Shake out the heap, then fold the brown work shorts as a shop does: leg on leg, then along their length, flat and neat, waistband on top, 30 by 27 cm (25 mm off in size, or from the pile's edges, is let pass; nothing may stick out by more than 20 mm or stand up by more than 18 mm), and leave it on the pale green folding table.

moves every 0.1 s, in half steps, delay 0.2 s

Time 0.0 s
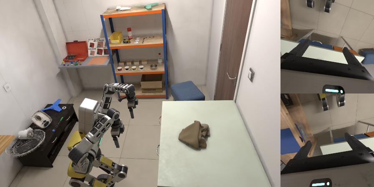C535 R435741465500600500511500599110e386713420 L455745536500600500510500599110e407716584

hold
B501500502
B503500508
B505500517
B507500526
B510500534
R501500502 B513501541
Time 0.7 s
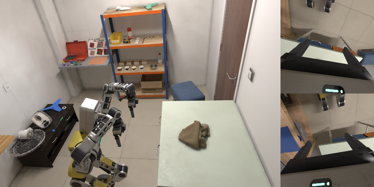C535 R438740468500600500506500600110e392713421 L455745540500600500505500600110e405716586

L501500502 B515501548
B516501555
B518501561
B520501566
B521501570
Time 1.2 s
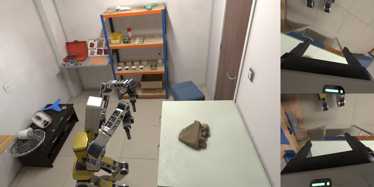C535 R452740485500600500487500599110e416713429 L455745558500600500486500599110e397716593

B522501574
L498500501 B523502577
B524502580
B525502581
B525502581
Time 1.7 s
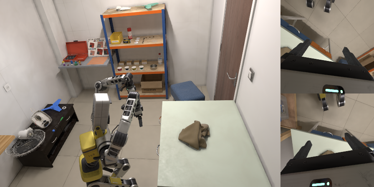C535 R467740513500600500459500591110e448713449 L448745584500600500458500591110e382716601

B524502580
B523502579
R498500501 B523501577
B522501574
B521501569
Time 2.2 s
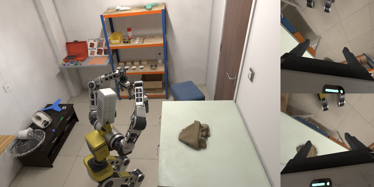C535 R472740546500600500433500574110e474713479 L433745608500600500433500574110e365716604

B519502564
B518501559
B516501554
R502500499 B514500547
B512500539
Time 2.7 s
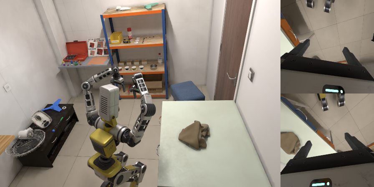C535 R469741572500600500417500556110e487713507 L417745623500600500417500556110e352716603

L502500499 B509500531
B507501523
R501500497 B505500515
L502500499 B502500507
B501500498
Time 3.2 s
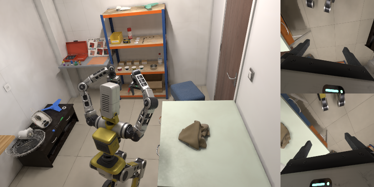C535 R466741583500600500412500547110e491713521 L408745628500600500411500546110e346716601

B503500490
B506500482
B508500473
B510500465
B513499458
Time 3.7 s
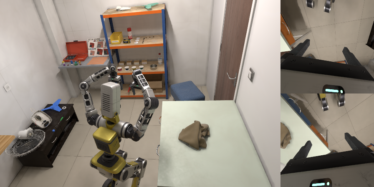C535 R470741582500600500414500551110e491713519 L414745630500600500414500550110e351716606

R502500499 B515499452
L503500501 B517499445
B518499439
B520499434
B521499429
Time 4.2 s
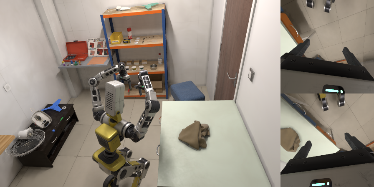C535 R484740574500600500426500567110e493713508 L439745632500600500425500566110e372716621

B522498425
L502500499 B523498422
B524498421
B524498419
B524498419
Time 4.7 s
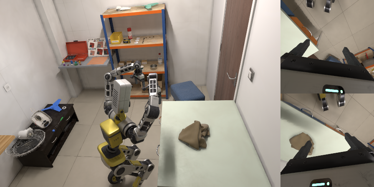C535 R502741559500600500448500585110e491713493 L475745627500600500447500585110e408716636

B524499419
B524499421
B523498423
B522498426
R499500498 B521499430
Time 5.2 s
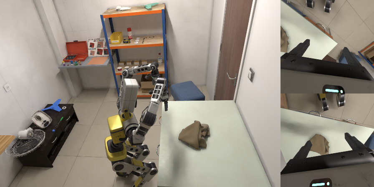C535 R514741538500600500476500597110e484713478 L510745611500600500476500597110e449716640

B519499434
B518499440
B516499446
L498500501 B514499452
B512499459
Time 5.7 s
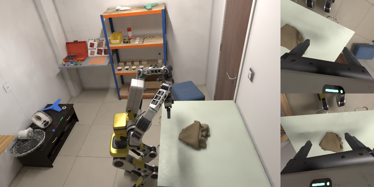C535 R519741519500600500501500600110e475713468 L533745591500600500500500600110e480716634

B510500467
R501500502 L501500502 B508500474
B505500482
L499500503 B503500491
hold
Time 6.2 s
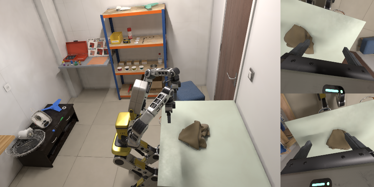C535 R520741509500600500512500599110e471713464 L542745579500600500512500599110e495716628

hold
hold
R500500500
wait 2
R509516504500500500460
R520534507500500500460
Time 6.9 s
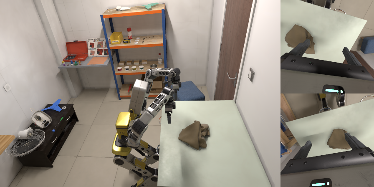C535 R520741509500600500513500599110e471713464 L542745579500600500512500599110e495716628

R531552510500498500460e533516489
R536564512500498500486e541522487
R539570513e537518493
R537570514e530514497
R534570511500498500500e529514498
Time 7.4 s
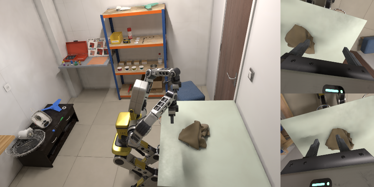C535 R527753511500600500512500599055e479717463 L542745579500600500512500599110e495716628

R531572510e527516499
R530572509502498499500e528518501
R527572508e528518501
R524574507e528518501
R524574507500498500500e530518501
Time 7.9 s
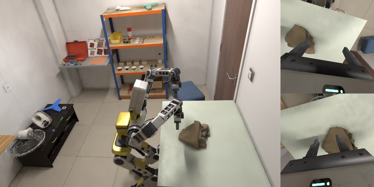C535 R536773514500600500510500599055e487722463 L542745579500600500512500599110e495716628

R522574506e530518504
R518574504
R514558504
R510540501
R504520500
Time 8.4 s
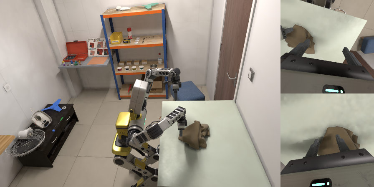C535 R542794516499600500510500600055e495727463 L542745579500600500512500599110e495716628

R500506500
hold
hold
R500510500
R500522500
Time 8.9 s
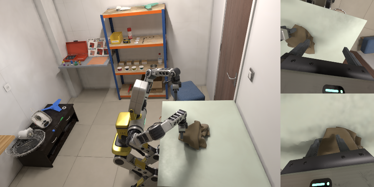C535 R543797516500600500510500600055e496728463 L542745579500600500512500599110e495716628

R500534500
R500540500499500498500
R500544500e510506506
R500544500e511506508
R500534500
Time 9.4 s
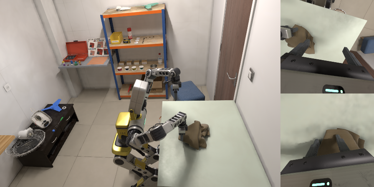C535 R543805516500600500509500600055e498730464 L542745579500600500512500599110e495716628

R502524499
R500512500
R500508500
hold
hold
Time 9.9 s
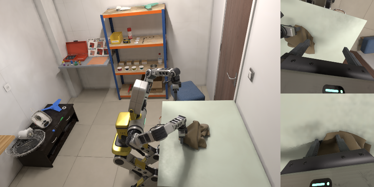C535 R543811516501600500510499600055e500731464 L542745579500600500512500599110e495716628

hold
hold
R500508500498502501490
R500506500
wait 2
R499506498498500501492
hold
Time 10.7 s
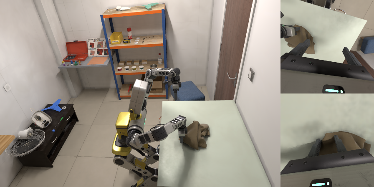C535 R543811516501600501510499599045e500731464 L542745579500600500512500599110e495716628

hold
R499504498498500501490
hold
hold
hold
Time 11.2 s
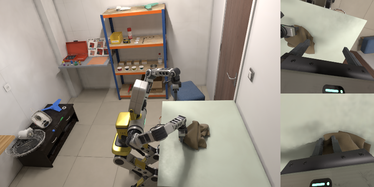C535 R543811517501600501511499599028e500731464 L542745579500600500512500599110e495716628

R500504496498498501490
hold
R499506498498500501500
hold
R499504498498500501491
hold
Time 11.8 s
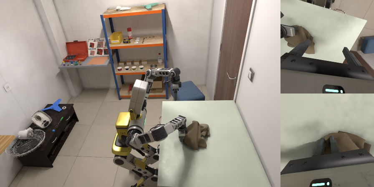C535 R543811516501600500510499599019e500731464 L542745579500600500512500599110e495716628

hold
hold
R500506500498500501494
R500506500498500501494
hold
R500508500501500502500
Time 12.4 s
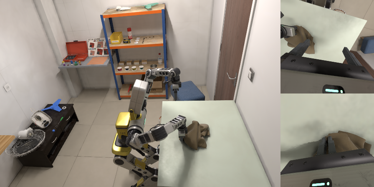C535 R543811516501600499510500599008e500731464 L542745579500600500512500599110e495716628

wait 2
R500506500
R500504500
R500500500e501494502 Le500494504
R500496500e501488502 L500502500
R500490500e501484502 Le499488507
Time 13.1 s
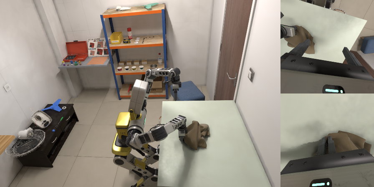C535 R543811516500600500510500599007e500731464 L542745579500600500512500599110e495715628

R500486500e500482500 Le500486509
R500480500e502480499 Le500482509
R500476500e502476499 Le501480511
R500472500e500472500 Le501478511
R500470500e500470500 Le503476510
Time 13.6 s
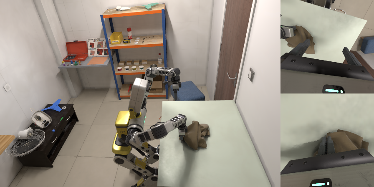C535 R543807516500600500510500599004e500726464 L542745579500600500512500599110e496711631

R500468500e500468500 Le504474511
R500466500e500464500 Le504472511
R500464500e500462500 Le504470511
R500462500e500460500 Le504468511
R500460500e500460500 Le504468511
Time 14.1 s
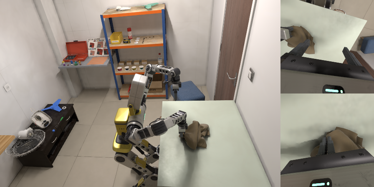C535 R543798516500600500510500599004e500716464 L542745579500600500512500599110e496704634

R500458500e500460500 Le505468509
R500456500e499460498 Le505468509
R500454500e497458499 Le507468508
R500454500e498458501 L500502500e507468508
R500456500e500458500 Le508468507
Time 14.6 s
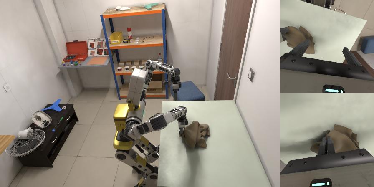C535 R543786516500600500510500599004e500705464 L542745579500600500512500599110e498695636

R501456502e500458500 Le508468507
R500458500e500460500 Le508468507
R500460500e500460500 Le507468505
R500460500e500460500 Le509468504
R500460500e500460500 L500498500e509468504
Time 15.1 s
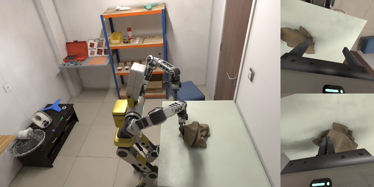C535 R543774516500600500510500599004e499693464 L542746579500600500512500599110e500686638

R500460500e500460500 Le510468501
R500462500e500460500 Le510468501
R500462500e500460500 Le510468501
R500464500e500462500 Le511468499
R500468500e502462499 Le511468499
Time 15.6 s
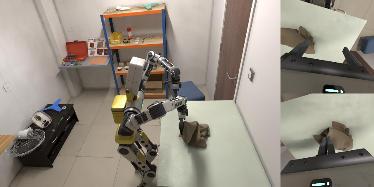C535 R543763516500600500510500599004e500682464 L542745579500600500512500599110e503677638

R500470500e503462501 Le511466499
R500472500e503466501 Le511470499
R500474500e500472500 Le508478498
R500478500e499478498 L500498500e506484499
R500480500e499482498 Le506486499
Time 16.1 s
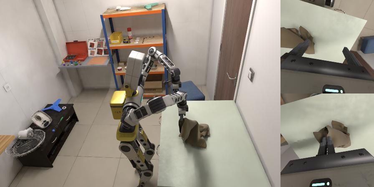C535 R543754516500600500510500599004e500673464 L542746579500600500512500599110e506669638

R500482500e499484498
R500486500e498488501
R500490500e498490501
hold
hold
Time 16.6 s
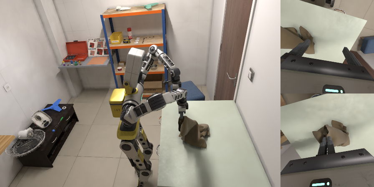C535 R543750516500600500510500599004e500669464 L542745579500600500512500599110e507666637

hold
hold
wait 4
R502496499499500498500
R510478497499500494500
R518458495499500489500
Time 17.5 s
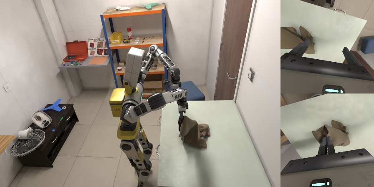C535 R543749516501600500510500599004e500669464 L542745579500600500512500599110e507666637

R527436494500500484500
R535420492498500480500
R535416490497500479500e470472503
R534414491497500479500e471472505
R535412492497500479500e473476506
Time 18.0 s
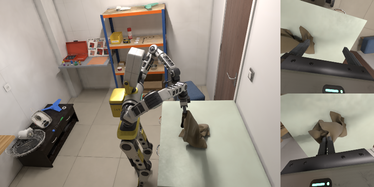C535 R551732514516599498510500599004e493663463 L542745579500600500512500599110e507666637

R535412492497500479500e476480506
R532414492497500479500e479482507
R532412492497500479500e480484509
R532412492497500479500e481484511
R530410493497500479500e489492506
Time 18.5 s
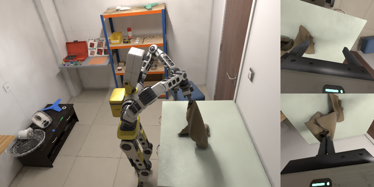C535 R560708512535594496510500599004e487658465 L542745579500600500512500599110e507666637

R528408494498498476500e496498500
R528410494498498476500e495494503
R528410494498498476500e490488510
R527410494498496476500e489488513
R525408495500496475500e490490515
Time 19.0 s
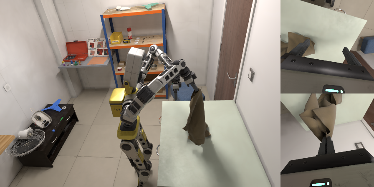C535 R568683510554584495509500600003e485656467 L542745579500600500512500599110e507665637

R525406495499496473500e491490516
R525406495499498473500e494490519
R525406495500498475500e498490522
R523406496497496474500e499492523
R522406495497496474500e501494527
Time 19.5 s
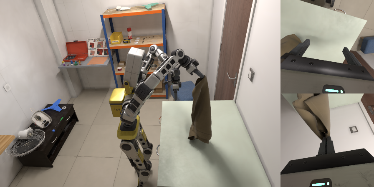C535 R575658508572569497505499600003e484653472 L542745579500600500512500599110e507665637

R520406496500496475500e503494530
R521406497499496473500
R521404497499496473500
R519408497498498476500
R514426497498498480500
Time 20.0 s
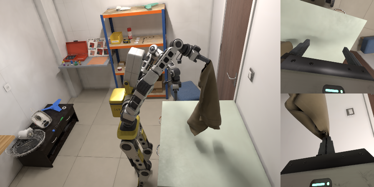C535 R581632507586550500501499600003e486652482 L542745579500600500512500599110e507666637

R511448499500498484500
R505472497
hold
hold
hold
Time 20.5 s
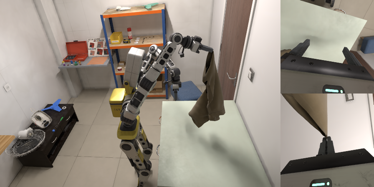C535 R583620507591541501500500600003e489653491 L542745579500600500512500599110e507666637

hold
hold
hold
hold
hold
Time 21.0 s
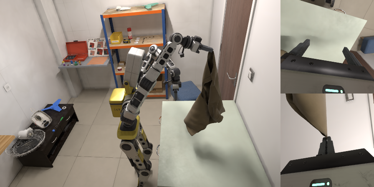C535 R583620507591541500500500600003e489653491 L542745579500600500512500599110e507666637

hold
hold
hold
hold
hold
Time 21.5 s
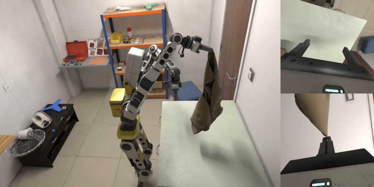C535 R583620507591541500500500600003e489653491 L542745579500600500512500599110e507666637

hold
hold
hold
hold
hold
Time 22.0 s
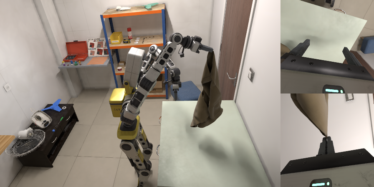C535 R583620507591541500500500600003e489653491 L542745579500600500512500599110e507666637

hold
hold
hold
hold
hold
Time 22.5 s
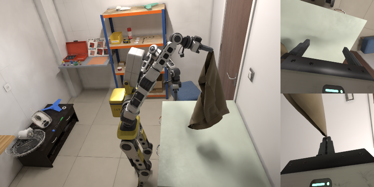C535 R583620507591541500500500600003e489653491 L542745579500600500512500599110e507666637

hold
hold
hold
hold
hold
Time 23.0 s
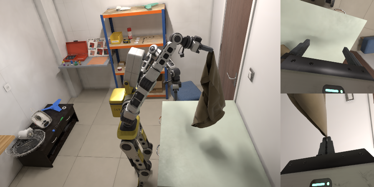C535 R583620507591541500500500600003e489653491 L542745579500600500512500599110e507666637

hold
hold
hold
hold
hold
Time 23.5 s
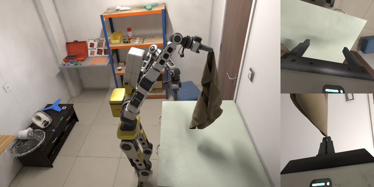C535 R583620507591541500500500600003e489653491 L542745579500600500512500599110e507666637

hold
hold
hold
hold
hold
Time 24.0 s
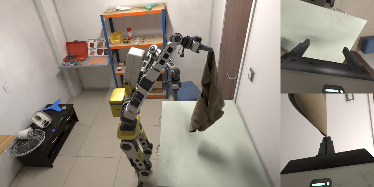C535 R583620507591541500500500600003e489653491 L542745579500600500512500599110e507666637

hold
hold
hold
hold
hold
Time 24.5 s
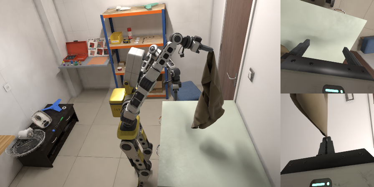C535 R583620507591541500500500600003e489653491 L542745579500600500512500599110e507666637

hold
hold
hold
hold
hold
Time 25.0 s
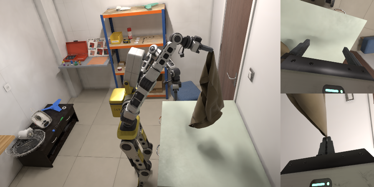C535 R583620507591541500500500600003e489653491 L542745579500600500512500599110e507666637

hold
hold
hold
hold
hold
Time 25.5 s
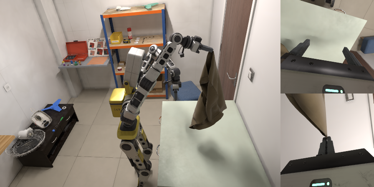C535 R583620507591541500500500600003e489653491 L542745579500600500512500599110e507666637

hold
hold
hold
hold
hold
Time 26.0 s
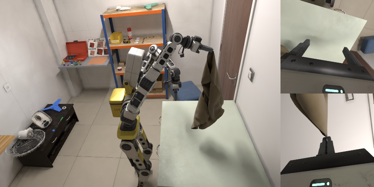C535 R583620507591541500500500600003e489653491 L542745579500600500512500599110e507666637

hold
hold
hold
hold
hold
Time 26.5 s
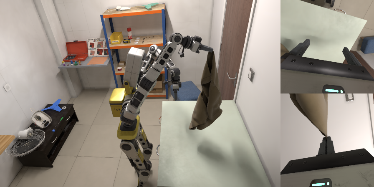C535 R583620507591541500500500600003e489653491 L542745579500600500512500599110e507666637

hold
hold
hold
hold
hold
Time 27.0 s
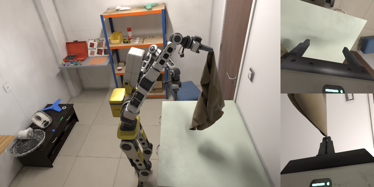C535 R583620507591541500500500600003e489653491 L542745579500600500512500599110e507666637

hold
hold
hold
hold
hold
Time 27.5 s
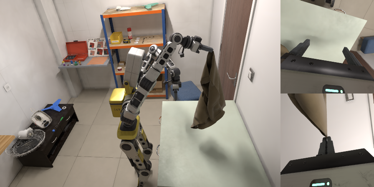C535 R583620507591541500500500600003e489653491 L542745579500600500512500599110e507666637

hold
hold
hold
hold
hold
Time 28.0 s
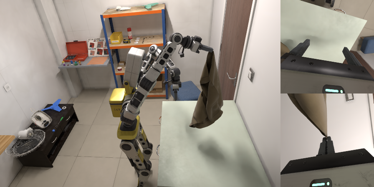C535 R583620507591541500500500600003e489653491 L542745579500600500512500599110e507666637

hold
hold
hold
hold
hold
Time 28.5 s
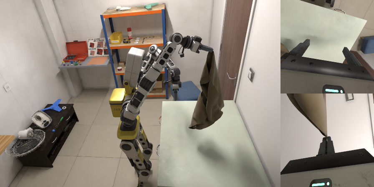C535 R583620507591541500500500600003e489653491 L542745579500600500512500599110e507666637

hold
hold
hold
hold
hold
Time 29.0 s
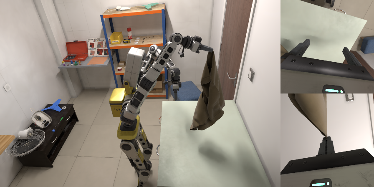C535 R583620507591541500500500600003e489653491 L542745579500600500512500599110e507666637

hold
hold
hold
hold
hold
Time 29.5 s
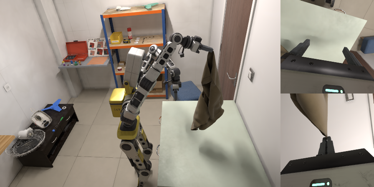C535 R583620507591541500500500600003e489653491 L542745579500600500512500599110e507666637

hold
hold
hold
hold
hold
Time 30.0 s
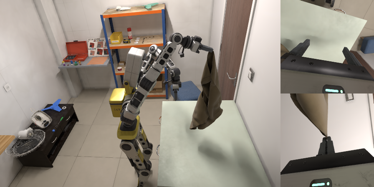C535 R583620507591541500500500600003e489653491 L542745579500600500512500599110e507666637

hold
hold
hold
hold
hold
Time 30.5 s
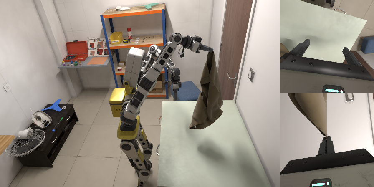C535 R583620507591541500500500600003e489653491 L542745579500600500512500599110e507666637

hold
hold
hold
hold
hold
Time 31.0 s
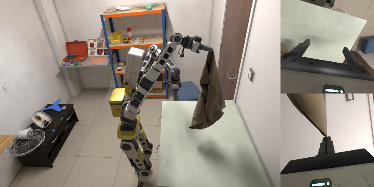C535 R583620507591541500500500600003e489653491 L542745579500600500512500599110e507666637

hold
hold
hold
hold
hold
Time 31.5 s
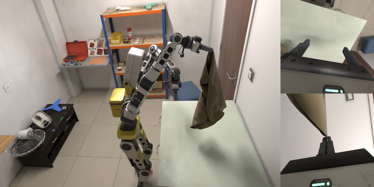C535 R583620507591541500500500600003e489653491 L542745579500600500512500599110e507666637

hold
hold
hold
hold
hold
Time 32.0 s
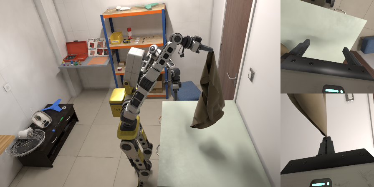C535 R583620507591541500500500600003e489653491 L542745579500600500512500599110e507666637

hold
hold
hold
hold
hold
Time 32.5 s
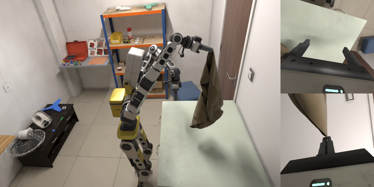C535 R583620507591541500500500600003e489653491 L542745579500600500512500599110e507666637

hold
hold
hold
hold
hold
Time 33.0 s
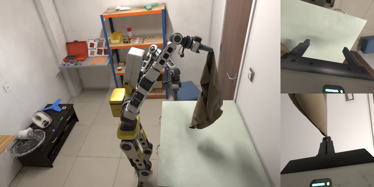C535 R583620507591541500500500600003e489653491 L542745579500600500512500599110e507666637

hold
hold
hold
hold
hold
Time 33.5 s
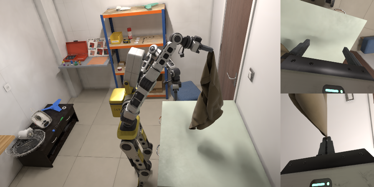C535 R583620507591541500500500600003e489653491 L542745579500600500512500599110e507666637

hold
hold
hold
hold
hold
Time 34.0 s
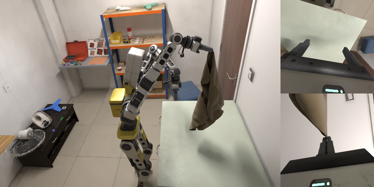C535 R583620507591541500500500600003e489653491 L542745579500600500512500599110e507666637

hold
hold
hold
hold
hold
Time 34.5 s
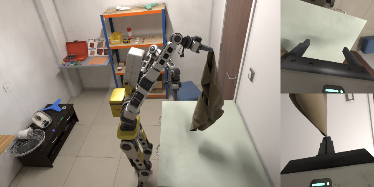C535 R583620507591541500500500600003e489653491 L542745579500600500512500599110e507666637

hold
hold
hold
hold
hold
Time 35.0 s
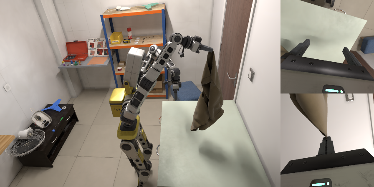C535 R583620507591541500500500600003e489653491 L542745579500600500512500599110e507666637

hold
hold
hold
hold
hold
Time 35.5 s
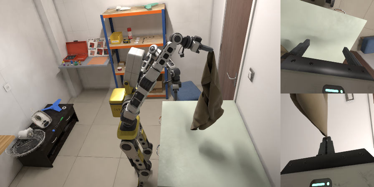C535 R583620507591541500500500600003e489653491 L542745579500600500512500599110e507666637

hold
hold
hold
hold
hold
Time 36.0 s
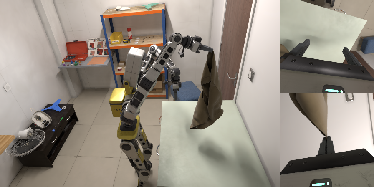C535 R583620507591541500500500600003e489653491 L542745579500600500512500599110e507666637

hold
hold
hold
hold
hold
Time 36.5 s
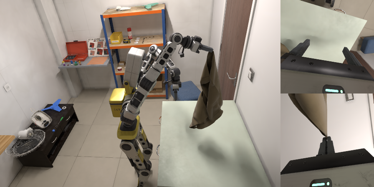C535 R583620507591541500500500600003e489653491 L542745579500600500512500599110e507666637

hold
hold
hold
hold
hold
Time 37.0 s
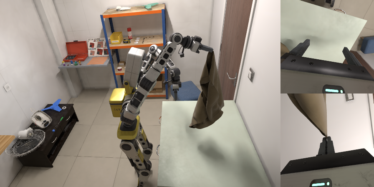C535 R583620507591541500500500600003e489653491 L542745579500600500512500599110e507666637

hold
hold
hold
hold
hold
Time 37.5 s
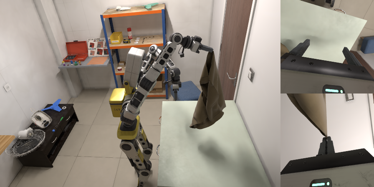C535 R583620507591541500500500600003e489653491 L542745579500600500512500599110e507666637

hold
hold
hold
hold
hold
hold
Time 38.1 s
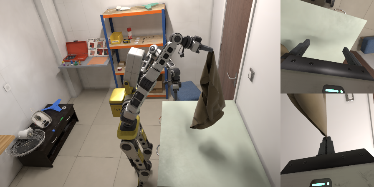C535 R583620507591541500500500600003e489653491 L542745579500600500512500599110e507666637

hold
hold
hold
hold
hold
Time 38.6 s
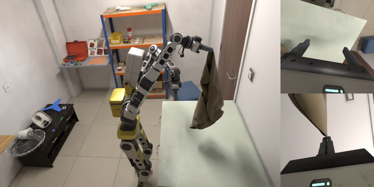C535 R583620507591541500500500600003e489653491 L542745579500600500512500599110e507666637

hold
hold
hold
hold
hold
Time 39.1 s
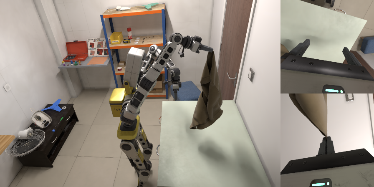C535 R583620507591541500500500600003e489653491 L542745579500600500512500599110e507666637

hold
hold
hold
hold
hold
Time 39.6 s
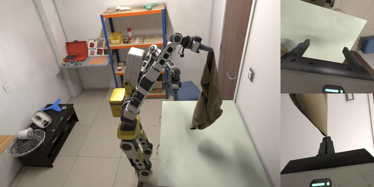C535 R583620507591541500500500600003e489653491 L542745579500600500512500599110e507666637

hold
hold
hold
hold
hold
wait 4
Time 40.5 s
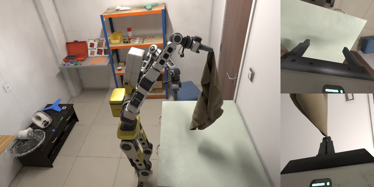C535 R583620507591541500500500600003e489653491 L542745579500600500512500599110e507666637

hold
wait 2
R502506524
R502512549499500503500
R502518570500500504500
R501526581500500504500
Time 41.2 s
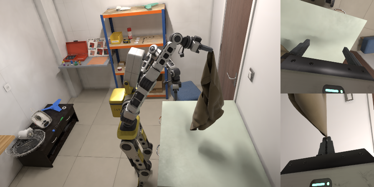C535 R584622512591542500500500600003e490653494 L542745579500600500512500599110e507666637

R501530577498500505500
R499530569499500507500
R497532561501500506500
R494534556500500504500
R491532542500500504500
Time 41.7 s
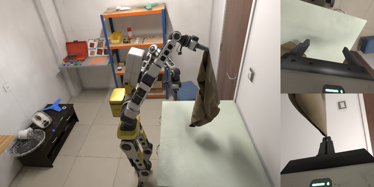C535 R584630532588547500500500600003e492656506 L542745579500600500512500599110e507666637

R491534534501500506500
R490536528501500506500
R489536522499500507500
R489536513498500505500
R487538505501500506500
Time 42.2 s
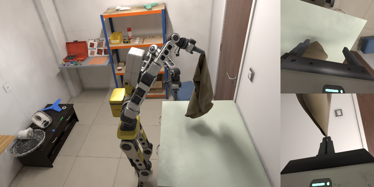C535 R582640541585552500500500600003e490655504 L542745579500600500512500599110e507666637

R484542493501502506500e482486464
R482544480499502507500e480484459
R479546470499502507500
R475546463501504506500
R475548459501504506500
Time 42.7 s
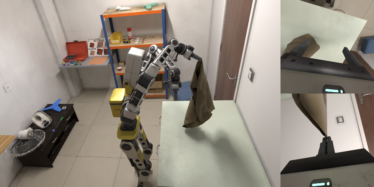C535 R577652538582557498502500600003e486651492 L542745579500600500512500599110e507666637

R474548457499504507500
R477546458499502507500
R478546460500502509500e496510447
R479544461500502509500e499512448
R479542461501502506500
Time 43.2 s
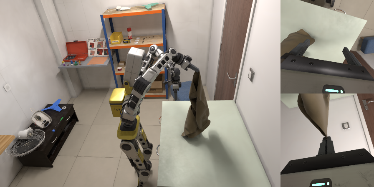C535 R571665527578562496505500600003e481651477 L542745579500600500512500599110e507666637

R479542461501502506500
R479542461499502507500e503520451
R481540460499502507500e505524451
R481540458500502509500e494520455
R480540459502502508500e487516459
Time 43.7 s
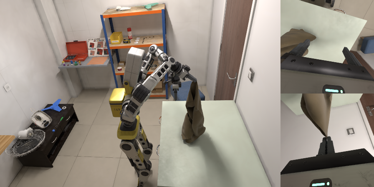C535 R565677516574567495506500600003e480655463 L542745579500600500512500599110e507666637

R478540460501502506500e485516460
R480540459499500507500e486516462
R481540458499500507500e488520461
R481540458499502507500e496532456
R480542456500502509500e498536455
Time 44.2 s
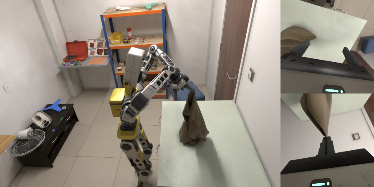C535 R560689504570571495507500600003e476660452 L542745579500600500512500599110e507665637

R480540456502502508500
R481540458501502506500
R480540459499502507500
R480540459499502507500
R481540458499502507500
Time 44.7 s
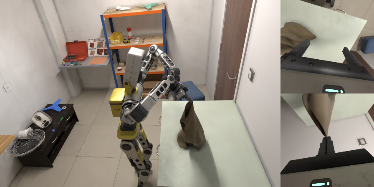C535 R554700493565576494509500600003e474669440 L542745579500600500512500599110e507665637

R481542458500502509500
R480542459500500509500
R481542460501500506500
R481540460501500506500
R482540460501500506500
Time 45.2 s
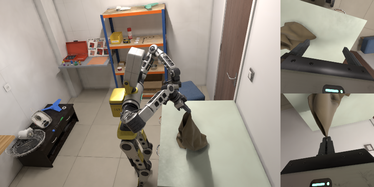C535 R549712481559580494510500600003e468679431 L542745579500600500512500599110e507665637

R482542460499500507500
R481542460499502507500
R481542460501502506500
R482542460501500506500
R482542460499500507500
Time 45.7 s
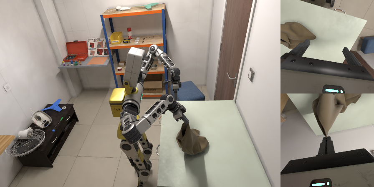C535 R544723470554584495510500599003e462690424 L542745579500600500512500599110e507665637

R481540460499500507500
R481542460499500507500
R481542460501500506500
R482542460501500506500
R482542460499500507500
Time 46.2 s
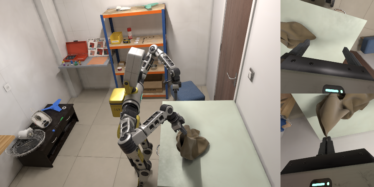C535 R539735459549587495510500600003e455703420 L542745579500600500512500599110e507665637

R482542460499500507500
R481542460501500506500
R481542460501502506500
R481542460499502507500
R482542460498500505500
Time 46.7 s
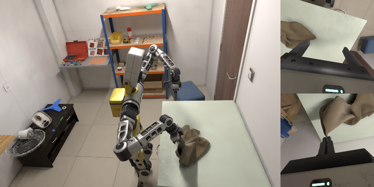C535 R534747448544590496510500599003e447714419 L542745579500600500512500599110e507665637

R483540461500500504500
R485532469500500504500
R489522481500500504500
R495510491 L500500500
hold
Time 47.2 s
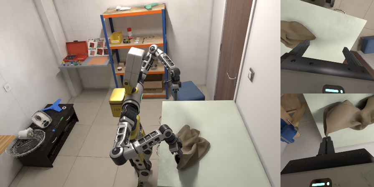C535 R529756439539592496510500599003e441721419 L542745579500600500512500599110e507665637

hold
R500500500
hold
hold
hold
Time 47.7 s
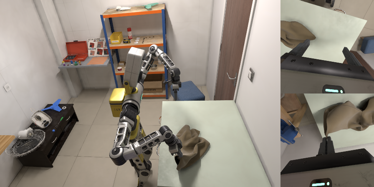C535 R529757439539592496510500599003e441721419 L542745579500600500512500599110e507665637

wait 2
L511502494500492500460e512510498
L525506487500484500460e526518493
R502500499 L537512480500478500460e534522483
L541516475500472500478e539524476
L543518470500468500500e544530476
L542522468500468500500e544536476
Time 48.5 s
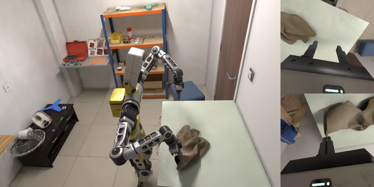C535 R529757438539592496510500599003e441721419 L549748575500600500496500600050e514670634

L540528469500470500500e540536473
L539530467499470498500
L538532465499468498500
L537534464500468500500
L534536463500470500500e532532462
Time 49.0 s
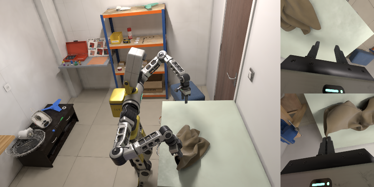C535 R529757439539592496510500599003e441722419 L560755566500600500466500594050e525678625

L533538464499470498500e531536465
L533540464499470498500
L529542461500470500500
L528542460500468500500
L526544460499468498500
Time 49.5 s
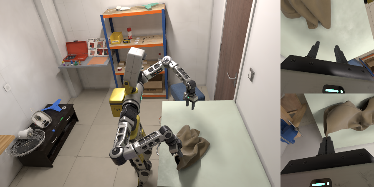C535 R529757439539592496510500599003e441721419 L569766556500600500440499580050e532686612

L525546459499474498500
L524550457499478498500
L523556455500478500500e514556451
L520562453500480500500e511564450
L519568451499480498500
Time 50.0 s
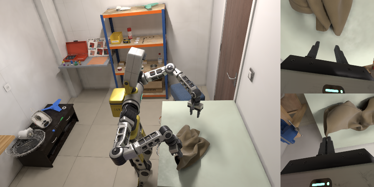C535 R529757438539592496510500599003e441721419 L576780544500600500422500562050e537698598

L517568452499480498500
L513554461500484500500
L508538473500490500500
L504520486
hold
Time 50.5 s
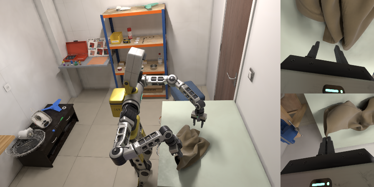C535 R529757438539592496510500599003e441721419 L580795532499600500413499549050e537714584

L500500500499500498500
hold
hold
L505508497500500500495
L509518495
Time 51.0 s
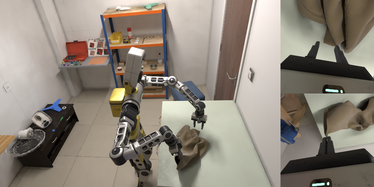C535 R529757438539592496510500599003e441721419 L580796532500600500413500549050e537715583

L509528495e497538486
L510534497502500499500e492540486
L507536496
L504534498
L499536503
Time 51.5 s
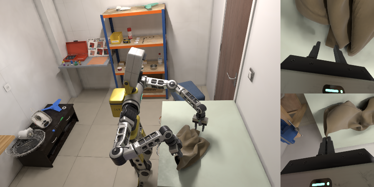C535 R529757439539592496510500599003e441721419 L582804531500600500413500549045e535723579

L495534503
L493526504
L493516504
L495510503
L498504501
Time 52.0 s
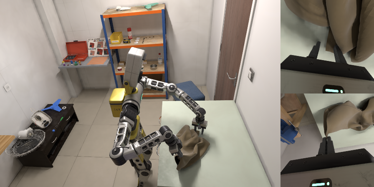C535 R529757438539592496510500599003e441721419 L581811532500600500413500549045e534728579

hold
hold
L498504501500500500492
hold
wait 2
L500502500500500500492
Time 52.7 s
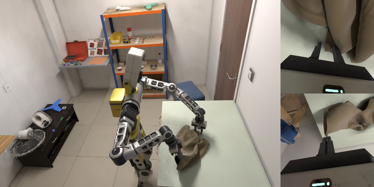C535 R529757439539592496510500599003e441721419 L581811532500600500412500548037e534728579

hold
hold
hold
L500502500500502500492
hold
hold
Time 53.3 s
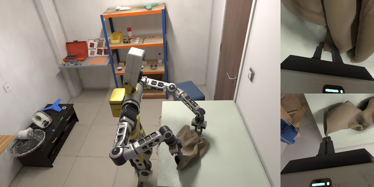C535 R529757438539592496510500599003e441721419 L581811532500600501412500548021e534728579

hold
L502504499500500500492
hold
L499502498
hold
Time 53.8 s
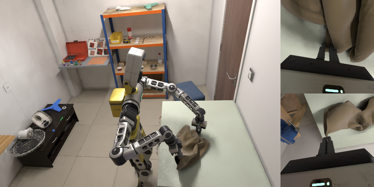C535 R529757439539592496510500599003e441721419 L581811532500600501413499549014e534728578

L500504500499500498493
L500502500499500498493
L500502500500500500495
L502504499500500500495
L502504499500500500495
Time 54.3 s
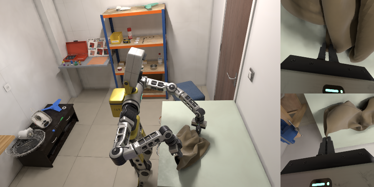C535 R529757439539592496510500599003e441721419 L581811532500600501413500549011e535728579

hold
hold
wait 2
R501508502501500502500 L501488502
R500516504502500504500 L501472506
R500524509500498504500 L503454510498500501500
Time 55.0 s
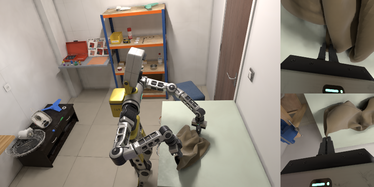C535 R529757439539592496510500599003e441721419 L581811532500600501413500549011e535727579

R501530511501498506500 L501442513
R502532512501500506500 L500438516
R501532511501500506500 L501440518
R501530513501500506500 L503440521
R501530513500500504500 L501442522500498500500
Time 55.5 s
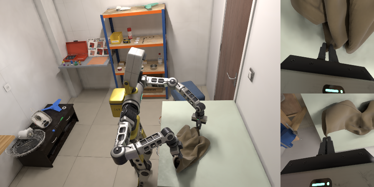C535 R530765441534594497510500600003e443719419 L581797535500600500413500549011e538715587

R503530514500500504500 L500444525
R502530512500500504500 L500444525
R502530512500500504500 L499444528
R503528514500500504500 L499444530500498500500
R503528514500500504500 L499444532
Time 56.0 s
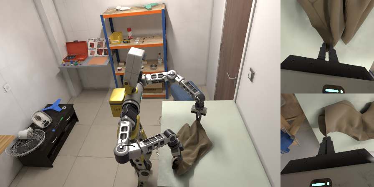C535 R530773445530595497510500600003e448716419 L582781542500600500412500548011e538704597

R503530514500500504500e521500500 L498446533e493460529
R503528514500500504500 L498448533
R502528512501500506500 L497448536501498502500
R505526513 L497448540
R504528516502500504500 L497448540500498500500
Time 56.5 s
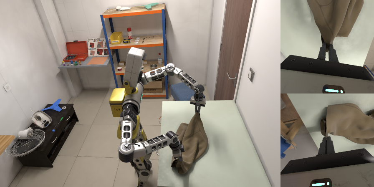C535 R531781449525597497510500600003e455714419 L581766551500600499412501547011e536694606

R504526516501500506500 L495448541
R504524516 L495452541
R504520511499500503500 L497462536
R502514508501500502500e512508500 L497474524
R500506504501500502500 L500486512
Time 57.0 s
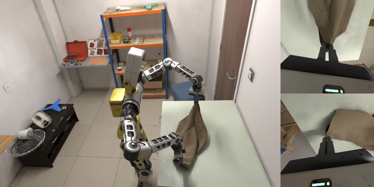C535 R533788453521598498509500600003e462713420 L580753562500600499411501546011e532687617

L500496504
hold
R500500500
hold
hold
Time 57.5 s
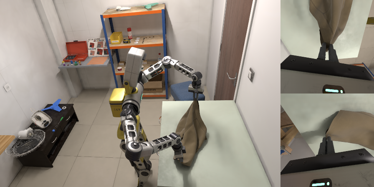C535 R533789453520598498510500600003e462714420 L580750564500600500411500546011e532686618

hold
hold
hold
hold
hold
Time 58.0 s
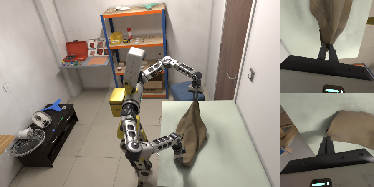C535 R533790453520598498510500600003e462714420 L580750564500600500411500546011e532686618

hold
hold
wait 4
R501504502500500500540
R501506502500500500540
R502508504500500500530
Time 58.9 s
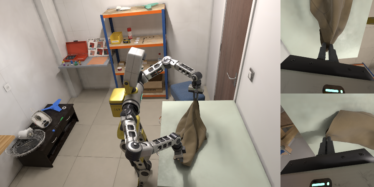C535 R533790453520598498510500600005e463714420 L580750564500600500411500546011e532686618

R503510505
R505510504
R504504503500502500500
R502490504500508504500
R504474507501514506500
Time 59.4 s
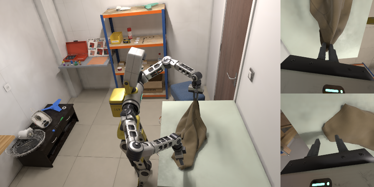C535 R534792454520598498510500600050e464714420 L580750564500600500411500546011e532686618

R506458511502520508500
R507448512504526511500
R508444514505528513500
R508444514505530513500
R508444514504530511500
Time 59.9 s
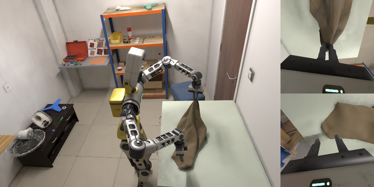C535 R535782457512599498528499596050e469711421 L580750564500600500411500546011e532686618

R507446512504528511500e525472512
R506458511503522510500e522476511
R504470507502514508500
R502486504
R501496502500502500500
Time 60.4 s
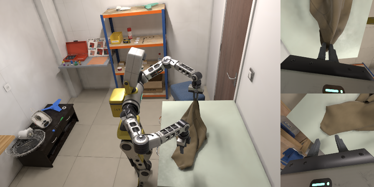C535 R537768460501600500550500586050e475705424 L580750564500600500411500546011e532686618

hold
hold
R504500507500506500500 L501506513500496500500
R507500517500514500500 L502514529500494500500
R512498525500520500500 L501520543500492500500
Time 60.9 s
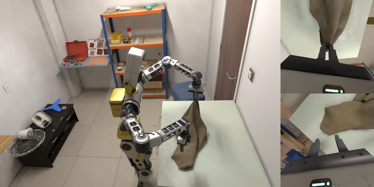C535 R537767461500600500553500585050e476705424 L580750565500600500411500545011e531687619

R514498529500526500500 L501524552500490500500
R513498532500528500500 L503526555500490500500e489504538
R514496533500528500500 L502526558500492500500
R516496533500528500500 L501524556500492500500
R516498533500526500500 L501526556501490502500
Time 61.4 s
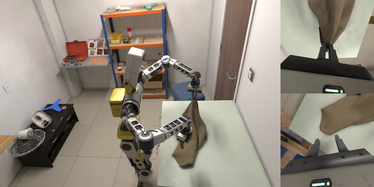C535 R540767468500600500570500571050e483703427 L580757578500600499407500538011e529689629

R514498533500526500500 L503528555501490502500
R514496533500528500500 L503528555502490499500e490526540
R515496531502528499500 L501526556502490499500
R516498533502528499500 L502526558500490500500
R514498533500526500500e526484522 L503526555500490500500
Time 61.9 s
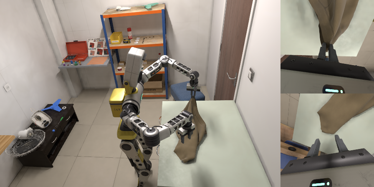C535 R544766477500600500586500550050e490701432 L581764593500600500404500529011e526694639

R514498533500526500500 L504528557500490500500
R515496531500528500500 L504528557500490500500e486528533
R515496531500526500500 L502526554502490499500e487528530
R512498525500520500500 L501520543502492499500
R507498517500514500500 L500512530
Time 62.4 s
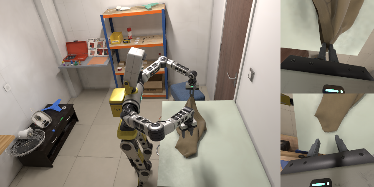C535 R548765486500600500597500526050e497698438 L582772609500600500402500519010e523700648

R502498508 L501506515500498500500
R501500502500502500500
hold
hold
R500500500
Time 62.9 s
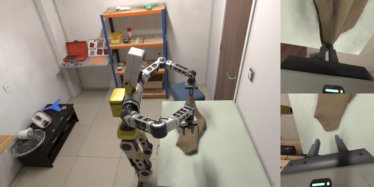C535 R550765489499600500599501517050e499698440 L582775614500600500401500516010e522702649

hold
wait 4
R507500508502508499505
R515500519504516498500
R523502529506524499500
R527504533508530498500
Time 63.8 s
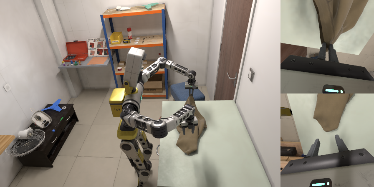C535 R552765491500600501599500511055e500698441 L582775614500600500401500516010e522701649

R531506535508532498500
R530506538508534498500
R530506538507534496500
R529508536507532496500
R531510535508532498500
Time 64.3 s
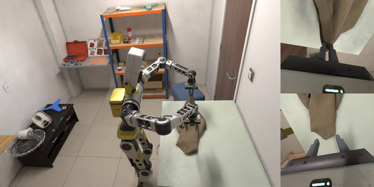C535 R560766501503600508598498481055e507699447 L582775614500600500401500516010e522701649

R531512535508532498500
R530512538507532496500
R530512538507532496500
R529512536508532498500
R529512536508532498500
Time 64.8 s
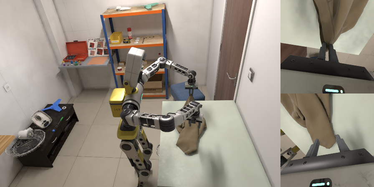C535 R568770511509599513587498451055e513701455 L582775614500600500401500516010e522701649

R529512536507532496500e518500533
R530514538506532494500
R532514537506532490500
R531518535505532488500
R531518535505532488500
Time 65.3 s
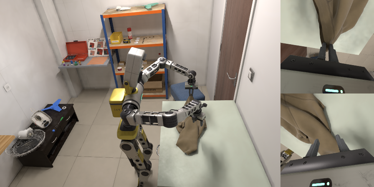C535 R576773521518597515568499427055e517702463 L582775614500600500401500516010e522702649

R530520538506532490500
R530524538506530490500
R532524537505530488500
R531524535505532488500
R529528536503532489500
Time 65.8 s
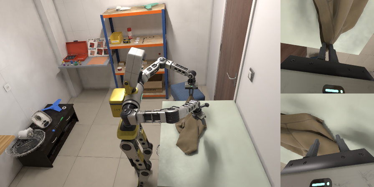C535 R585779532532594512543497410055e522705474 L582775614500600500401500516010e522702649

R530530538503532489500
R529530536505532488500
R529530536505532488500
R528530535506530490500
R521526530504524491500
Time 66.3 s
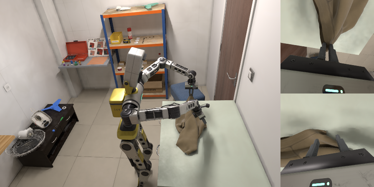C535 R593788542544590504513498401055e525711490 L582775614500600500401500516010e522702649

R514518517503516494500
R507508508501508497500
hold
hold
hold
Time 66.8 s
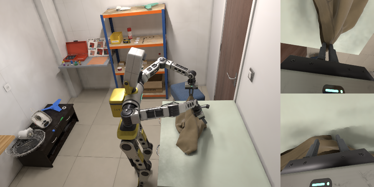C535 R597792546548588500500500400055e525715498 L582775614500600500401500516010e522702649

R501508502
R504520503
R504532503
R505540502
R505544502e496542509
R504544503
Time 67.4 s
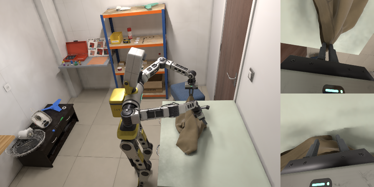C535 R597797547548588500500500400055e525720500 L582775614500600500401500516010e522702649

R505542502
R505540502
R504532503
R503522501
R502512499
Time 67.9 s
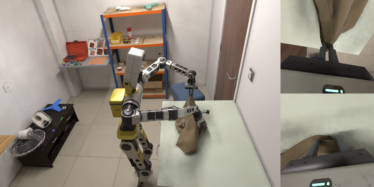C535 R599809547548588500500500400055e523731504 L582775614500600500401500516010e522702649

R500504500
hold
hold
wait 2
R500502500500500500490 L500500500
hold
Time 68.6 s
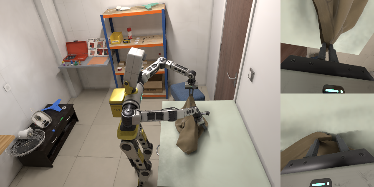C535 R599810547548588500500500400055e523732505 L582775614500600500401500516010e522702649

hold
hold
R499502498500500500492
hold
hold
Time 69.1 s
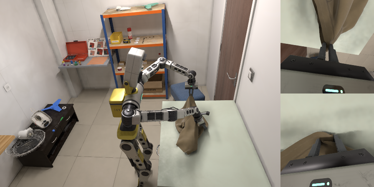C535 R599810547548588501500501400037e523732504 L582775614500600500401500516010e522702649

hold
R499502498498500501490
hold
hold
hold
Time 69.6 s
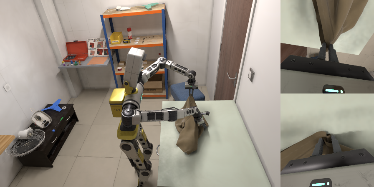C535 R599810547548588501501500400028e523732504 L582775614500600500401500516010e522702649

R499502498500500500491
hold
hold
hold
R501502497498500501490
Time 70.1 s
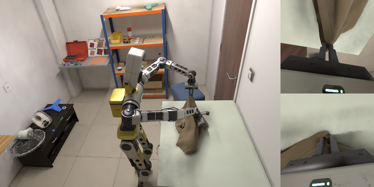C535 R599810547549587501501501400019e523731504 L582775614500600500401500516010e522702649

hold
hold
hold
R501502497500502500495
R501502497500502500495
hold
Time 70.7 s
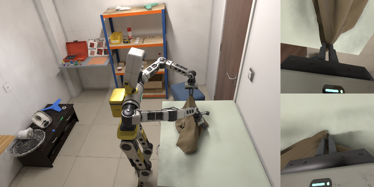C535 R599810547548588501501500400006e523731504 L582775614500600500401500516010e522702649

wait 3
R497486490 L502494499
R491468484 L502490495
R488450475498500501500 L500484488
R485436469 L501480486
R483430468498500501490 L503476485500498500500
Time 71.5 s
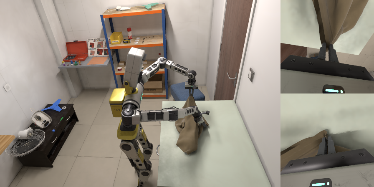C535 R598806546548588501500500400006e525725498 L582773613500600500401500516010e522701649

R483430468 L502476483
R483430468 L501474481
R482430467 L501472481
R482432467500502500500 L502470478501498497500
R482432467 L503468476499498494500
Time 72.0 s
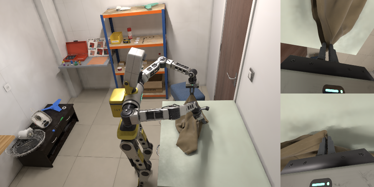C535 R593787537548588500501499400005e524709484 L583767608500600500401500515010e523698646

R482434462499504498500 L502466474500498491500
R482434460e479450457 L501466472500498491500
R481434458501504497500e476452456 L501462470500500491500
R480436456500504496500e470454455 L502460467499500489500
R479438454 L501458465499498489500
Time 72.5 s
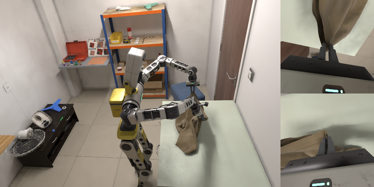C535 R588768526550587498498499400005e519695472 L583758601507600500401507514010e523693645

R479436454499504498500 L500458466498498492500
R480434456499504498500 L501454465498498492500
R480436456499504498500 L501452465499498489500
R481436458500504496500 L501452468499498489500e496470484
R481436460 L500450470500500491500
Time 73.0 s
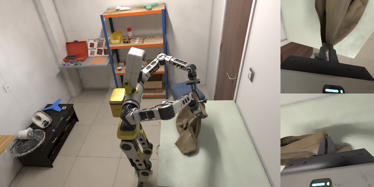C535 R583750514552585497495499400005e509686460 L584746592516599498402516512010e522688642

R482434467499504498500 L501448472500500491500
R484434470499504498500 L502448474499498489500
R484434475498504496500e468472483 L502446478499498489500
R483432477498504496500e468472488 L499444482499498489500
R484430484500502496500e470474491 L499442487499498489500
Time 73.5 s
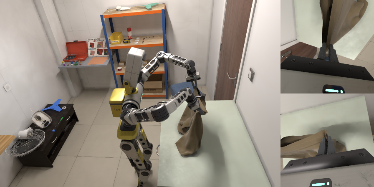C535 R578732505555583495492500400005e500679452 L584732584525597497404525510010e521681638

R487428489500502496500 L501440490500500488500
R488428491499502494500 L500438491499500487500
R488428491499500494500 L496436493499500485500
R486426492499500494500 L492432493499500485500
R486424492498500492500 L490428494499500487500
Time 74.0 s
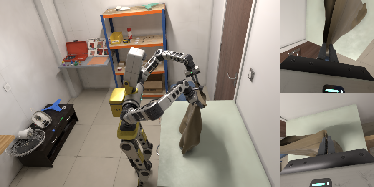C535 R574713501559580494490499400005e493673450 L584715580536593496407536509010e517675636

R487424493498500492500 L490426494499500487500e477470495
R489424492499500494500 L488424495499500485500
R488422495499500494500 L485422497499500485500
R489422497498502492500 L485420497499498487500
R489422497498502492500e481474515 L482418496499498487500
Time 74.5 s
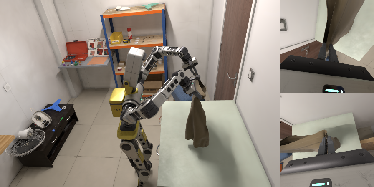C535 R570692499564576494491500400005e487667451 L581695578549587495413549509011e511668636

R488422495501500493500e482474517 L480416497500500484500
R487420498501500493500 L481412499500500484500
R488422500498500492500 L482414501499500487500
R493438499 L485432501499500489500
R496458500500500496500 L489454501500500491500
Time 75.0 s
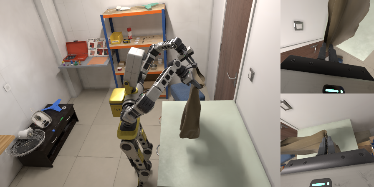C535 R567670499570571493490500400005e483661456 L576672577560580494421560508011e505661632

R500480500 L496476500
hold
R500500500
hold
hold
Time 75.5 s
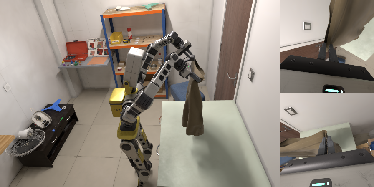C535 R566663499572569493491500400005e483660457 L574663577564577494424564508011e504659631

hold
hold
hold
hold
hold
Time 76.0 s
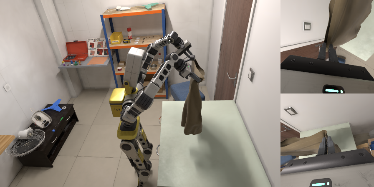C535 R566663499572570493491500400005e483660457 L574663577564577494424564508011e504659631

hold
hold
hold
hold
hold
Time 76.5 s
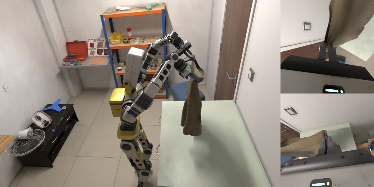C535 R566663499572570493491500400005e483660457 L574663577564577494424564508011e504659631

hold
hold
hold
hold
hold
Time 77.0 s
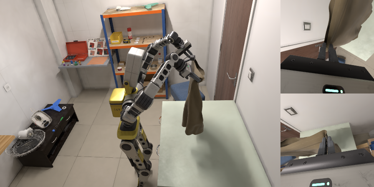C535 R566663499572570493491500400005e483660457 L574663577564577494424564508011e504659631

hold
hold
hold
hold
hold
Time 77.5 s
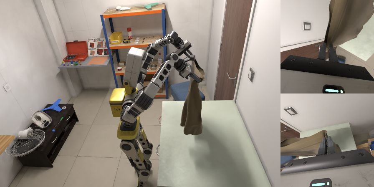C535 R566663499572570493491500400005e483660457 L574663577564577494424564508011e504659631

hold
hold
hold
hold
hold
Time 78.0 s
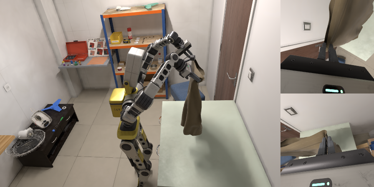C535 R566663499572570493491500400005e483660457 L574663577564577494424564508011e504659631

hold
hold
hold
hold
hold
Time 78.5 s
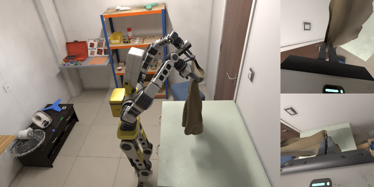C535 R566663499572570493491500400005e483660457 L574663577564577494424564508011e504659631

hold
hold
hold
hold
hold
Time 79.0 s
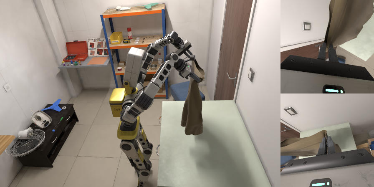C535 R566663499572570493491500400005e483660457 L574663577564577494424564508011e504659631

hold
hold
hold
hold
hold
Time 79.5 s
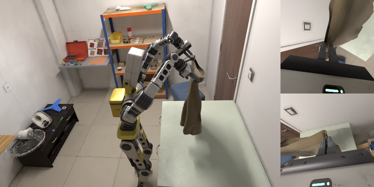C535 R566663499572570493491500400005e483660457 L574663577564577494424564508011e504659631

hold
hold
hold
hold
hold
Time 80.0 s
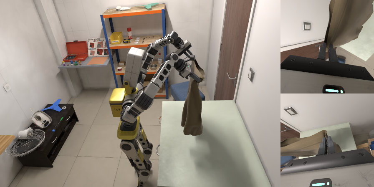C535 R566663499572570493491500400005e483660457 L574663577564577494424564508011e504659631

hold
hold
hold
hold
hold
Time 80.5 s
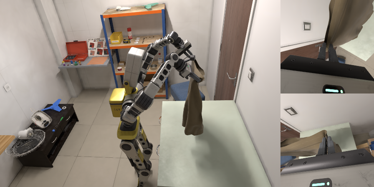C535 R566663499572570493491500400005e483660457 L574663577564577494424564508011e504659631

hold
hold
hold
hold
hold
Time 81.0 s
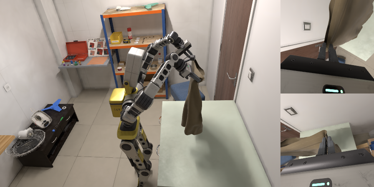C535 R566663499572570493491500400005e483660457 L574663577564577494424564508011e504659631

hold
hold
hold
hold
hold
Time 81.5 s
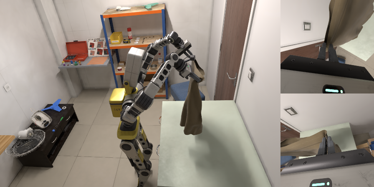C535 R566663499572570493491500400005e483660457 L574663577564577494424564508011e504659631

hold
hold
hold
hold
hold
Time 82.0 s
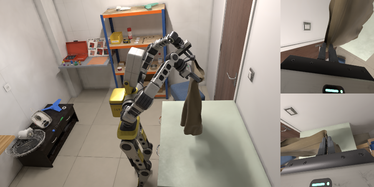C535 R566663499572570493491500400005e483660457 L574663577564577494424564508011e504659631

hold
hold
hold
hold
hold
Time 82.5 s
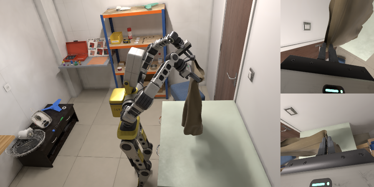C535 R566663499572570493491500400005e483660457 L574663577564577494424564508011e504659631

hold
hold
hold
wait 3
R499498503 L499500498
R501490506500502500500 L498492496
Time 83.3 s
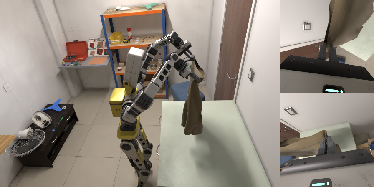C535 R566663499572570493491500400005e483660457 L574663577564577494424564508011e504659631

R500450504 L498452496
R504426503 L504428498e491474450
R526508497 L528508496
R556616494 L556614494
R564640492e523542455 L563640495
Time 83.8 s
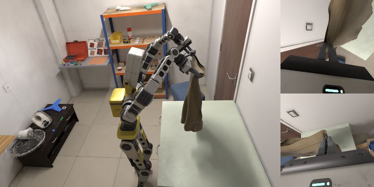C535 R567653500571570493490500401005e485658463 L574654577564577494424564508011e504657625

R515522499 L513522499
R455390504 L455392506
R427336508 L426338506
R468434504 L469434501
R532574496 L533574498e510520531
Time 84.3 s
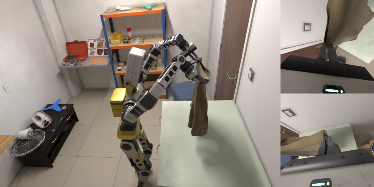C535 R570657499572569493490500401005e485657465 L577658577564577494424564507011e504657624

R570654491 L571654495e528546560
R547616495 L547616495e524536539
R488482502 L489482501e495496498
R444370506 L444372506499500498500e471460459
R436350508 L435352506e465454441
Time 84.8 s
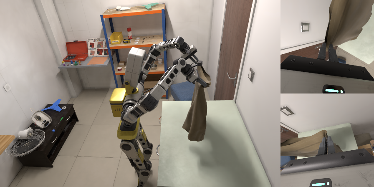C535 R577673498571570492490499401005e488662458 L584674576563577494423564508011e507661630

R485464501 L485464501e491488484
R541594496 L541594496e521530539
R570660491 L571660495e536550558
R532582496 L533582498
R465424503 L467426502
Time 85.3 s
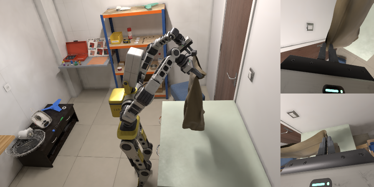C535 R573666499572569492490499401005e488662458 L580666576564576494424565508011e507662630

R435378506 L437378505
R459466504e481484506 L459466504
R500536500 L500536500
R513532499 L514534501
hold
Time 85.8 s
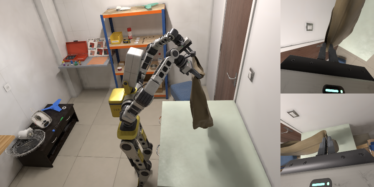C535 R568660499572569492490500401005e484659460 L575661577565576494424565507011e504659629

hold
hold
hold
L502500499
hold
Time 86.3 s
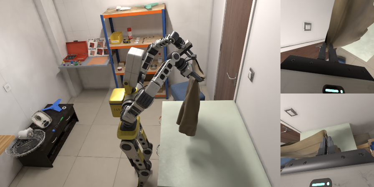C535 R569662500572569492490500401005e484659460 L576663577564576494424565507011e504659630

hold
L498498501
hold
hold
hold
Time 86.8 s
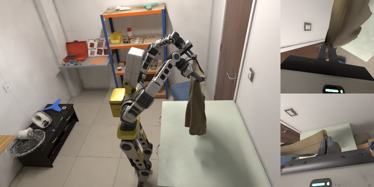C535 R569663500571570492490500401005e484659460 L576663577564576494424564507011e504659630

hold
hold
hold
hold
hold
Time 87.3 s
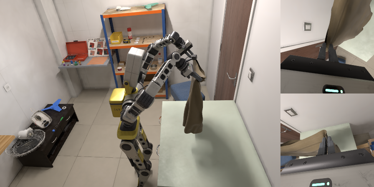C535 R569662500571570492490500401005e484659460 L576663577564576494424564507011e504659630

hold
hold
hold
hold
hold
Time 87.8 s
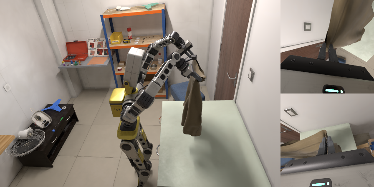C535 R569662500571570492490500401005e484659460 L576663577564576494424564507011e504659630

hold
hold
hold
hold
hold
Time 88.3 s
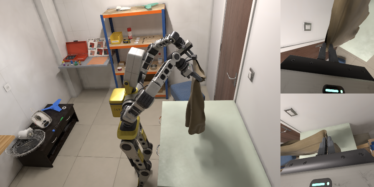C535 R569662500571570492490500401005e484659460 L576663577564576494424564507011e504659630

hold
hold
hold
hold
hold
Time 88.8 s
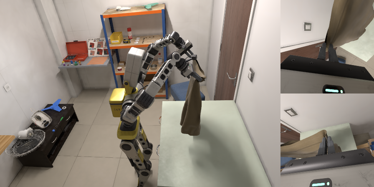C535 R569662500571570492490500401005e484659460 L576663577564576494424564507011e504659630

hold
hold
hold
hold
hold
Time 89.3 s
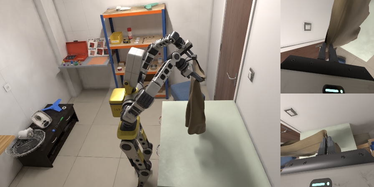C535 R569662500571570492490500401005e484659460 L576663577564576494424564507011e504659630

hold
hold
hold
hold
hold
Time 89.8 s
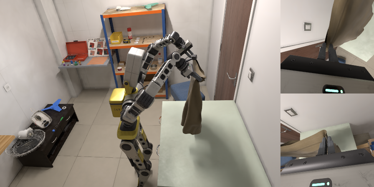C535 R569662500571570492490500401005e484659460 L576663577564576494424564507011e504659630

hold
hold
hold
hold
hold
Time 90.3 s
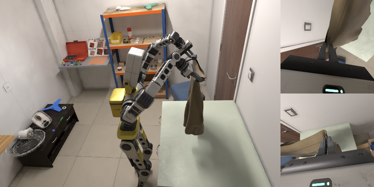C535 R569662500571570492490500401005e484659460 L576663577564576494424564507011e504659630

hold
hold
hold
hold
hold
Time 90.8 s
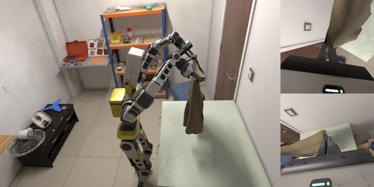C535 R569662500571570492490500401005e484659460 L576663577564576494424564507011e504659630

hold
hold
hold
hold
hold
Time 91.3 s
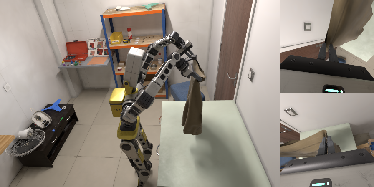C535 R569662500571570492490500401005e484659460 L576663577564576494424564507011e504659630

hold
hold
hold
hold
hold
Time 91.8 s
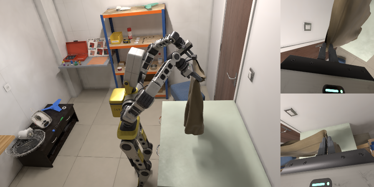C535 R569662500571570492490500401005e484659460 L576663577564576494424564507011e504659630

hold
hold
B500500495
B500500484
L499498498 B500500471
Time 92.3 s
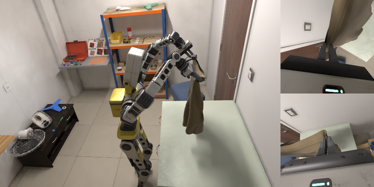C535 R569662499571570492490500401005e484659459 L576663576564576494424564508011e505659629

R498500496 L500498496 B500500458
R497500495 B500500448
B500500439
L499500498 B500500432
B500500428
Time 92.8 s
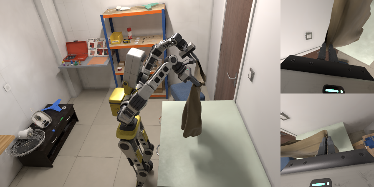C535 R560663481570570482475500403005e468660454 L578663557562576484426564519011e517659618

L499498498500502500500 B500500426
B500500427
B500500430
L499500503 B500500436
B500500444
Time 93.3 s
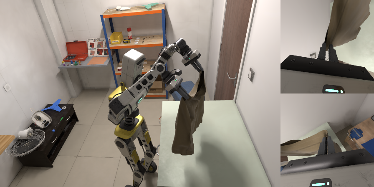C535 R536663453562570464450500414005e440660451 L575663519555577467434564539011e533659595

B500500454
B500500465
B500500477
R501498502 L502498504 B500500490
R504498503
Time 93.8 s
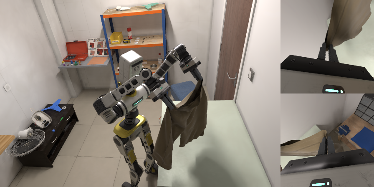C535 R517663438554570453435500424005e425660453 L567663497549577458442564550011e539659581

hold
L499500503500498500500
L498500501
hold
hold
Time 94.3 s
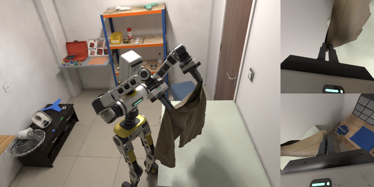C535 R517662437554570452434500425005e425659454 L567663496548577458442564550011e540659581

hold
hold
hold
hold
hold
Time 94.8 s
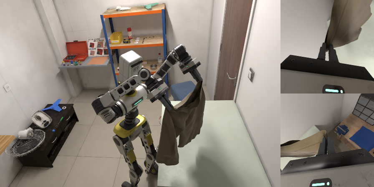C535 R517662437554570452434500425005e425659454 L567663496549577458442564550011e540659581

hold
hold
hold
hold
R499502503502502499500 L507500496501504497500
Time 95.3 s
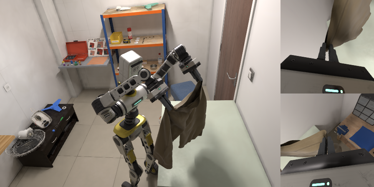C535 R517662437554570452434500425005e425659454 L567663496549577458442564550011e540659581

R500504504504502498500 L516502491502506492500
R502504508505504497500 L525504487505510488500
R503504510508504498500 L529504482506512485500
R501506511510504497500 L532504480506512485500
R501506511509506495500 L532504480506514485500
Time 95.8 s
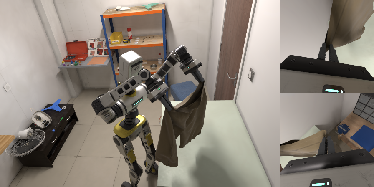C535 R517663438554570454432503426005e425659454 L571664494551575457449566555011e541660579

R501506511509506495500 L531504481506514485500
R504504511508506498500 L531504481504514486500
R504506511508506498500 L528506480504514486500
R504506511509504495500 L530506479506512485500
R504506511509504495500 L529504477506512485500
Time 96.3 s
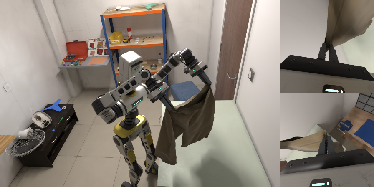C535 R518665441554572457429511430005e426659454 L579665488554570454466569564011e543663576

R504504511510506497500 L526504477506514485500
R506504515508504498500 L527504478506514485500
R506504515507504496500 L528504480505514484500
R506506515509506495500 L526504477505512484500
R506506515510506497500 L526504477504512486500
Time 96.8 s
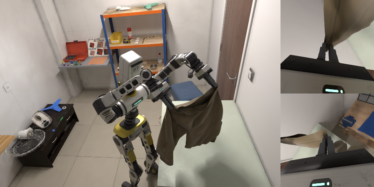C535 R519667445555573460427519434005e426660454 L587667482557565450484568571011e545665572

R508506514510504497500 L526506477506514485500
R509506516510504497500 L524506478506514485500
R509506516507504496500 L523506476506514485500
R509504516507504496500 L523504476506512485500
R510504515510506497500 L523504476504512486500
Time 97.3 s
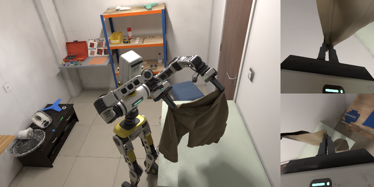C535 R522669449556575464425527440005e428660454 L594668475559560446503565576011e547668567

R510506515510506497500 L523504476503514485500
R511506517509504495500 L521506477506514485500
R511504517509504495500 L521504475506512485500
R511504517508504498500 L520504473506512485500
R513506516508506498500 L521504475506514485500
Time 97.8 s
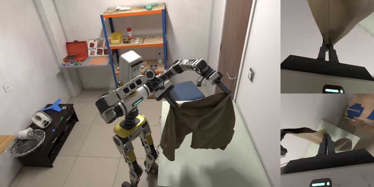C535 R525670453557575467423535446005e430659455 L601670469560555442521560577011e548671562

R513506516510506497500 L519506476506514485500
R513504516509504495500 L519504476503514485500
R514504517509504495500 L518504474505512484500
R516506516510504497500 L518504474506512485500
R516506516510504497500 L518506474506514485500
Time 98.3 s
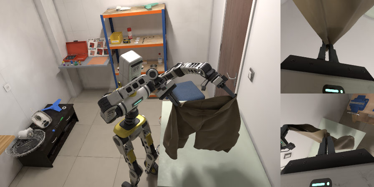C535 R529672458558576471422541453005e434659456 L606671462559550436539551576011e548675556

R516504516507504496500 L516506475504512486500
R512502514505504497500 L513504482503510489500
R508500510505504497500 L509500488502506492500
R503500505
L501500497501502497500
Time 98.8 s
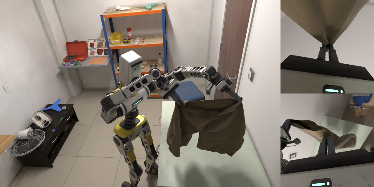C535 R533673461559576474422547459005e437659457 L610673455557546432553542574011e548679550

hold
hold
hold
hold
hold
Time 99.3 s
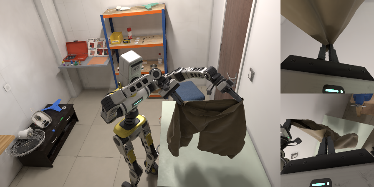C535 R533673462560576474422547460005e437659457 L610673455557546432554541573011e548679550

hold
hold
hold
hold
hold
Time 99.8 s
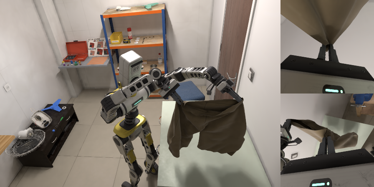C535 R533673462560576474422547460005e437659457 L610673455557546432554541573011e548679550

hold
hold
hold
hold
hold
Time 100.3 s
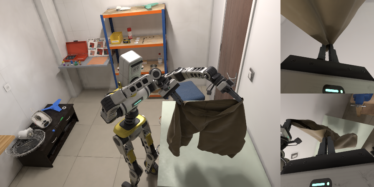C535 R533673462560576474422547460005e437659457 L610673455557546432554541573011e548679550

hold
hold
hold
hold
hold
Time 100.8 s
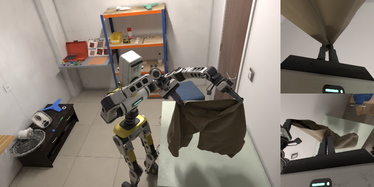C535 R533673462560576474422547460005e437659457 L610673455557546432554541573011e548679550

hold
hold
hold
hold
hold
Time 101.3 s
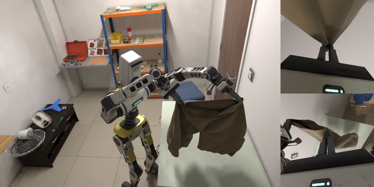C535 R533673462560576474422547460005e437659457 L610673455557546432554541573011e548679550

hold
hold
hold
hold
hold
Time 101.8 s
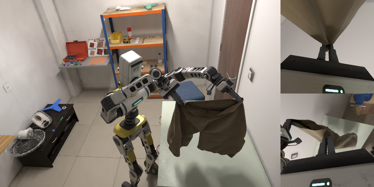C535 R533673462560576474422547460005e437659457 L610673455557546432554541573011e548679550

hold
hold
hold
hold
hold
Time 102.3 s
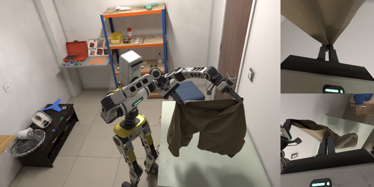C535 R533673462560576474422547460005e437659457 L610673455557546432554541573011e548679550

hold
hold
hold
hold
R497514495 L501512493497498499500
R497530486 L499528487
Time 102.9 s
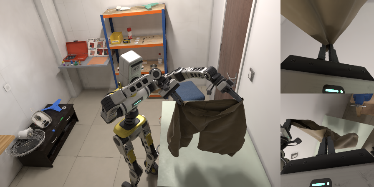C535 R533673462560576474422547460005e437659457 L610673455557546432554541573011e548679550

R496546477501498502500 L499546478497500499500
R497556479e487516477 L501556477497500499500
R501552502506498503500e494510485 L504554503499498503500e516508521
R502544533512496505500 L505546534504494507500
R506540556513494507500 L508540555507494512500
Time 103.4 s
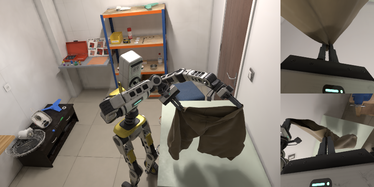C535 R533684458559577475422547459005e434663452 L610684450558544432554542573011e551682552

R508538564513492507500 L509540561508494514500
R508540560514492504500 L509540561507494512500
R505542559515494506500 L507540558508494511500
R504540557513494507500 L506540556508494510500
R505540554512494505500 L508542555506494506500
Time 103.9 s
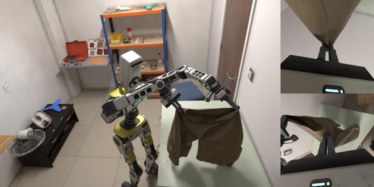C535 R535696472556582488422548460005e439665452 L613695465557554438545544578011e557683566

R505544554512494505500 L508544555505494504500
R505544554512496505500 L507544553505492504500
R504544553510496506500 L506544552506492506500
R503542551510494506500 L504546553506494506500
R502544554512494505500 L506546552505494504500
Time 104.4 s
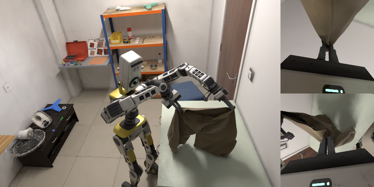C535 R537708488552585500421548462005e446667453 L614708480557560444537542583011e560685580

R504544553512494505500 L506544552505494504500
R504544553510494506500 L506544552506494506500
R504544553510496506500 L507544553505494504500
R504544553512496505500e529510511 L507546553503494505500e499512539
R504544553512494505500e530512513 L506546552504494507500
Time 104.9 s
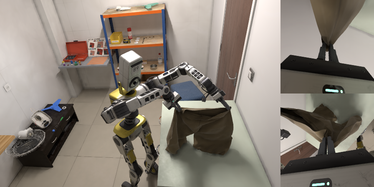C535 R538720502547588511420547462005e454671455 L616720494557565450530540587011e561690591

R504544553510494506500 L506542552505494504500
R504544553511494508500 L506544552505494504500
R504542553513496507500 L506546552506494506500
R503542551512496505500 L505544550505494504500
R502534540508496502500 L504532541504496503500
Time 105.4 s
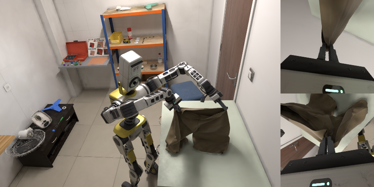C535 R539733517541589522419546463005e463675459 L617733509556570456523538590011e561695602

R502522529505496502500 L504522528502496504500
R501510513504498503500 L502512512
hold
hold
hold
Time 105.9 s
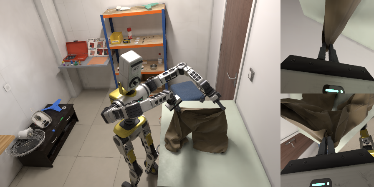C535 R540740525538588528419546464005e467678461 L618740517555573459519536591011e560698606

hold
hold
hold
hold
hold
R499500498 L501500497 B500500502
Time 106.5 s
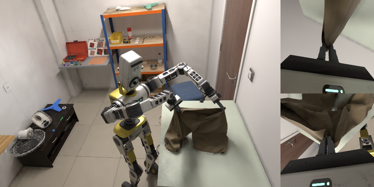C535 R540740525538588528419546464005e467678461 L618740517555573459519536591011e560698606

L500500496 B500500503
R499500498 L500500496502502499500 B500500504
R498498496500502500500 L498498492 B500500506
R496498493 L499500489500502500500 B500500508
R496500493500502500500 L498500488 B500500509
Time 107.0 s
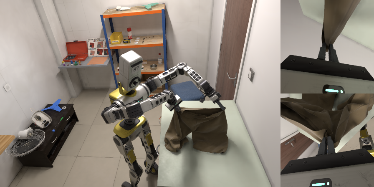C535 R540740525538588528419546463005e468678461 L618740518556573460519536591011e560697607

R497500490500504500500 L498500483500502500500 B500500510
R496498489 L497498479500504500500 B500500511
R495498487500504500500 L495498475499504498500 B500500512
R495500487500504500500 L496500472499504498500 B500500513
R496500484502504499500 L495500471500506500500 B500500515
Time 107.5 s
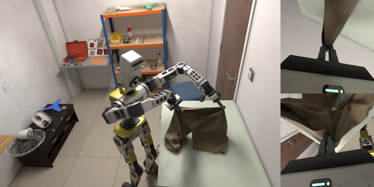C535 R540739526538588528420547462005e470677460 L618739520556573461518536592011e559697608

R495500482503506501500 L494500469500506500500 B500500516
R494500481501506502500 L495500466500506500500 B500500517
R494498481500506500500 L493498463500506500500 B500500518
R493498479500506500500 L494498460499506498500 B500500519
R492500477500506500500 L492500456499506498500e505488468 B500500520
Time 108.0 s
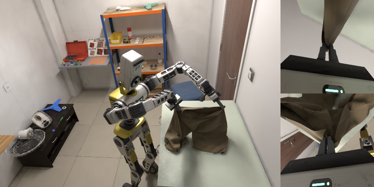C535 R541740527538588529420547462005e472677459 L619740521556573461517536592011e557695608

R493500474500508500500 L493500454500508500500 B500500521
R493498474500508500500 L493498454500508500500 B500500522
R493500474500508500500 L492500452500508500500 B500500522
R492500473500508500500 L493500449499508498500 B500500522
R491498471501508502500 L491500446499510498500 B500500523
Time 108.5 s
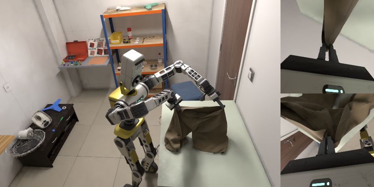C535 R541740528538588529421547461005e476675457 L619740523557573462516536592011e554694608

R491498471501508502500 L491500446500510500500 B500500524
R493500470500510500500 L491500446500508500500 B500500524
R493500470500510500500 L490500444500508500500 B500500524
R492500468500508500500 L491498441500510500500 B500500524
R490500469500508500500 L492500443500510500500 B500500524
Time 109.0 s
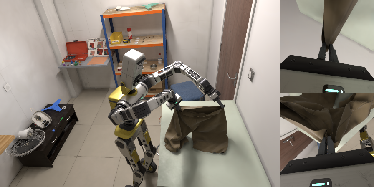C535 R541740528538588529421547461005e479674456 L619740524557573462516536592011e551694606

R492498468500510500500 L492500443499510498500 B500500524
R492498468501510502500 L492498443499510498500 B500500525
R490500469501510502500 L491498441500510500500 B500500524
R490500469500510500500 L491498441500510500500e503498455 B500500524
R492498468500508500500 L489500442499508498500 B500500523
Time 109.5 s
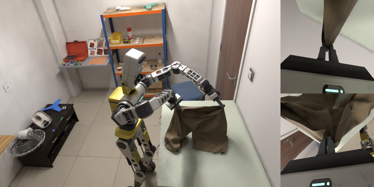C535 R541740528537588530421547461005e483673454 L619740524557573462516536592011e548695605

R492498468500508500500 L490500444499508498500 B500500523
R493500470500510500500 L492500445500510500500 B500500522
R491500471500510500500 L492500445500510500500 B500500522
R491500471500508500500 L492498448500508500500 B500500521
R492500473500508500500 L490500448500508500500 B500500520
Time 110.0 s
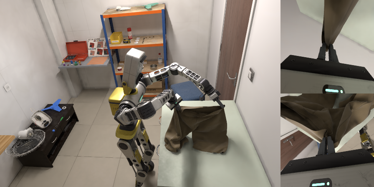C535 R541740528538588529421547461005e485672452 L619740523557573462516536592011e544696602

R494498472500508500500e481494486 L493500449499508498500 B500500519
R492500473501508502500e481494486 L494500451499508498500 B500500519
R491500475501508502500 L493500454500508500500 B500500518
R492500477500508500500 L492500456500508500500 B500500516
R495498478500506500500 L493498458499508498500 B500500515
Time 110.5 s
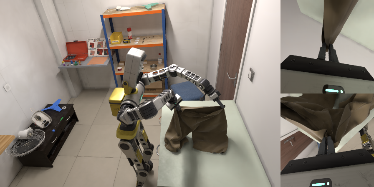C535 R541740528537588529420547461005e488671450 L619740523557573462516536592011e541698598

R495498478500506500500 L493498458499506498500 B500500514
R494500481500506500500 L495500462500506500500 B500500513
R494500481500506500500 L495500466500506500500 B500500512
R495500482500506500500 L495500471 B500500511
R494500485500504500500 L496500472499504498500 B500500509
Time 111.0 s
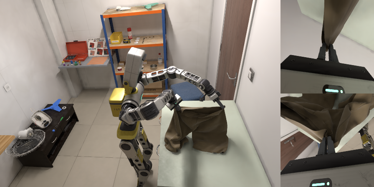C535 R540740527538588529420547462005e489672449 L619740521556573461517536592011e538700595

R495498487500504500500 L494500473500506500500 B500500507
R496498489 L496498477500504500500 B500500506
R497500490501502502500 L498500480 B500500505
R498500492501502502500 L499500485500502500500 B500500504
R496500493500502500500 L498500488
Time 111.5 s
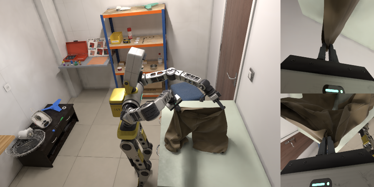C535 R540740526538588528420547463005e490672447 L618739519556573460518536591011e537701592

R497498495500502500500 L500500491
R498498496 L498500492499502498500
R498500496 L499500494
R499500498
hold
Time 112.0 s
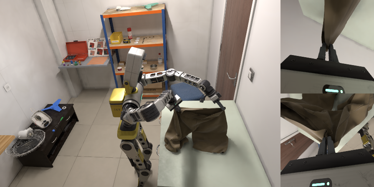C535 R540740525538588528419546464005e489672446 L618740517556573459519536591011e536702590

hold
R500500500
hold
R500506509 L500506509
R500516521501498502500 L502516520504498498500
R503528535501496502500 L505528534505498497500
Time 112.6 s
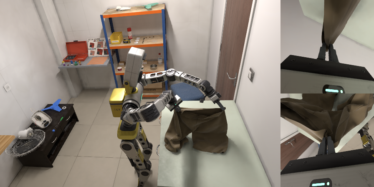C535 R540740525538588528419546463005e490672447 L618740517556572459520536591011e536702591

R504538544504494503500 L505536543505498497500
R504542548504494503500 L506542549505498497500
R505542550504494503500 L506542549507498496500
R503542551504494503500 L505542550507498496500
R503542551504494503500 L506542549507498496500
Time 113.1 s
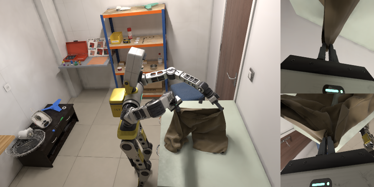C535 R541750537535588531420545460005e500674457 L619750529559573465519530593011e538703601

R503542551504494503500e539514550 L506544549508498498500
R503542551503494505500e536516549 L505544547508498498500
R503542551503494505500 L506542549507496496500
R503542551504494503500 L505542547507496496500
R505542550504494503500 L505542547507498496500
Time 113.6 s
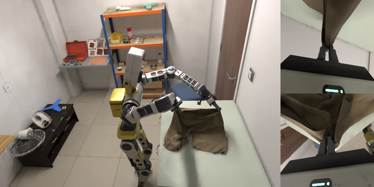C535 R543762551530589535421543457005e511678470 L621762542561573471517523596011e538706609

R503542551504494503500 L506542549507498496500
R503542551504494503500 L506542549507498496500
R503542551504494503500 L506540549507498496500
R502540554505496504500e522534545 L507540551506498499500
R503540555506498503500e520534544 L508540552506496499500
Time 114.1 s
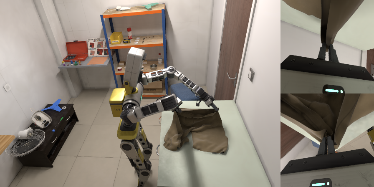C535 R544774564526589539422543454005e519688482 L622774556564573477516516597011e538710616

R503540555508498502500e517538543 L507538553505498497500
R502538554509496504500e514542538 L507536553505498497500
R502536554507496505500e513546536 L507536553505498497500
R503536555507498505500e511544540 L507536553505498497500
R504536557508498502500e508546539 L507536553504498498500
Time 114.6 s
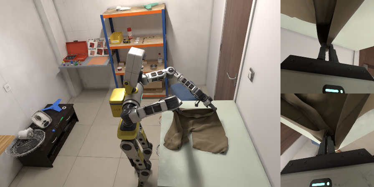C535 R545785579522587544421542455005e524699494 L624784571566573483514511598011e537714622

R503538555508498502500e508566527 L508538555504496500500
R501536556509498504500e506568527 L509538554506498499500
R503536555509498504500e500566530 L508538552505498497500e492528518
R501536556508496502500e498574529 L507536553505498497500e494532517
R501538556506496503500 L507536553505498497500
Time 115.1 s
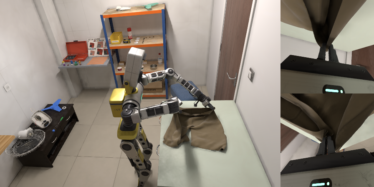C535 R547795594518584551420543458005e525715503 L625795585567573487512506599011e535720627

R503538555507498505500 L508536552505498497500
R503538555508498502500 L507538553506496499500
R500532546508498502500 L506532545
R499522535 L504522532502498499500
R499512519 L502510517
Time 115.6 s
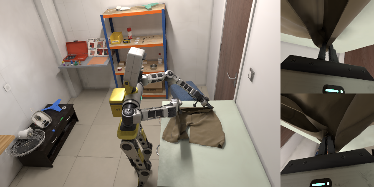C535 R548805608515581556420543459005e522731514 L627805600568573492510501599011e533727630

L503504505
hold
R496500502
hold
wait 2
R496502502501498502525
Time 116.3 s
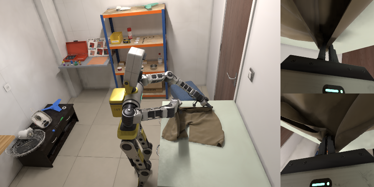C535 R549806611515581557420543459005e520733516 L627806602568573493510500600011e533728630

R495502503e498512496
R495502503e498514496
R496502500e499512494
hold
R497500504503500501500
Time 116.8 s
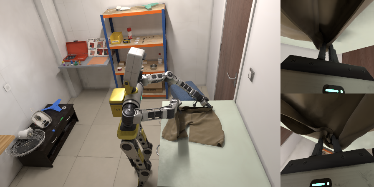C535 R547807611514581557420543459030e520735516 L627806602568573493510501600011e533728630

R498498522508500502500
R498494538514498501500
R497480536517498502500
R497462527517498502500
R497434511511498503500
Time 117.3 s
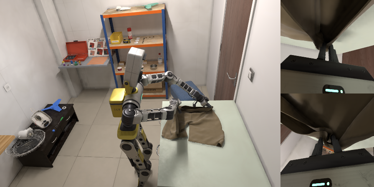C535 R547805617512576564420546462030e518739517 L627806602568573493510501600011e533728630

R496412497503498501500
R495420487495492498500
R493442479490486494500
R491458464484480493500
R490464448482478492500
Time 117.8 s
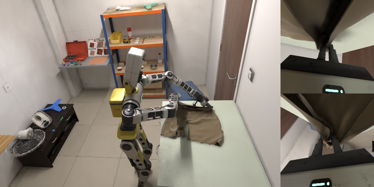C535 R546786616509575565423547457030e523728512 L627806602568573493510501600011e533728630

R489468435481476490500
R488470424481476490500
R487474414481476490500
R486478405481476490500
R486482400479476491500
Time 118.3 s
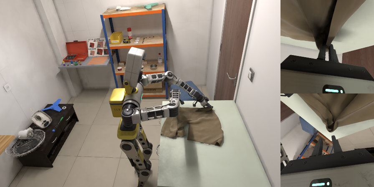C535 R542777597504585552439544434030e526717499 L627806602568573493510501600011e533728630

R486486400479476491500
R485488403479476491500
R485492403480476493500
R486496407482474492500
R487498414484474493500e484474447
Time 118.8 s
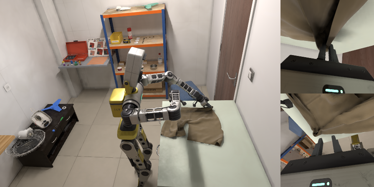C535 R538772571502593537460534415030e524708481 L627806602568573493510501600011e533728630

R488498420487472493500e483480448
R487498423491470496500
R484500422492468498500
R484498422491468496500
R484498425491470496500
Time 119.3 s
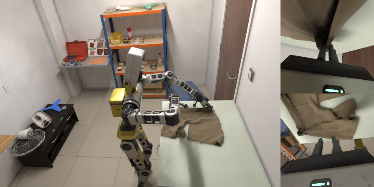C535 R534772548499596527488527404030e519704464 L627806602568573493510501600011e533728630

R484500425492470498500
R485500424492470498500
R485498424493470495500
R484498425493468495500
R484498425491468496500
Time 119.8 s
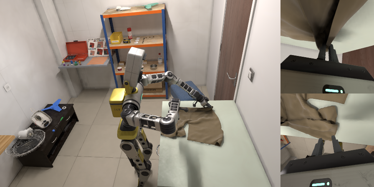C535 R530771527497598519517519403030e510704449 L627806602568573493510501600011e533728630

R484500425492470498500e456494453
R483500423492470498500
R483498423493468495500
R483500423493468495500
R484500425491470496500
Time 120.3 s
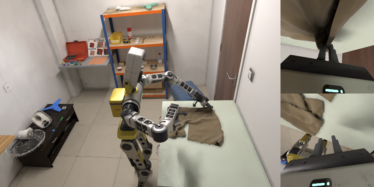C535 R525771506496599511546511412030e497704435 L627806602568573493510501600011e533728630

R484500425491470496500
R484500425491470496500
R483500427492470498500
R488500441495476498500
R491500459496484497500
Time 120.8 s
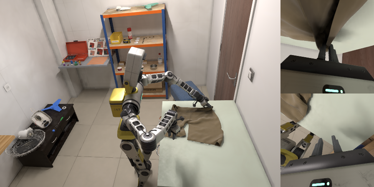C535 R520771485499600503570503428030e480707425 L627806602568573493510501600011e533728630

R496500480497492499500
hold
hold
hold
hold
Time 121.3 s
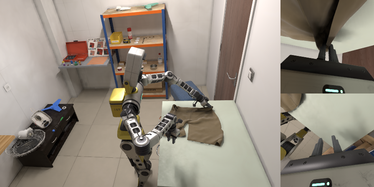C535 R519771479499600501575501434030e475709423 L627806602568573493510501600011e533728630

Re498500501 Le500502504
L500498500
Re497516499 Le499508510
R500496500e497524499 Le498510513
Re496526500 Le498514513
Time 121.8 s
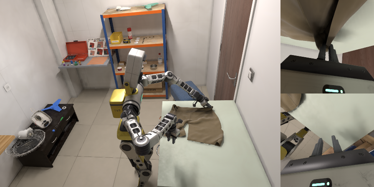C535 R519771480499600501575501434030e474710423 L627806602568573493510501600011e533728631

Re496526502 Le498512513
Re498528501 Le497514511
R500500500e499526503 Le497516511
Re499526503 L500500500e497516511
Re499528503 Le496518509
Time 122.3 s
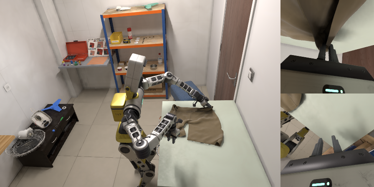C535 R519771479499600501575501434030e474717423 L627806602568573493510501600011e532732634

Re501524502 Le496516509
Re501520502 Le497514506
R500502500e501518502 Le497512504
Re501516502 L500504500e497512504
R500502500 Le499510503
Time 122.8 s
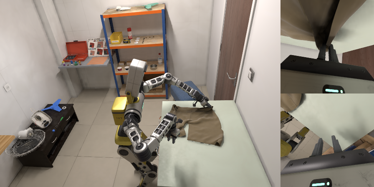C535 R519771479499600501575501434030e473724424 L627806602568573493510501600011e531736637

hold
hold
hold
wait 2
L501494506496498502500
L501488513491496505500
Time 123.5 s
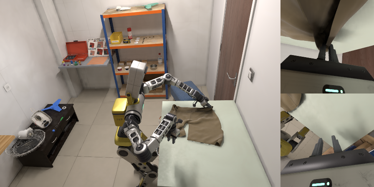C535 R519771479499600501575501434030e474725424 L627806602568573493510501600011e531738637

L502480520483494507500
L501480522479492507500
L502484524477492508500
L502490524477492508500
L502494524477492508500
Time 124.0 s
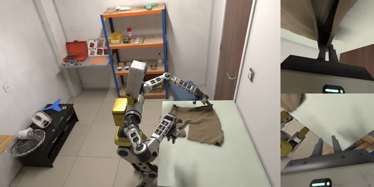C535 R519771479499600501575501434030e474725424 L627802606565575487504514599011e529738641

L503498521477492508500
L502504520477494508500
L502506520477494508500
L502508520474494507500
L501510518474494507500
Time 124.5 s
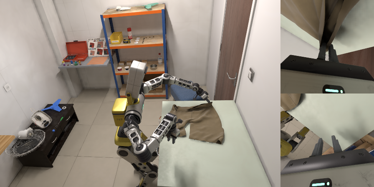C535 R519771479499600501575501434030e474725424 L628802612560576474495536593011e527743644

L501516518477494508500
L500520516479494507500
L500518512482496505500
L502514508488496502500
L502508504494498501500
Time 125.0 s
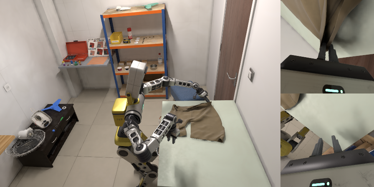C535 R519771479499600501575501434030e474725424 L628806617556573461487555583011e526751644

hold
hold
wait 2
L503500501
hold
L503502501
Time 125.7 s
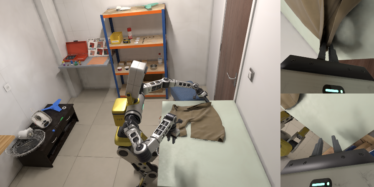C535 R519771479499600501575501434030e474725424 L628807618556571458486558580011e527752643

hold
hold
hold
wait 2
R522500506503504496525
R548500512503512494500
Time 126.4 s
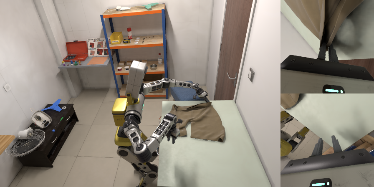C535 R519771479499600501575501434030e474725424 L628807618556571458486558580011e527752643

R570502519504518491500
R585502522508522489500
R590502523507522487500
R591504525507522487500
R591506528508524486500e547492531
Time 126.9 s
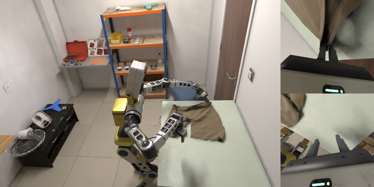C535 R538771484508600505563499422055e485723429 L628807618556571458486558580011e527752643

R590506526508524486500e543490533
R591506525507524487500
R590508526507524487500
R588508527508522486500 L500500500
R588508527507522484500
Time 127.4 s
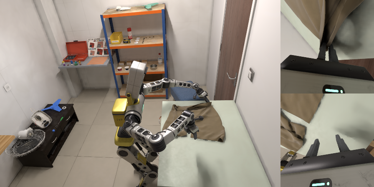C535 R563773492520597509544499410055e498722439 L628807618556571458486558580011e527753643

R590510526506522483500
R590514526505522479500
R589518524504522477500
R587522525504520477500
R588524527504520477500e537512550
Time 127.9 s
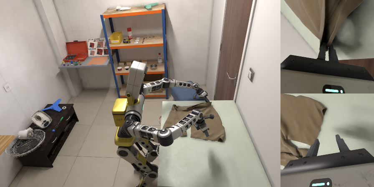C535 R587777499538592508524499403055e510724450 L628807618556571458486558580011e527753643

R586526528504520477500
R584530529504520477500
R581532526505520479500
R566526521502516483500
R544516514502510487500
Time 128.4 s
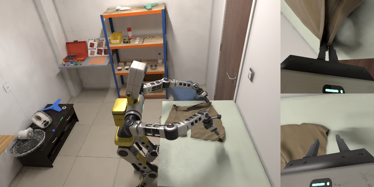C535 R611784506556583503505500400055e520731466 L628807618556571458486558580011e527753643

R522508506501506493500
hold
hold
hold
R509512500
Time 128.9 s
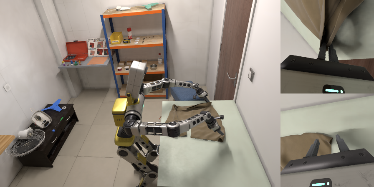C535 R616787508560580500500500400055e522733471 L628807618556571458486558580011e527753643

R515526499
R520540498
R522546499
R518552499501500497500
R513554499
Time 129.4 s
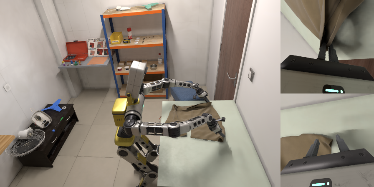C535 R621795508560580500500500400055e524739476 L628807618556571458486558580011e527753643

R508554498
R503552501
R502542499
R500528500
R501514502
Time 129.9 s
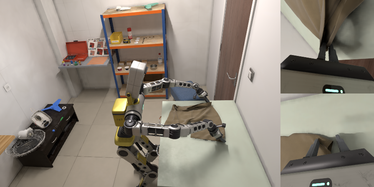C535 R623809508561579500500500400055e524748480 L628807618556571458486558580011e527753643

R500504500
hold
hold
R500502500
R500502500498500501491
hold
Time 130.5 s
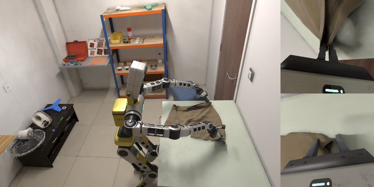C535 R623810508561579500500500400055e524749481 L628807618556571458486558580011e527753643

hold
hold
R499502498500500500491
hold
R501502497
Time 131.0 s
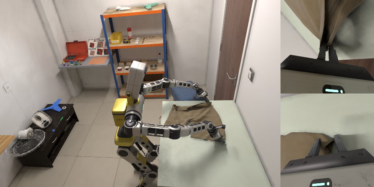C535 R623810508561579500500500400037e524749481 L628807618556571458486558580011e527753643

hold
hold
R501502497500500500490
hold
R500502500
R500502500
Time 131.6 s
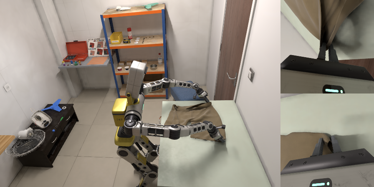C535 R623810508561579500500500400027e524749481 L628807618556571458486558580011e527753643

hold
R500502500498500501492
hold
hold
R499502498501500502490
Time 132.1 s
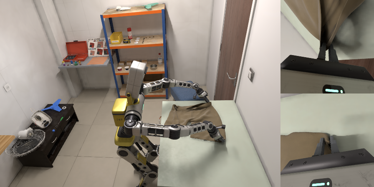C535 R623810508561579500500500400019e524749481 L628807618556571458486558580011e527753643

hold
R501502497500500500500
hold
R502502499500500500495
hold
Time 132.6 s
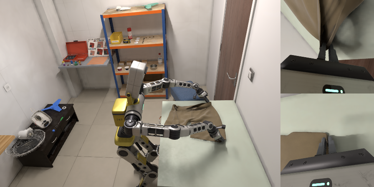C535 R623810508561579501501500400009e524749481 L628807618556571458486558580011e527753643

R500502500
hold
hold
R500502500498500501490
hold
hold
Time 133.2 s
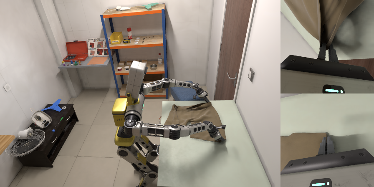C535 R623810508561579501501500400003e524749481 L628807618556571458486558580011e527753643

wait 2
R500500500500500500523 L501500502501500502515
R500496500
R501494497 L500500504500500500500
R501492497 L500500504
R499488494 L501498506e496510500
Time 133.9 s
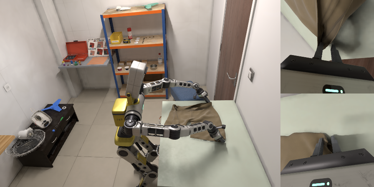C535 R623810508561579500501500400026e524749480 L628807618556572458486558580026e527752642

R498484492 L500494509e498510501
R495470491 L494482519e492498514
R488454491 L487466526
R480442493498498501500 L477452529501498502500
R471440493497494504500 L469448526500494504500
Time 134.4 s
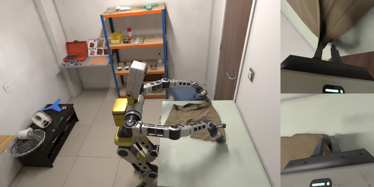C535 R621803505561579500501500400026e524744475 L627803622556572458486558580026e525752646

R463450500493486508500 L463456516501488511500
R455464506488478511500 L458464507502484517500
R448472510485476515500 L456468504502482520500
R442474511485476515500e486460478 L454470503502480520500
R437476514485474515500e487462480 L453472501503480519500
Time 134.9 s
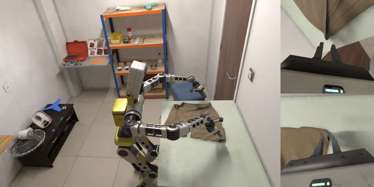C535 R610790506554584502515492402026e520734466 L617791626552578466470554578026e517743656

R434478513485474515519 L452474499504480520524
R433482514485474515500 L451478497503480521500
R429484516485474515500 L449480498502480520500
R428486519485474515500 L449482498503480519500
R428488519485476515500 L448486497503480519500
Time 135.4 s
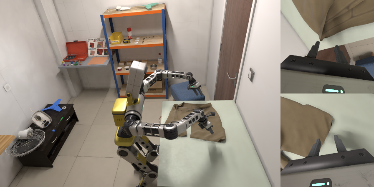C535 R592784510542591501541482410045e516725460 L603784626542588477446544571050e511736661

R429492516485476515500 L449490494502480520500
R431496515487474514500 L448494497503480521500
R434498518489472513500 L450496496503480519500
R437500519491472512500 L449500494501480515500
R439502518493472513500 L449502494501480513500
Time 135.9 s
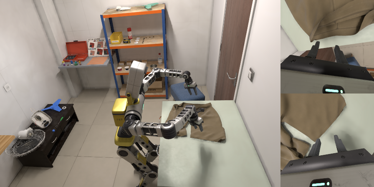C535 R572782515531595498564478426045e513720458 L589782625529595487426531560050e508733664

R439502518495472512500e492490493 L450500493502480512500e486490508
R438504520498470513500e492490493 L450500493502480512500
R438504520498470513500 L450500491501480513500
R438504520497470511500 L450502491501480513500
R438508520497470511500 L449502489502480512500
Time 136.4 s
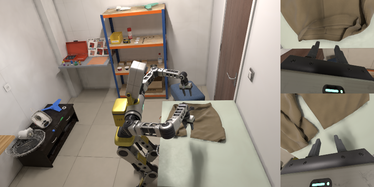C535 R555783520520598501584483448045e511718456 L575782623520598493413521544050e504732666

R438510520495470512500 L447502490502480512500
R439510522495470512500 L449502489502480512500
R439512522497470511500 L449502489502478512500
R439516522498470513500 L448502488502478512500
R439518522498470513500 L447502486501480513500
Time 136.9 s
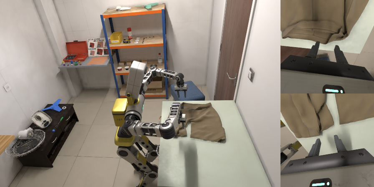C535 R538785526510599502596491475045e512719456 L560782621509600498404509526050e500732668

R441518521497472511500 L449504487501482513500
R452516517496478509500 L460504490500484509500
R468512513497484506500 L471502493501488506500
R485506506499492503500 L485500497
R496502502501498502500 L496500497
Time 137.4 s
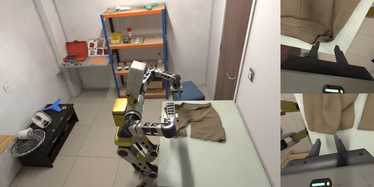C535 R524790531501600500600499498045e515721460 L548783618500600500400500510050e498733669

Re498494501
hold
hold
R498508501500506500500 L503512496500506500484
R495518503500516500500 L505524493500514500500
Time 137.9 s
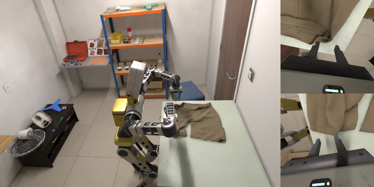C535 R524790531500600500600500499045e515720461 L548783617500600500400499510050e499733669

R494528506500524500500 L509536491500520500500
R495534507500528500500 L510544490498524501500e512502493
R494536506500530500500 L509548491498528501500e512502493
R496538505500530500500 L507548492499526498500
R497538504500524500500 L503548494499520498500
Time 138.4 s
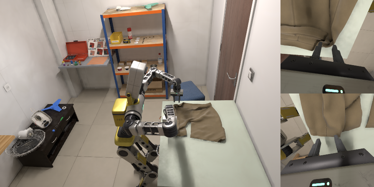C535 R523798532500600500597500477045e517723463 L550793615499600500404499529034e502734668

R501538502500518500500 L501550497499516498500
R500538500 L500550500
R500538500 L500548500500502500500
R500532500 L502540499
R500522500 L500528500
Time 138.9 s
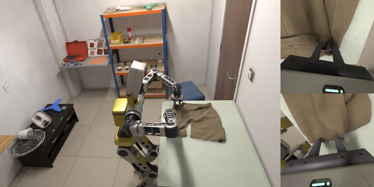C535 R522808533500600500593500464045e519729465 L550807614500600500408500540034e503738667

L498514501
hold
hold
R500500500500500500492 L500500500500500500497
hold
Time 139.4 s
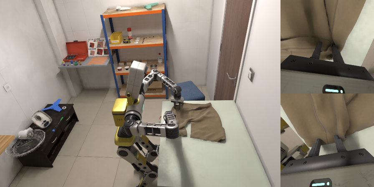C535 R522811533500600500593500464045e520730465 L550811614500600500408500540034e504739667

L500500500500500500497
hold
R500500500500500500492 L502500499500500500496
hold
hold
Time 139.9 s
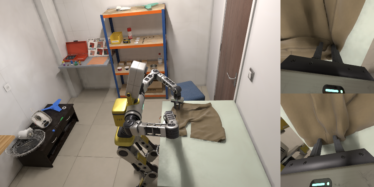C535 R522811533500600500593500464029e520730465 L550810614500600500408500540024e504739667

L500502500
R500500500500500500492 L500502500500500500494
hold
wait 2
R500502500500500500492 L500500500500500500494
hold
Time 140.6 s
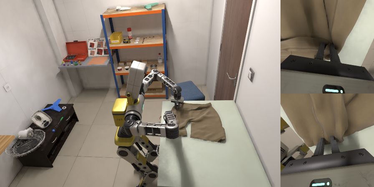C535 R522811533500600500593500464021e520730465 L550811614500600500408500540018e504739667

R500500500500500500493 L500500500500500500494
R500500500500500500493 L500500500500500500494
R500502500500500500495
L500502500
hold
hold
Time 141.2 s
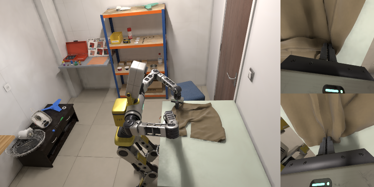C535 R522811533500600500593500464003e520730465 L550810614499600500408500540004e504739667

hold
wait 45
R499490498 L501492502500492500500
R497480495 L500484504499482498500
R496470493 L500474504499472498500
R496462493 L500468504500466500495
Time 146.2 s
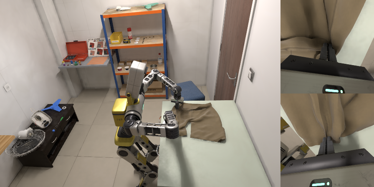C535 R522810533500600500593500464002e519729465 L550809614500600500407500536004e503739667

R494458494 L499468507500464500500
R493462492500502500500 L499470507500464500500
R495464491 L499470507500464500500
R496466493e489474492 L499472507500464500500e493488504
R497468495 L498476508500464500500
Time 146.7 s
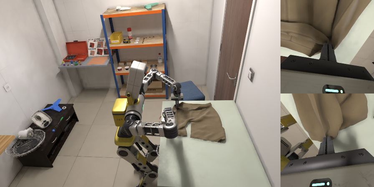C535 R520800530500600500593500464002e516724461 L550801616500600500400500504002e501737669

R495472496 L498480508500464500500
R494474494 L499482507500464500500
R494474494 L498480505500464500500
R495476496 L497482506500464500500
R495476496 L498484508500464500500
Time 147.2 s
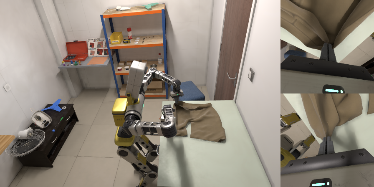C535 R519791529500600500593500464002e513718459 L550795618501600500405500470002e499735670

R497476495 L498484508500464500500
R497478495 L498484508500464500500
R495480496 L497484506501466502500
R495480496 L497486506501464502500
R497480495 L497486506500464500500
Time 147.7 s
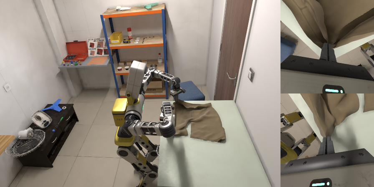C535 R518785528500600500593500464002e511716457 L549790620501600500420500439002e497735670

R498480496 L497486506500464500500
R496480497 L498486505500464500500
R498482496 L498488505500464500500
R498482496 L497488506500464500500
R498482496500498500500 L497486504500464500500e496490500
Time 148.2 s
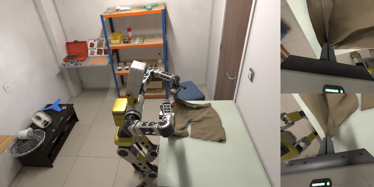C535 R517779527500600500593500464002e509713455 L548786622500600500446500416002e495735671

R498482496 L497486504500464500500
R498484496500498500500 L497486504500464500500
R498484496500496500500 L496488505500464500500
R498484496 L497488504500464500500
R498484496500498500500 L497488504500464500500
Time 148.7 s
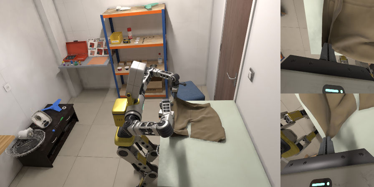C535 R517775526500600500594500465002e507712454 L548783623500600500478500402002e494734672

R496484497500498500500 L498488505500464500500
R496486497500496500500e493488499 L497488504500464500500
R498486496 L497488504500464500500
R498486496500496500500 L497488504500464500500
R499486498 L497488504501464502500
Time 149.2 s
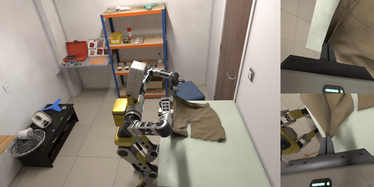C535 R516770525500600500595500468002e506710453 L547779624501600500512499401002e493734672

R499486498500498500500 L496490502501464502500
R498488496500496500500 L496490502500464500500
R498488496 L497490504500464500500
R499488498500498500500 L497490504500466500500
R499492498498498501500 L498492501500472500500
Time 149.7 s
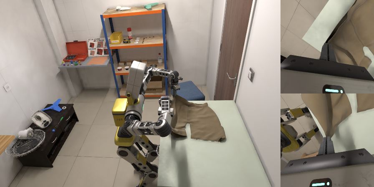C535 R516767524500600500596500471002e504709453 L546777625500600500545500411002e492733672

R499494498 L497494499500482500500
R500496500500498500500 L500498500500492500500
L500500500
L500500500
hold
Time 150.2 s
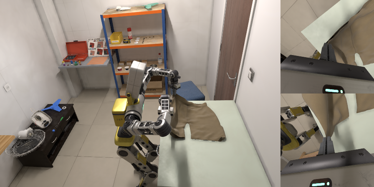C535 R516765524500600500596500472002e504708453 L546775625500600499561499421002e492733672

hold
hold
L500500500500498500500
R500502500
R496510502 L497508504
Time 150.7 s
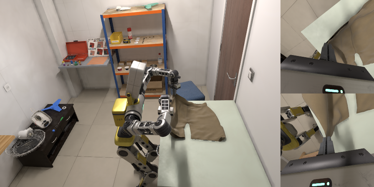C535 R516765524500600500596500472002e504708453 L546775625500600499561499421002e492733672

R492522502 L494518506500498500500
R487534505500502500500 L493528508500496500500
R485540506 L493534508502496499500
R485544506 L492536511500496500500
R485544506 L491536512500496500500
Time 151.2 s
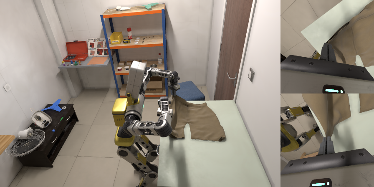C535 R513772525500600500596500471002e506711453 L545781627500600500563499422002e490735673

R484544504 L490536510500494500500
R484544504502502499500e509510509 L491536509
R485544506 L491536509501496502500
R483544507 L492536511503494501500
R485544506500502500500 L492536511500494500500
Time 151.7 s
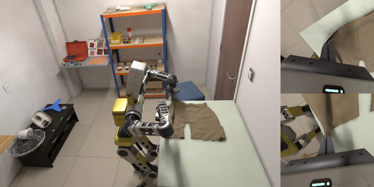C535 R509784526500600500596500470002e510714456 L542791630500600500566500425002e486739675

R485542506 L492534511499496498500
R489534504 L493528508500496500500
R492524502 L496520505
R496510500 L497510504
R498502501
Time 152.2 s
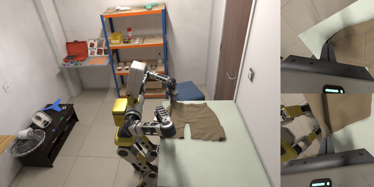C535 R505794528500600500595500469002e513719459 L540799632500600500569500428002e483740676

R500500500
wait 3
B499500500
B491500500
B476500500
R496498502500500500500 B461500500
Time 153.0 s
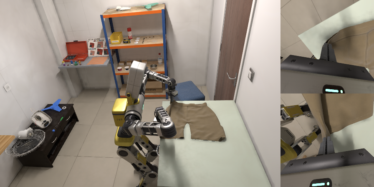C535 R505795528500600500595500470002e512719459 L540800632500600500569500428002e482741676

B451500500
B447500500
B450500500
B460500500
B475500500
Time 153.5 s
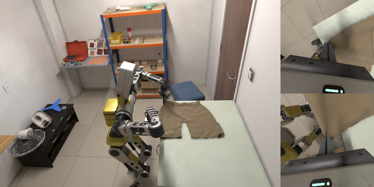C535 R481795531500600500595500469002e487719462 L516800635500600500569500428002e456741679

R504502498 B491500500
hold
hold
hold
hold
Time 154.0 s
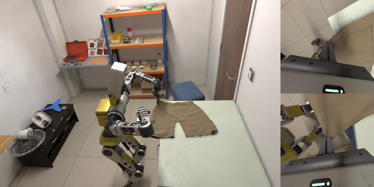C535 R472795531500600500595500469002e481719463 L507800636500600500569500428002e450741680

hold
R502498499
R505486502500498500500 L502494499
R513470502500496500500 L502490499
R519454501500494500500 L504484500
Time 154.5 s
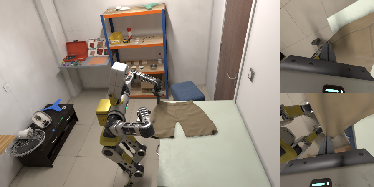C535 R473794532500600500595500470002e480719462 L507799636500600500569500428002e450740680

R525444500500494500500 L506482499
R528442501498494501500 L508480498
R530444501498492501500 L509480500
R533446502500492500500 L511480499
R535448501500494500500 L511482499
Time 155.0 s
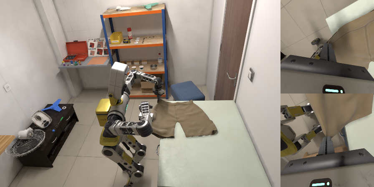C535 R480779532500600500597500476002e477714461 L509794636500600500569500428002e452740679

R538450502500494500500 L511482499
R538452502500492500500 L512482500
R541452500500494500500 L513482499
R544454501500494500500e497482511 L515482499
R546456500499494498500 L516482500
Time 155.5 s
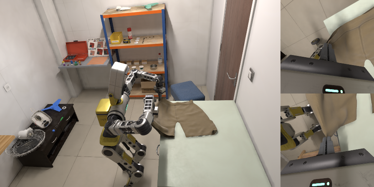C535 R490765532499600500598501482002e476711461 L512789635500600500569500428002e455738678

R547456499499494498500 L518482499
R550458500500494500500 L520482498
R550462500500494500500 L519484501
R541470500 L514488501
R528480501499496498500 L510492501
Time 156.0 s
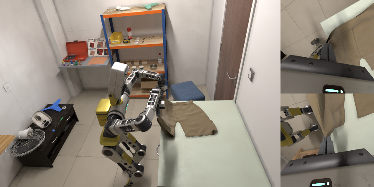C535 R504754532499600500599501488002e477708466 L517784635500600500569500428002e459736677

R514490501 L504496500
hold
hold
hold
hold
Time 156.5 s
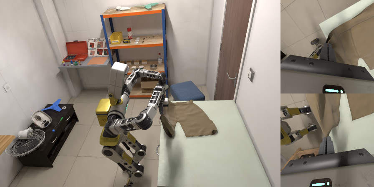C535 R508751532500600499599500489002e478707468 L519783635500600500569500428002e460736676

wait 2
B501500500
B506500500
B517500500
B532500500
R506502499501500502500 B545500500
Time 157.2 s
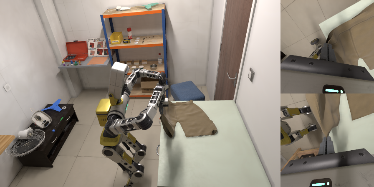C535 R509751532500600499599500489002e481707467 L520783635500600500569500428002e463736676

L504502500 B554500500
B557500500
B554500500
B547500500
B537500500
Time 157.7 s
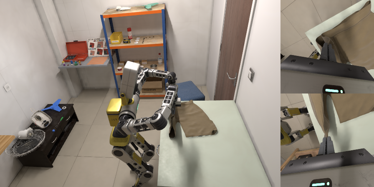C535 R536751529500600500599500489002e509707464 L547783632500600500569500428002e491736672

B523500500
R496498500 B508500500
hold
hold
hold
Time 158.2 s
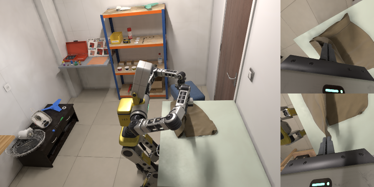C535 R550751527499600500599501489002e520707463 L561783630499600500569500428002e502736671

hold
hold
hold
hold
hold
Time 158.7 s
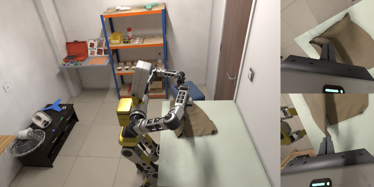C535 R549751527500600500599500489002e520707463 L561783630500600500569500428002e502736671

hold
hold
hold
hold
hold
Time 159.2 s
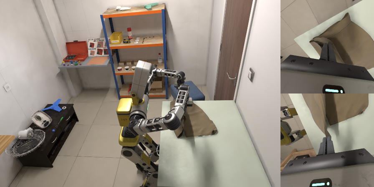C535 R550751527500600500599500489002e520707463 L561783630500600500569500428002e502736671

hold
hold
hold
hold
hold
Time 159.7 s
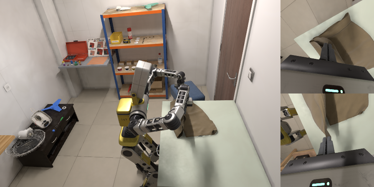C535 R550751527500600500599500489002e520707463 L561783630500600500569500428002e502736671

hold
hold
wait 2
R522502502499498498500 L504498503501500502500
R546506504 L508494507500500504500
R568512508501496497500 L513494511499500507500
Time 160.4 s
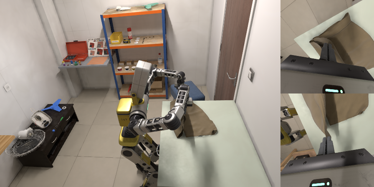C535 R550751527500600500599500489002e520707464 L561783630500600500569500428002e502736671

R583518509502494495500 L517496511500500509500
R585524506499494494500 L521498509502500508500
R583528502499494494500 L523498508502500508500
R578534501501494490500 L525502504502498508500
R577540499502496487500 L529508502503496510500
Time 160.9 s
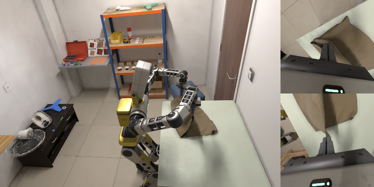C535 R570756529503600499600497494002e527713473 L565782633493600501569506428002e508734668

R574548498502496487500 L532516501503496510500
R571556497502496487500 L537524500500496509500
R567564497501496486500 L538530499502496508500
R564568497503496485500 L538534498502496508500
R560568497504496486500 L533534498502496508500
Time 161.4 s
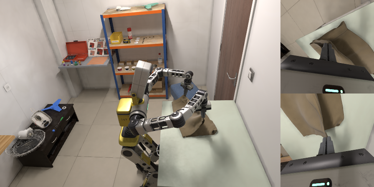C535 R591769529513599501599487498002e531722479 L574786633483599501570513430002e519734661

R556568499504498486500 L530534500502496508500
R554570498503498485500 L528534501503496510500
R552572499501498486500 L525536500503496510500
R549576498502498487500 L522538499503496510500
R543574499504496486500 L521540500503496510500
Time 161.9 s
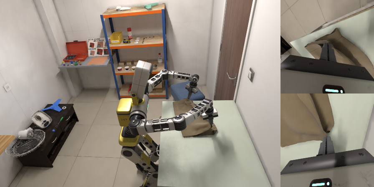C535 R606788528525597504597475500002e534734484 L583796633474597503571521433002e529737652

R533558498503498489500 L516532500502496508500
R521540500501498493500 L510522501
R509520500 L505510502501500502500
R503506501501500497500
R502500499
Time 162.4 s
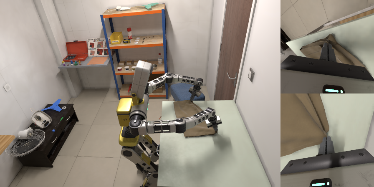C535 R615804528533594507594467502002e535743488 L587804633468595503572527435002e535741644

hold
L500500500
hold
hold
L498502501
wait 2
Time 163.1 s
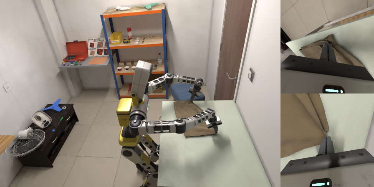C535 R615804528534594507594466501002e535743488 L587804633467594504571527435002e535741644

hold
R502508499 L504506500
R503514501500500500522 L508514502500500500520
R503516501 L508514502
R503512501 L506510503
hold
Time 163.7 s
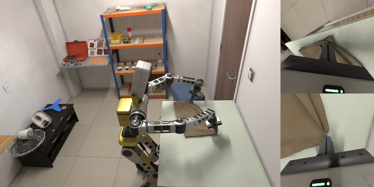C535 R616806528534594507594466501022e535745489 L588806634467594503571527435022e536742643

R502502499 L501500502
R504496498 L502498504
R506492499 L506494506
R510480497 L511482512
R511470494 L517468518
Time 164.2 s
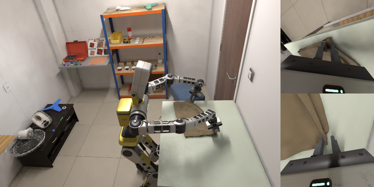C535 R616806527534594507594466501024e535745490 L589807634467594504571527435022e537743642

R509458491 L518460524499502494500
R505454488 L513458527498504488500
R498458488 L505460529496506480500
R489466488 L500466525496508472500
R487468484 L494470522495508471500
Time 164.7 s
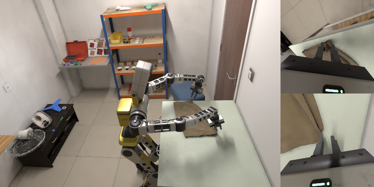C535 R618797525534594507594466501024e535740489 L593798640473596503572522434022e534738646

R485470485 L489472517495510471500
R481474483499500503500 L484472516496514477500e446486550
R478476480498500505500 L481472515497520486500
R473476476498500508500 L476474515496526493500
R468476472498500508500e490474465 L472476515499530498500
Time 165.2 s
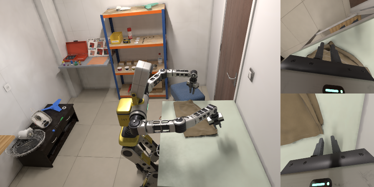C535 R614788521533594506594467501024e534734480 L590789646498600501566502425022e519734661

R462476468498500508500e486470458 L465478515500532500500
R457480464497500511500e486480458 L460478515500532500500
R453482460497500511500e483484452 L458478514500532500500
R453482460499500510500e479482450 L457480512501532502500
R459486468498500508500 L464484509501524502500
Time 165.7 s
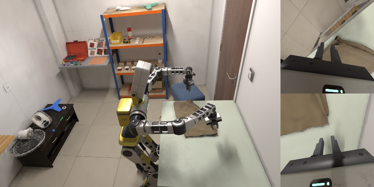C535 R604782512525597504597475502024e530728468 L581783650501600500542500409022e509734667

R471492477498500505500 L474490507500516500500
R487498489 L487496505498508501500
L496500500
R500500500
hold
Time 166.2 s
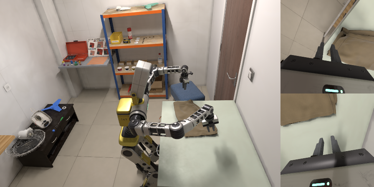C535 R596780506521598503598479502024e527726461 L573780652500600499526499403022e504735670

L502500499500502500528
L506500490500508500500
L511502478500516500500
L516502464500524500500
L521504454500530500500
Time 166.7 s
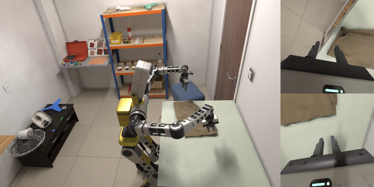C535 R596780506520598503598480502024e527726461 L574780650500600499522499402050e506734669

L522504453500532500500
L522506453500532500500
L521506452500532500500
L521508452500534500500
L521508454500534500500
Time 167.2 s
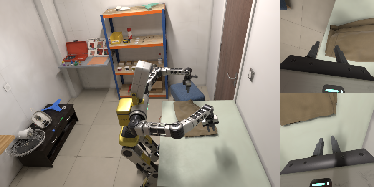C535 R596780506520598503598480502024e527726462 L580781638500600500493500400050e514733664

L521508454500532500500
L521510454499532498500
L518510454499532498500
L516510455500532500500e528490473
L518510454500532500500e528490471
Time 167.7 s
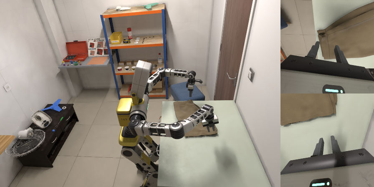C535 R596780506520598503598480502024e527726462 L586784625500600500462500407050e523733658

L518510454500534500500e525502475
L519512455500534500500e526502472
L517514456500532500500e524504473
L516516455499532498500e522506474
L516518455499532498500
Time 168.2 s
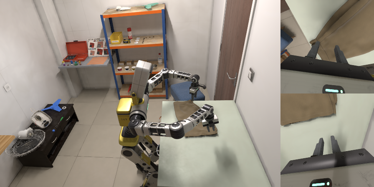C535 R596780506520598503598480502024e527726462 L591787612499600500435500424050e530732650

L515518453500532500500
L515518453500532500500
L514520456500534500500
L514520456500532500500
L513520457500530500500
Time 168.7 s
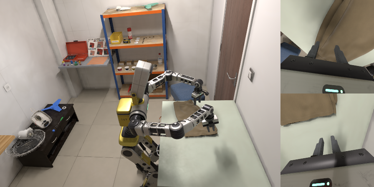C535 R596780506520598503598480502024e527726462 L595792600500600500415500448050e537734641

L509518466500526500500
L508512477499518498500
hold
L501502497500502500500
hold
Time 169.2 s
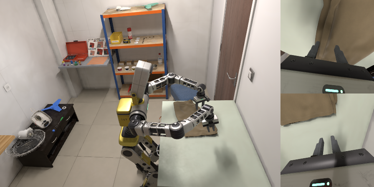C535 R596780506520598503598480502024e527726462 L598796591500600500405500469050e541736635

hold
L499510498500500500508
L500522496
L499534494
L500540496500498500500
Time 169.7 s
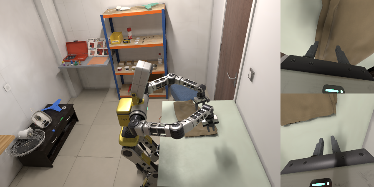C535 R596780506520598503598480502024e527726462 L597799590500600500405500470058e541737634

L501544497
L500542500
L500534500
L500522500
L499512498
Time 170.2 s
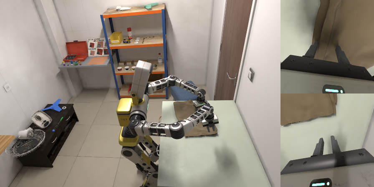C535 R596780506520598503598480502024e527726462 L598809589500600500405500469058e542742633

hold
L500500500
hold
L500500500500500500490
hold
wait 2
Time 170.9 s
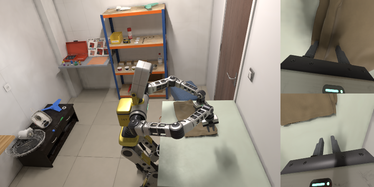C535 R596780506520598503598480502024e527726462 L597811589500600500405500469048e542743633

L500500500499500498492
hold
L501500502500500500500
hold
hold
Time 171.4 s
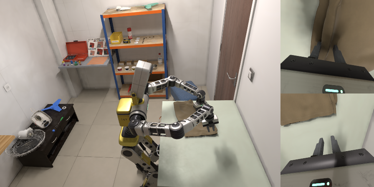C535 R596780506520598503598480502024e527726462 L597811589500600500405500469040e541743633

L500500500500500500490
hold
hold
hold
L500502500500500500492
hold
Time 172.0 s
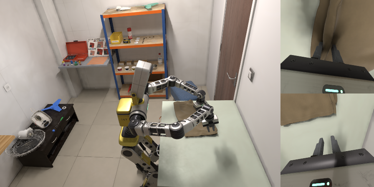C535 R596780506520598503598480502024e527726462 L597811589500600500405500469030e541743633

L500500500500500500490
hold
hold
hold
L500502500500500500494
L500502500500500500494
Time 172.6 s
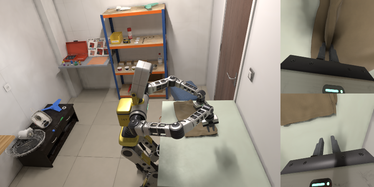C535 R596780506520598503598480502024e527726462 L597811589500600500405500469013e541743633

L500500500500500500495
L500500500
hold
hold
hold
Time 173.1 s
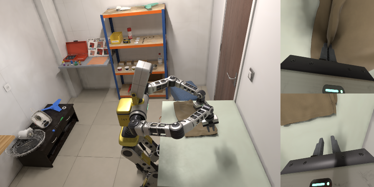C535 R596780506520598503598480502024e527726462 L597811589500600500405500469003e541743633

hold
L505496502
L511490503
L516490505
L516494505
L516498505
L515500506500500500517
L512500505
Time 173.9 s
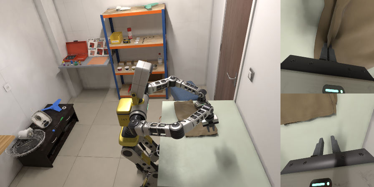C535 R596780506520598503598480502024e527726462 L601809590500600500405500469003e542743631

L511500503502500499533
L514500504
L519500506500500500519
L522500506
L524498507501500497500
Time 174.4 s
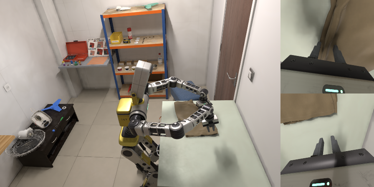C535 R596780506520598503598480502024e527726462 L605809592500600500405500469054e544743628

L528496510504500486500
L531494510506500478500
L528496510505500484500
L527498508502500492500
L525500509504500491500
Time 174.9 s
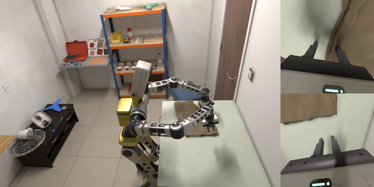C535 R596780506520598503598480502024e527726462 L612808594510599503405510469060e544743627

L524496507506500485500
L522490506503500489500
L516482507
L508468511
L501454518500502500500
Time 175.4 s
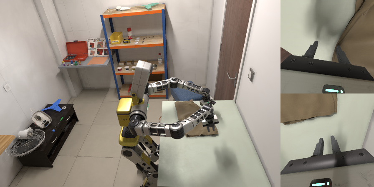C535 R596780506520598503598480502024e527726462 L618807596518598506407519470060e545742625

L495448528501506502500
L490448535501512502500
L485456543500520504500
L479466548500528509500
L473474551500532509500
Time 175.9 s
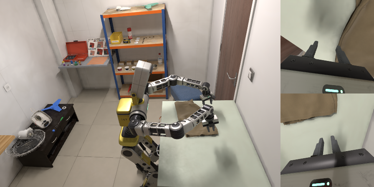C535 R596780506520598503598480502024e527726462 L617794603518598505405519476060e542736632

L470476553500532509500
L466478555500532509500
L462480555500532509500
L460484556500532509500
L459484554500532509500
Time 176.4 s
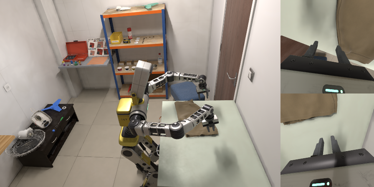C535 R596780506520598503598480502024e527726462 L609787618511599501401511506060e535734644

L460488552500530509500e469488535
L461490549502530508500e472490532
L462490544502532508500
L463492541500532509500
L466492537501532506500
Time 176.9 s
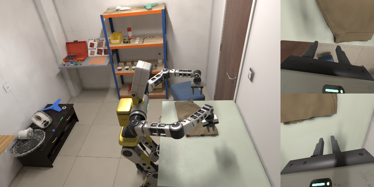C535 R596780506520598503598480502024e527726462 L598783632503600500407503536060e527732654

L468494533501532502500
L469494531500532500500
L469494531500532500500
L470494528501532502500
L469496526501532502500
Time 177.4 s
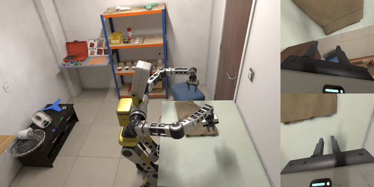C535 R596780506520598503598480502024e527726462 L589781642501600500422500563060e518733661

L471496525500534500500
L471496525500534500500
L470498521500532500500
L471498518500530500500
L477498513501524502500
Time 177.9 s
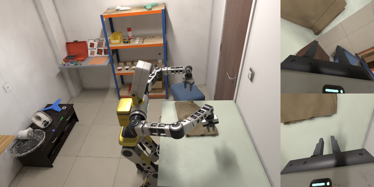C535 R596780506520598503598480502024e527726462 L581780649501600500446500584060e510734667

L484500509501516502500
L493500504498508501500
hold
L500500500500500500500
hold
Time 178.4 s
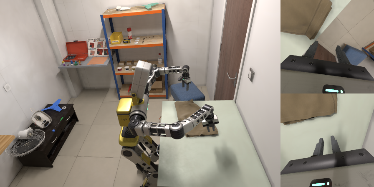C535 R596780506520598503598480502024e527726462 L576780652500600500461500592060e507735669

B499500499
B498500491
B496500477
R499500498 L501500497 B493500461
R498500496 B490500447
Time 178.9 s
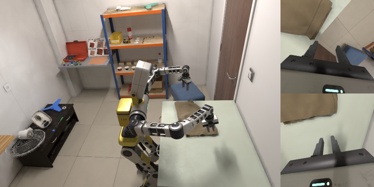C535 R595780503520598503598480500024e523726459 L577780649500600500462500593060e510735667

L501498497 B489501438
B488501434
R500500500 B488501434
L500500500 B489501438
B491500447
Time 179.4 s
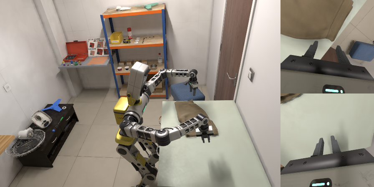C535 R576780475521598498596480479024e494726447 L591780621500600500483500599060e530735652

B493500459
B495500474
R501500502 L499502503
R504500503 L498502505
hold
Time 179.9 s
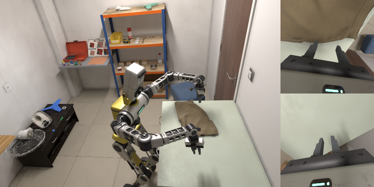C535 R558780457520598495591479464024e477726443 L597780599500600500499500600060e540735642

hold
hold
L488506516500500500496
L477514533
L465522549500498500500
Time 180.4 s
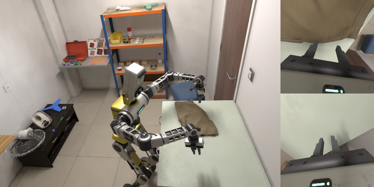C535 R559780457520598495591480464024e478726444 L596780600500600500499500600060e538736644

L457526558
L452528563500498500500
L452528563
L455526564501498502500
L455526564
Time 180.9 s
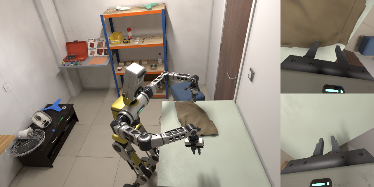C535 R559780457520598495591480464024e478726444 L585787615501600500498500600056e524741656

L452528563500498500500
L454526562
L465520549e451516518
L477514533e469514510
L488508516
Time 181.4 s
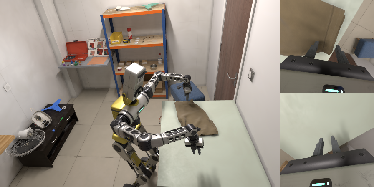C535 R559780457520598495591480464024e478726444 L573794632501600500496500600056e507745665

hold
L500500500500498500500
hold
hold
L501508497498500501511
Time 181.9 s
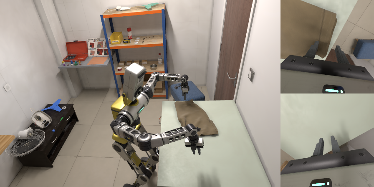C535 R559780457520598495591480464024e478726444 L571795635500600500495500600056e505746665

L503518494
L505528493496502500500
L504534491494502501500
L502538492494502501500
L502538495496500500500
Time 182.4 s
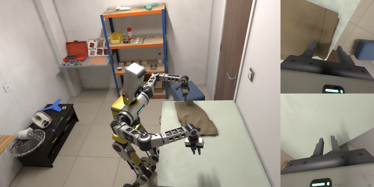C535 R559780457520598495591480464024e478726444 L571800634500600498496502600067e506746665

L501538497497500499500
L502538499
L500530500
L500518500
L500510500
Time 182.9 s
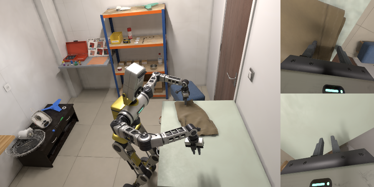C535 R559780457520598495591480464024e478726444 L572810633499600495497505600067e507745665

L500504500
hold
hold
L500504496500500500493
L501504493500500500486
L499504494
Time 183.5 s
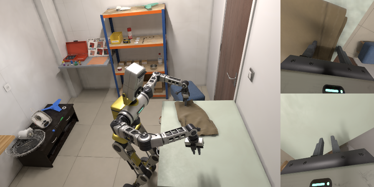C535 R559780457520598495591480464024e478726444 L572812633500600494497506600066e507745665

L499504494498500501493
L500504491
L501504493498500501493
L500504491
L498504492498500501493
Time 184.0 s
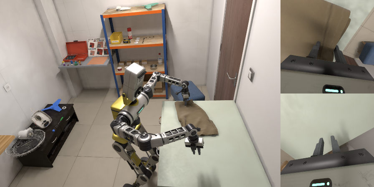C535 R559780457520598495591480464024e478726444 L572812630500600492497508600039e507745665

L500504491
L500504491496500500493
L500504491
L499504494496500500493e497510499
L500504491494500501500
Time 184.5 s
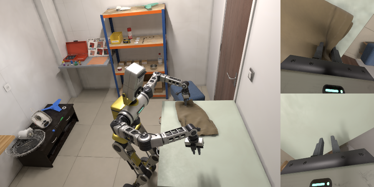C535 R559780457520598495591480464024e478726444 L572811628500599489497511599026e508745664

L499506494493498499495
L498504492491500500500
L499504494491500500492
L502504495491500500492
L500506496494500501493
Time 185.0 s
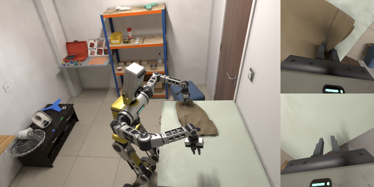C535 R559780457520598495591480464024e478726444 L572811626500599483497517598013e506747665

L499506498496500500494
L499506498498500501494
hold
hold
hold
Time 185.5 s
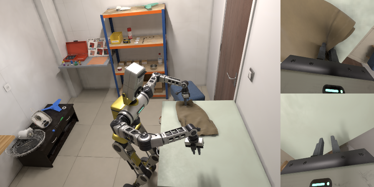C535 R559780457520598495591480464024e478726444 L572811626500598479497521598012e506747665

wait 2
L497492495503500501500
L497476490507500501500
L499460482509500500500
L499450473512500500500
L501448468512500500500
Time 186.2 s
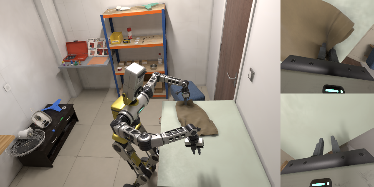C535 R559780457520598495591480464024e478726444 L572806624500599483497517598011e507746665

L501450465510500501500
L500450463509500500500
L501452461509500500500
L500454459510500501500
L501456456508500502500
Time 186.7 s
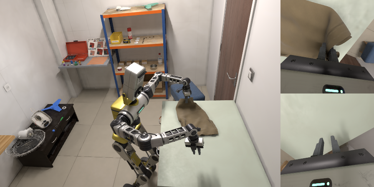C535 R559780457520598495591480464024e478726444 L572792614501600493496507600011e515744662

L501456456507500501500
L501458456509500500500
L500460454509500500500
L502460453509500500500
L503462451510500501500
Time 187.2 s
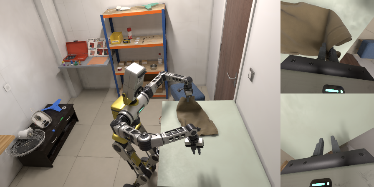C535 R559780457520598495591480464024e478726444 L572781602500600501496499600011e526740655

L502464449508500502500
L500468450507500501500e540472457
L500470450509500500500
L501472447509500500500
L501476444512500500500
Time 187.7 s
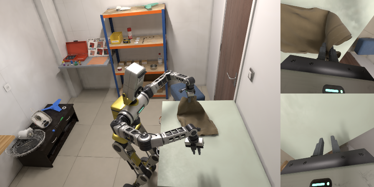C535 R559780457520598495591480464024e478726444 L572771588500600510496490599011e538733644

L503478443512500500500
L501480444509502500500e530468442
L500486454506502499500e519466455
L500490470504500500500e509470467
L501496486e503482485
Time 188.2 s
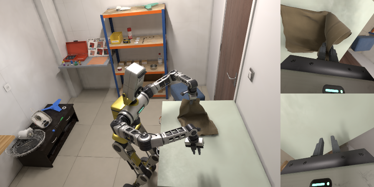C535 R559780457520598495591480464024e478726444 L573765573500598519497481598011e547725629

L500498496
hold
hold
hold
hold
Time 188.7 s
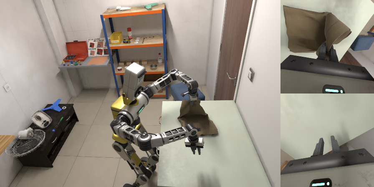C535 R559780457520598495591480464024e478726444 L573765571500598520496480598011e547722627

hold
hold
hold
hold
hold
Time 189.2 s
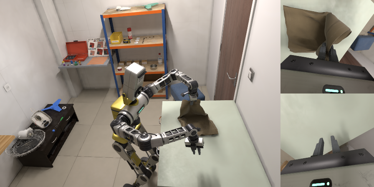C535 R559780457520598495591480464024e478726444 L573765571500598520497480598011e547723627

hold
hold
L500502484504500500500e506488481
L501506468507500501500e510474460
L504512452512500500500e512464443
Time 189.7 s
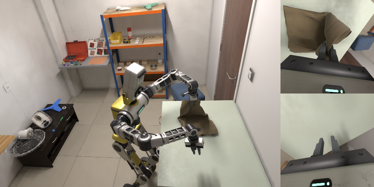C535 R559780458520598495591480464024e478726444 L573765570499598521496479598011e548722625

L503516443513500499500e515470428
L502520442513500499500e516484425
L501524444513500499500
L500526445513500499500e512496423
L501528447513500499500e504490420
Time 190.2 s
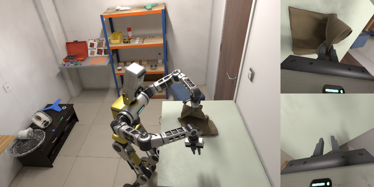C535 R559780457520598495591480464024e478726444 L573770555499594533496467594011e552716606

L502532449512500500500e501494422
L503534451512500500500e502512426
L501540452512500500500e503524427
L500544454512502500500
L501546456513502499500
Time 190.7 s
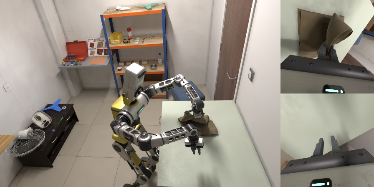C535 R559780457520598495591480464024e478726444 L574779541498590544496456589011e553717585

L502546458513500499500
L500546459511500499500
L501548461511500499500
L500550463511500499500
L500550466509500500500
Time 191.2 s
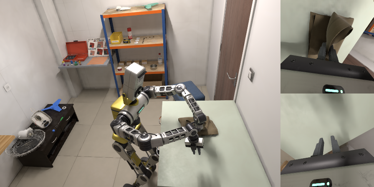C535 R559780457520598495591480464024e478726444 L574792530499584555496445583011e550728565

L500540475507502501500
L500528484506502499500
L502514492
L501506497
hold
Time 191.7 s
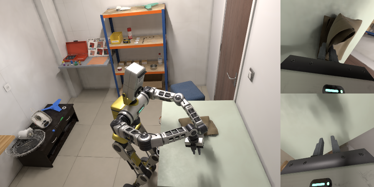C535 R559780457520598495591480464024e478726444 L574802524499579561497439579011e545738553

hold
hold
hold
L502498499
hold
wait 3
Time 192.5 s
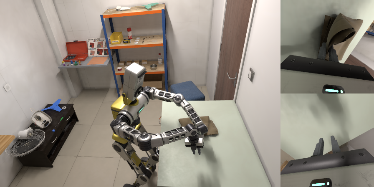C535 R559780457520598495591480464024e478726444 L574802524499580560497440580011e545738553

hold
L501500502501498502500
L502500504 B500500498
R497500495 L501500506 B500500495
R493500492500502500500 L501500506 B500500491
R490500490 L502498508499498498500 B500500489
R490500490500504500500 L502498512500496500500 B500500487
R492500490 L503500519500496500500 B500500484
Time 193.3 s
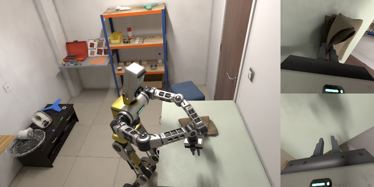C535 R556780454520598494590480462024e474726442 L574802523499579561498439579011e546738552

R493500492 L505500522500496500500 B500500482
R493500492500502500500 L506498524500494500500 B500500481
R494500494 L506500528500492500500 B500500480
R495500496 L507500533500492500500 B500500478
R495500496 L508500535500492500500 B500500477
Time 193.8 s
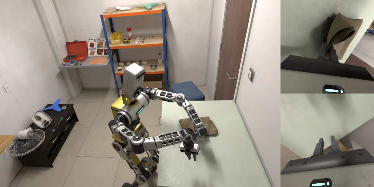C535 R547780445519598493586479454024e464726439 L574802520501579561499439579011e550736551

R496500497500502500500 L508500535500492500500 B500500477
L509498536500492500500 B500500478
L510498538500492500500 B500500478
L508500539501492502500 B500500479
L510500538501492502500e513486532 B500500480
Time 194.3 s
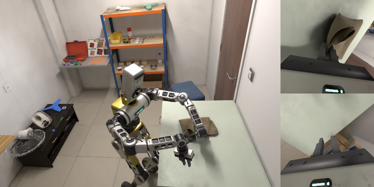C535 R537780436519598491582479446024e453726437 L573802519502580561500439580011e555734551

R504500503500498500500 L509500536500492500500e512484530 B500500481
R505500504 L508500535500492500500e513490532 B500500483
R506500506 L508500532500492500500e514498529 B500500485
R507500505500498500500 L508498527500492500500 B500500488
R509500504 L506498524500494500500 B500500490
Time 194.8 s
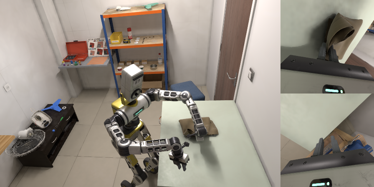C535 R529780430518598490578479441024e446726437 L573802520501579561500439579011e559731552

R510500506500498500500 L505500522500496500500 B500500493
R508500507 L503502519500496500500 B500500495
R509500509500498500500 L503500514
R510500506500496500500 L501500511500498500500
R509500504 L502500508500498500500
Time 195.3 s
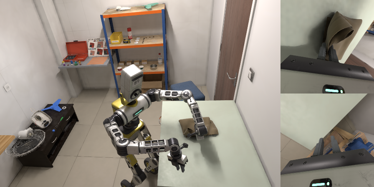C535 R527780429518598489577479440024e446726438 L574802522500580560498440580011e561731554

R506500503 L503500505
hold
hold
hold
hold
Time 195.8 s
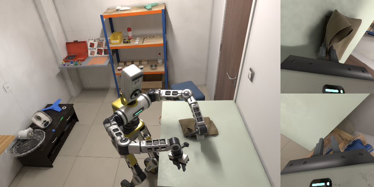C535 R529780430518598490578479441024e447726439 L574802523499580560497440580011e562731555

L501490493503502501500
L500478484507506501500
L498474476511510499500
L499476473512512498500
L501484472515512499500
L500494475515512499500
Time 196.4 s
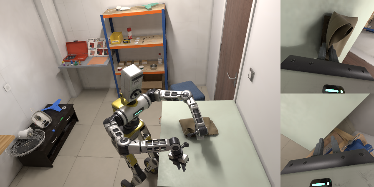C535 R529780430518598490578479441024e447726439 L574797519504575566502434575011e558730548

L500506475517510498500
L501514477517510498500
L502524478517510498500
L503530480515510499500
L500532484512508498500
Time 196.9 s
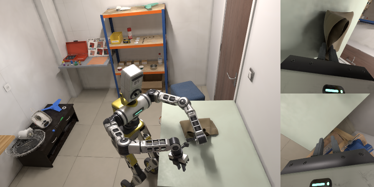C535 R529780430518598490578479441024e447726439 L574799512511564576507423563011e550738535

L499526489508506498500
L500514496504504500500
hold
hold
hold
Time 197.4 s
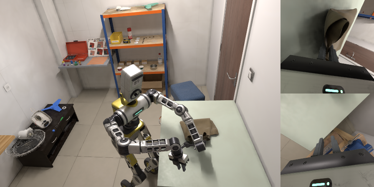C535 R529780430518598490578479441024e447726439 L574805510516558580510419557011e545745529

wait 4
L499502498497500499519
L499504498496500500500
L500502500496500500500
L502500499
L502502492494500501500
L502504483488500502500
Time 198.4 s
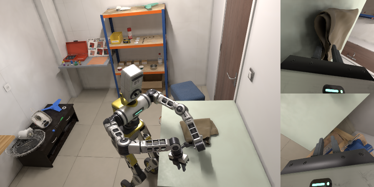C535 R529780430518598490578479441024e447726439 L574805509516560578510420559030e546744530

L503504476483500502500
L504506470480500504500
L507504467476500506500
L506504465475500505500
L506504465475500505500
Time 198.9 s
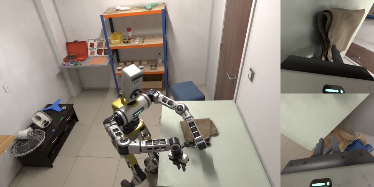C535 R529780430518598490578479441024e447726439 L575806503514571569512430570030e546743530

L506504465475500505500
L505504468477500504500
L502502471477500504500
L502490474478500505500
L500476475480502504500
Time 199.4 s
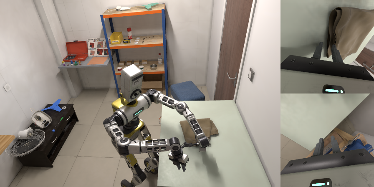C535 R529780430518598490578479441024e447726439 L577807494510585551514448584030e548741532

L500466479481502503500
L500460484483500502500
L501460490486498503500
L499464494488500502500
L496466497490500503500
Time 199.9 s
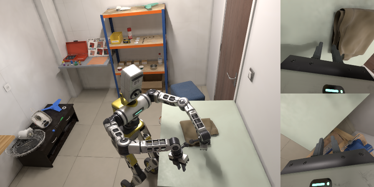C535 R529780430518598490578479441024e447726439 L577799488508594534516465592030e552733538

L496464500490500503500
L496464500492500502500
L493462499492500502500
L491462500492500502500
L490464503492500502500
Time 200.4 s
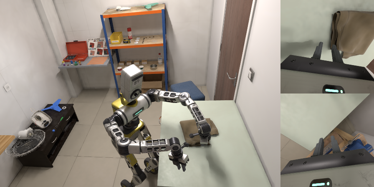C535 R529780430518598490578479441024e447726439 L576789488505597526517474595030e555727544

L492472502494500501500e503478519
L496480500496500500500e500482509
L498490501
L498498501498500501500
L500500500
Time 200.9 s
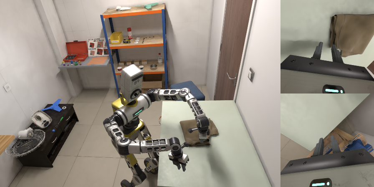C535 R529780430518598490578479441024e447726439 L574781488505598519517480596030e556722548

hold
L503502501500500500484
L507508505498496501500
L517514511496492500500
L528520519494490501500
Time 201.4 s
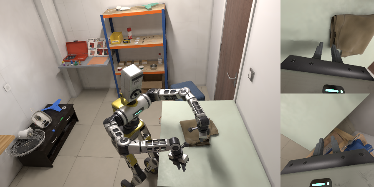C535 R529780430518598490578479441024e447726439 L574782488504598519517481597014e557722549

L534526525492488502500
L537528525491486500500
L537528525491486500500
L537526525491486500500
L536526524491486500500
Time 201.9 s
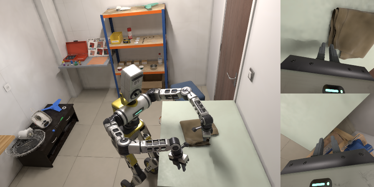C535 R529780430518598490578479441024e447726439 L583788494502599512506488599014e561726557

L528522519492488502500
L518514513494492501500
L510506506
hold
hold
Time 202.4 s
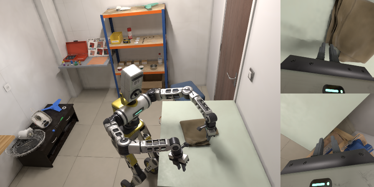C535 R529780430518598490578479441024e447726439 L590793499500600505496495600014e564729563

hold
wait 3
L497500499
hold
hold
hold
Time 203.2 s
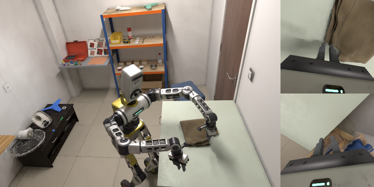C535 R529780430518598490578479441024e447726439 L590793499500600505496495600014e564729563

L499502510
L497506520497500499500
L497510527496500500500
L497514531496500500500
L498516526496500500500
L501518518496500500500
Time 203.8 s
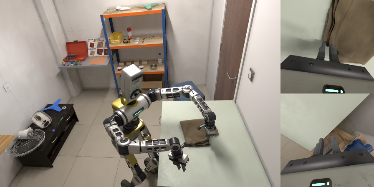C535 R529780430518598490578479441024e447726439 L589795504500600503496497600014e565729570

L506522511
L510526506
L513530502
L516532500e499510494
L519530501e500512491
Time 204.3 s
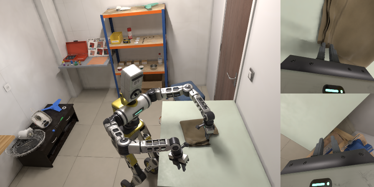C535 R529780430518598490578479441024e447726439 L591801507500600501496499600014e566732573

L519528501e500514491
L516528500e500516491
L512530500e499514494
L506524499
L502518499
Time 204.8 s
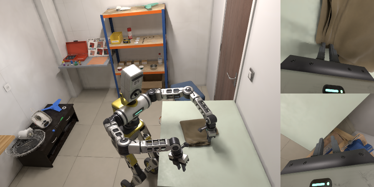C535 R529780430518598490578479441024e447726439 L595809508500600501496499600014e566736570

hold
hold
L501498502
L501482502
L500462500
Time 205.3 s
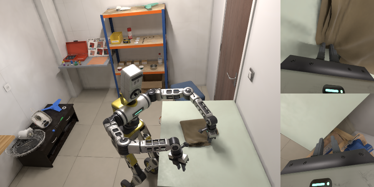C535 R529780430518598490578479441024e447726439 L596811507500600501496499600014e566736570

L498446496497498499500
L491442491
L480446484500500500500
L471454477503500501500
L467464473504500500500
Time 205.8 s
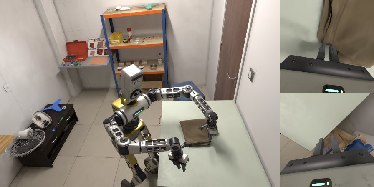C535 R529780430518598490578479441024e447726439 L594799506500600500495500600014e566730571

L462476473506500499500
L460482472507500501500
L454486470510500501500
L451488470510500501500e485484460
L459494475507500501500
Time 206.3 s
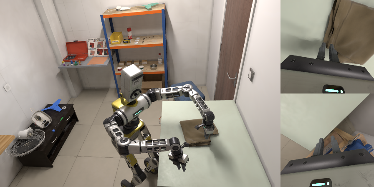C535 R529780430518598490578479441024e447726439 L584791499500600505495495600014e563726564

L471498484504500500500
L484500493
hold
L499500498
hold
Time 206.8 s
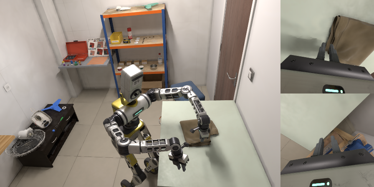C535 R529780430518598490578479441024e447726439 L576790494500600510495490599014e561725559

L498502501
L488504507
L476506511498500501500
L462506514496500500500
L453510519
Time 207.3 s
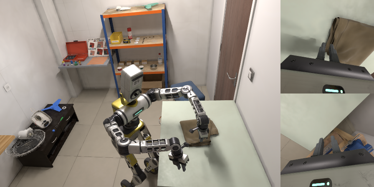C535 R529780430518598490578479441024e447726439 L573791495500600509496491599014e562724560

L450510521496502500500
L452510520
L460508515498500501500
L472508511498500501500
L488504507
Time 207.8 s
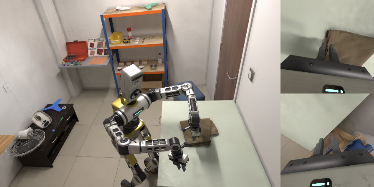C535 R529780430518598490578479441024e447726439 L561793500500600506496494600014e564723567

L496500502
hold
hold
L497506504498500501500
L495514507497500499500
L494522510497500499500
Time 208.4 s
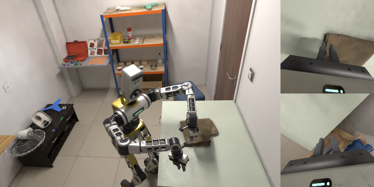C535 R529780430518598490578479441024e447726439 L559794501500600505496495600014e564724569

L492526511496500500500e503502514
L491528509496500500500
L490528508496498500500
L489530506496498500500
L489528506497500499500
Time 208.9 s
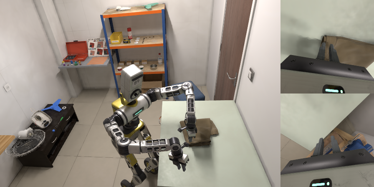C535 R529780430518598490578479441024e447726439 L557800503500600502496498600014e565725572

L489528504
L488530502
L491530500
L493528499
L496524500
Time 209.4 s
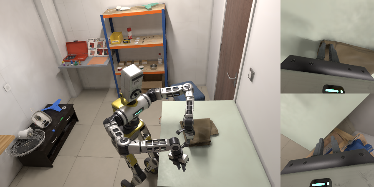C535 R529780430518598490578479441024e447726439 L554808504500600500496500600014e566729571

L498518501
hold
hold
hold
hold
hold
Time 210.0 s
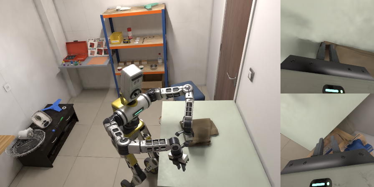C535 R529780430518598490578479441024e447726439 L553811504501600500496500600014e566730571

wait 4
L498496501
L498474501
L498456501500500496500
L499444503499500487540
L493446508500498479540e489454501
L486452512501496472540e485454490
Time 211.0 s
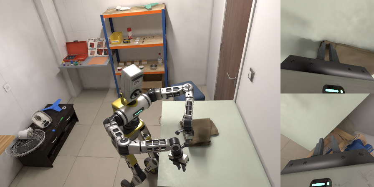C535 R529780430518598490578479441024e447726439 L553804505503600500496500600015e565726572

L477458517503498469535e484458484
L471466523503498469500e482460480
L471476525503498469500
L471484525503498469500
L472492524503498469500
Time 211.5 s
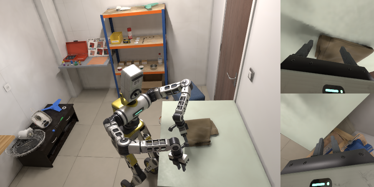C535 R529780430518598490578479441024e447726439 L547793509530595502494500600090e560714568

L472498524501498470500
L473500526501500470500
L472500527503500469500
L470500528503500469500
L472502527503500469500
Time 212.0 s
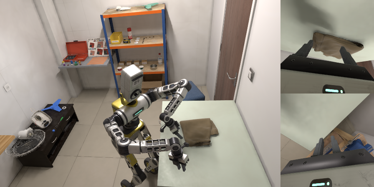C535 R529780430518598490578479441024e447726439 L539791516557582504493500600090e553709554

L472506527503500469500
L472510527503500469500e439514415
L471520525501500470500e417514407
L472532524501500470500e409530406
L478532519503500476500
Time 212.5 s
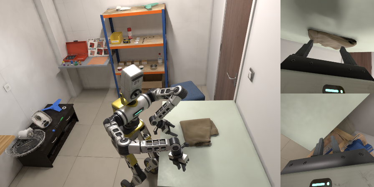C535 R529780430518598490578479441024e447726439 L531793524579561505493500600090e537711531

L485524515501498486500
L493512508501498493500
hold
L500502500
hold
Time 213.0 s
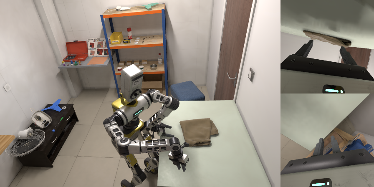C535 R529780430518598490578479441024e447726439 L527798528588547506493500600090e526719520

hold
hold
L504490495498494505500
L511480492496488514500
L518472488495482521500
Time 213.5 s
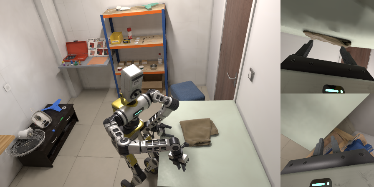C535 R529780430518598490578479441024e447726439 L528798527587548508491501600090e528717521

L522466486495478523500
L524466485496478525500
L524472485494478526500
L524482485493476524500
L526492486492474523500
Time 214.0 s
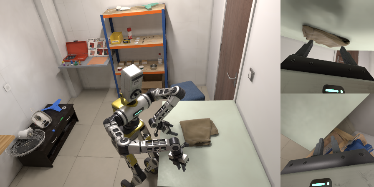C535 R529780430518598490578479441024e447726439 L533790524571567521471501596090e543707539

L527500487489472517500
L527502487485472515500
L527502487485470515500
L529502486485470515500
L529502486486472512500
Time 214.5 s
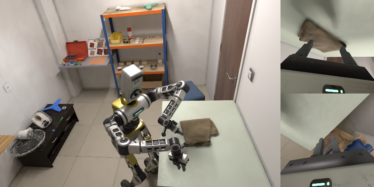C535 R529780430518598490578479441024e447726439 L541789520551581529446504584090e552708552

L529502486486472512500
L530502488484470513500
L530502488485470515500
L529502486485470515500
L531502485484470513500e511506528
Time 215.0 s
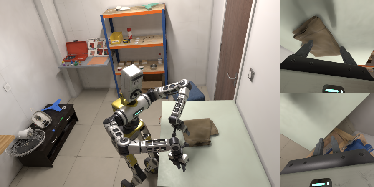C535 R529780430518598490578479441024e447726439 L549789516531591529424505565090e558712562

L532502487484470513500e510508526
L533500486484472513500
L533502486487472514500
L533502486486470512500
L538506486484470509500
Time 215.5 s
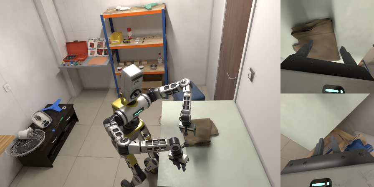C535 R529780430518598490578479441024e447726439 L558790512511597522409501540090e561715569

L542512486484468504500
L546524484485468501500
L549530485485468501500
L542536489483468502500
L531544490485470501500
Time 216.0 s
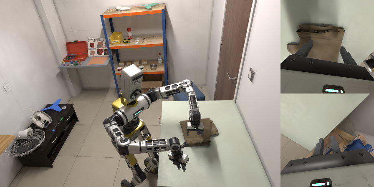C535 R529780430518598490578479441024e447726439 L570794508501600509401500511090e564721573

L517556493489480501500
L505564497493490499500
L499554498497496499500
L499538498e501510493
L500520500
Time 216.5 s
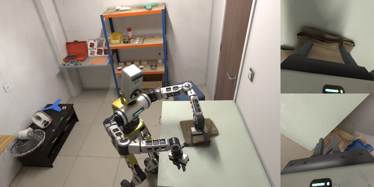C535 R529780430518598490578479441024e447726439 L574809507500600500400500494090e566729574

hold
hold
L500508504
L499508507
L500508512
L499508514
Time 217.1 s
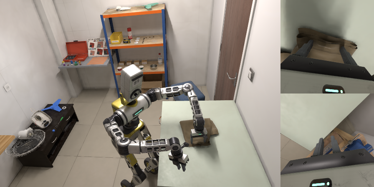C535 R529780430518598490578479441024e447726439 L574811507500600499400500494090e566729574

L498508517
L498508517
L498508517
L498508517
L500508516
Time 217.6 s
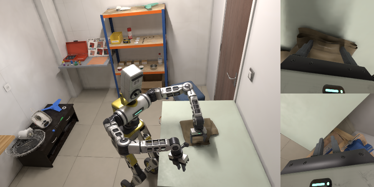C535 R529780430518598490578479441024e447726439 L574811509500600499400500494089e566729577

hold
L500508509
hold
hold
hold
L500508509
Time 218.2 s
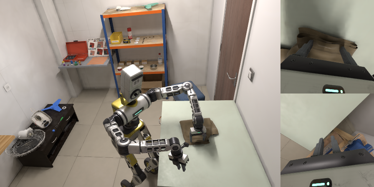C535 R529780430518598490578479441024e447726439 L574811511500600499400500494089e566729578

L500508512
L500506516
L498506517
L498508517
L498506517
L498506517
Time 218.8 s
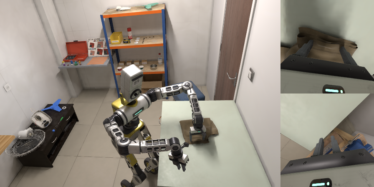C535 R529780430518598490578479441024e447726439 L573811513500600499400500494089e566729580

hold
L499506507
L499506507
hold
hold
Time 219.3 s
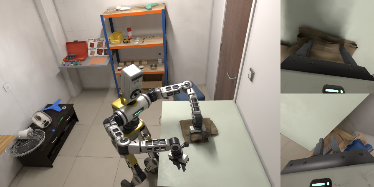C535 R529780430518598490578479441024e447726439 L573811515500600499400500494089e566728582

hold
L500494504
L500478504
L499462503
L499450503
L504446511
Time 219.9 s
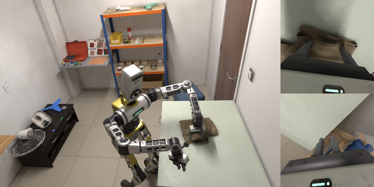C535 R529780430518598490578479441024e447726439 L573807516500600500400500494090e566727583

L507448521
L509454529e492480536
L512462534
L517470539
L520478541
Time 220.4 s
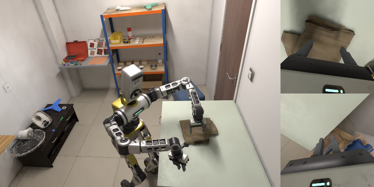C535 R529780430518598490578479441024e447726439 L575794521500600500400500494090e564722592

L524484544
L527488545
L523494538
L517498527e497518524
L509500513
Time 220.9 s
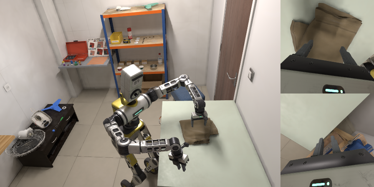C535 R529780430518598490578479441024e447726439 L581789533500600500400500494090e563724602

L503500505
hold
hold
L517504523500498500460
L534506545500498500460
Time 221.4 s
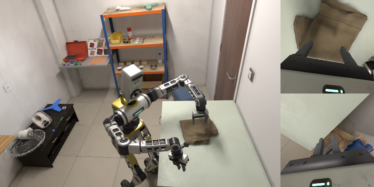C535 R529780430518598490578479441024e447726439 L583788535500600500400500494090e562726604

L538510557499500498465
L537512555
L535514551500500500500
L533516552
L533518552
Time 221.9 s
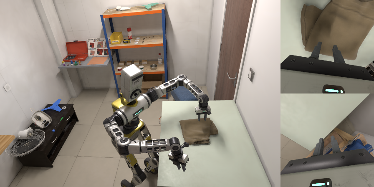C535 R529780430518598490578479441024e447726439 L592791549500600500400500494038e560731613

L532522551500502500500
L530528550
L526530547502502499500
L517524532
L506518515
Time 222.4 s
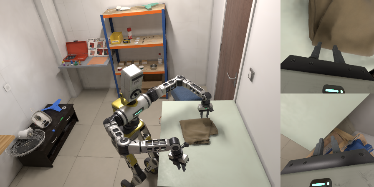C535 R529780430518598490578479441024e447726439 L601798563500600500400500495038e557735620

L500520509
L500522512
L499524514
L499522514
L498522517
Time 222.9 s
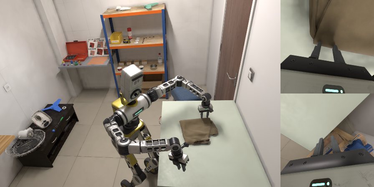C535 R529780430518598490578479441024e447726439 L602804567500600500400500495038e556737622

L500520521
L501522518
L500522512
L499520507500500500500
L500520504
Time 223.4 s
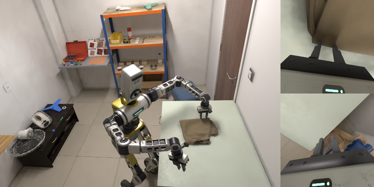C535 R529780430518598490578479441024e447726439 L601809571501600500400501495038e555739624

hold
L499514503
hold
hold
hold
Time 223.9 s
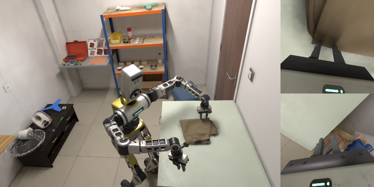C535 R529780430518598490578479441024e447726439 L602810571501600499400501496038e555739624

hold
L498486505
L498464505
L498458501
L499462498
L496476497
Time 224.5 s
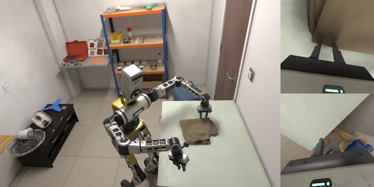C535 R529780430518598490578479441024e447726439 L601806572500600500400500495038e554739625

L491486496
L481492494
L473492492500498500500
L464494488
L458496486
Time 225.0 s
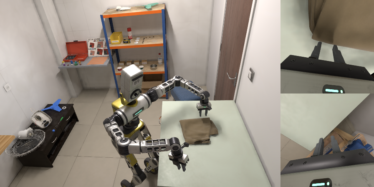C535 R529780430518598490578479441024e447726439 L598800571500600500400500495038e553740627

L452496483
L445496482
L438498482500498500500
L439502481
L462506489
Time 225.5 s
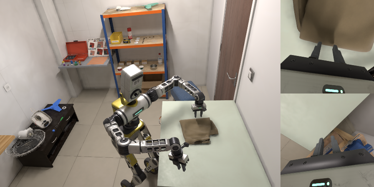C535 R529780430518598490578479441024e447726439 L585799567501600500400501494038e550741630

L488512502
L499518510499500503500
L500522512
L499522514
L500522516
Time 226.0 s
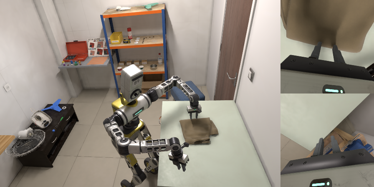C535 R529780430518598490578479441024e447726439 L578802566500600500400500494038e549742632

L501520518
L500520521
L500522516
L500522512
L499520507
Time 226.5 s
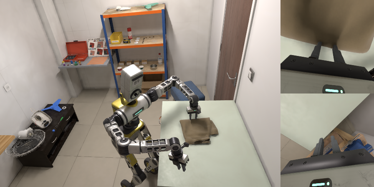C535 R529780430518598490578479441024e447726439 L578808571500600500400500493038e546744635

L499518503
L499512503
hold
hold
hold
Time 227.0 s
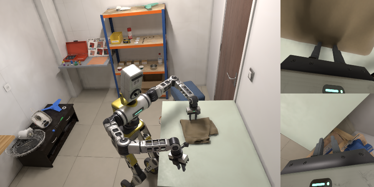C535 R529780430518598490578479441024e447726439 L578810571500600499400500494038e545744635

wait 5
L499506503
L499484503
L499462503
L500452500
L500458500
L497472499
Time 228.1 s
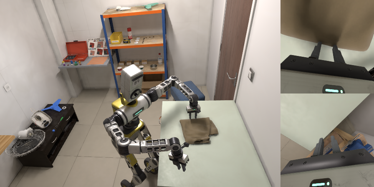C535 R529780430518598490578479441024e447726439 L578804572500600499400500494038e545744636

L494486497500498500500
L484492493
L475494488500498500500e499506498
L465494485e497508499
L458496482500498500500
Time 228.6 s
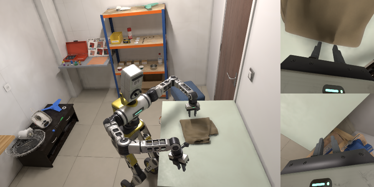C535 R529780430518598490578479441024e447726439 L575799570500600499400500492038e544745636

L450498480
L444500476501498502500
L439498472500496500500
L438500475
L461506487
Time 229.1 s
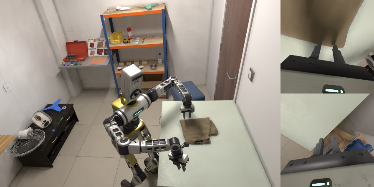C535 R529780430518598490578479441024e447726439 L560798564501600500401501490038e546744635

L488512500
L499520507
L500524512
L499524514
L500524516
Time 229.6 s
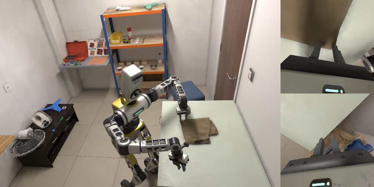C535 R529780430518598490578479441024e447726439 L555802564501600500401500489038e545745636

L499522519
L500520521
L501522518
L500524512
L499522507e495506503
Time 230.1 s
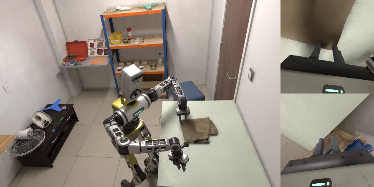C535 R529780430518598490578479441024e447726439 L555808569501600499401501490038e541747639

L498518505e497508499
L499514503
hold
hold
L498492505
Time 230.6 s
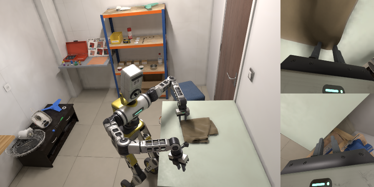C535 R529780430518598490578479441024e447726439 L555810569501600499401501490037e540748640

L498470505
L501452502503504501500
L501444497506510499540
L496450489511520499540
L492458482515528499540
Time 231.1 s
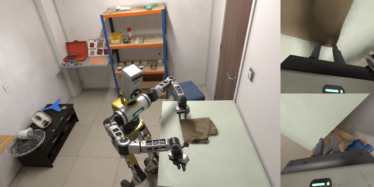C535 R529780430518598490578479441024e447726439 L555801569501600501400501493045e540747640

L487464473515532499534
L484468463515534499500
L481474458514532497500
L482478455514532497500
L482486460515532499500e540450423
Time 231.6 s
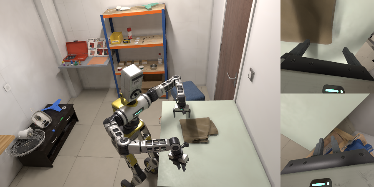C535 R529780430518598490578479441024e447726439 L551791561506599514403502523110e554738625

L482492464515532499500e532454425
L484494467514530492500e527468424
L485498472514530488500e522472424
L486498474515528485500
L486498474515528485500
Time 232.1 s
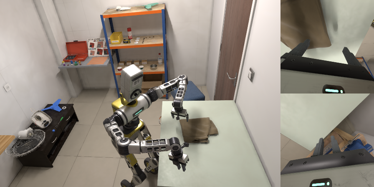C535 R529780430518598490578479441024e447726439 L547789551518595525414502551110e563727604

L486500474515528485500
L487500475515528485500
L484500475515530485500
L484500475515530485500e487468414
L482500476515528485500e480462413
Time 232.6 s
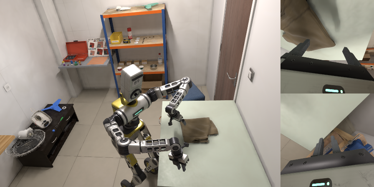C535 R529780430518598490578479441024e447726439 L543788544539587531432505573110e565721581

L483500477515528485500e473470414
L481502478515528485500e470474416
L481502478515528485500e461472416
L479504479513526482500e457480414
L479508478509526479500e447488408
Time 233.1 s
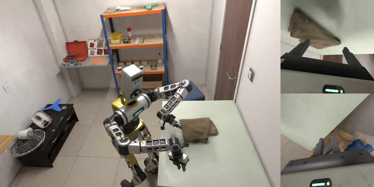C535 R529780430518598490578479441024e447726439 L538789538560575529455501589110e557712557

L478516480508524477500e433492402
L476524481507524476500e419500398
L473532480507524476500e410516399
L474534482507522476500e413536409
L479528487506518481500
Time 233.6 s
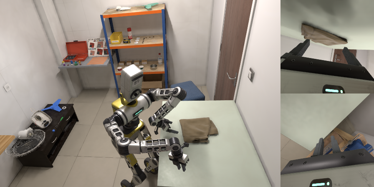C535 R529780430518598490578479441024e447726439 L531794532580557518478501597110e537712530

L484520491504512486500
L491510496502506495500
hold
L500500500
L500500500500500500500
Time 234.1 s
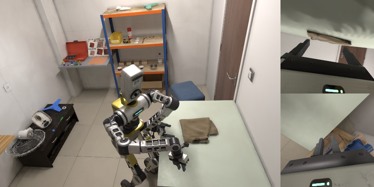C535 R529780430518598490578479441024e447726439 L528799530588547511487500599110e527718520

L502498499500500500460
L508488498499502507460
L517478493498502517460
L529468491497502524460
L537462489497504531460
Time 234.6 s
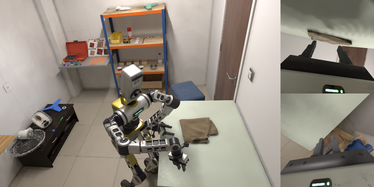C535 R529780430518598490578479441024e447726439 L529796529585552510488500599059e531714525

L540466485496506534484
L542476486496506534500
L546488484498506533500
L549498485498506533500
L551504485498506533500
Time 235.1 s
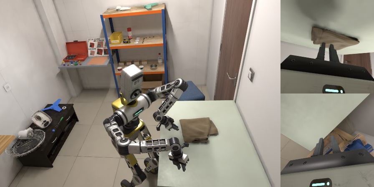C535 R529780430518598490578479441024e447726439 L541789526564576505493500600014e550702557

L556506485499506532500e546544600
L558506484499506532500e540558590
L560506485500506534500e531560577
L560504485499506532500e520548557
L560506485499506532500
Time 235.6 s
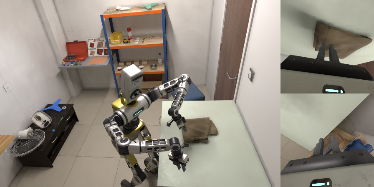C535 R529780430518598490578479441024e447726439 L556790521537593501498499600014e562713583

L560506485500504530500
L560508485498504526500
L560516485500504521500
L561526487500504516500
L563534486500502512500
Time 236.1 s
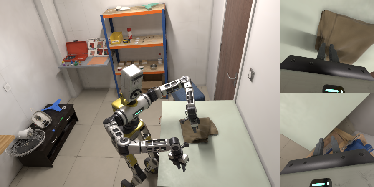C535 R529780430518598490578479441024e447726439 L573792517511599500502500600014e564721588

L561538487500502512500
L549534489500502509500
L535526492501502506500
L519516497499500503500
L510514497
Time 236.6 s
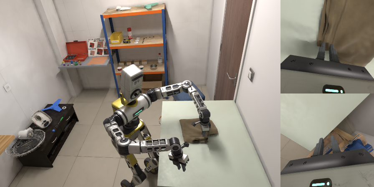C535 R529780430518598490578479441024e447726439 L587801514500600500504500600014e566728581

L511518499
L512522498
L514524497
L514524497
L512524498
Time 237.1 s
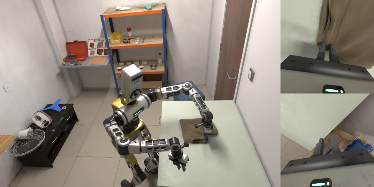C535 R529780430518598490578479441024e447726439 L591807514500600500504500600014e567731579

L508524498
L506520499
L503516501
hold
hold
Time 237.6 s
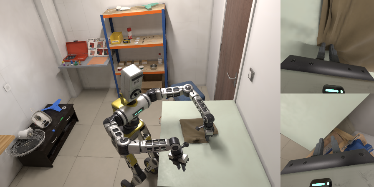C535 R529779430518598490578479441024e447726439 L593811513500600500504500600014e567734577

hold
L503502501e499494498
L503492501e499490498
L500480500e499488503
L500472500e498486505
L507478501
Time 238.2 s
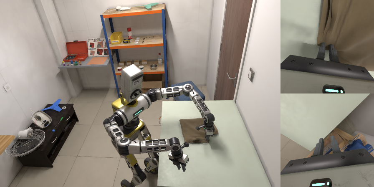C535 R529780430518598490578480441024e447726439 L593809513500600500504500600014e567732577

L513492502
L512498500
L507506501
L504520500
L502530499
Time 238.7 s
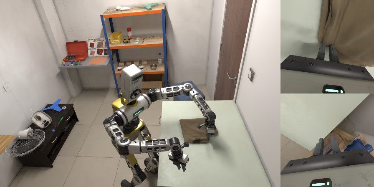C535 R529780430518598490578479441024e447726439 L595806513500600500504500600014e567731577

L500528500
L500522500
L500514500
hold
hold
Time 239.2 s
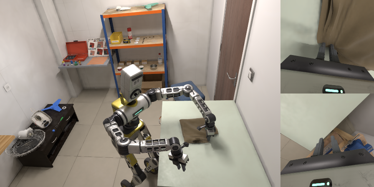C535 R529779430518598490578479441024e447726439 L595811513501600500504500600014e567734576

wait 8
L500492500
L500470500
L500450500
L496442502500500500521
L489452513500498500500
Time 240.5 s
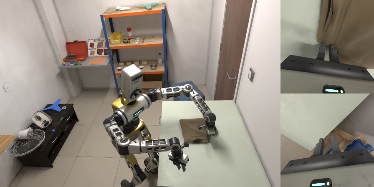C535 R529780430518598490578479441024e447726439 L595807513500600500504500600014e567731577

L478466530500494500500
L464474547500494500500
L453480560500494500500e492484573
L445484569e487488580
L441488571501496502500
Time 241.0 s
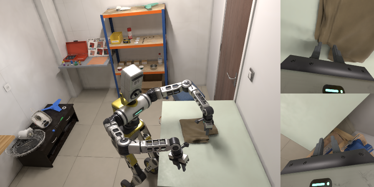C535 R529780430518598490578479441024e447726439 L589796521501600499500501600035e565726591

L441492567501494502500
L442496561501494502500
L446502555501494502500
L446508550501494502500
L445512549500494500500
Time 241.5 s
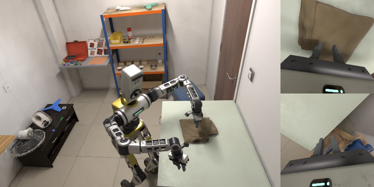C535 R529780430518598490578479441024e447726439 L573793539500600499495501600035e560729611

L445514549502494499500
L444518547503494501500
L445522542501494502500
L456522531
L469518522500498500500
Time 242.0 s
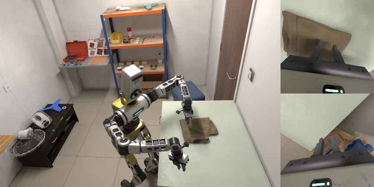C535 R529780430518598490578479441024e447726439 L558797552501600500490500599035e554738625

L482514512
L489514504
L491520500
L490524499
L488526500
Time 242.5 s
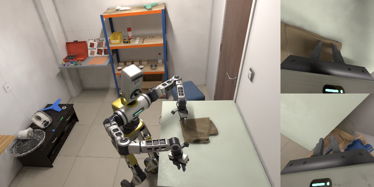C535 R529780430518598490578479441024e447726439 L551802556501600500488500599035e552740628

L488526500
L491526500
L491526500
L495520498
L497514499
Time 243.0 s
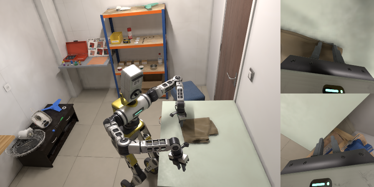C535 R529780430518598490578479441024e447726439 L549809556501600500488500599035e553741627

L500510500
hold
hold
L501488502
L501468502
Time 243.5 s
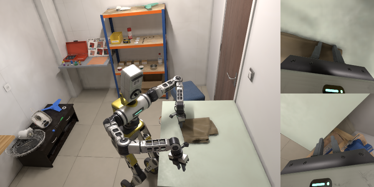C535 R529780430518598490578479441024e447726439 L548811556501600500488501599035e553741627

L500450500
L500442496501498497540
L499448478503498489540
L496456456504498482540
L493464433503496480535e550456409
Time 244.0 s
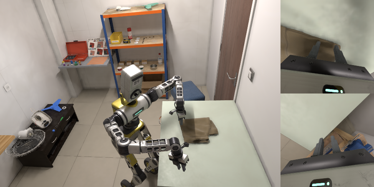C535 R529780430518598490578479441024e447726439 L548799554504600500487500599075e554738625

L491470421503494480500e549450386
L489480422503496480500
L487486432504496477500
L489492447503496473500
L488496457506496469500
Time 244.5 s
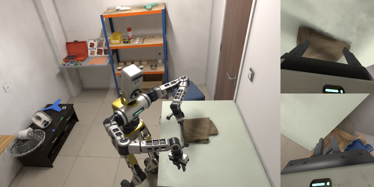C535 R529780430518598490578479441024e447726439 L545791535524597505483499599110e564726596

L482498464508496468500
L477500467505496468500
L474500469505496468500e472478383
L471500472508496468500e454472379
L469500476508494468500e440468382
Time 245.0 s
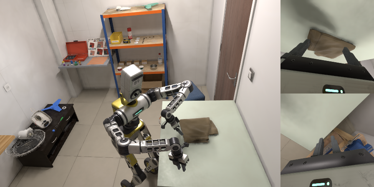C535 R529780430518598490578479441024e447726439 L540791525552585512479500598110e561719564

L465502478505494468500e428472386
L460506481508496468500e417482390
L455512484510496469500e405494394
L449522487508494468500e396512398
L446528489508494468500e402536408
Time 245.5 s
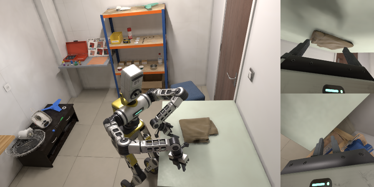C535 R529780430518598490578480441024e447726439 L530792519574564521474499596110e540713532

L451526495507496476500e425546434
L464520497506498485500e451538461
L483512498502500495500e474518482
hold
L500500500500500500500
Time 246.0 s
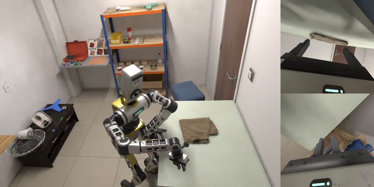C535 R529780430518598490578479441024e447726439 L519798517584547526470500595110e522722517

hold
L499498498
L500484491
L499468482
L499450473
L498438467e491448516
L498432462e478438519
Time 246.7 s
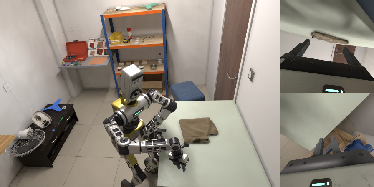C535 R529780430518598490578479441024e447726439 L519793514584547526470500595110e522717518

L497434465e472438520
L498448471e470448516
L498466480e481468511
L499482489e494486506
L501494497
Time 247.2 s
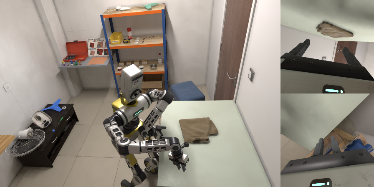C535 R529780430518598490578479441024e447726439 L518777506584547526470500595110e516703523

hold
hold
hold
hold
hold
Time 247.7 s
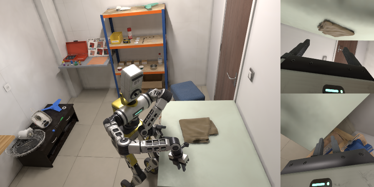C535 R529780430518598490578479441024e447726439 L518775505584547526470500595110e516703523

hold
hold
hold
hold
hold
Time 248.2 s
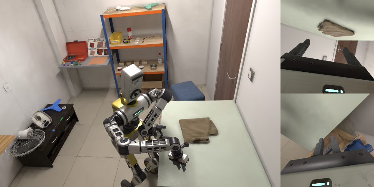C535 R529780430518598490578479441024e447726439 L518775505584547526470500595110e516703523

done
